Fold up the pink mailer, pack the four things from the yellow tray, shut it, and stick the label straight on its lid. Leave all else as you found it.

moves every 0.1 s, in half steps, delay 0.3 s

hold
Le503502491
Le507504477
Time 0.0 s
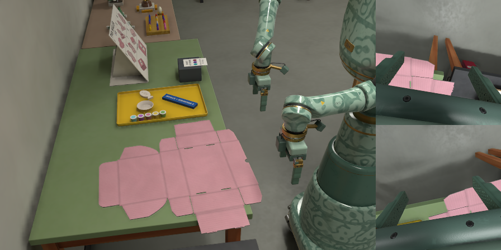C538 R562715557500600499511499401110e583616611 L571714462500600500509500400110e641656483

Le508504468
R502498499 L502498499
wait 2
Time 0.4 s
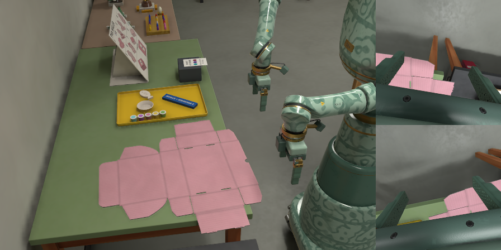C538 R562715557500600499511499401110e583617611 L571714462500600500509500400110e642656479

hold
B501501500
B504502501
B509503501
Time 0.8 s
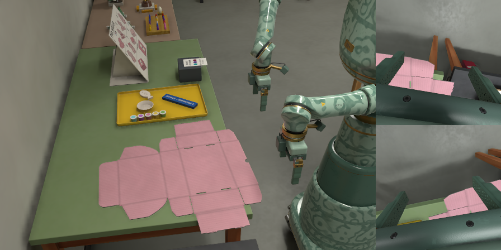C538 R562715557500600499511499401110e583616611 L571714462500600500509500400110e642657478

B513505502
B517507502
B521509503
B524510503
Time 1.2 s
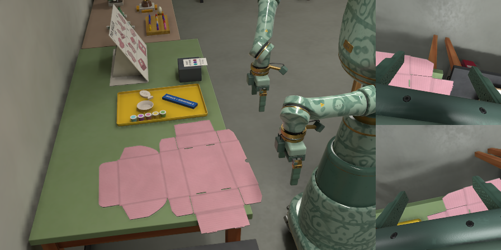C538 R560715555500600499511499401110e579616609 L569714460499600500510500400110e639657477

B526511503
B528511504
B529512504
B530513504
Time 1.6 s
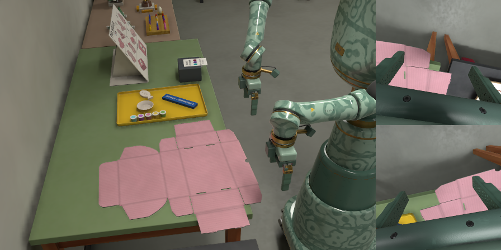C538 R550715549500600499512499401110e570616604 L560714454500600500511500401110e631657471

B530513504
B530512504
B529512504
B527511503
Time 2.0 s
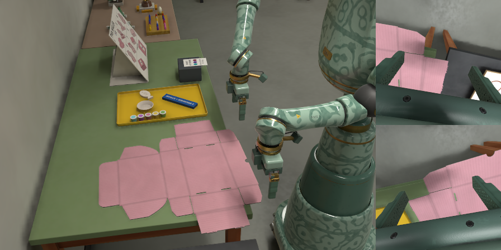C538 R538715541500600499513499401110e557616596 L549714446500600500512500401110e620657465

B524510503
B521509503
B518508503
B515506502
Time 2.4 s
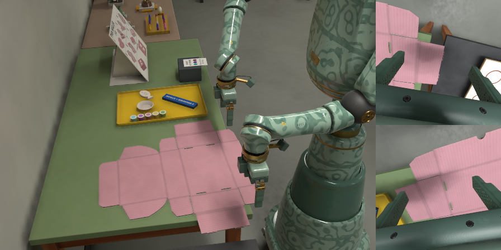C538 R527715534500600499514499401110e546616589 L539714439500600500513500401110e610657458

B511504501
B507503501
hold
hold
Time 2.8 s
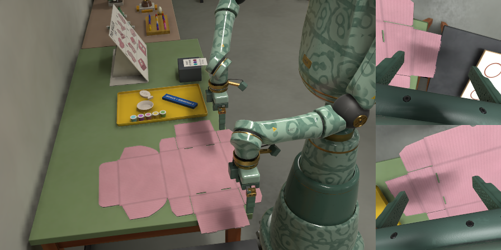C538 R521715530500600500515499401110e539616585 L534714435500600500513500401110e604657455

hold
hold
hold
hold
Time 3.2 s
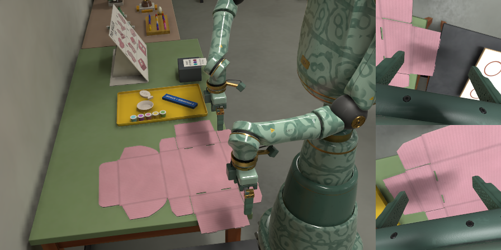C538 R521715530500600499515499401110e538616585 L533714435500600500514500401110e603657454

hold
R502498499500500500460 L480462502500500500460
R500500500500500500460 L456424508502498499460
R500500500500500500460 L442406511502498499460
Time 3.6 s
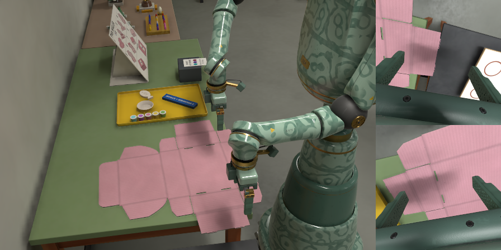C538 R521715530500600499515499401110e538616585 L533714435500600500514500401110e603657454

R501500502500500500460 L444408510502498499460
R500498500500500500460 L446408507500498500460
R500498500500500500470 L446408507500498500467
L446408509500498500500
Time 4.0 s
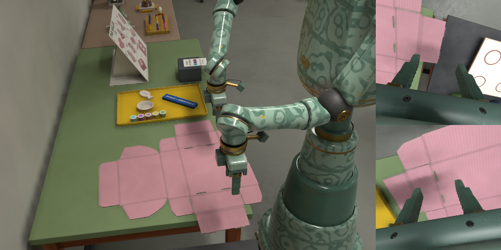C538 R521715530500600499515499401030e538616585 L523697436500600501515501401033e591652460

L446408509502498499500
L446408509502498499500
L448408509502498499500
L448408509
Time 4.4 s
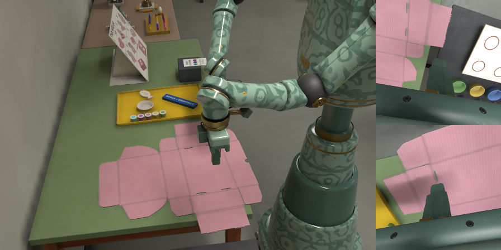C538 R520715530500600499515499401000e538616585 L512678438499600502516502401000e576642465

L446408509501498502500e443432500
L446408509501498502500
L451414505
L470444504500498500500
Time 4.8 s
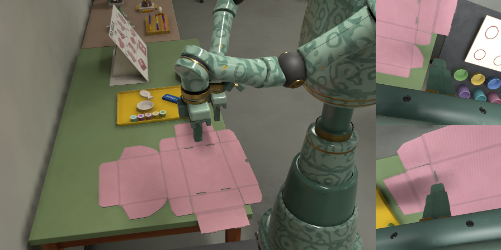C538 R520715530500600499515499401000e538616585 L501658440499600503518503402000e563627467

L490478501
hold
hold
hold
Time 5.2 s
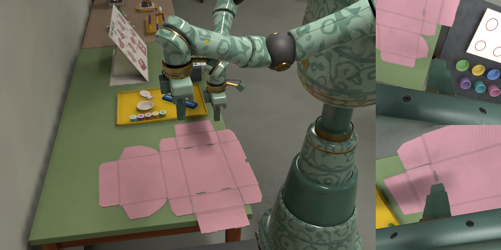C538 R520715530501600499515499401000e538616585 L494647440500600503519503402000e556617467

hold
R502500499
R503500495497502499500
R504498486493508498500
R507496477488514496500e500500500
R508494468483518493500e498498501
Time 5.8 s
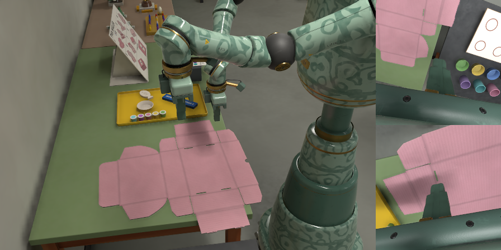C538 R521715529501600499515499401000e539617584 L494647440499600503519503402000e556617467

R507490458480524490500e500498500
R508486447475530487500e501500502
R507480437470536485500e501500502
R502472430465542484500e501502504
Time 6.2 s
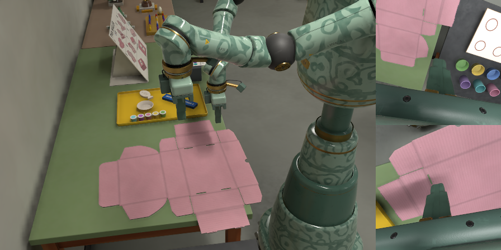C538 R522714524504599490504489401000e539617585 L494647440499600503519503402000e556617467

R495464422460550481500e501502504
R487456416456556476500e503502503
R474446416455562473500e503502501
R460434416452570469500e501502504
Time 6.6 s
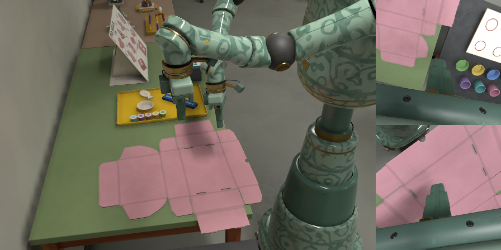C538 R522709510509594466474469408000e539617585 L494647440499600503519503402000e556617467

R444424419450576468500e501504504
R425418432446580465500e504504505
R409412446443586462500e503504503
R393412468442590458500e504504505
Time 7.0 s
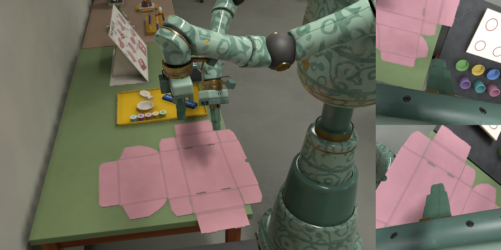C538 R516698493503576435431455444000e539617585 L494647440499600503519503402000e556617467

R381416491441594456500
R369424518441598454500
R367434544438600453500
R369450570438600453500e505510503
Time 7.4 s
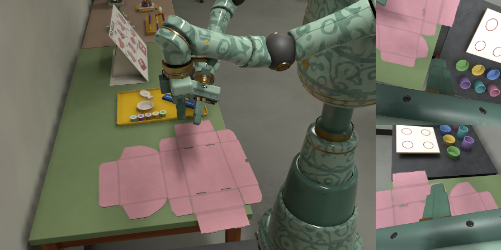C538 R496680483474549417405471513000e539617585 L494647440499600503519503402000e556617467

R380464590440602452500e502504499
R395472598440602452500e498498494
R416480597441598454500e494494489
R436480588439594457500e491488484
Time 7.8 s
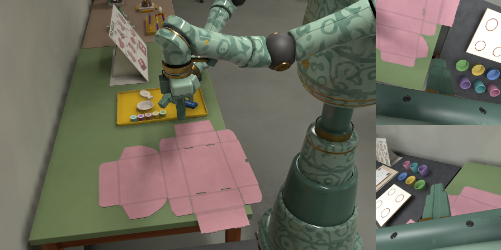C538 R469668493432532434437521575000e539618585 L494647440499600503519503402000e556617467

R458478571439588457500e488482477
R477474552439584457500e486476471
R490470539442580458500e484470470
R504470530442578458500e482466472
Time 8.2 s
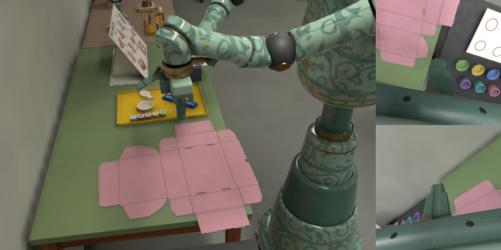C538 R453664512412539474507566575000e538616583 L494647440499600503519503402000e556617467

R513472532443578460500e485468480
R521476537445578459500e489472487
R526482548448580458500e492474496 L501498502
R533484555451580459500e492476507
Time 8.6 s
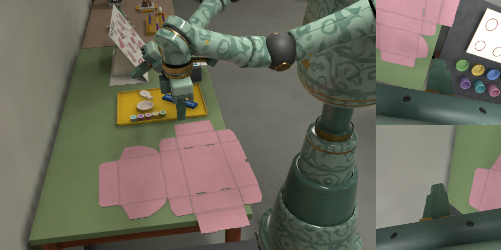C538 R451658520421561501559577523000e535609578 L494647440499600503519503402000e556617467

R538490559455578460500e494484515
R538490559462574462500e499484521
R540488556467570463500e498486520
R538484553470564466500
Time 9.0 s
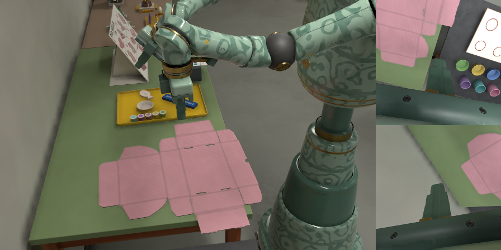C538 R457655530446583513573554458000e533605579 L494647440499600503519503402000e556617467

R536482545473558469500
R531482538478550471500
R528482533481542473500e501494516
R524482528484536478500e501496516
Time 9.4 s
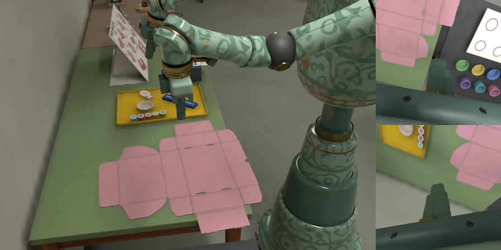C538 R465652541475596510553522418000e533603584 L494647440499600503519503402000e556617467

R522484522487528481500e502498514
R516484516491522486500e503498510
R512488511492516490500
R508494506496510493500
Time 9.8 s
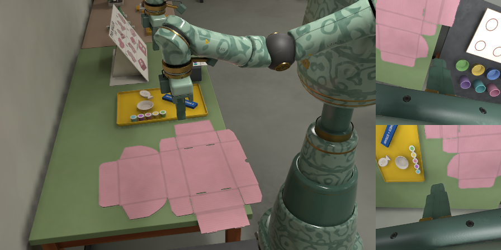C538 R471649547494600501529503404000e533602588 L494647440499600503519503402000e556617467

R503496503
hold
hold
hold
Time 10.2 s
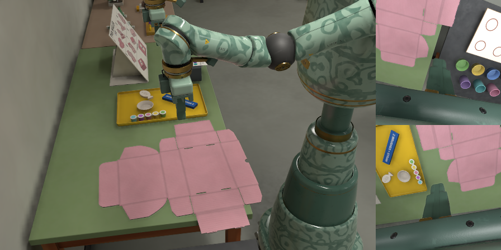C538 R473647550501600497519496402000e533601589 L494647441499600503519503402000e556617467

hold
R503500501
hold
R503498501
R502498499
hold
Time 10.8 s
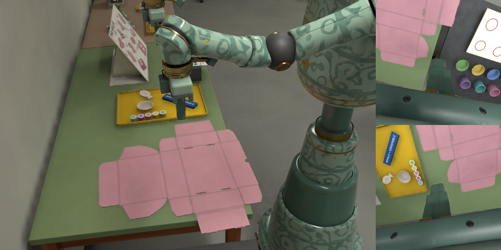C538 R473647550501600497519497402000e533601589 L494647440499600503519503402000e556617467

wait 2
R502504499 L500504500
R502510499e499512503 L500512500e497508505
R500520500e499520503 L502520499e496514512
R501528502e497528505 L503528501e496522514
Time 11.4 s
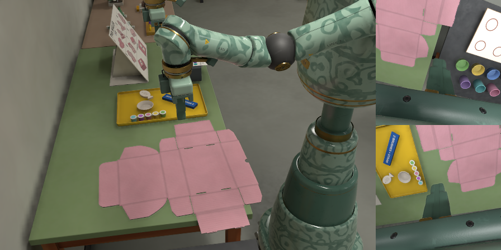C538 R473647550501600497519497402000e533601589 L494647440499600503519503402000e556617466

R500534500e497534505 L500534500e496528512
R502542499e497542505 L500542500e496536512
R500548500e497546505 L500548500e497542509
R500550500e497546505 L500552500e499544509
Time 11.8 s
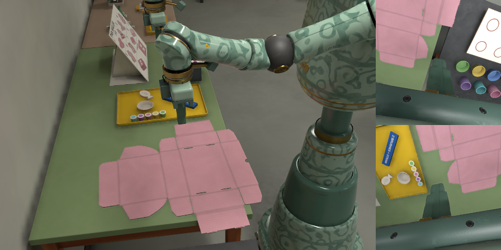C538 R473652550501600497519497402000e533607590 L494652440499600503519503402000e556622469

R501548502e497546505 L501550502e499542509
R501542502e497542505 L503542501e496540508
R500540500e496540506 L502538499500500500500e497542503
R501542497e496542506 L502542499e496546501
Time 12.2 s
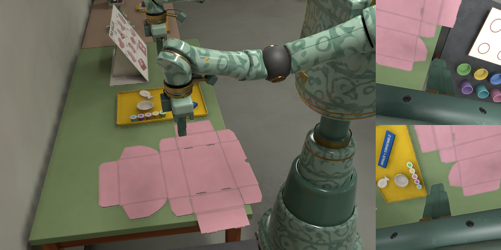C538 R473662550501600497519497402000e533617591 L494663440499600503519503402000e555631471

R501540497e496542506 L500540500e496546501
R500540500e496542506 L500542500e496546501
R501540502e496542506 L500540500e496546499
R503540501e496542506 L502540499e496548499
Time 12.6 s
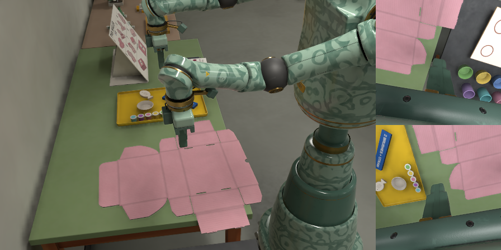C538 R473672549501600497519497402000e532625592 L494671440499600503519503402000e555640471

R502538499e494540506 L502538499e496548499
R500542500e494542506 L502542499e496550499
R500542500e494542506 L502542499e496550499
R500540500e494542506 L500542500e496550499
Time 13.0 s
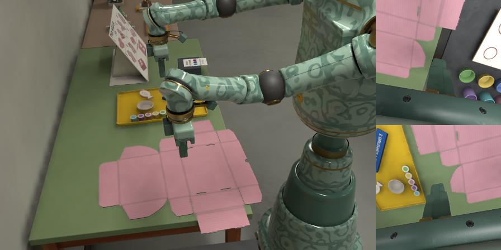C538 R473680550501600497519497402000e531634593 L494680440499600503519503402000e554650471

R502538499e494542508 L501540502e496548499
R502540499e494540508 L502540499e496548499
R501540502e492538509 L502540499501500497500e495548497
R500542500e492542507 L500548500e495552497
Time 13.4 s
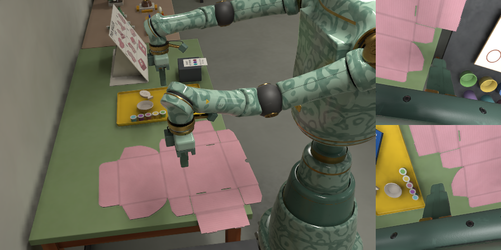C538 R473689550501600497519497402000e529643595 L493689440499600503519503402000e553661471

R500542500e492542507 L498552501e494552500
R500542500e492542509 L498556501501500497500e496552499
R503538501e492540509 L500554500e494550500
R502540499e492540509 L499556498501500496500e493550498
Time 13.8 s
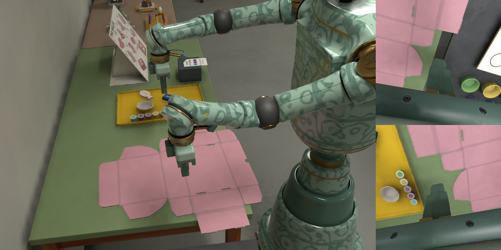C538 R472698550501600497519497402000e528652596 L493699440501600504519503402000e552671471

R502540499e490540509 L497558499e493550498
R500542500e490540509 L497560499501500496500e493552498
R500542500e490540509 L500562500501500496500e494554500
R502540499e490540509 L500558500501500496500e492552501
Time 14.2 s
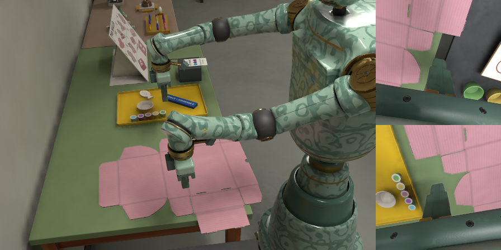C538 R473707550501600497519497402000e526660598 L493710440503600504519504402000e551682471

R502540499e490540509 L498560501501500496500e492552501
R501540502e489540510 L498560501501500496500e491552499
R501540502e489538510 L499562498501500496500e493554498
R502538499e489536512 L499560498501500496500e493552498
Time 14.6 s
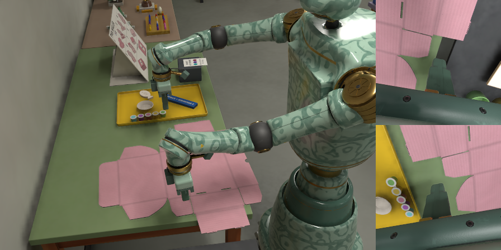C538 R473715550501600497519497402000e524669601 L492723440506600505519504402000e549693471

R502534499e489532512 L500556500501500496500e492550502
R502528499e487528513 L500546500499500496500e488544508
R500520500e490520509 L500534500e490534508
R501510502e494508506 L501520502501500497500e494520502
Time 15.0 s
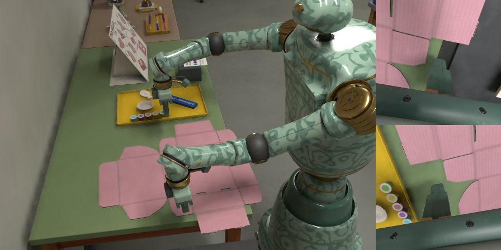C538 R473724550501600497519497402000e522676603 L492736440509599505519503402000e548704470

Re499498503 Le499506498
L502502499500500500500
hold
hold
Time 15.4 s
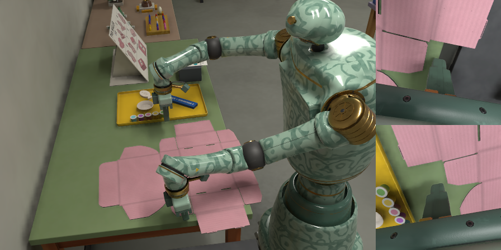C538 R473728550501600497519497402000e521678605 L492743440512599505519503402000e546708471

hold
hold
L497496499499500503500
L489488493498500507500
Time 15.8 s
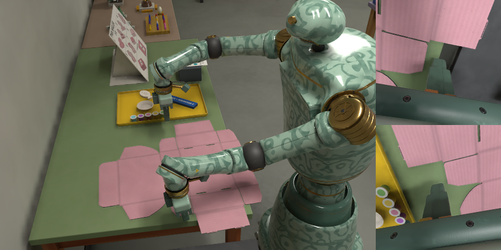C538 R473728550501600497519497402000e521678605 L492743440511599505520503402000e546709471

L475476487496500512500
L463460483492500520500e494502475
L452448482489500525500e494506464
L446438484487502530500e494506456
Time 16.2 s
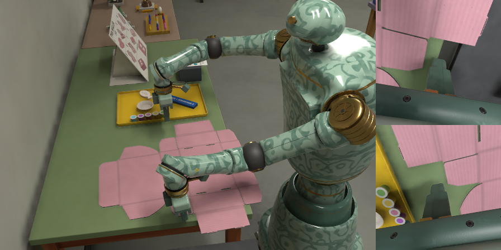C538 R473728550501600497519497402000e521678605 L489740439507600504519502402000e546708470

L441432492488504533500e494504449
L442426502488510535500e496504442
L444424514488514533500e495502434
L448424528490516533500e494494424
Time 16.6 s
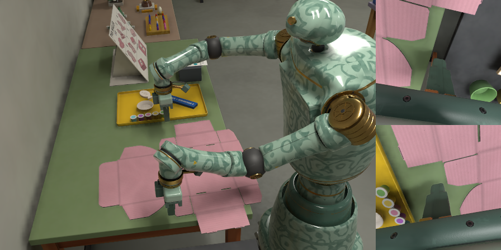C538 R473728550501600497519497402000e521678605 L478728436487599495518497402000e544709461

L454426538494516532500e493484414
R502498499 L466434543500516525500e493472403
L483456544503516516500e495464396
L504484539506514504500e502460396
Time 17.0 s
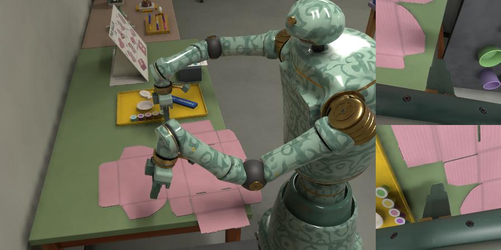C538 R473728550501600497519497402000e521678605 L467712441463592489509492401000e543708446

L526512527508510493500e511456399
L544534513511504482500e517454404
L558550498510498473500e521456411
L566560484511492469500e526458418
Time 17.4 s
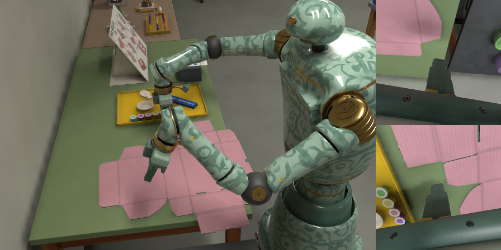C538 R473728550501600497519497402000e521678605 L467708449459591495500494400000e543699426

L572560474510486467500e529460427
L572554470510482467500e529464440
L568548469509482470500e526470451
L558538472508482472500e523476461
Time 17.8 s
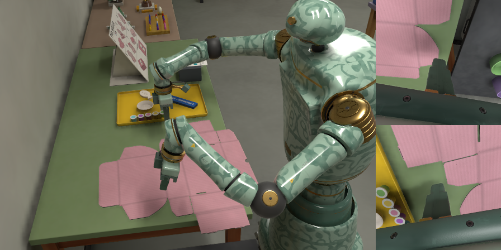C538 R473728550501600497519497402000e521678605 L480720447478598499504500400000e548691409

L546526479506486479500e518482471
L529516486504490486500e513486481
L515506493e506494492
hold
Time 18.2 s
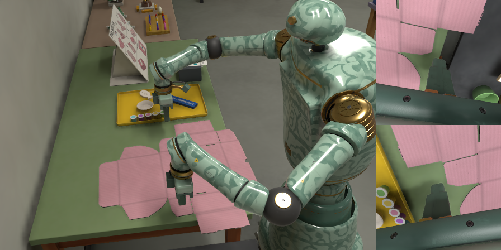C538 R473728550501600497519497402000e521679605 L492729441497600503517503401000e553686400

hold
hold
hold
hold
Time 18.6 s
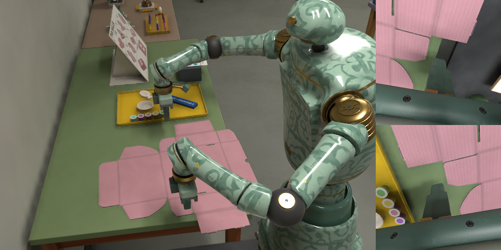C538 R473728550501600497519497402000e521678605 L494730440499600504519504402000e554685399

hold
L503498501
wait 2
R500504500 L500504500
R502532499 L499530504
R503564497 L501558508
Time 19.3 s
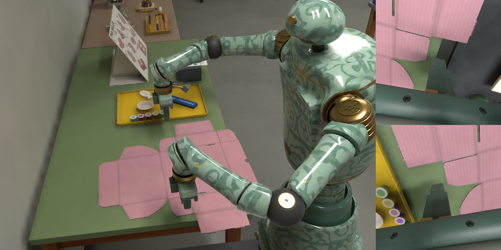C538 R473728550501600497519497402000e521678605 L494730441499600504519504402000e554685399

R504580494 L499570511
R504576494499500503500 L499566511
R503558497 L501552508
R503538497 L501536508
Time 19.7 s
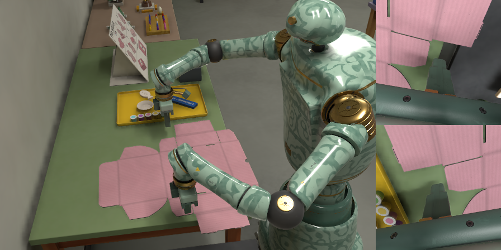C538 R473739549501600497519497402000e522684603 L493740442500600504519504402000e555691401

R504518488 L497518511
R506510479 L497506518
R506510479 L496506520
hold
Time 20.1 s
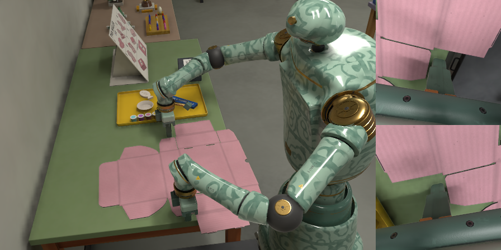C538 R473747548500600497519497402000e523689602 L493747443499600503519503402000e555695403

hold
hold
R482506485497502499500 L469504502502502499500
R462502479497506499500 L441502494502506499500
R446502478496506499500 L422500494503506501500
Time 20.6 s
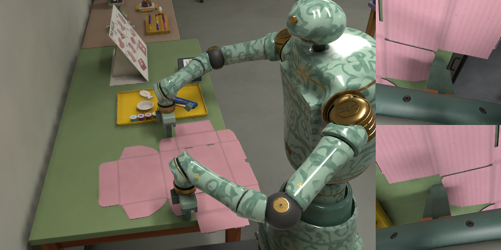C538 R474747547500600498519498402000e522689601 L493747445499600502519502402000e554695404

R451502480496506499500 L427500495505506503500
R468504487 L453490503514504504500
R485504492 L477480507523502505500
L492466513532500506500
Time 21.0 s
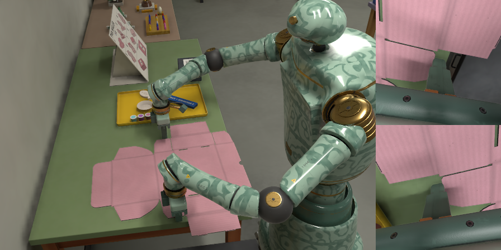C538 R466747545500600498516498401000e519688594 L482747443500600502516502401000e547693412

L496458520540500506500
L497452528542500507500
L494456538540500506500
L492470558527500504500
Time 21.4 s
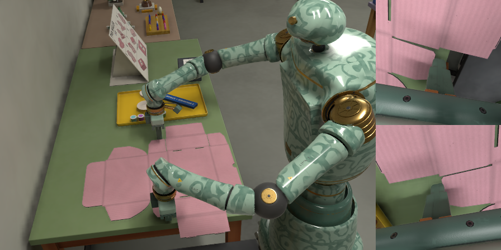C538 R464747545500600498514498401000e519688592 L478743443497598518515518403000e548693410

L488484578508500499500
L486502597491502497500
L484510598480500498500
L488534586478500497500
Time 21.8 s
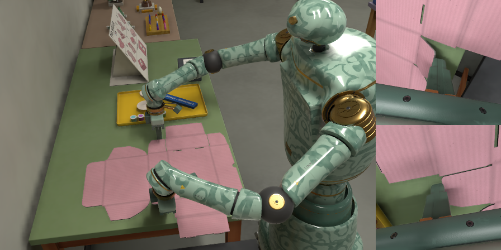C538 R464747545500600498514498401000e519688592 L477735451494592539514539409000e548693411

L491554568478500497500
L494552540485500499500
L497536518492500501500
L499518503
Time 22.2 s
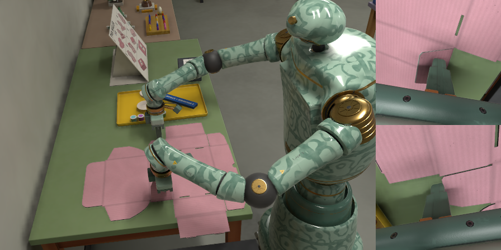C538 R464747545500600497514497401000e519688592 L474739470497597526514526404000e540693425

hold
hold
R499494492487500498500
R498482488478500497500
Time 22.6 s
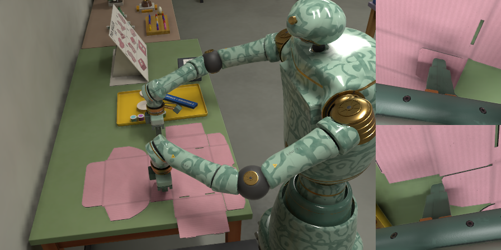C538 R464747545500600498514498401000e519688592 L474745474497598520514520403000e539694428

R501466485467500496500
R504456480460500494500
R504452473456500493500
R505456463460500494500
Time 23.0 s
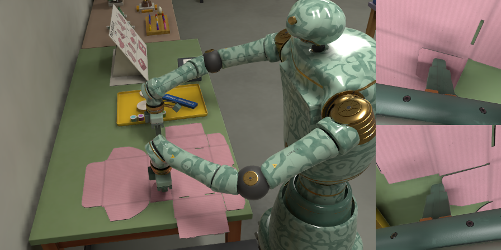C538 R463745544502599488514488402000e520688596 L473745473497598520514520403000e539694428

R508468442476500497500
R512484422493500498500
R515500405509498501500
R514510403520500502500
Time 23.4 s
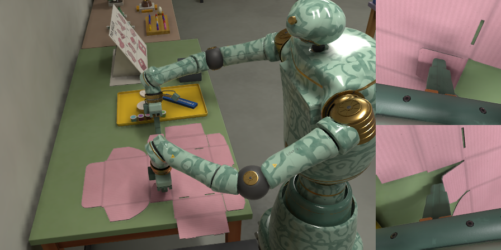C538 R464735540505592462513462408000e521688599 L473745473496598519514520403000e539693428

R514532413522500503500
R511554431522500503500
R506552460516500503500
R503530484509500501500 L504502499
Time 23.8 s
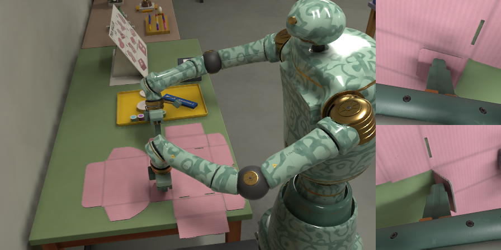C538 R467736520505595469514469406000e517688584 L473745473497598520514520403000e539694428

R505484509507500502500 L510474491497500499500
R512442523509500501500 L519442481493500498500
R526420536513500502500 L535418472487500498500
R543422543516500503500 L554420472482500497500
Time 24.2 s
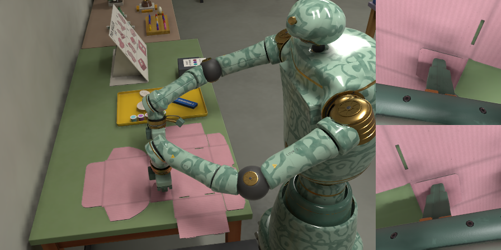C538 R468744513503598479514479403000e516689578 L474745473497598520514520403000e539693427

R560440554515500501500 L574440467484500497500
R571464561513500500500 L587464463489500497500e533482432
R577486567508500499500 L593488457492500496500e545496426
R581502568 L597504456e552502428
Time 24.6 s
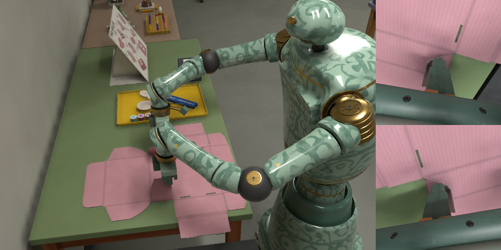C538 R474729521500599489514489402000e515680588 L482730468497599510514510402000e541685417

R583512572503500497500 L599510457e558504428
R582512570 L599510457499500498500
R582512570504500499500 L599512455497500497500
R582512570 L599512455
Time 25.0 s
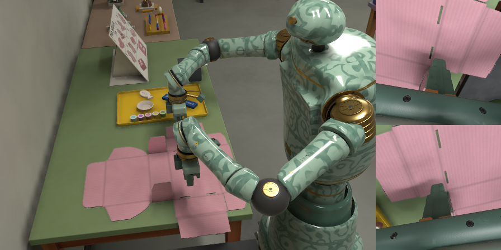C538 R490727534499600493514494401000e521678606 L501728459498600506515506401000e551685401

R583512572 L599512457
R576510565 L593510461497500499500
R550508543503500497500 L559506474
R521504518 L523502488
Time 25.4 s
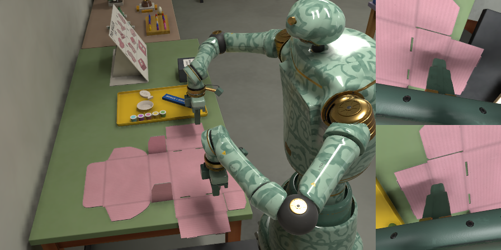C538 R507730549499600495514495401000e531678622 L521730450499600504515504401000e566684389

R503502503 L503502497
hold
R502506499 L503506501
R506540494 L504540501
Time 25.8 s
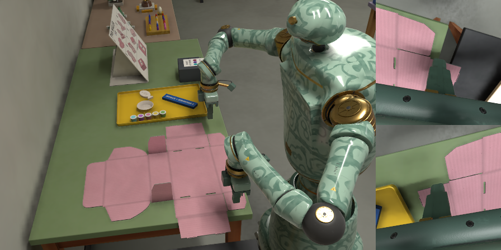C538 R515731556500600496514496401000e536677627 L531732446499600503515503401000e572683385

R511576488 L505576503e518550509
R510578486 L505580503
R509558489 L502558508500502500500
R506530485 L500528513
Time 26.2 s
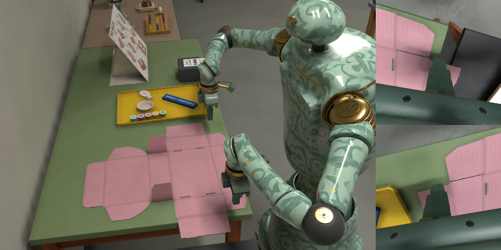C538 R516737555501600497514497401000e536682626 L531737446499600503515503401000e574688386

R505510482 L498508520
R501504483 L499502515
L498502507
hold
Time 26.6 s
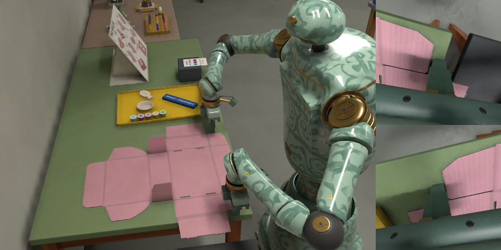C538 R517747553500600497514497401000e536686623 L532747448500600503514503401000e574693388

hold
R503504495 L499492509513500502500
L499480511524500503500
R503504495 L499464515533500506500
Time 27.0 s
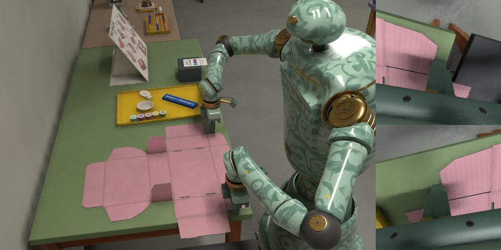C538 R517747552500600498514498401000e535687622 L531747449500600502514502401000e573693388

L500456519540500506500
R503504495 L499452528544500507500
L495456537542500505500
L493468557
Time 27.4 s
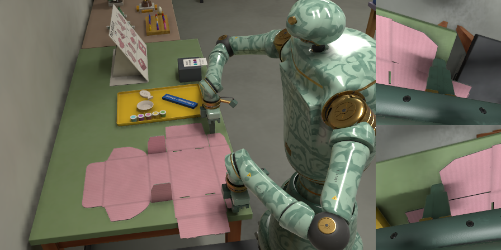C538 R517747552500600498514498401000e535686623 L531742450497598518514518403000e581691384

L490484577506500500500
L488504599492500496500
L488512597482500497500
L490532585478500497500
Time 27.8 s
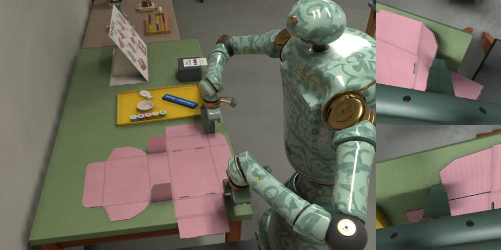C538 R517747552500600498514498401000e535687623 L530734458494592538513539409000e579691385

L491552568478500497500
L494550540485500499500
L497534518492500501500
L499516504
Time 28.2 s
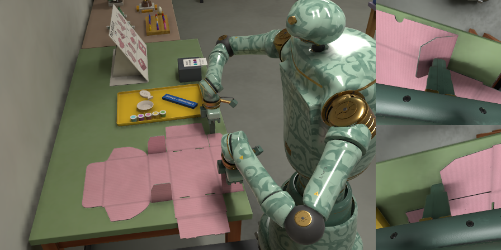C538 R517747552500600497514497401000e535687623 L528739476497597526514526404000e560697400

hold
hold
R502492493487500498500
R503480489476500497500
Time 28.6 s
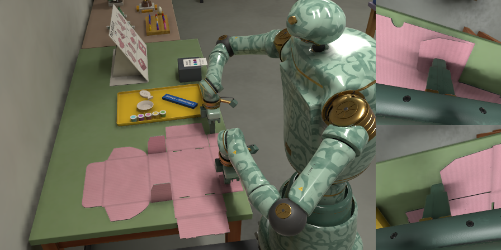C538 R517747552500600498514498401000e535687623 L527745480497598520514520403000e558699403

R501464485467500496500
R503456482460500494500
R504454473458500493500
R505456465460500494500
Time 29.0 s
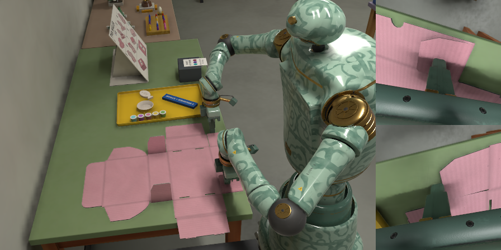C538 R517745551501599488514488402000e539685627 L527745480497598520514520403000e558699403

R509466444476500497500
R513482424
R515502405508500499500
R514510403520500502500
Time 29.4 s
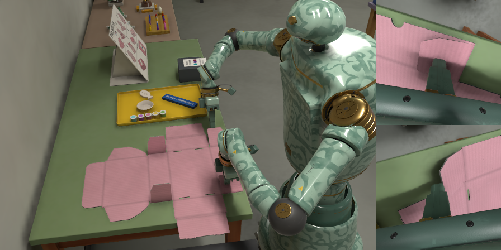C538 R518735547505593463513462408000e544683632 L527745480497598519514520403000e558699403

R514532413523500505500
R511552431522500503500
R506550460515500501500
R501530483509500501500 L504500499500500500500
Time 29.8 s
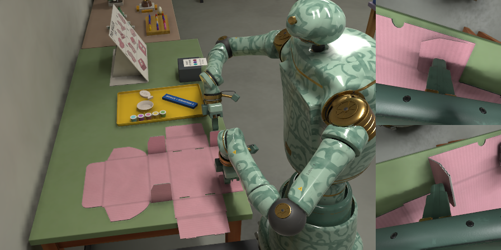C538 R521736528504595470514470406000e528689613 L527745480497598520514520403000e558699403

R496488506505500503500 L509470489496500499500e498484492
R487450517507500502500 L522436478493500498500
R474428523509500501500 L543414469487500498500
R459430524513500502540e480444496 L562420465480500496500
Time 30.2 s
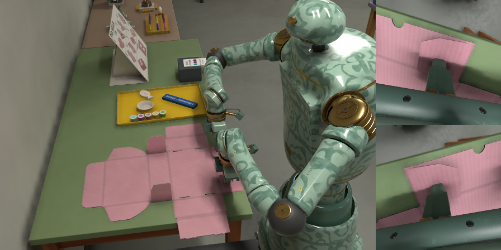C538 R522744520503598480514480403000e524691604 L527745480497598520514520403000e557698403

R440448522516500505540 L577452454477500489500
R425472516518500509540 L583484445479502482500
R420506507513500513540 L556498460486502483500
R423534502508500516540 L524498484
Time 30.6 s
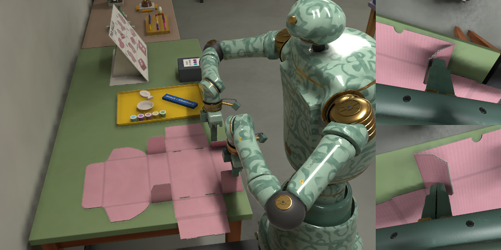C538 R515731525501599487514487402030e520680603 L537729474498600509514509401000e554684398

R422550500506500519516
R428550498506500517500
R455530498504500511500
R483512499
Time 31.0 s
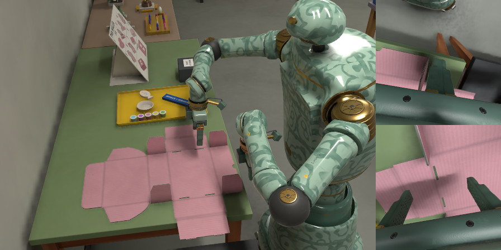C538 R498734527492600496514497401096e519681598 L546728467507600501514500401000e555680396

hold
hold
R497518497 L496522508499500504500
R494536496 L492544515499500509500
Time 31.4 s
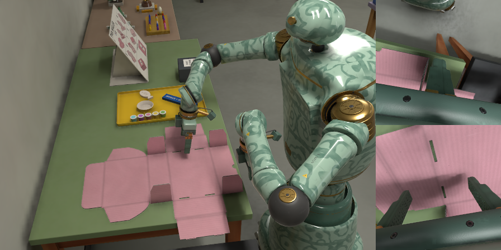C538 R490739526486599498515500401096e518683596 L546728467507600501514500401000e555680396

R495540497 L492554520499500509500
R499532498 L489548518499500509500e502546518
R502526499 L485526511
R503528501e508524499 L480498502501500502500
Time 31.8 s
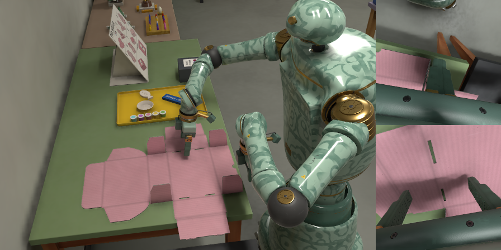C538 R489744526486599498515500401096e519687595 L545734469504600500514499401000e555686398

R503530501 L474472498501500496500
L467456496501500491500
L458450495503500491500
L447452492503500489500
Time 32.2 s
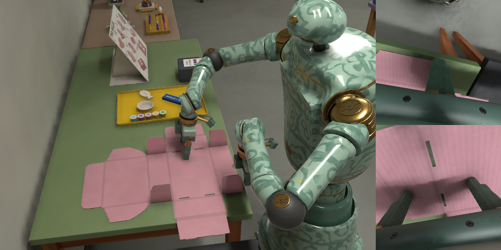C538 R489746525484599498515500401096e520689595 L542738471501600500514500401000e554687400

L434462490501500489500
L425474489501500489500e480482517
L420490488501500489500e482496521
L418504487501500489500e481504525
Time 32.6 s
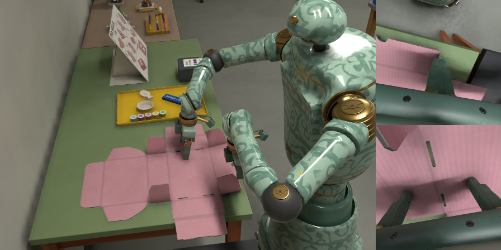C538 R489746525484599498513500401096e520689595 L534728470509600501514500401000e550679401

L420524488501500489500
R504530501500496500500 L429536488500500487500
R504528501498496513500 L460538492501500491500
R505526503497496528500 L486532496
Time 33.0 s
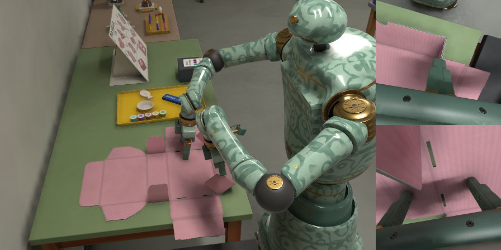C538 R489746525484599498513500401096e520689595 L518724468518598502513500401000e545678406

R503526503495496535500
R503526503495496535500 L501516497497500499500
R505528503497498522500 L475494494496500508500
L440470490496500520500
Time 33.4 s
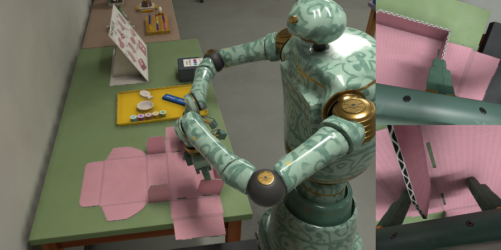C538 R489745525469595496513500401096e522691598 L510727467521598503514501401000e544679409

R504530501 L412468489498500526500e487494517
L398486485496500527500e484512528
L392502485496500527500
L390504486496500527500
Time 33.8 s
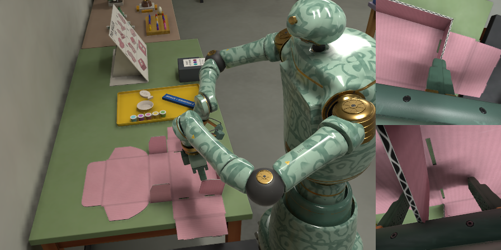C538 R489745525460592494514500401096e523692599 L502724466513599501514500401000e542678411

L392506485496500527500
L391510483496500527500
L393520482496500527500
L400528484496500527500
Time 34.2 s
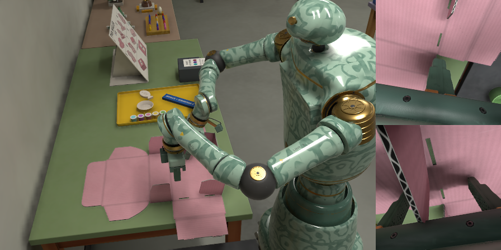C538 R489745525460592494514500401096e523692599 L480723463495600499514500401000e538681420

L438522491495500518500
L476510497
hold
hold
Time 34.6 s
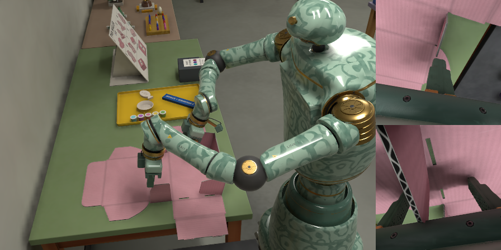C538 R489745525460592494514500401096e523692599 L460727459479598497514500401000e535683428

hold
hold
L496502501
hold
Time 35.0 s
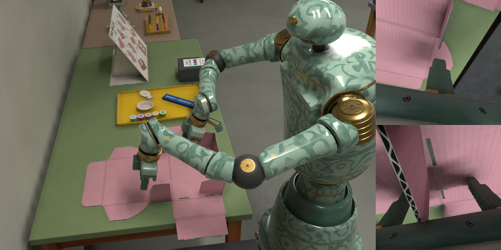C538 R489745525460592494514500401096e523692599 L459728459476597496514499401000e535683428

L496502501
hold
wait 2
L499544504500504500500
L501578508500506500500
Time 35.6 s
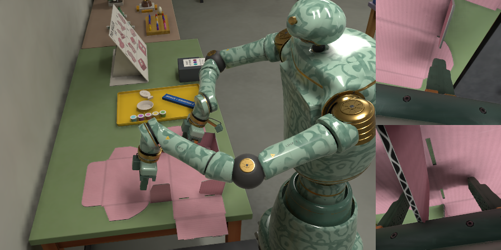C538 R489745525460592494514500401096e523692599 L458728459476597496514499401000e535683429

L511562507500506500500
L520512504
L528474503
R503530503498500507500 L531458505
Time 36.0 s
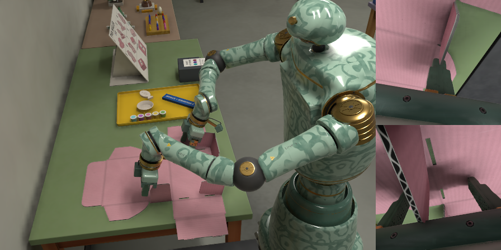C538 R489745525460592494514500401096e523692599 L459738461476597497511500401000e536689429

R501530504 L538452506
L549454507
L558464508
L564478508
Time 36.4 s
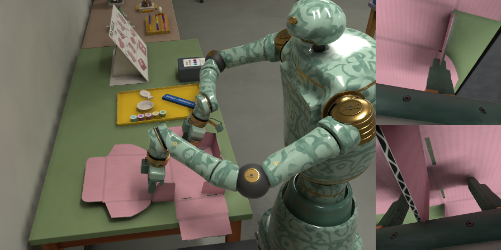C538 R489745525460591494515500401096e523692600 L466731461475597497511500401000e539688423

L568492509
L573504512
L573520512
R497528503497504505500 L566532510
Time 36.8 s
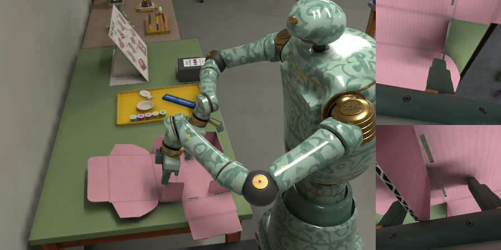C538 R490745525460591493516500401096e523692600 L479725463475597497511499401000e543686414

R495518504498506507500 L537528505
R493508504497510511500 L513524502
L497518499
hold
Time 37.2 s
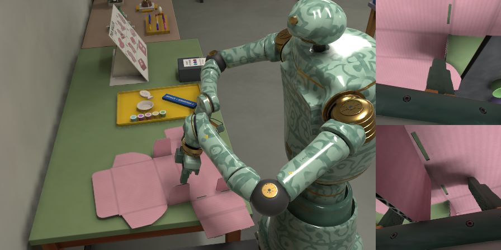C538 R490745525458590494515500401096e523693600 L492728465475597497510499401000e547688408

hold
hold
R503510501499500503460
R503510501499500503460
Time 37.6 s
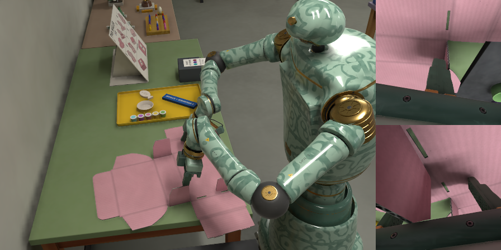C538 R489745525455589495511500401096e523693600 L492730464476597497511499401000e547689408

R503510501499500503460
R502510499499500503460 L500502500
R500508500499500503460
R500510500498500501482
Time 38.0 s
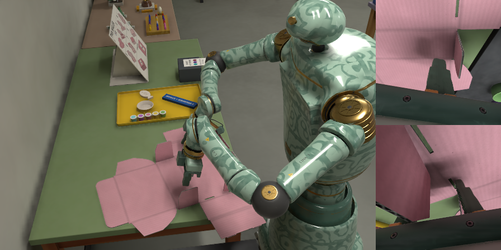C538 R489745526454589495511500401045e523693600 L492730465476597497510499401000e547689408

hold
hold
L504492488501500497500
R500514500 L512472465504500492500
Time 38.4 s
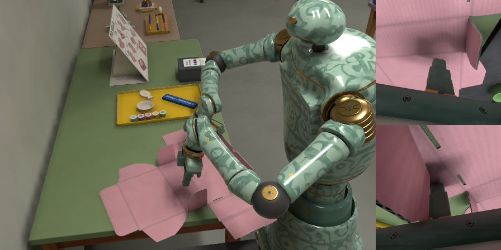C538 R489745525454588494511500401000e523694600 L492730464476597497510500401000e547689408

R500516500 L520472439504500488500
R500520500 L524496420504500486500
L526518412501500485500
R500522500 L527524409502500487500e554506453
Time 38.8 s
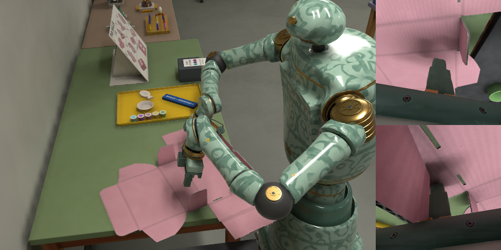C538 R489745525454588494511499401000e524694600 L494726458480598499511501401000e550685403

L528526407504500486500e555510457
L526526407504500486500
L526524407502500487500
L526522407502500487500
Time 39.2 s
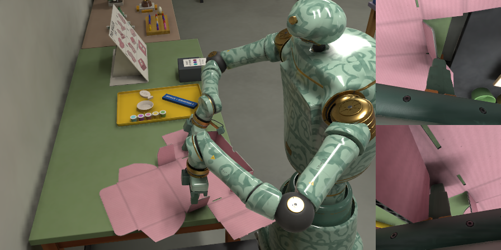C538 R489745525453588494511499401000e524694600 L500730439490599501510502401000e561686393

L521518428501500489500
L509508463
R501522502500500500500 L502504493499500498500
hold
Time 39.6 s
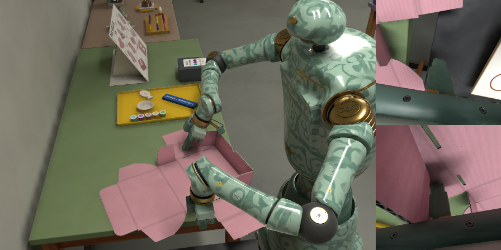C538 R489745525453588494511500401000e524694600 L506734421499600503511504401000e571685386

hold
L522490535498492501536
L548478570499484503500
L562474587497480503500
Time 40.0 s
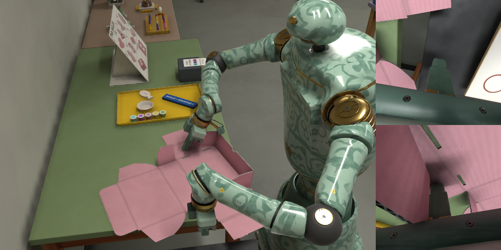C538 R489745525453588494511500401000e524694600 L506735420499600503511503401000e571685386

L562476587497480503500
L562476587498480501500
L562474587498480501500
L562474587498480501500
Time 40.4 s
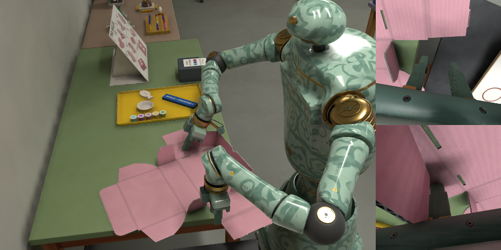C538 R489745525453588494512500401000e524694600 L518730436496600501523501403036e571682385

L562476587499480503500
L557478591499482503500e438484541
L549486591498484501500e428486555
L524510580500490500500e435502559
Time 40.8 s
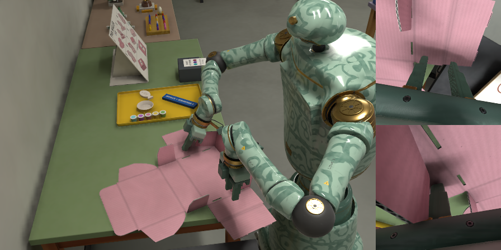C538 R489745525453588494512500401000e524694600 L531725453494600498537500407036e564678389

L504538562500496500500e456526550
L496558533e485548530
L497560511e508552512
L498540501
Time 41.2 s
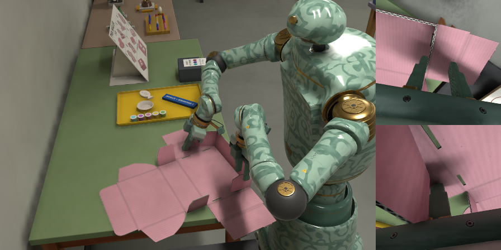C538 R489745525453588494512500401000e524694600 L537727469493600496544500410036e551679400

L498514501
L498502501
L498500501500500500464
hold
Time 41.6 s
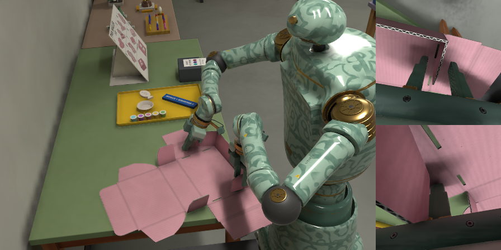C538 R489745525453588494512500401000e524694600 L537735471494600497544500410036e552686401

hold
hold
hold
hold
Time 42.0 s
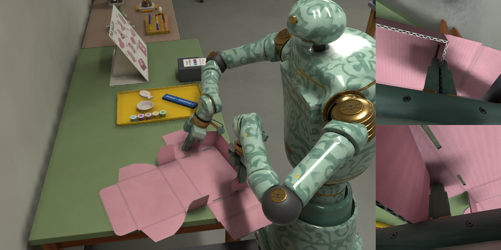C538 R489745525453588494512500401000e524694600 L537735471493600497544500410002e552686401

L498502501501500497500
L496506499504500492500
R501522502501500497500 L493510498508500485500
R500520500503500489500 L491514497508498480500
R500520500503498476500 L491516497509498482500
R500518500503498470500 L493514498505500490500
R500516500504498467500 L496510499501500497500
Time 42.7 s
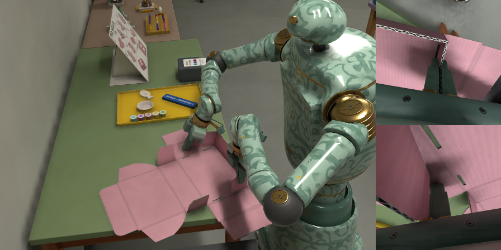C538 R489745525454589495512500401000e523693599 L537736470500600500544500410002e554687400

R499514498504498467500
R500512500503496472500 L496508499
R502512506503498482500 L486508496499506503500
R502510512 L470508491499514503500
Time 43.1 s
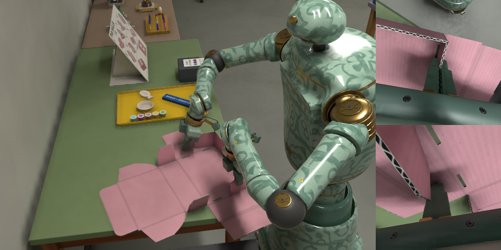C538 R489746525474597497513500401000e521690596 L536737470508600504543500410002e555688400

R504510520 L456506487499520503500
R503510522 L449506487498524501500
R506510523 L446506488500524500500e492512513
R505510522 L446506488499524503500e492514515
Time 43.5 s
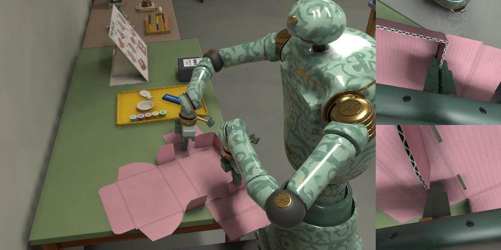C538 R489746526484599498514500401000e520689597 L532737469508600503537500407003e554688400

R506510519 L451506491499522503500
R505508515 L460504492499518503500
R505496509 L475504495500512500500
R503486503501500497540
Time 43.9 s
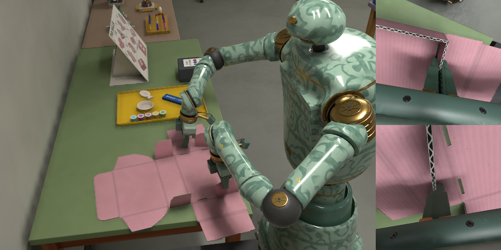C538 R489746530484599497514500401000e522689600 L522737467508600502520500402003e552689403

R508482487499500498540
R518490471500500500540
R521496462500500500540
R520498464500500500540
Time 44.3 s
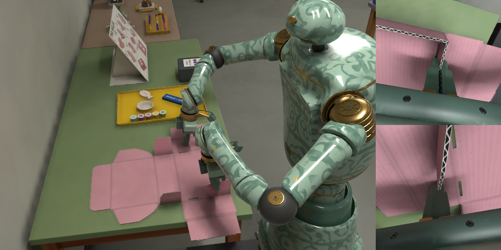C538 R490744532485599498514500401021e521687601 L517737466508600501513500401002e551689404

R514500479500500500529
hold
hold
hold
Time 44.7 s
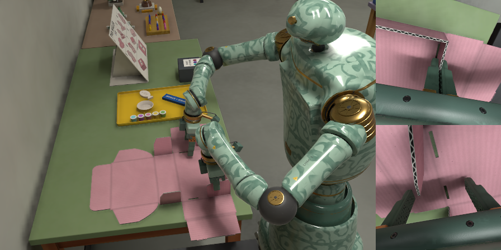C538 R494743525485599498514500401100e519687596 L517737466508600501513500401002e551689404

R504504499500498500500
R506508498500496500500
R506514498
R504520499
R503524501
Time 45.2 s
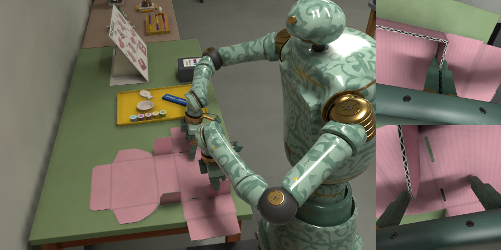C538 R495744524485599498515500401104e520688596 L517737466508600501513500401002e551689404

R503526501499500503500
R503528501496500514500
R503526501495500529500
R503526501495500535500
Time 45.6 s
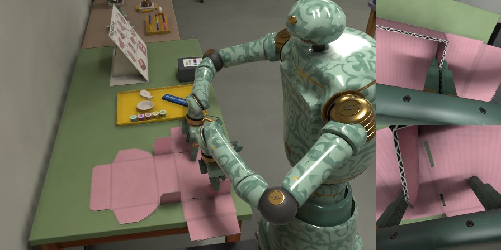C538 R495746524484599497516500401104e520689596 L517737466507600501513500401002e551689404

R503528501494500533500
R503532501496500520500
R503536501 L502504499499500498540
L502502499499500498540
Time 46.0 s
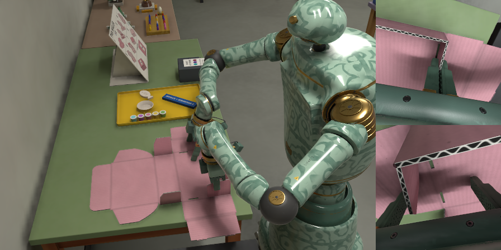C538 R496745524463593494516500401104e523693599 L517737466507600501513500401002e551689404

L491496499501500497521
L457494491502498493500
L422494481503498489500
L405496474501498485500
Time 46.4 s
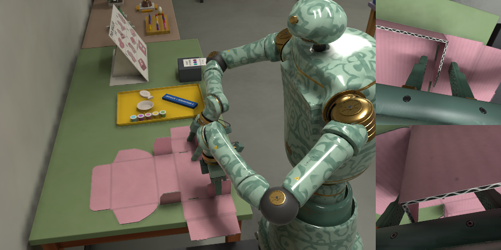C538 R496745524455589493516500401104e524694600 L518737466507600501513500401044e551689404

L402498471501500485500e462492550
L401502474502500487500
L402506477503498489500
L412506483501498489500
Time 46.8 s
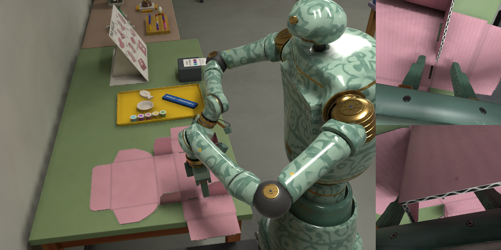C538 R496745524455589493516500401104e524694600 L503736462516599502515500401043e544687412

L424504487499500492500
L435504494500500494460
L456504508501500496460
L479504520500500500461
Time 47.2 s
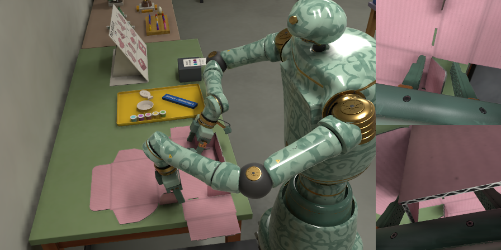C538 R496745524455589493516500401104e524694600 L484737457525597504516500401043e535683429

L492502515
hold
L494504502
L494502502499500503500
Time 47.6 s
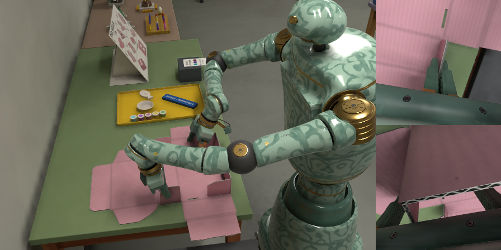C538 R496745524455589493516500401104e524694600 L478737459528596505515501401002e532681440

L498500501497500516500
L503496501495498529500
L509492501495498537500
L511492503494500540500
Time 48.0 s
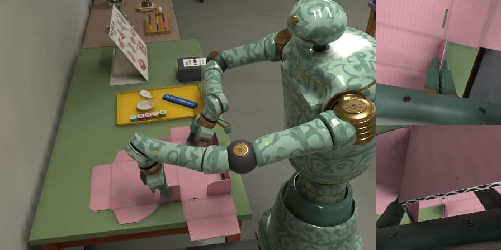C538 R496745524455589493516500401104e523694600 L478737460527596504515499401002e533682436

L511492503494500540500
L514492504495500537500e537526446
L516492503495500535500
L516494503495500535500
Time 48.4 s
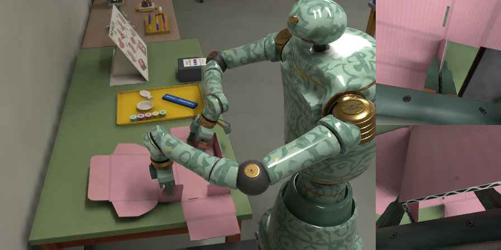C538 R496745524455589493516500401104e524694600 L480734460500600499515499401002e540686419

L516494503495500537500
L516496505495500537500
L518498505495500535500
L518498505495500535500
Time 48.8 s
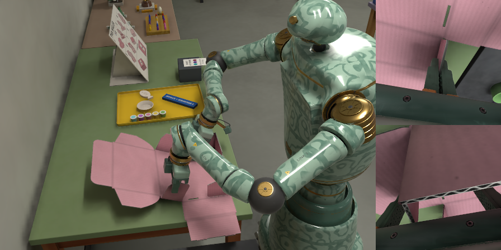C538 R496745524456589493516500401104e524694600 L484733461473596495516499401002e548691410

L518500505495500535500
L518502505494502533500
L523510505497502522500
L528518508
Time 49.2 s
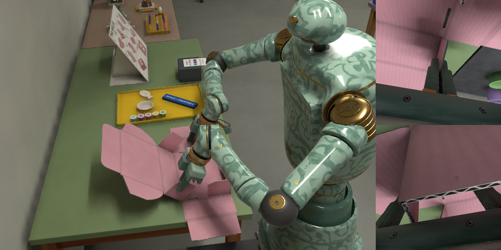C538 R496745524456589493516500401104e524694600 L488732461447584491516500401002e555696405

L533526510
L537532511
L533536510
L527536510
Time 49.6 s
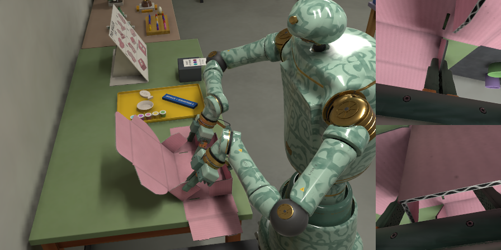C538 R496745524456589492518500402104e524693600 L492732461434574488517500401003e559700403

L520534508
L515532508
hold
L504522505
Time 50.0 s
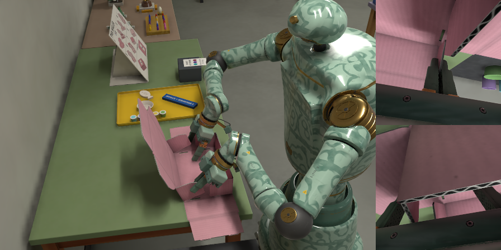C538 R496745524456589492518500402104e524694600 L498735462433574488517500401003e562703402

hold
hold
L506526504504502480500
L512534504506500468500
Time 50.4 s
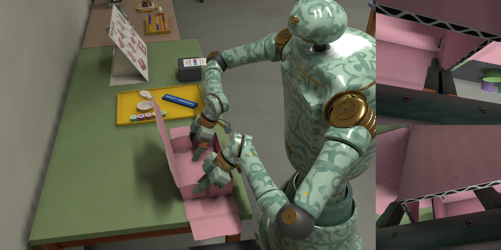C538 R496745524456589492518500402104e524694600 L500737463434574489517500401002e562703402

L516540505506498462500
L514540504507498464500
L509534503506500473500
hold
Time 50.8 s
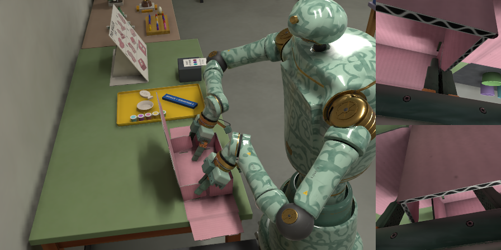C538 R496745524456589492518500402104e524694600 L501739463442581489517500402003e561702403

hold
R499522503500502500500
R497510503499500504500
R496508501
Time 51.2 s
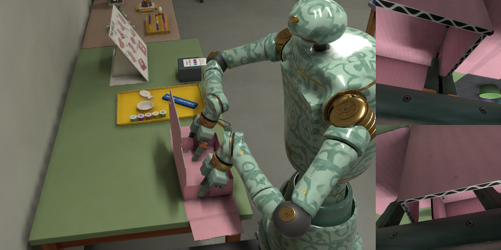C538 R496745524456589492518500402104e524694600 L503741464451587491518500402002e560702403

R496508501499500503460
R498508501498500501460
R498508501498500501460
R499508498498500501460
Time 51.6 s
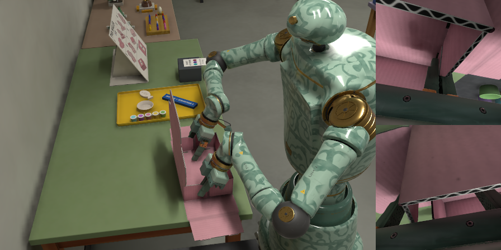C538 R496745524454589492518500402104e524694600 L503741464451587491518500402002e560702403

R500510500498500501460
R501512502501498502474
R501512502499498503500
hold
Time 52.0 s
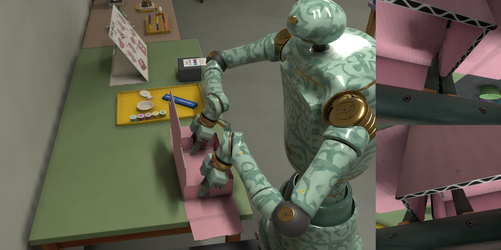C538 R495745524455589492518500402015e524693600 L503741464452587491518500402002e560702403

hold
hold
hold
hold
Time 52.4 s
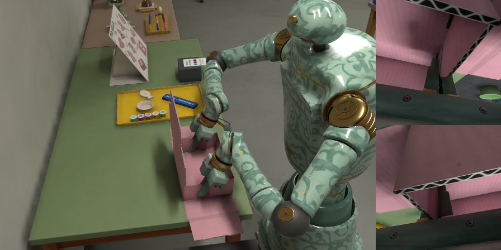C538 R495745524455589492518500402002e524693600 L503741464452587491518500402002e560702403

hold
R500516500
R500518500
R500522500 L500510500
R500524500 L500504500501500496518
L500502500
L497500499501502496500
hold
L499496498501500496500
L502464499503498482500
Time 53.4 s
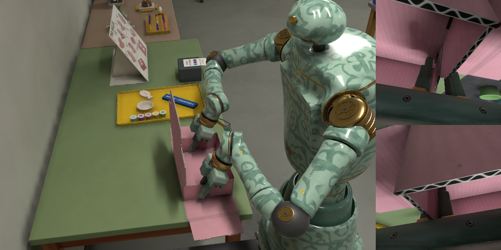C538 R495745524454589492518500402002e524694601 L503741464453588491518500402020e560702403

L504430499505500469500e457436497
L506418492506500462500
L511430477508500461500
L520460447510500461500
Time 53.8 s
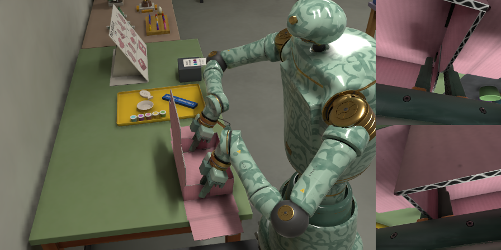C538 R495745524454589491518500402002e524694601 L504736463460591493518500402020e555695403

L528490419513500462480
L531512403511500469500
L531522401507500477500e564502452
L529530402e570510456
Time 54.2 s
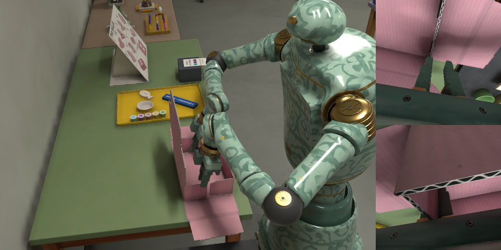C538 R495745524454589491518500402002e524694601 L507724456486599499518501402019e556684396

L526534401501500496500
L526536401
L522534406
L514522441
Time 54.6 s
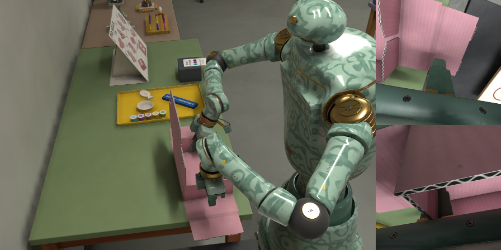C538 R495745524454588491518500402002e524694601 L514729435499600504518504402000e571685386

L505508477
hold
hold
L496538508
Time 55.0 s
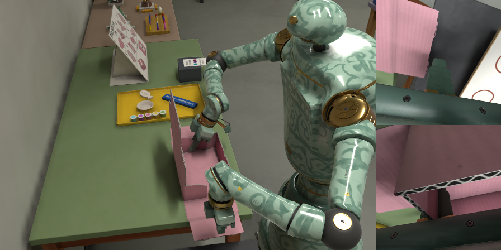C538 R495745524454588491518500402002e524694601 L518735420499600504518504402000e581684382

L496570512
L497570511
L499546509500502500500
L496524514
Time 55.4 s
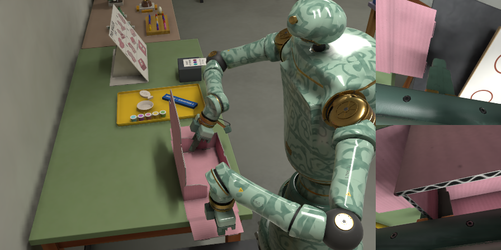C538 R495745524454588491518500402002e524694601 L518739421499600503518504402000e580688383

L495506518
L494488515511500503500
L497474509525500505500
L496466512533500506500
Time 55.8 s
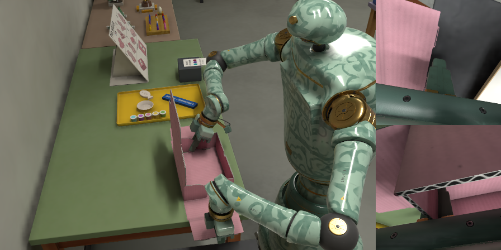C538 R495745524454588491518500402002e524694601 L518748423499600503517504402000e580691385

L495464516535500505500
L494462525538500506500
L492460534540498508500
L488460554540500506500
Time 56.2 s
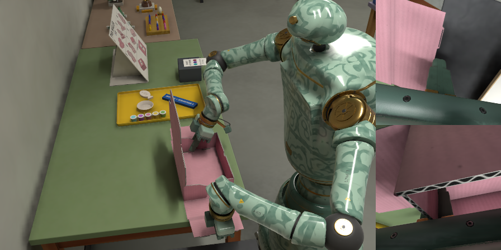C538 R495745524454588491518500402002e524694601 L517742425497598520517520403000e584688382

L485464570538500506500
L485484570536500507500
L489512556532498506500e506536513
L495556535520500504500
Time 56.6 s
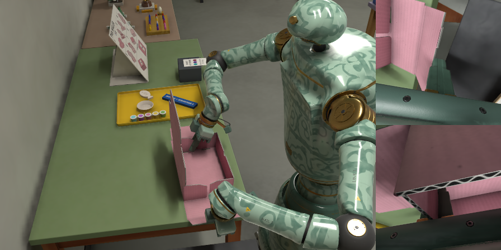C538 R495745524454588491518500402002e524694601 L516734433493589545515546412000e587688381

L497580516509500501500
L497544511
L497490516499500498526
L494460525500500500500
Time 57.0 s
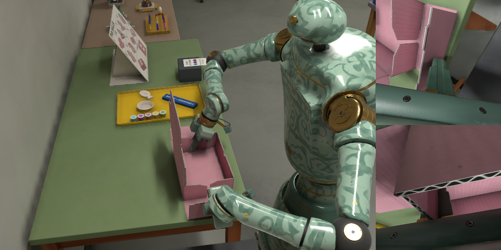C538 R495745524454588491518500402002e524694601 L514739442489579560513561422000e588696384

L492458528500500500540
L493466530500500500531
L492472534
L489470556489500497500
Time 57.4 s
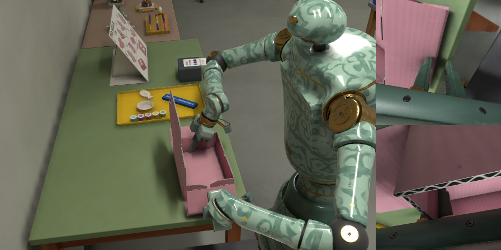C538 R495745524454588491518500402002e524694601 L514738445489579560514561422040e586695384

L485466576473500494500
L483478583464502493500
L485498575461500492500
L488518554460500492500
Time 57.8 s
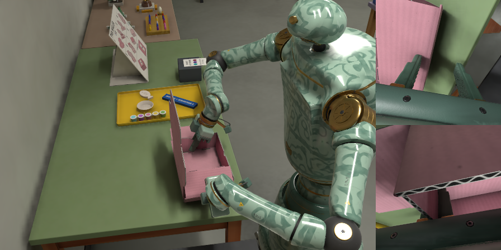C538 R495745524454588491518500402002e524694601 L512731454490582556515557419056e576694387

L491530537458500495500
L493538517460498500500
L490540501463498508500
L486542490463498514500
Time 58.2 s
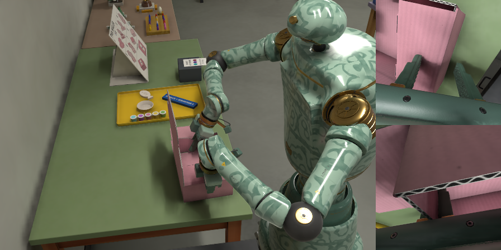C538 R495745524454588491518500402003e524694601 L510731467494595531517531406056e558691398

L484540482464498518500
L485534480473498528500e504524507
L487526479484498535491
L493518479492500539500
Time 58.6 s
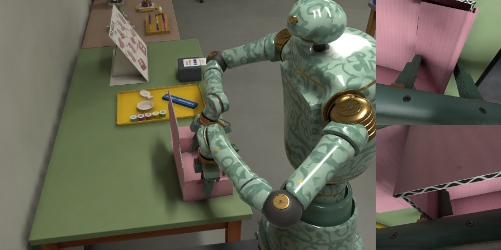C538 R495745524454588491518500402002e524694600 L508738467487599504517506402057e552691404

L498508480494500538475
L502502480494500525500
L502500480495500510492
L502502474
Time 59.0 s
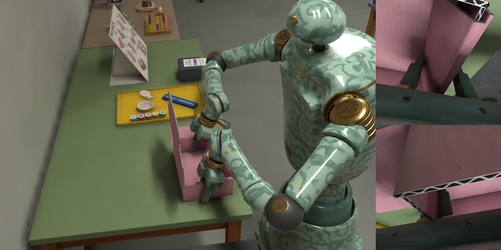C538 R495745524454588491518500402002e524694601 L506743463463593493517500402034e558697401

R501524502 L502502468497500499500
L501502472497500499495
R499524509 L498502482
hold
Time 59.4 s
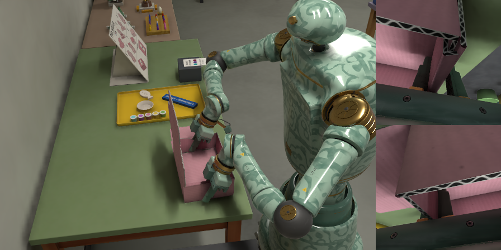C538 R495745523454588491518500402003e524694600 L507743460456589492517500401026e561697399

hold
L496502495497498499485
L492502509
L491502511
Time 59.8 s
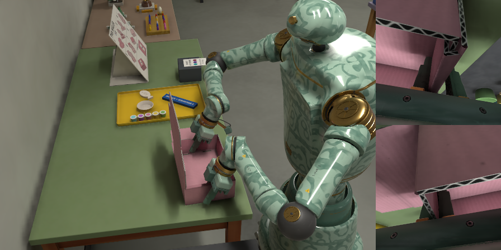C538 R496745523454588491519500402004e524694600 L507743459456589492517499401023e562697398

hold
L497504505497500499497
hold
hold
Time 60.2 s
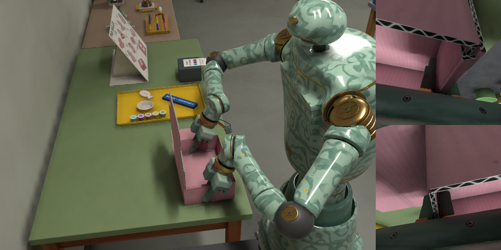C538 R496745523455589491519500402005e524694600 L506743461456589491517499401009e560697400

R498522507499502503507 L498512501499498498500
L497520499502498499500
R497522505499500503507 L499532498
R499520504 L499546498
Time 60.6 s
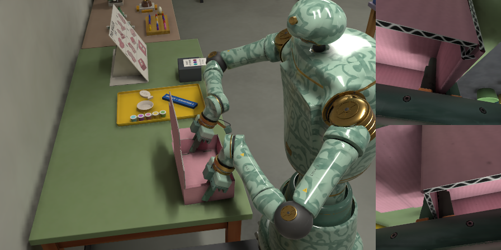C538 R496745523455589491519500402005e524694600 L506743461456589492517499401009e560698400

R500508500 L499544498501498497507
R501498497501500502515 L499540498501498497500
R501494496
R499490496500500500500
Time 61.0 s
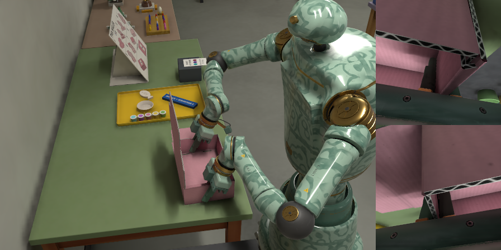C538 R496745523454589491518500402005e524694600 L507745461457590493517500401010e561698400

R507460502502500487500
R516428510505500471500
R519414513506500462500
R514420523508500460500
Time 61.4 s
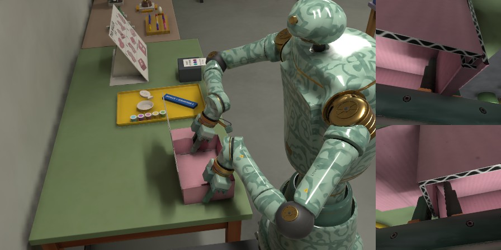C538 R497741523457590492518500402020e523692600 L507745461458590493517500401009e561698400

R499446553506500460500
R481476584502500461497
R472502602500500468500
R473512604501500477497
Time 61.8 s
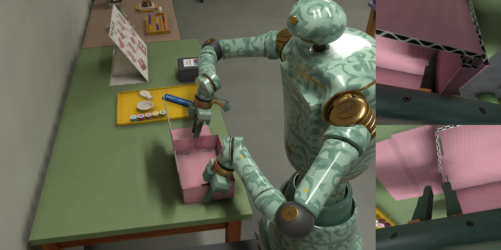C538 R500726530482598496518500402020e519678603 L507745461458590493517500401009e561698400

R477524602502500487500
R477532602501500496497
R477538602
R479536595502500499497
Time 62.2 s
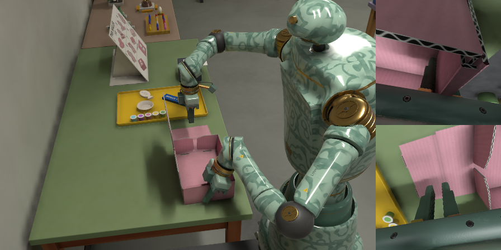C538 R495727551500600496518496402014e527677617 L507745461458590493517500401009e561698400

R486524561
R494510521500500500497
hold
hold
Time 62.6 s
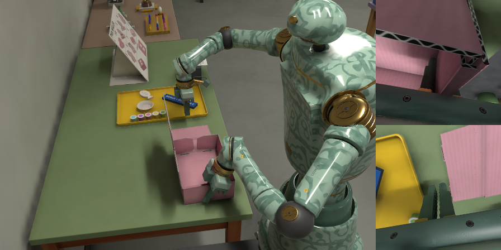C538 R492734569500600496518496402006e537679627 L507745461458590493517500401009e561698400

hold
hold
R495502497
R492502496
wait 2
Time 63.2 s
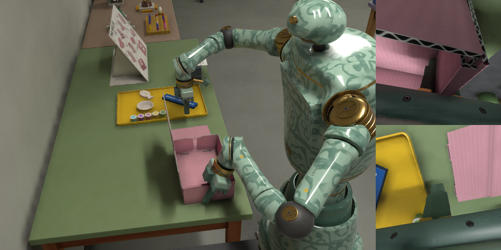C538 R492734569500600496518496402000e537679627 L507745461458590493517500401009e561698400

R499508496 L495530497499498504490
R505536482 L497520499
R511566469502502499500 L500510500
R510566473 L500508500
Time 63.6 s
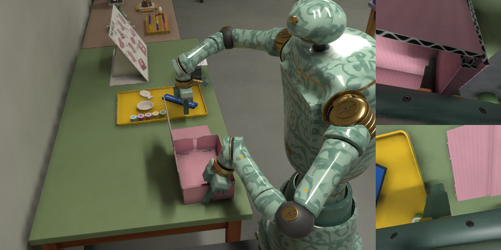C538 R491735569500600496518496402000e536679627 L507745461458590493517500401009e561698400

R508546485
R504524488
R505508482497500499500
R502492480487500498500
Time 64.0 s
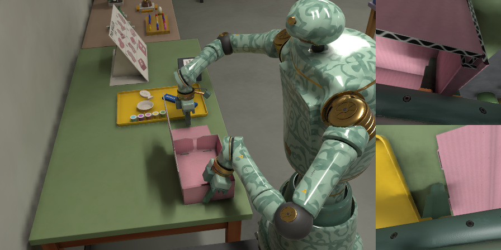C538 R493746564500600497517497402000e535685624 L507745461458590493517500401009e561698400

R501480485475500495500 L498508501
R504468486467500494500
R505462482460500494500
R506460473458498493500
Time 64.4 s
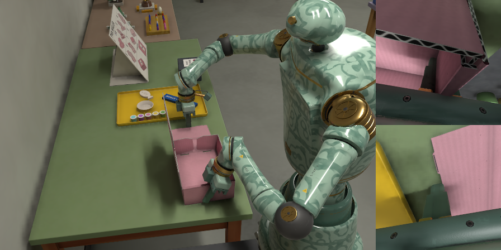C538 R493745563502599490517490402000e536685625 L507745461458590492517499402009e561698400

R507460464460498492500
R511460444461500492500
R514464426462500494500
R510484429465500495500
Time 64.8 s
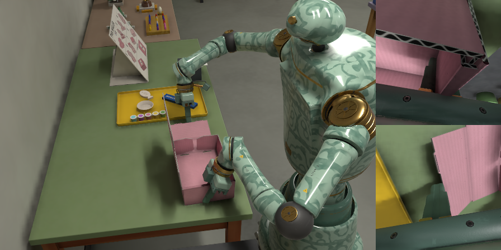C538 R494737559506593464517464408000e541684630 L507745461458590492517499402009e561698399

R509514444467500494500
R508554466477500495500
R503578484
R503542489
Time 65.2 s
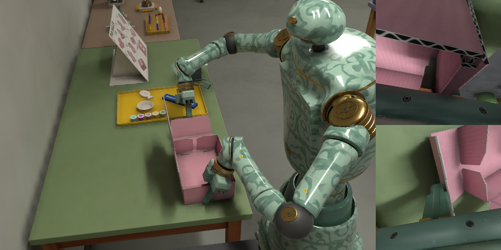C538 R496734546510581442515442420000e542688628 L507745461458590492517500402009e561698400

R504490486500500500526
R505460477
R506456473500500500540
R505466469500500500531
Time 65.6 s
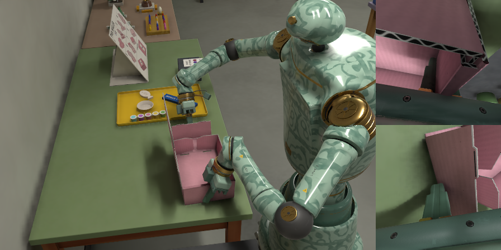C538 R496741543511579439514438423008e542692627 L507745461458591492517499402009e561698400

R505474465503500501500
R509470444513500502500
R513464424527500504500
R515476417536500507500
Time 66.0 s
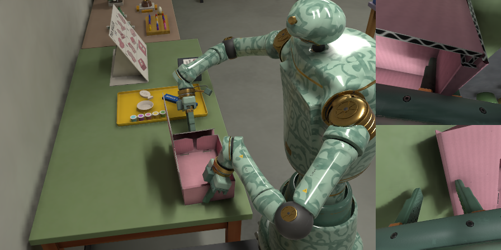C538 R498733538511579439514438422056e539690625 L507745461458591492517500402009e561698400

R514496426540500508500
R510516446540500508500
R505528465540500508500
R501536483539502515500
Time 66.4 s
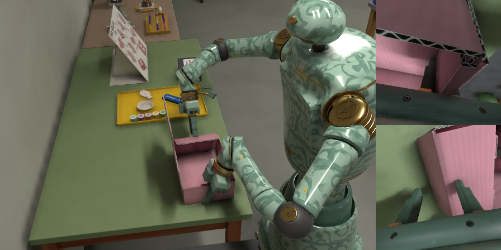C538 R500729522507591459516458411056e526685611 L507745461458591492517500402009e561698400

R492538496535502522500e479498450
R485538507530502526500
R480538511526502529500
R479532513514502535500
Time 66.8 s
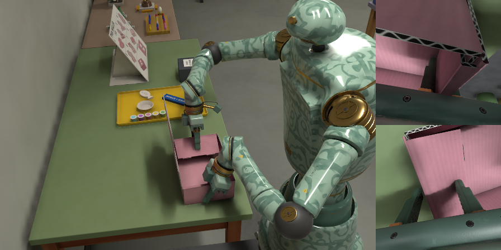C538 R500735518497599485517485403056e518682596 L507745461458591493517500402009e561698400

R483524514500500540491
R489516518494500540500
R494508519494500538482
R497502518497500524500
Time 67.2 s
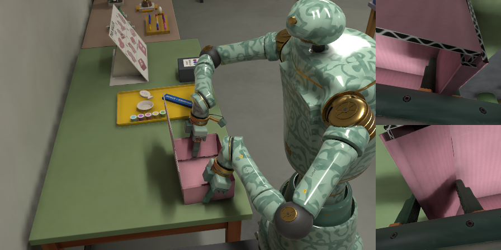C538 R497742520473596495518500402048e518685594 L507745461458591493517500402009e561698400

R494502525504500511492
R491504530 L499508490
R492504534504500501495 L501508483
R494504525
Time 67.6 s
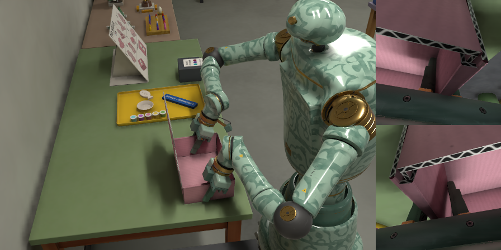C538 R496742523455589491518499402025e521688599 L507745462458591493517500401009e560699400

hold
R492504520504502499500
R492504520504502499505
hold
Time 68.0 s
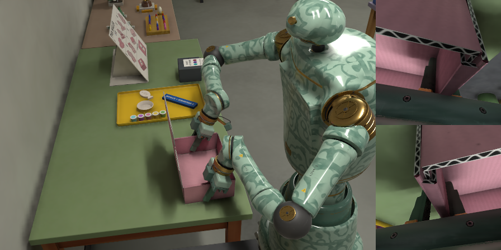C538 R496742525455589492519500402025e522688601 L507745462458591493517500402009e560699400

hold
hold
hold
hold
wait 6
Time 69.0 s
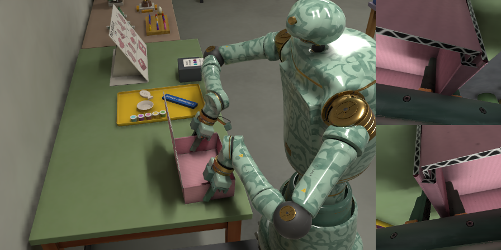C538 R496743525455589492519501402025e521688601 L507745462458591493517500402009e560699400

hold
hold
hold
hold
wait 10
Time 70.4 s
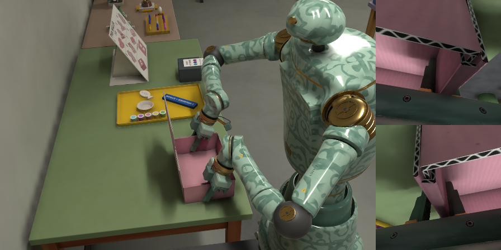C538 R496743525455589492519501402025e521688601 L507745462458591493517500402009e560699400

hold
hold
hold
hold
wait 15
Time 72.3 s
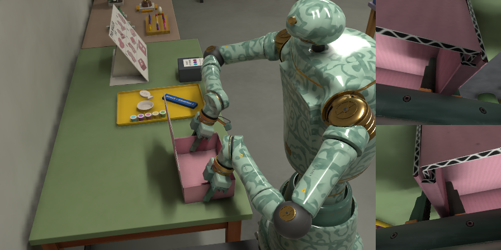C538 R496743525455589492518501402025e521688601 L507745462458591493517500402009e560699400

hold
R493502517502502499490
R496502506
R497502497502502499487
R497502497
L498508480
R495502510
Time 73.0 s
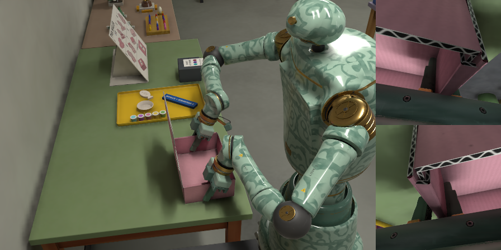C538 R496743523456589492518500402011e521688599 L507745463458591493517500402009e560699400

R496502512502502499497
R495504510 L498508486498500507507
R495510504 L498504492
R496520499500502500500 L497506499
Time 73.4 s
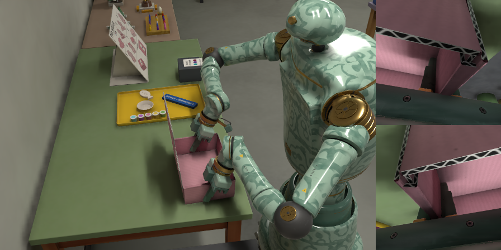C538 R496743522455589492518500402009e521688598 L507745462459591493517500402009e561698400

R496532499 L498518501499502504507
R497544499499502498507 L498530501
R497542499499502498507 L500532500
L500534500
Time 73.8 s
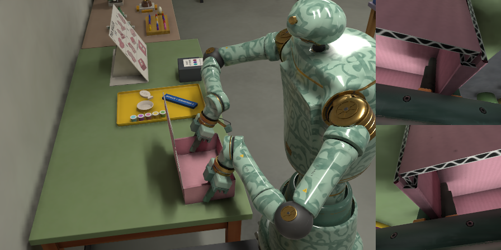C538 R496743522455589492519500402010e521689598 L507745462458590493518500402009e561699400

R494534500
hold
hold
hold
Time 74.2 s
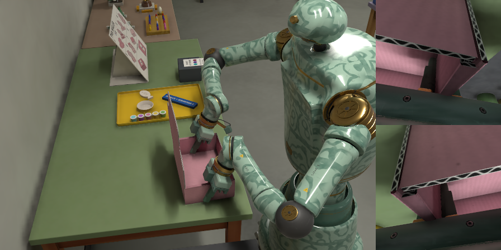C538 R496745522457590492518500402010e521689598 L507745462459591493517500402009e561699400

hold
R495516497499502504505 L498530501498502507490
R497502497499502504512
R497500497
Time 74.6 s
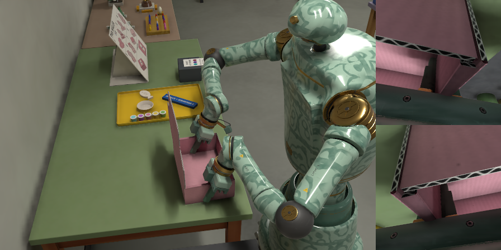C538 R496745522457590492518500402009e521689598 L507745462459591493517500402009e560699400

R497500497
hold
R499498496499500498500
R510464499502500487500
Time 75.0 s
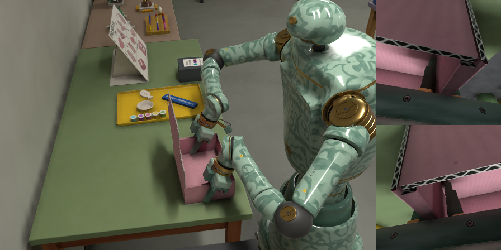C538 R496744522456590492518500402021e521689598 L507745462459591492517500402009e560699400

R521424501504498473540
R527404506506498467540 L497530499500500506500
R525408517506498467540 L497528499
R512438551505500477531 L500516500
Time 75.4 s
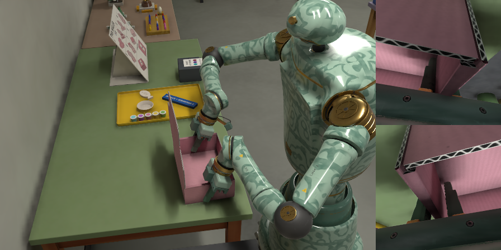C538 R499737522464593493518499402026e519684598 L507745462459591492517500401009e560699400

R498468585 L496500501
R490486604501502496500 L478486503498502507500
R486492606 L458474506
R466502595501502497500 L440478509501504502500
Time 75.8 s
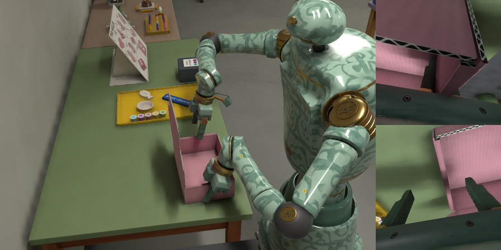C538 R501723532479598496519500402088e520672606 L507745462458591493517500401009e560699400

R441512583501502497500 L428490511502506499500
R425518573501502497500 L424498512
R421520568 L430498510503504501500
R421520568502502499500 L456498508
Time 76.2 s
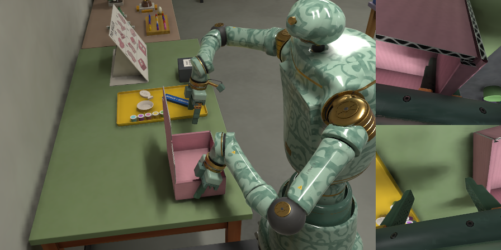C538 R494723552481598496517499402088e530672621 L496742463456590493514499401009e555697404

R419520567502502499500 L484498503501502502500
R421520566
R421520566500502500500
R421520566500504500500
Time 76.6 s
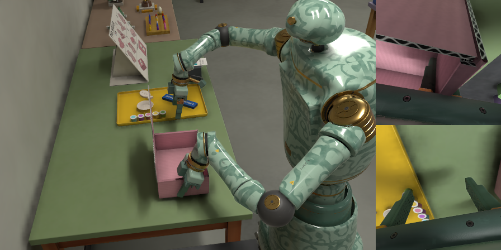C538 R477727566482598497516500401088e532675624 L486741465456590494512499401009e551697409

R423518561
R451512537
R483504512
R500498500 L502498499
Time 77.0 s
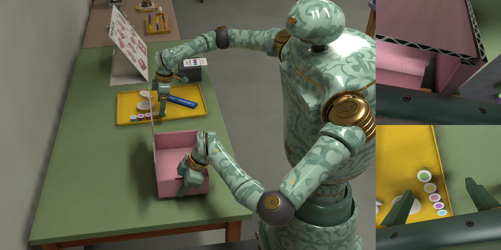C538 R461731580483599497515499401088e531677621 L486741465456589494512499401009e551697409

hold
hold
hold
hold
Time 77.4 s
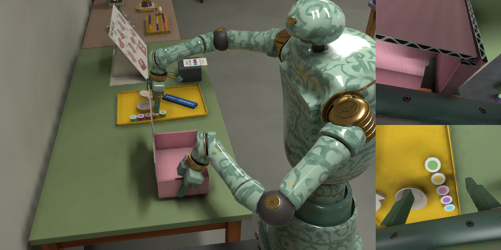C538 R458732581482598497515499401088e530677620 L486741465456589494512499401009e551697409

R504498499 L502498499
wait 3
B501499500
B504496499
B509491498
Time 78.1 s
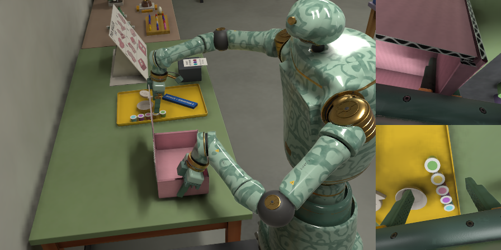C538 R459732581482598497515499401088e530677621 L486741465456590494512499401009e552697408

B514487497
R499502503 L499500503502500499500 B517483496
B519482495
B520481495
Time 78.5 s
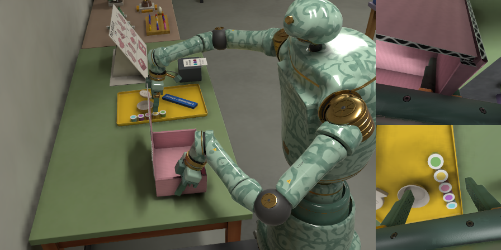C538 R455731585482598497514500401088e527677624 L482741468456589494512499401009e547697411

B519482496
B516484496
B513488497
B509492498
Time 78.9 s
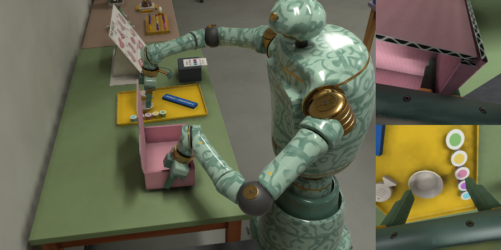C538 R447732594482598497513499401088e519677631 L472741477456590495510500401009e537697419

hold
hold
hold
hold
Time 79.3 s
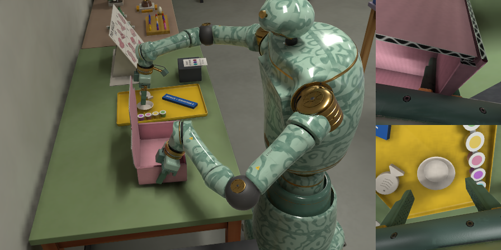C538 R443732598482598497512499401088e516677635 L467741481456590496510500400009e532697423

hold
L500514500
L502524499
L502520499
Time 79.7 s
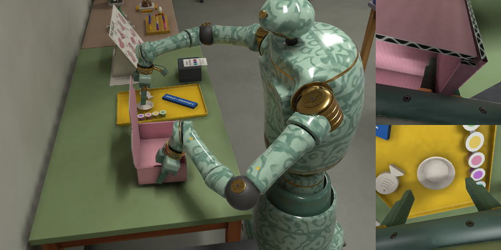C538 R443732598482598497512499401088e516677635 L468741480456590496510500400009e532697422

L503508501500500500513
hold
hold
hold
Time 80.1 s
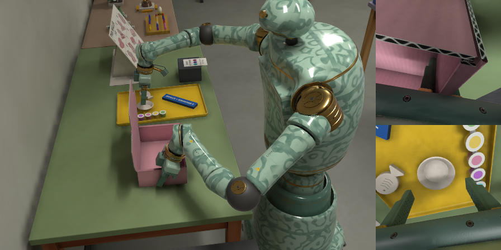C538 R444732598482598497512499401088e516677635 L468744480457590496510500400022e533698423

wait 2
R504526501
R507550502502502499500
R508558504
R503544501
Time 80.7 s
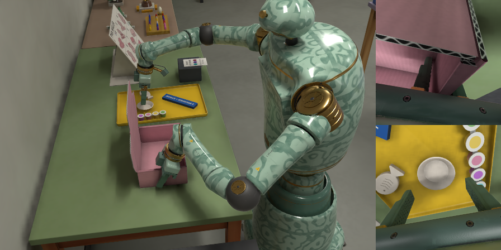C538 R444733598482598497512499401088e516678635 L468744480457590496510500400022e533698423

R502528499
R500514500
hold
hold
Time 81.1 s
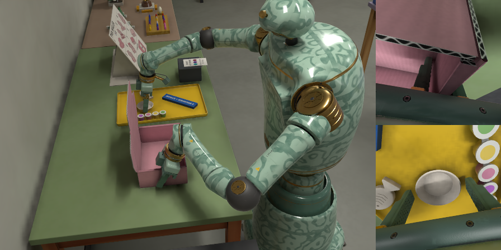C538 R445743598483598498511500401088e517682634 L468744481457590496510500400022e533698423

R502498499500500500482
hold
hold
hold
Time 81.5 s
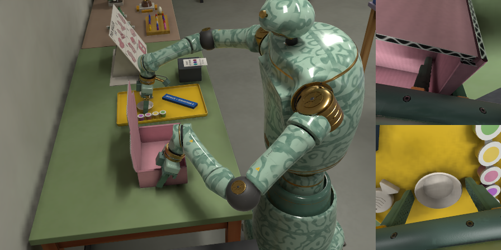C538 R444744598483598498511500401080e517682634 L468744481457590496510500400022e533698423

hold
R500498500500500500496
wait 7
R503454489 L509462501501500485500
R508414472 L517420501503498470500
R515402449 L519394500505500463500
R522418427 L523400499503504463500
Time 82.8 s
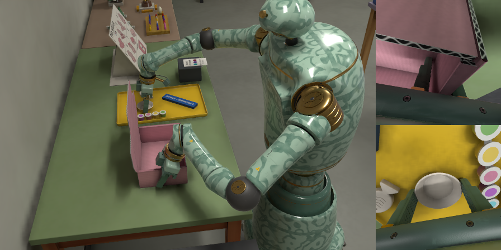C538 R445743598483599498511500401073e516681635 L468744480458591496510500400022e531697423

R524436408 L518422496500516475500
R528452398 L513444494498530488500
R530472393 L511458490498538494500
R530486391 L511460490498542494500
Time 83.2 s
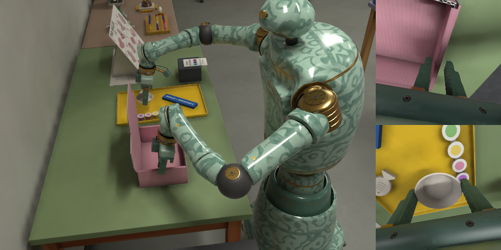C538 R448725586482598498511500401073e512674632 L472724480481598498508500400022e525682424

R529496389 L513462487496540495500
R527498390 L511462488496540495500
R525498389 L511462488499540496500
R520498388 L511462488499540496500
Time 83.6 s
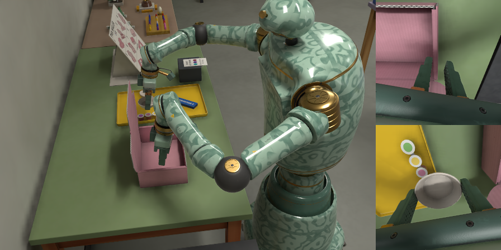C538 R454720564483598499511501401073e505672621 L474716478486599501480498402022e525678421

R518498387 L513462487496540495500
R515502392 L513462487496540495500
R512522414 L509464489498538494500e499486498
R508546441 L506464487499538496522e498488501
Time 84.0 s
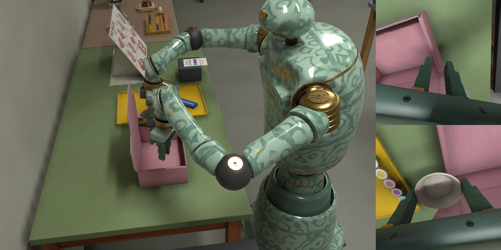C538 R458720541483599499511501401073e499670603 L476708476489599503453498412022e526673419

R505566469 L501466489497540497500
R503576491 L496466489497540497500
R503580501 L490470489496540495500e492472507
R501576504 L483472487496540495500e492468509
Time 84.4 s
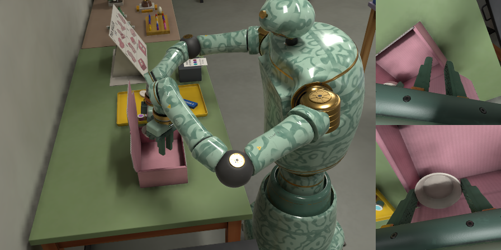C538 R460727524483599499511501401073e497675591 L478701473493600504430498429039e525670419

R501550502 L477472487497540497500e491466511
R502522499498500501510 L477474487499536496500e493466511
R503504501500500500508 L487484492499524498500e494478508
L495492497
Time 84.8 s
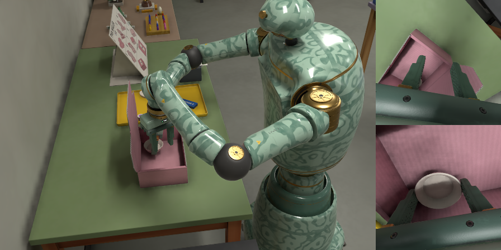C538 R460743524483599499511500401073e499684590 L475694470498600503412500453044e524664421

L500498500
hold
hold
R500454500 L490490495497516499500e496484508
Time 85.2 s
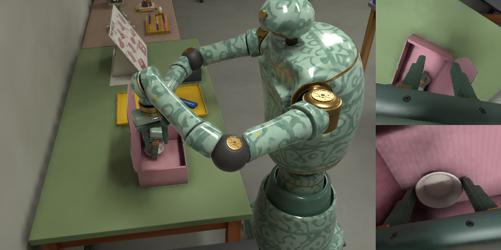C538 R460744524483599498511500401081e499684590 L472692469500600503406501466044e523661422

R501408502498500501477 L478482490497530497500e489474518
R501388510498502501500 L463478489497534497500e486472528
R504402524500506500500 L447486492499530498500e475480544
R505438559502516499500 L419496497500518500500e464494571
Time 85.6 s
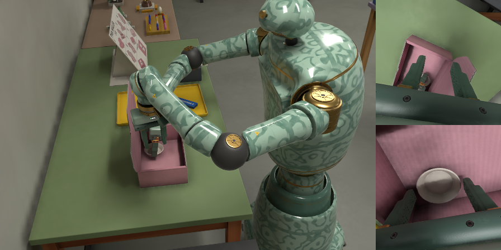C538 R460735524483598498511500401073e498679592 L470690468501600501403501476044e522658424

R507474592501526497500 L408506501e460504591
R508496613499530498500 L438510504498500501500
R508498615500532500500 L478504503
R508498613502532499500
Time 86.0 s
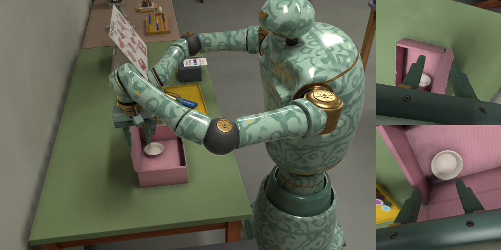C538 R461721535482598500501500400058e498670602 L454689467503600501401503490044e516656437

R503498613502532499500
R493502614500532500500 L500500500
R482502613500532500500
R473500610501532497500
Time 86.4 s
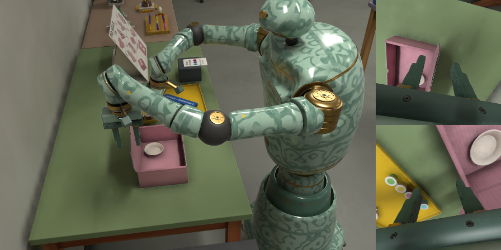C538 R462721559483598504478500402058e505668621 L452689467503600500401503490044e514656441

R467498605502532499500
R463498605500532500500
R462500607500532500500
R463502607502530499500
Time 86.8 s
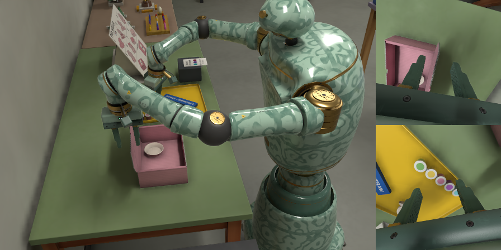C538 R457721581484599507456500410058e512667632 L451689467502600500401502489044e514656441

R463506605503530501500
R464516600501532502500
R464528600501532502500
R464540596501532502500
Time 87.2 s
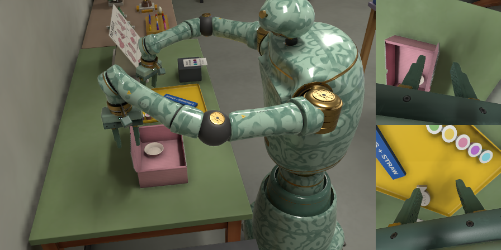C538 R449722604487599511437500422058e516667637 L451689467502600500401502489044e514656441

R469546586502528499500
R481532552503518501500
R494512519
hold
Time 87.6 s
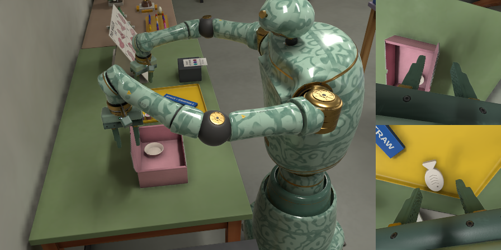C538 R441730623490599513421500438058e516671637 L451689467502600500401502489044e514656441

hold
R499500498500500500500
hold
R504514499
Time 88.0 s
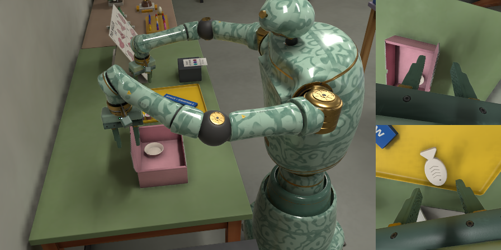C538 R440732626490598514419500441058e516672636 L452689467502600500401502489044e514656441

R508542498
R508560498
R506556498
R504538499
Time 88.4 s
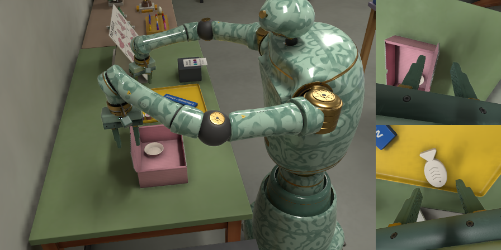C538 R441736626490598514419500441058e516673636 L452689467502600500401502489044e514656441

R502520499
R500508500
hold
hold
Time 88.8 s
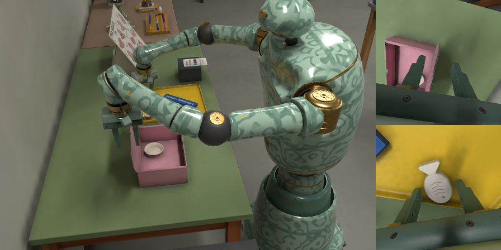C538 R441745626490598514419500441058e516677635 L451689467503600500401503489044e514656441

R502498499500500500482
hold
hold
hold
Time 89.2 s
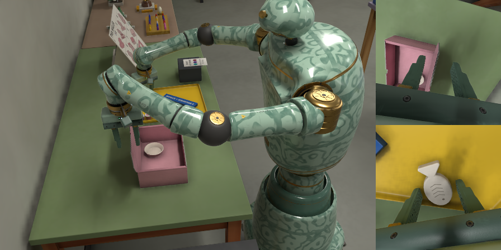C538 R441745625490598514419500441057e516677635 L451689467503600500401503489044e514656441

hold
R500498500500500500495
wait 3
R505454490
R509412476500496500500
R519400454500486500500
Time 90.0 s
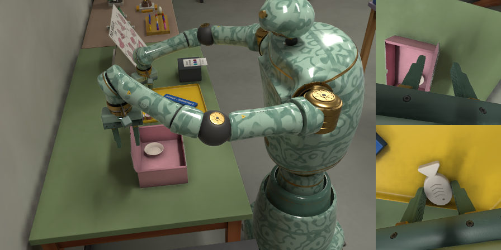C538 R441745625490598514419500441044e516677635 L451690467503600500401503489044e514656441

R525416435500478500500
R529432417500474500500
R535448407499474498500
R538468399499474498500
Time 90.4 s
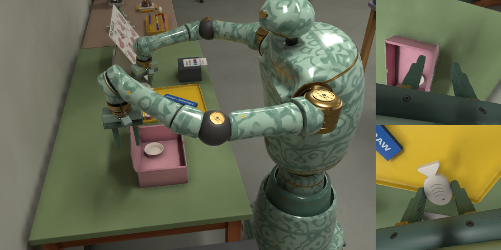C538 R444728617488598513425500434044e517671638 L452689467503600500401503489044e514656441

R539482395499474498500
R538494393499474498500
R538496393499474498500e475492470
R538498393498474501500e471492463
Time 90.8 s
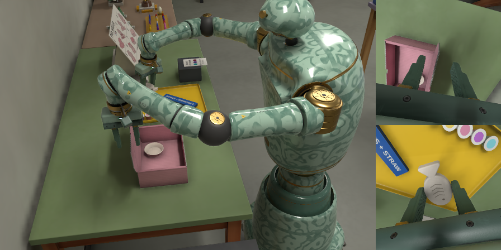C538 R452720597486598511438500421044e515668636 L452689467503600500401503489044e514656441

R538498393498474501500
R534500392500474500500
R525498391500476500500
R514498388499474498500
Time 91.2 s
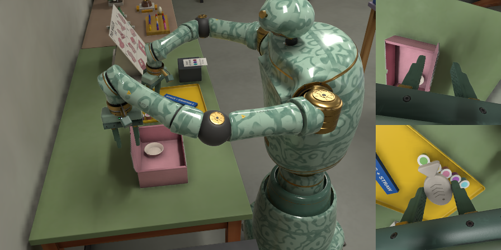C538 R459720575484598508454500411044e510667629 L452690467503600500401503489044e514656441

R506498389497474499500
R501500388498474501500
R499500389498476501500
R497498389500476500500
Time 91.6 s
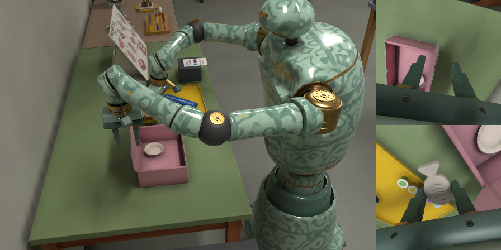C538 R463720552484599505471501404044e502666614 L451689467503600500401503489044e514656441

R497498387501476502500
R497498387499474503500
R497498389498474501500
R497498389498474501500e504516398
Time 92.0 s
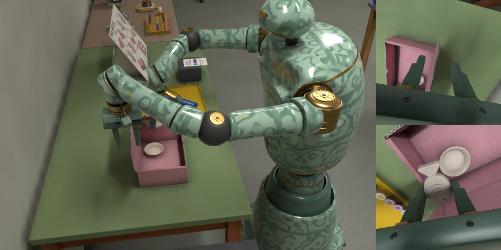C538 R462720528483599503489501401044e497667594 L451690467503600500401503489044e514656441

R497504394499476503500
R498528423499482503500
R498554456499490503500
R499572484498496501500
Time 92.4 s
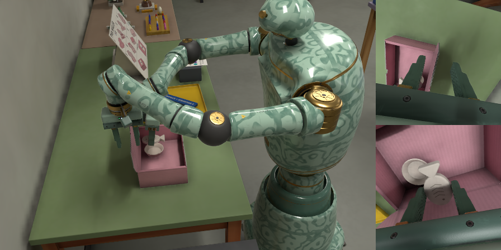C538 R461721505483599499507500400044e497670572 L451690467503600500401503489044e514656441

R499578496
R499580503
R501572502
R501548502
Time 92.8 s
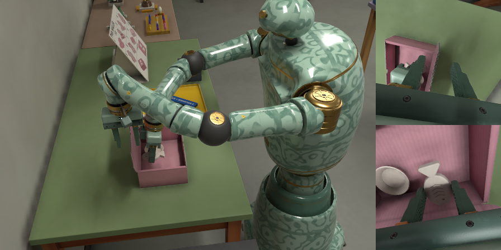C538 R461734499483599498512500401044e500678566 L451690467503600500401503489044e514656441

R501522502501500502510
R501504502501500502508
R503500501500500500500
hold
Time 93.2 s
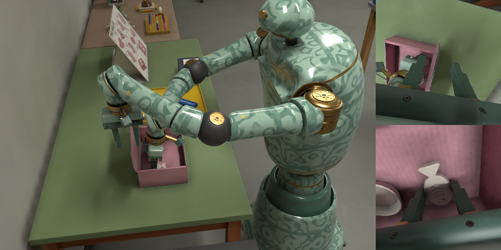C538 R461745499483598498512500401054e501684565 L451690467503600500401503489044e514656441

hold
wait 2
R500454500
R500412500
R501390504
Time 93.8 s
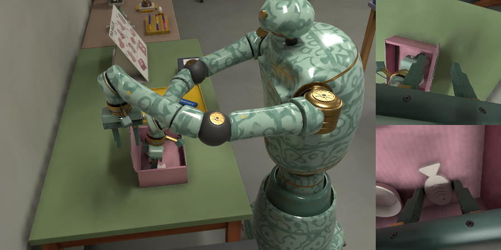C538 R461745499483598498512500401052e501684565 L451690467503600500401503489044e514656441

R504398513500502500504
R509430547499508498500
R514466582499514496500
R519490603500518494500
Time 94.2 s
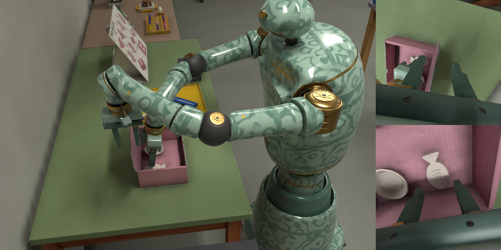C538 R461728500482598498512500401052e499674568 L452689467503600500401503489044e514656441

R520496607500518494500
R522498606500518494500
R523500608500518494500
R521502609500520494500
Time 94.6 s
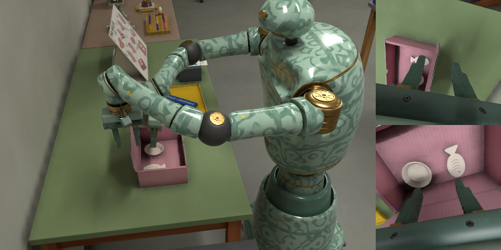C538 R464721516485599499502499400056e496671588 L451690467503600500401503489044e514656441

R521502609500520494500
R523500608500518494500
R523500608500518494500
R523500608500518494500
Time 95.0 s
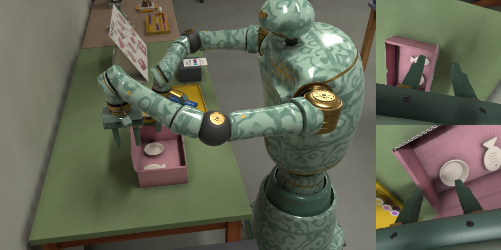C538 R468721538488599500488498401056e500669609 L451690467503600500401503489044e514656441

R521500609500518494500
R520500607500518494500
R520502607500518494500
R523504608500520494500
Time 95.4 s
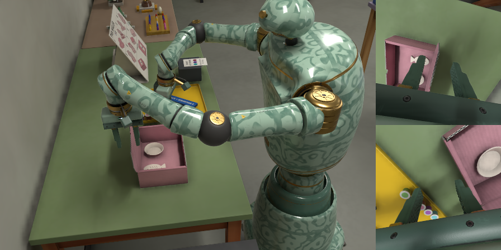C538 R473721561491600500476498403056e509668628 L451690467503600500401503489044e514656441

R523508608500520494500
R522518604498518494500
R520530601498518494500
R520542599501518496500
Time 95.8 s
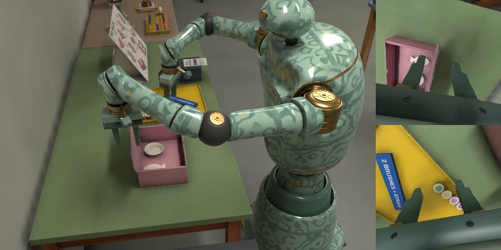C538 R477722583495600500463499407056e522667643 L451690467503600500401503489044e514656441

R517546589501516496500
R512530555501510497500
R504510520
hold
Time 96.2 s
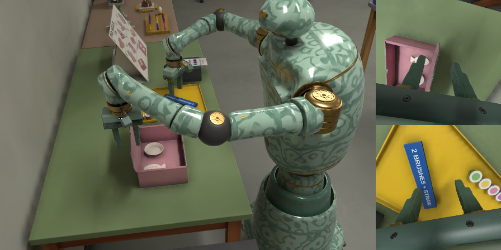C538 R481729603499600500451499413056e536669653 L451689467503600500401503489044e514656441

hold
R504528501
R508558499
R508564499500498500500
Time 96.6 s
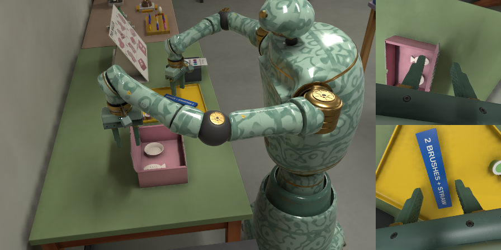C538 R482731608500600500448500414056e537669654 L451690467503600500401503489044e514656441

R504550501
R502530499
R502514499
R500504500
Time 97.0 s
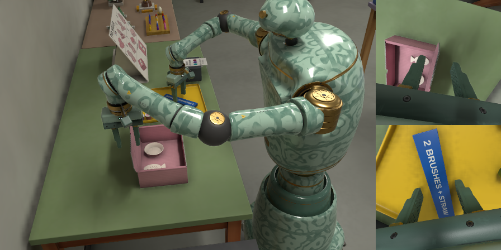C538 R483742608500600500449500414056e537672653 L451690467503600500401503489044e514656441

hold
hold
R502498499500500500475
hold
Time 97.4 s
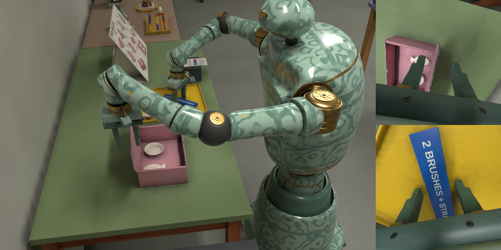C538 R483745608500600500449500414056e537673653 L451689467502600500401502489044e514656441

hold
hold
hold
hold
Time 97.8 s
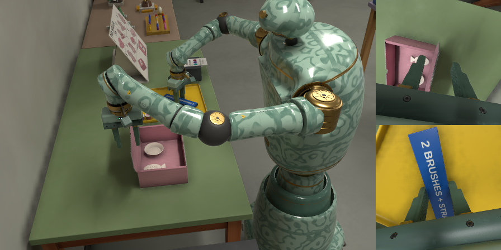C538 R483745608500600500449500414035e537673653 L451689467503600500401503489044e514656441

R499458492500498500500
R500422481500494500500
R499418471500480500500
R500440466500468500500
R497454459499460498500
R499458452499460498500
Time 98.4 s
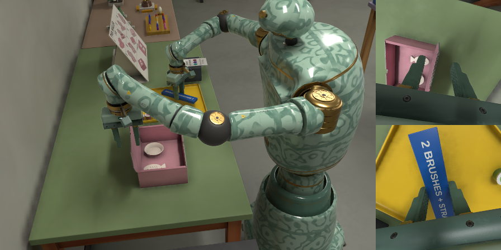C538 R483733605500600500455500411035e536670653 L452689467502600500401502489044e514656441

R500462449500460500500
R500468448500460500500
R497476446500460500500
R496480444500462500500
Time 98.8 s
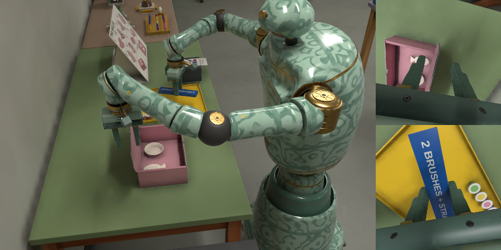C538 R482725596500600500482500402035e530669649 L451690467503600500401503489044e514656441

R500486441500462500500
R499490439498460501500
R498496437498460501500
R498498437500462500500
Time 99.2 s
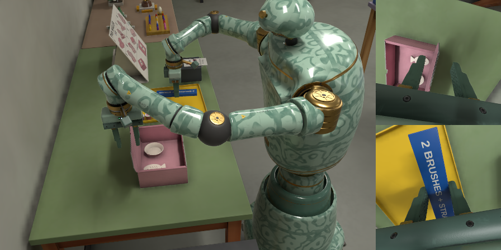C538 R482721584500600500511500401035e522668643 L451690467503600500401503489044e514656441

R498498437500462500500
R498498435500460500500
R498500435498460501500
R498500437498460501500
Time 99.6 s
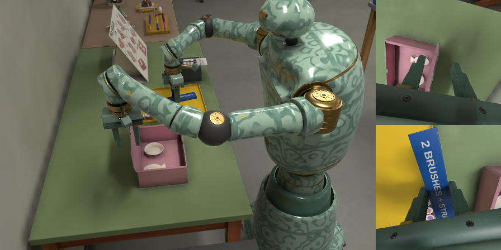C538 R481720571500600500538500408035e514669635 L451690467503600500401503489044e514656441

R498498437498460501500
R498498437500460500500
R498500437500460500500
R498500437500462500500
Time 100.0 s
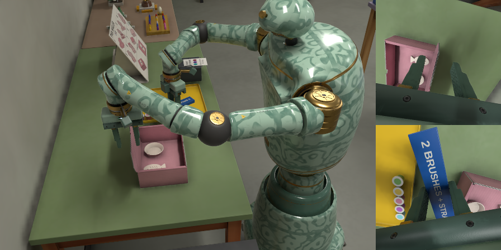C538 R480720558500600500564500423035e507671624 L451689467503600500401503489044e514656441

R498498437499462503500
R500498437499460503500
R500498437500460500500
R498498437500460500500e486516437
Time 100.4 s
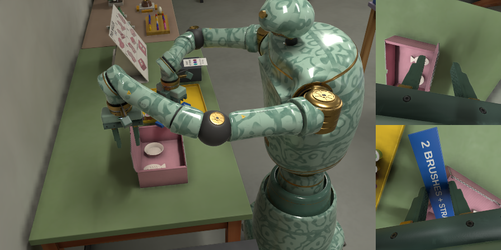C538 R480720544500600500583500444035e502672613 L451690467503600500401503489044e514656441

R498498437498462501500
R498500437498462501500
R498500437500460500500
R498500437501460502500
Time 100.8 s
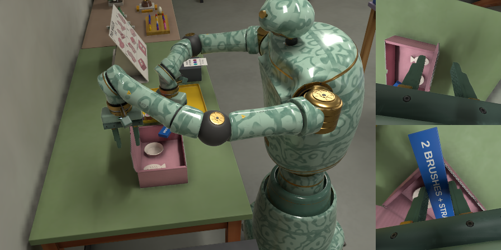C538 R479720531501600500595499470035e499675600 L451689467502600500401503489044e514656441

R499500439499460503500
R499506446498464501500
R500530460500474500500
R501556477501486502500e513550475
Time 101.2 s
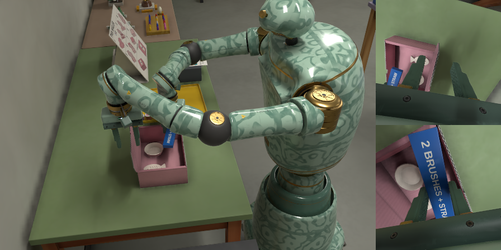C538 R479720518500600500600500499035e497677587 L451690467503600500401503489044e514656441

R501570491e515560489
R502576499
R501578502
R502574499
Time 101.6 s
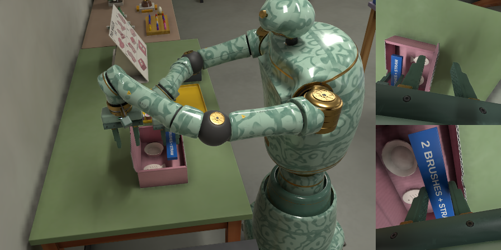C538 R478730512500600501599500512035e500686580 L451690467503600500401503489044e514656441

R502548499
R502520499498500501510
R501504502500500500508
R501500502500500500500
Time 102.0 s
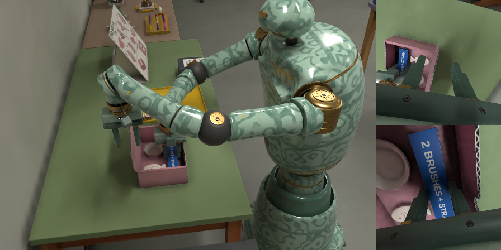C538 R478745512500600500599500512035e503695579 L451690467503600500401503489044e514656441

hold
hold
hold
R500452500
R500406500500500500493
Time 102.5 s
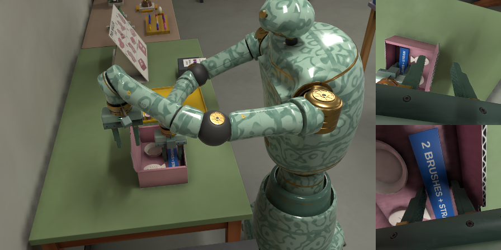C538 R478745512500600500599500512043e503695580 L451690467503600500401503489044e514656441

R499386504
R501396515500504500500
R497432537500518500500
R493468557500532500500e495476554
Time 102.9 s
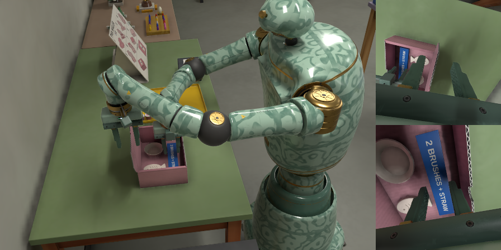C538 R478731512500600500599500512036e499686581 L452689467503600500401503489044e514656441

R492492572501538497500e501492567
R492496578501540497500e505492572
R493498580500540500500
R493498580500540500500
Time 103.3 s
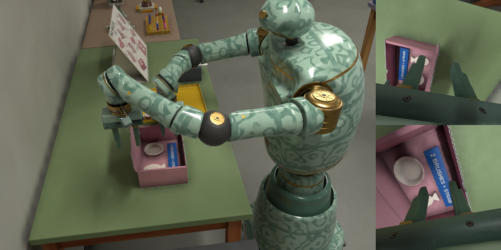C538 R477722523500600500600500493036e498679591 L451690467503600500401503489044e514656441

R492500578502540499500
R490500577502540499500
R485500576500538500500
R480498574500538500500
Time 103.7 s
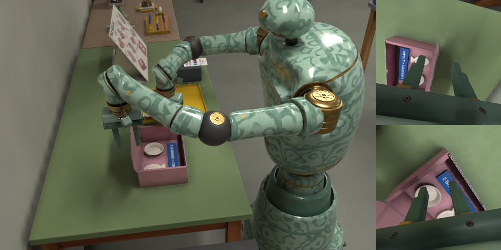C538 R475721540500600500593500464036e500676607 L452689467502600500401503489044e514656441

R473498570500540500500
R463498567502540499500
R455500563502540499500e512500523
R450500559500540500500
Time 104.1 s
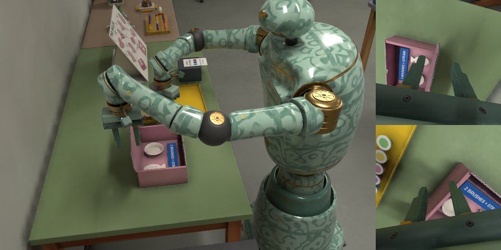C538 R471721555500600500579500439036e504674619 L452689467502600500401503489044e514656441

R447502555500540500500
R448502553500538500500
R453514549500538500500
R458526545501540502500
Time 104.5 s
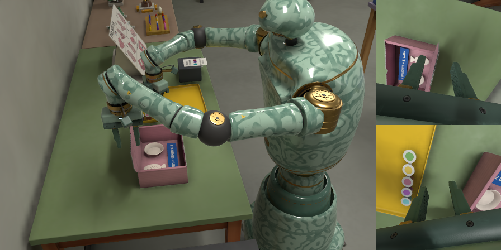C538 R460722567500600500558500419036e506674622 L451689467502600500401502489044e514656441

R464542539501540502500
R472550530501536502500
R485534518501524502500
R496512506
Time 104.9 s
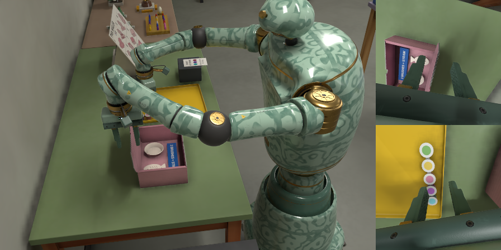C538 R451727577501600499533499406036e507676623 L451689467502600500401502489044e514656441

hold
hold
R503526501500498500500
R506552504
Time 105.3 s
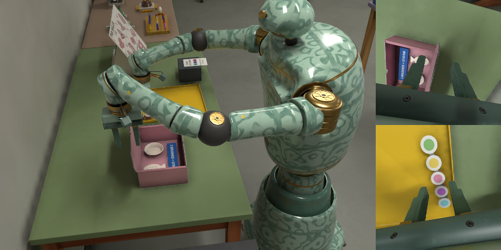C538 R449732579500600500523500403036e507678622 L452689467502600500401502489044e514656441

R506558504
R503544503
R502526499
R501512497
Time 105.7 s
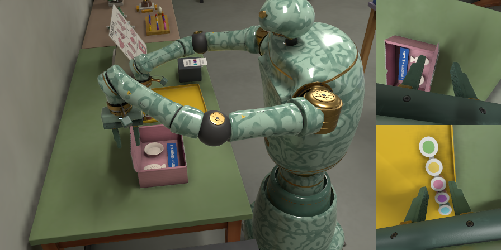C538 R450740580500600500523500403036e508682622 L451690467503600500401503489044e514656441

R502504499
hold
hold
R502498499500498500488
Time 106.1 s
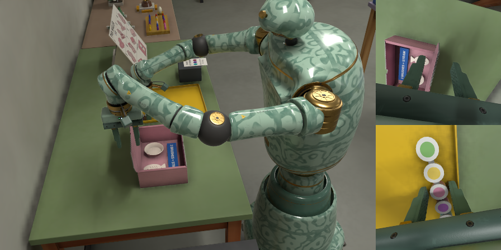C538 R450744580500600500523500403036e508684622 L451689467503600500401503489044e514656441

hold
hold
R500498500
hold
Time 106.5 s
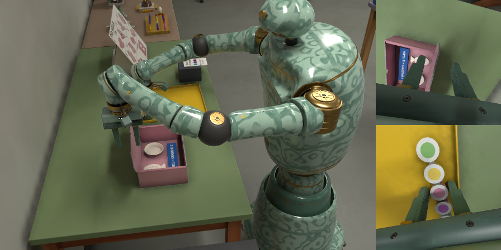C538 R450744580500600500524500403028e508684622 L451690467503600500401503489044e514656441

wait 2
R503456497500498500500
R508414493500492500500
R513402487500478500500
R519416481500466500500
R527436472500462500500
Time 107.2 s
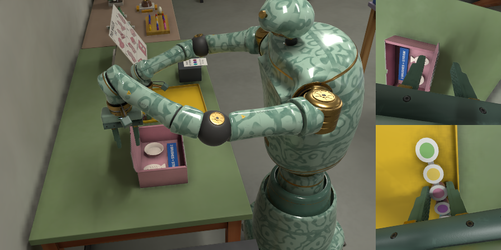C538 R450738579500600500526500403028e508680623 L451690467503600500401503489044e514656441

R536452463501460497500
R545472451501460497500
R553486443500460500500
R558496439500460500500
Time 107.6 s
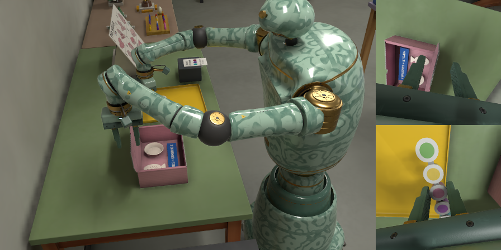C538 R454723575499600500547500412028e507674624 L451690467503600500401503489044e514656441

R558498439499460498500
R550498435499460498500
R543498431499460498500
R535500427500460500500
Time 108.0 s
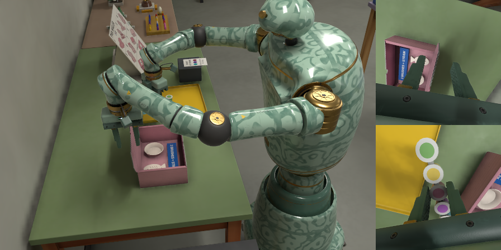C538 R465720563500600501571501429028e506673621 L451690467503600500401503489044e514656441

R528500424498460501500
R518498420498462501500e479514437
R513498418500462500500e481514428
R512498416500460500500e483512423
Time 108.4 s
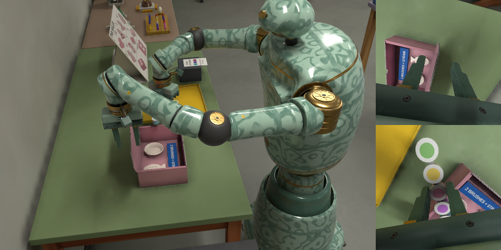C538 R474720548500600501588500453028e502674612 L451690467503600500401503489044e514656441

R510498417498460501500
R510498417498460501500
R511502418500462500500
R510512427500466500500
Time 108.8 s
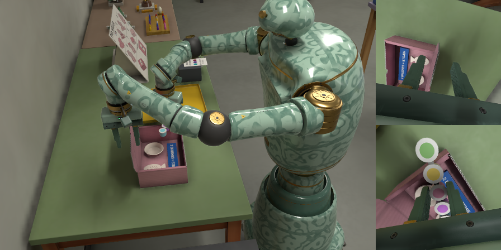C538 R476720531500600500598500480028e498677596 L451689467503600500401503489044e514656441

R510526440498472501500
R506548467499482503500
R503568489e517558488
R500578500
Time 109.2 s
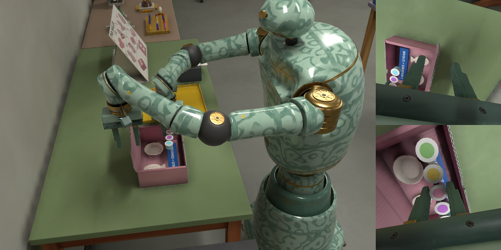C538 R478722515501600501600499507028e498680582 L451690467503600500401503489044e514656441

R501574502
R503548501
R503522501500500500510
R501504502500500500508
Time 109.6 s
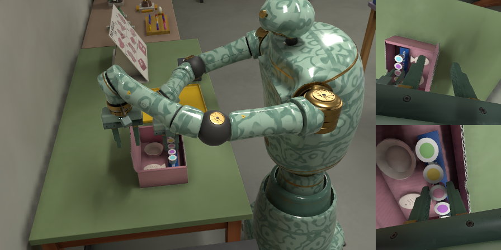C538 R478736512500600500599500512028e502691580 L451689467503600500401503489044e514656441

hold
hold
R502498499
hold
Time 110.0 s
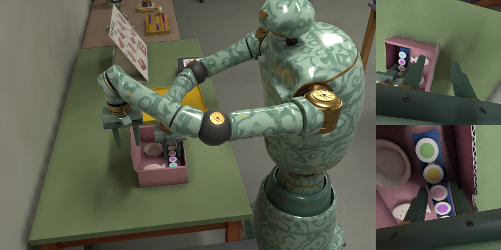C538 R478741512500600500599500512036e502693580 L451689467502600500401502489044e514656441

hold
R500454500
R499412503498500501500
R497400522491500499500
R493416544484500497500
R489434569475502495500e501492592
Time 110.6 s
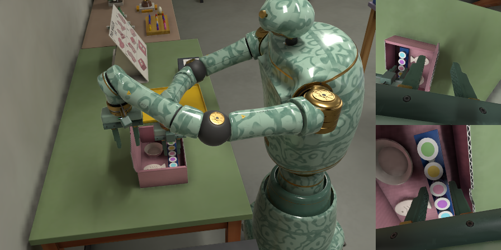C538 R478732512500600500599500512036e500687580 L451690467503600500401503489044e514656441

R486448585471502495500e515514611
R484458594467500494500
R483460594467500494500
R483460596467500494500
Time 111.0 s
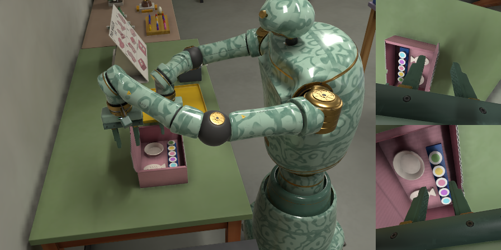C538 R476718525502599484599500511036e500684598 L451690467503600500401503489044e514656441

R484460594467500494500
R483460594467500494500
R479456589467502494508e545508565
R460448570465502495500
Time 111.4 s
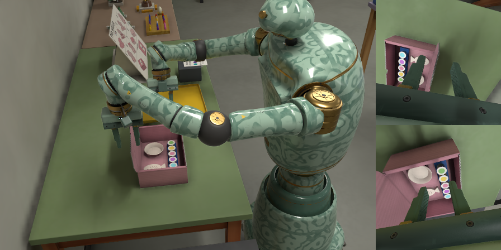C538 R473709544506592460599499512036e508687620 L451689467502600500401502489044e514656441

R440442547465500495500
R421448524469500495500
R411460506477500495500
R404482489487500498500
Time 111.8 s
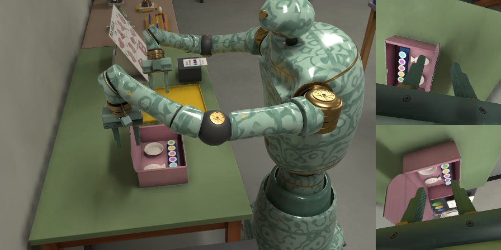C538 R464699559509578438599498512044e514687629 L452689467502600500401502489044e514656441

R406502478
R441510481
R480504490
R499500498503502501500
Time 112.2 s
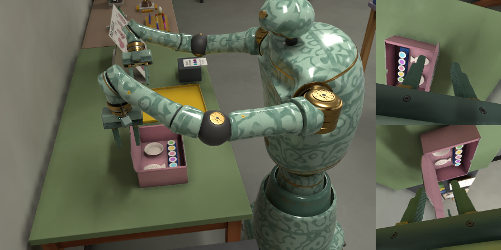C538 R445694559511570429599497513044e504681615 L451690467502600500401502489044e514656441

hold
R500504494 L500504500
R504526473 L503524501
R508546453 L505544503
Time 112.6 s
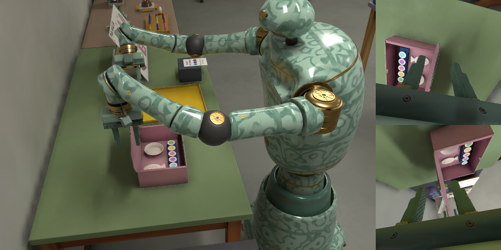C538 R442694558510570430599497512044e503680612 L452689467502600500401502489044e514656441

R509548451 L504550501
R506534462500500500460 L502542499500500500460
R505518482500500500460 L503524501500500500460
R503506495500500500471 L503508501500500500464
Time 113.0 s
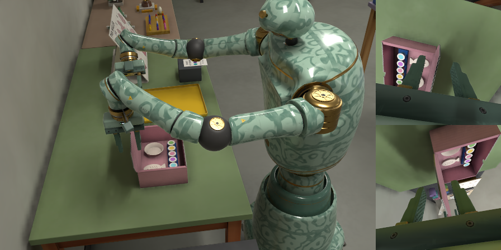C538 R443702550510571430599497512044e503685609 L452697467503600500401503489044e515661439

hold
R503500501500502500500 L502500499500498500500
R506500500500514500500 L509498501500486500500
R511500501502528499500 L513498502500472500500
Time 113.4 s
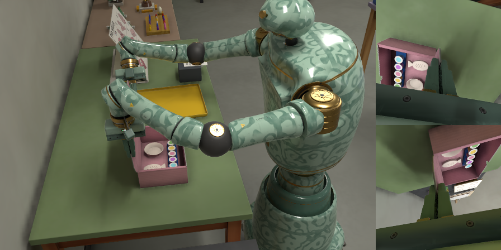C538 R443704548510571430599497512002e503687608 L452700467503600500401503489002e515663439

R517498501502540499500 L518498505498460501500
R521500499502548499500 L523498507498452501500
R527500498501556504500e545538553 L529498512499444503500
R532500496500560506500e547536548 L534500514500438506500
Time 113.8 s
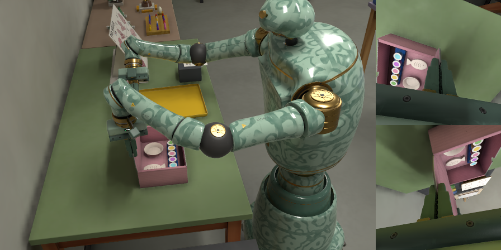C538 R445704548498571430600498494002e508691615 L454700468503600500404502472002e516663436

R534502493500562506500 L535500518501436508500
R532502489499562509500 L536502520501438510500
R531506486497560511500 L533504523502438512500
R530506484496560512500 L532506525504438513500
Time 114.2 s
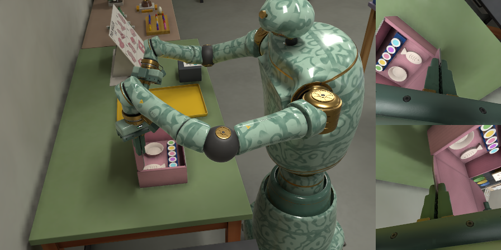C538 R451704547465570437588502453002e517698626 L461700471498600500424498435002e519660429

R530508482494558513500e509544470 L530508526506438517500e512498479
R530512482492556515500 L528510527506442519500
R525512481489552516500 L524510528509446520500
R523514480489550516500 L522512529511448520500
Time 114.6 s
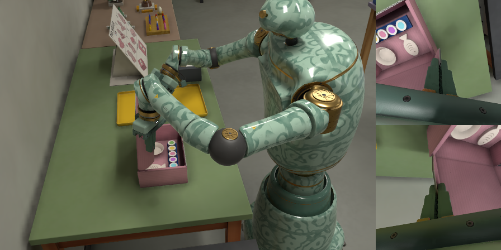C538 R457706544434562457558506419002e521705625 L467702476488599498460493409002e522658424

R522516482485546520500 L521514527512452523500
R524520484485540524500 L523518524509460529500
R524524490487526530500 L525526517507474534500
R526530496491514537500e534518520 L527534512502486539500
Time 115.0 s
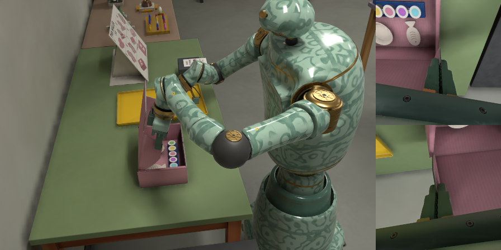C538 R462708541414548481523503403002e525718611 L472705481473596497498496400002e524658421

R525534498494502540500 L527538506497496543500
R521534501498496539500 L525536505496502539500
R513522500499496523500 L516522503497504524500
R506510500 L507508502499502509500
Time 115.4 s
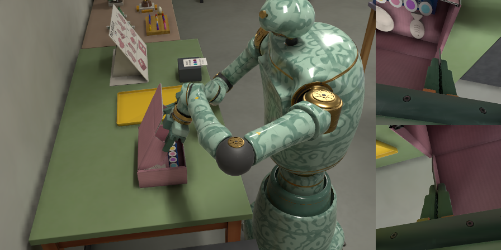C538 R467713540403522490510499401002e533723613 L478711484448585494512500401002e526662417

hold
hold
L498498501500502500518
hold
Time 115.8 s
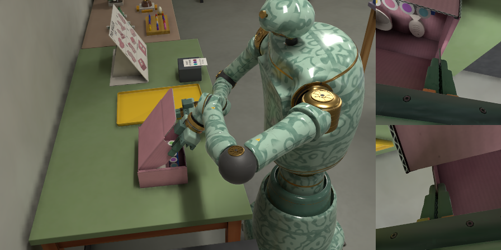C538 R469716540401511489511500401002e535723616 L480715484439579494511500401002e527666416

hold
hold
L504494501
L526466502
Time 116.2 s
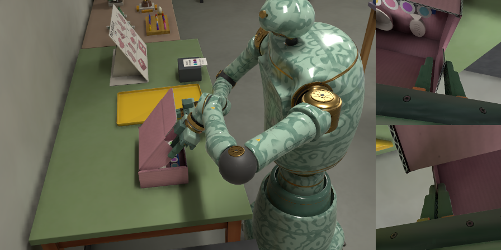C538 R469716540401511488512500401002e535723616 L480714484439579494510500401020e527666416

L546434500497502497500
L546416481490514482500
L533412466486530469540
L517414469484542463540
L506420485482548466540
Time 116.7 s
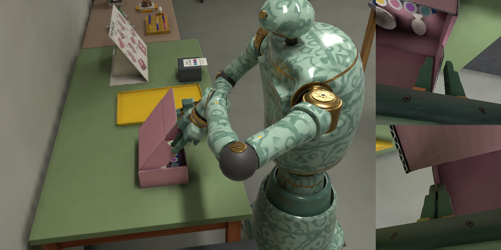C538 R469716540401511488512500401002e535723616 L486706484440580494508499400020e529657414

L490432508482554472527e492472515
L479442526486560477500e476484531
L470454537487562479500e464494543
L466462543487562481500
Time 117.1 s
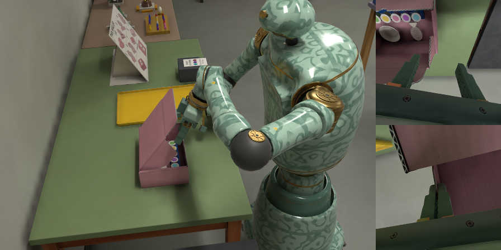C538 R469716540401511488512500401002e535723616 L489689479459591498476488404076e533647412

L461478547487562481500
L457492548490562482500
L454502551490562482500
L454506551488562483500
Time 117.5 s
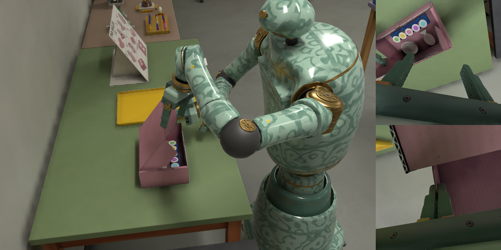C538 R469716540401511488512500401002e535723616 L482680486475597504435487425080e525646423

L454508553488562483500
L457510556489558485500
L465518566492544488500
L473524572494526494500
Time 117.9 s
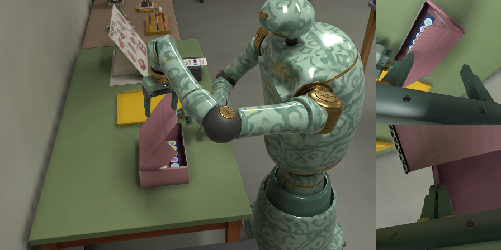C538 R469716540401511488512500401002e535723616 L472680497491600504408494462080e516648441

L485518549
L495506518499502503500
hold
hold
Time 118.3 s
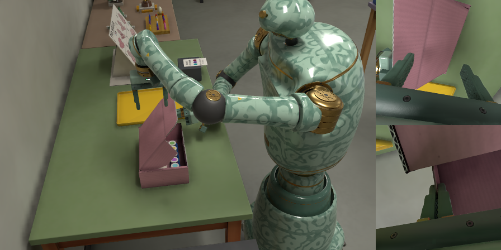C538 R469716540401511488512500401002e535723616 L466684510501600500401501489080e512650459

L516506497e499512484
L532514496500498500500
L540524495
L540530500500498500500
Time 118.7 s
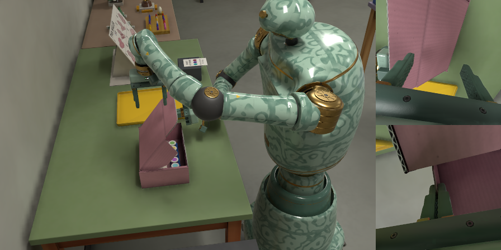C538 R469716540401511488512500401002e535723616 L466684511500600500401500490080e512650458

L537546503501498497500
L530562503500500494500
L515574501500500487500
L498576501501500483500
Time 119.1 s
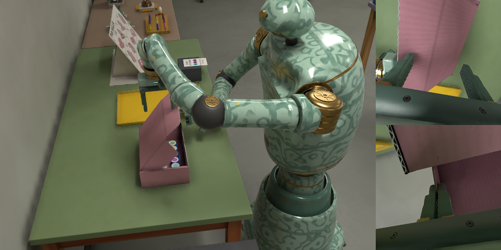C538 R469716540401511487513499401002e535723617 L473689511499600500401499488079e512655451

L485570499503502482500
L478560497503502482500
L477546495501500485500
R500500500501500497518 L480534496500500487500
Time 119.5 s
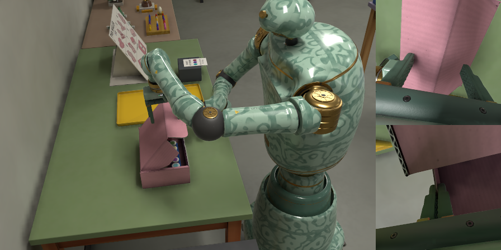C538 R469716540401511487513499401002e535723617 L475703511509600501401510488080e511664453

L489520497500500494500
R500500500500500500500
hold
R506498500
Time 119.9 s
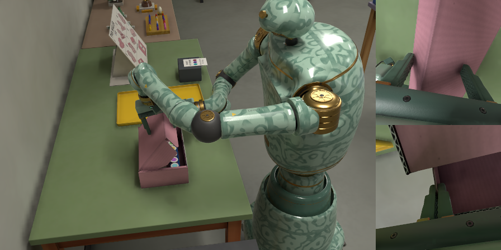C538 R469716540401512488512500401020e535723616 L471710510520598503403520489081e511667458

R546492504
R583486515e540516514 L499510498500500500493
R570484546e540496546 L504516499497500505500
R532484572e529470575 L506522500497498511500
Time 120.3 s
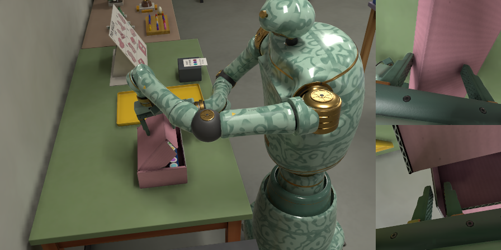C538 R470716540401512488512501401020e537724617 L471711510520598503403521489081e511667458

R508492556e517470558 L509526501499498515500e506532475
Re507486523 L511528501498498520497
L511530501498500520500
L508528499497500516500
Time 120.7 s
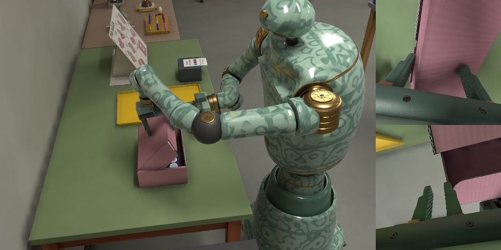C538 R481713550401512488512500401020e543721628 L472713511514599502402514488075e511670454

L504520499499500509500
hold
hold
hold
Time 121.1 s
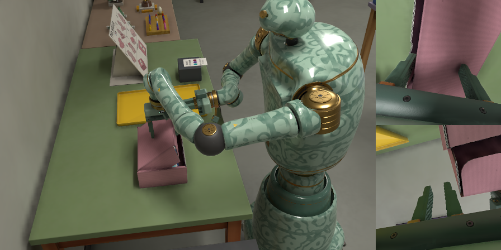C538 R481713551401512488512500401020e543721628 L474717511500600500401500488073e512675450

hold
hold
hold
R498502501
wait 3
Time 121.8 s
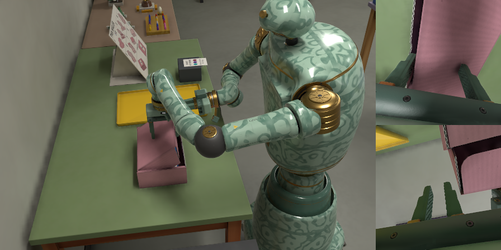C538 R481713551401512488512500401020e543721628 L474717511499600500401499488073e512675450

R474488523515498501510 L498506501500500500495
R449476550530496501500 L498506501499502503500
R440474574534496501500e480414574 L502514499499502509500
R448476586532496502500e495402582 L508522499497500511500
R462478597528496503500e519394584 L511526501499500509500
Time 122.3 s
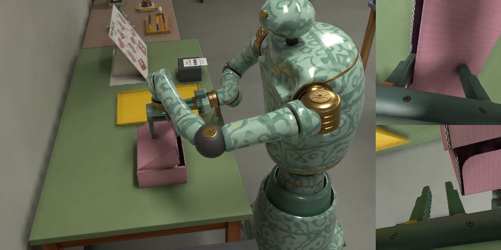C538 R478712554401512488513507401030e541715633 L474717511497600500401498489070e513675450

R477482604526496502500e541392581 L511528501499500504500
R489486607523498501500e553390573 L511530501501500497500
R497490606521498501500 L511532501501500489500
R512494606521498501500 L509532501502500480500
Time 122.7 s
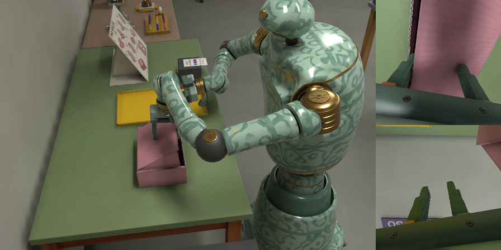C538 R468707573402513488516529406030e544694651 L475721511489599499401489489070e514679448

R525496603521498501500 L511536501503500476521
R533498601519498500500 L517538501503500472500
R539498599519498500500 L523536501501500472500
R553496592521498501500 L520514502503500482500
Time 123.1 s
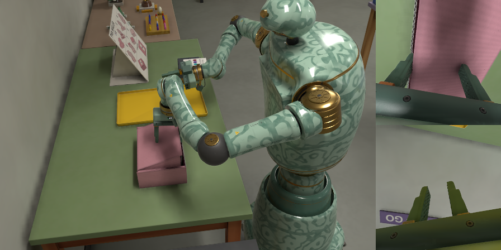C538 R469705595402514488517544412030e558670661 L477724511491600499401491489075e514680448

R568496585524496503500 L515506501503500489500
R576500576526496502500 L506484500501500491500
R578502571528496501500 L498460494500500494460
R583498561530496503500 L475456475498500507460
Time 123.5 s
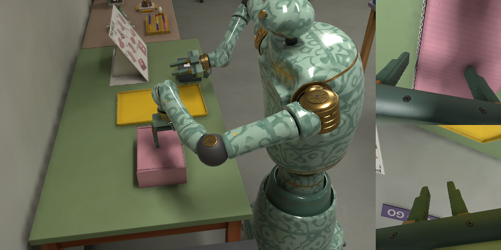C538 R479705615402515488518557420030e570647662 L480728512503600501401504489094e514682449

R587498553533496504500 L453474452497500518460
R580502543537496505500 L441488442497500524460e510512467
R567506543539494504500 L438492438498500526460
R554512556539494504500 L438492440496500527485
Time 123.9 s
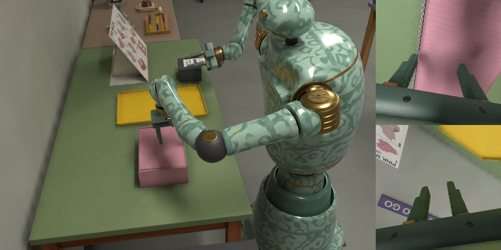C538 R496705629402516489520572434030e578632657 L477722508502600500401502489043e514677446

R546518569537496505500 L444490445495500525500
R538530582537496503500 L465494463497500516500
R534538592537496503500
R531544593537494503500
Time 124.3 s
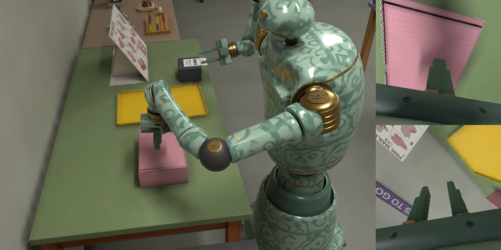C538 R509706639402517489520588457030e579628655 L464720496484599498402484490000e516680440

R530546591537496503500
R529550589537496503500
R527548582533496504500
R516530554521498501500
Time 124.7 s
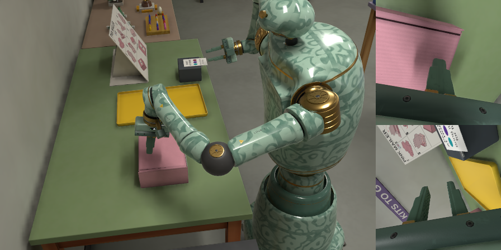C538 R516714658402517490519597482030e578635658 L461719493480598498403479490000e517681439

R505512522
R501500502
hold
R496502499
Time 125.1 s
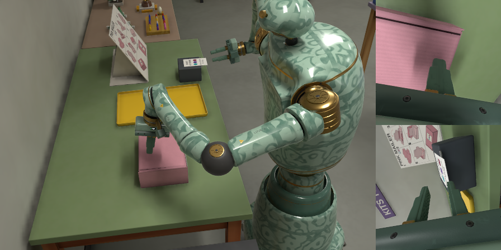C538 R521722672402518491518598501030e577642660 L461719493480598497403479490000e517680439

R478518497
R460530492501500502500
R455526492
R461512496
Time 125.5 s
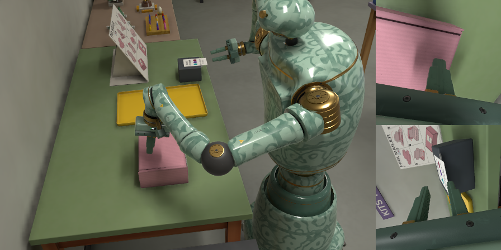C538 R520723672402518492518598501030e576643661 L461719493480598497403479490000e517680439

R479502499
hold
R499498498
R500498500500500500470
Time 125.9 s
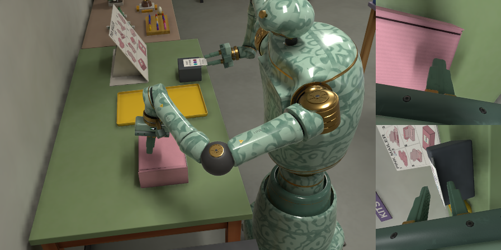C538 R511727671402517491517599502030e574648662 L461719493480598497403479490000e517680439

hold
hold
hold
hold
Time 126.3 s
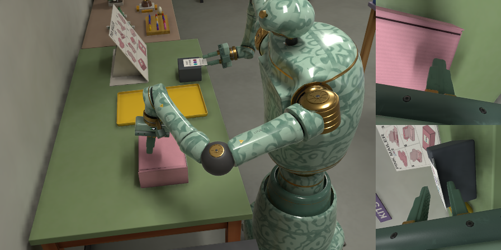C538 R511727671402517491517598502001e574647662 L461719493480598497403479490000e517680439

hold
R510468499
R518434496
R522426470
R513444437
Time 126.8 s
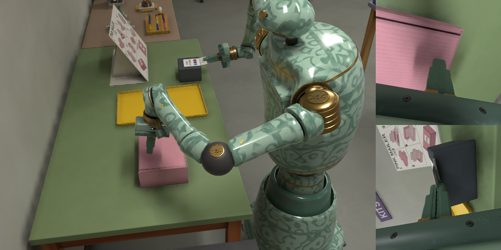C538 R511727671402517491517599502000e574646661 L461719493480598497403479490000e517681439

R496470411
R481488397
R472496389
R472500389
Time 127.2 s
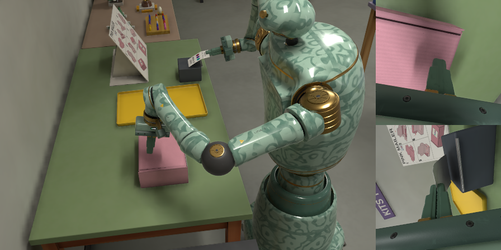C538 R514714662402518492518598502000e578633657 L461719493480598497403479490000e517680439

R468500389498496501500
R461498393
R437498411500498500500
R414500429
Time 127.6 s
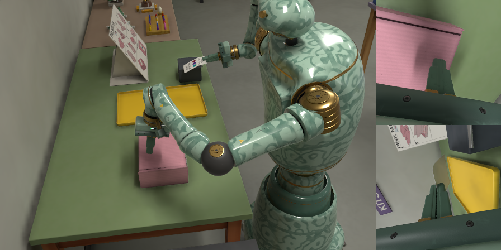C538 R508713640402518492517598502000e576635658 L461719493480598497403479490000e517680439

R405500434
R409498429
R419498419
R427498412
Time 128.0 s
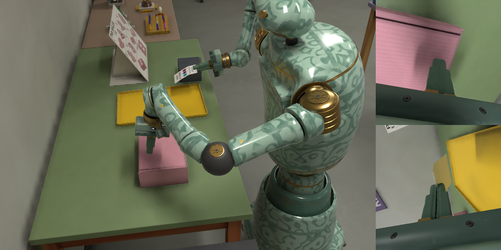C538 R494713622402518490518598502000e571647662 L461719493480598497403479490000e517680439

R441500404
R455498395
R466498389
R473498387
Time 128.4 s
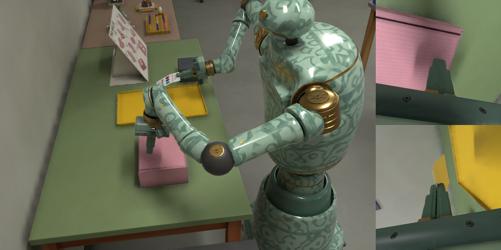C538 R477713605402518490518598502000e560667662 L461719493480598497403479490000e517680439

R490500385
R506500384498498501500e437606424
R521498384e445600415
R530498387e456596405
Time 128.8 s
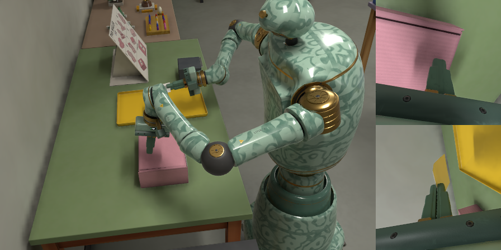C538 R470713581402518490518598502000e546693652 L461719493480598497403479490000e517680439

R543500393e473594397
R550500395500498500500e485586391
R540498392e485576383
R521498390e483560377
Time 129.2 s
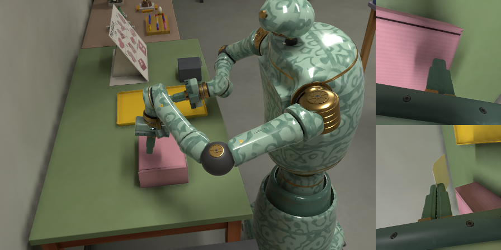C538 R475713558402518489518598502000e537713632 L461719493480598497403479490000e517680439

R499498387e476540377
R483498385e472520383
R475498386500498500500e471506387
R476498394e475498399
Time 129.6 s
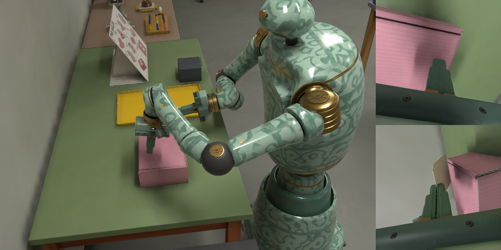C538 R481713536402518489518598502000e533726607 L461719493480598497403480490000e517680439

R484498434
R496500474
R499500498
hold
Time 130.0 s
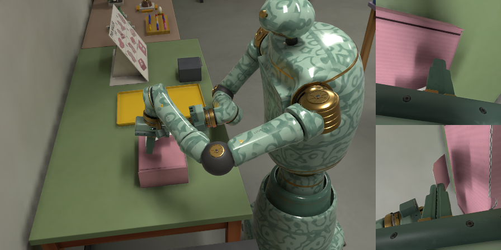C538 R477713513402518489518598502000e529727587 L461720493480598497403480490000e517680439

hold
hold
R506520504500498500500 L498504545
R511540507 L494512584
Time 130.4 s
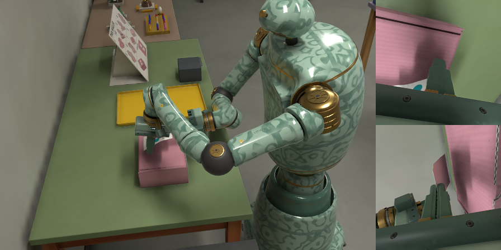C538 R476713512402518488518598502000e529727586 L461719493480598497403479490000e517680439

R509550510500498500500 L493524593
R506546504 L495534569
R504530499 L499540536
R502508499500500500514 L500536513
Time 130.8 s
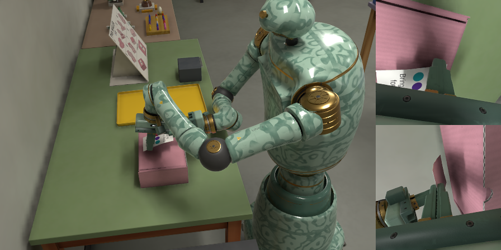C538 R477718513402518487518598502000e530728590 L460721504480598497403480490000e514681450

R500494500 L501520502
R503486501 L500512500
R511490509
R520494523
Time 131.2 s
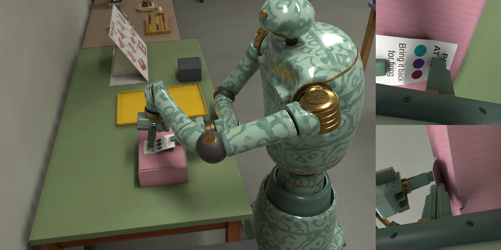C538 R478723513402518487518598502013e531728591 L460728510479598497403479490000e514684454

R519498559e509498558
R515498590e509488592 L500508500
R504492608e509476611 L500490500
R490484611e508462613 L504472501501500497530
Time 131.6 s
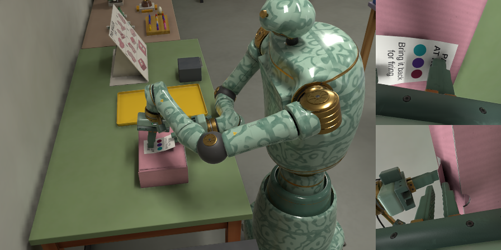C538 R481721516403518487518598502014e533728596 L460728510479598497403479490000e514684454

R480476606e506450609 L528466503503498489500
R476472600e507440603 L557476507503498478500
R475472597e512432599 L568498507504500473500
R477474590e515430590 L561512505502502474500
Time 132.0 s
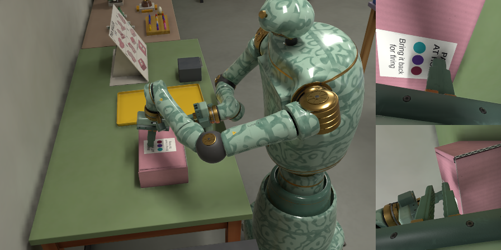C538 R480720538403518486518598502014e534721619 L460724511481598498402481489015e513681454

R485484557 L539522504501500483500
L517522501501500491500
L504522499
L501520497
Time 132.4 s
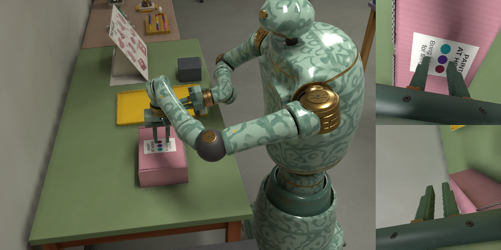C538 R476714557403518487518598502014e537708637 L473725512498600500401498489030e513681452

L503512501
L503510501
R500500500
hold
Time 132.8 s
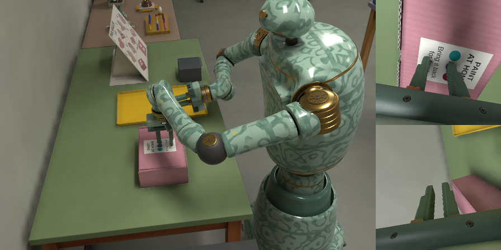C538 R475714558403518487518598502014e537708637 L474728512500600500401500489030e514683452

R500498500500500500540 L503502501
R500498500500500500540 L505470496
R500498500500500500540 L508436487499500498540
R502498499501500502513 L517426463500500500500
L529440440e510466436
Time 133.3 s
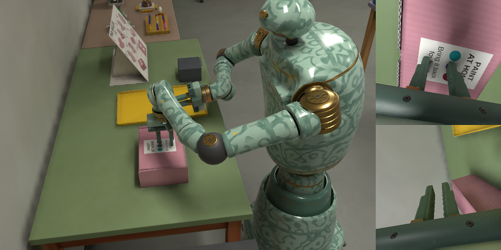C538 R475714558403518487518598502031e537708637 L474728512500600500401500489030e513681451

R502500499500500500500 L531454422e521476422
R500500500 L534460417e526476418
L536462417e532476418
L533468422
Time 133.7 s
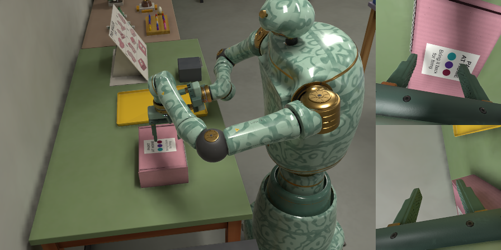C538 R475714558402517487517598503060e537708637 L478715503499600500401499489070e515673439

L521478449
hold
hold
L500500500
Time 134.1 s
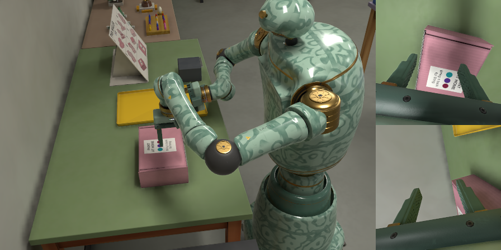C538 R475714558402517487517598502060e537708637 L484707487499600500401499489070e521669425

hold
hold
hold
R502498499 L502498499
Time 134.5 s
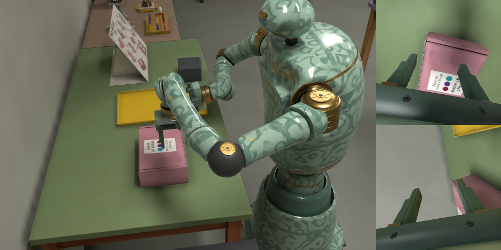C538 R475714558402518487517598502060e537708637 L485707486500600500401500489070e521669425

hold
hold
L500500500
hold
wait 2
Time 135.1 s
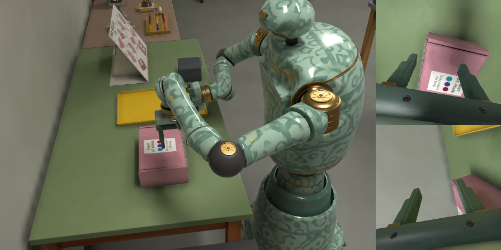C538 R475714558402518487517598502060e537708637 L485707485500600500401500489070e521669425

hold
hold
hold
hold
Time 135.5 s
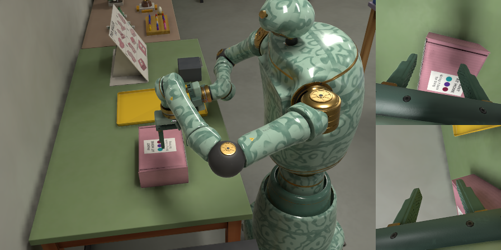C538 R475714558402518487517598502060e537708637 L485707485500600500401500489070e521669425

hold
hold
hold
hold
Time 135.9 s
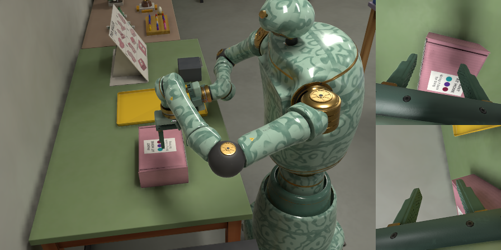C538 R475714558402518487517598502060e537708637 L485707485500600500401500489070e521669425

done
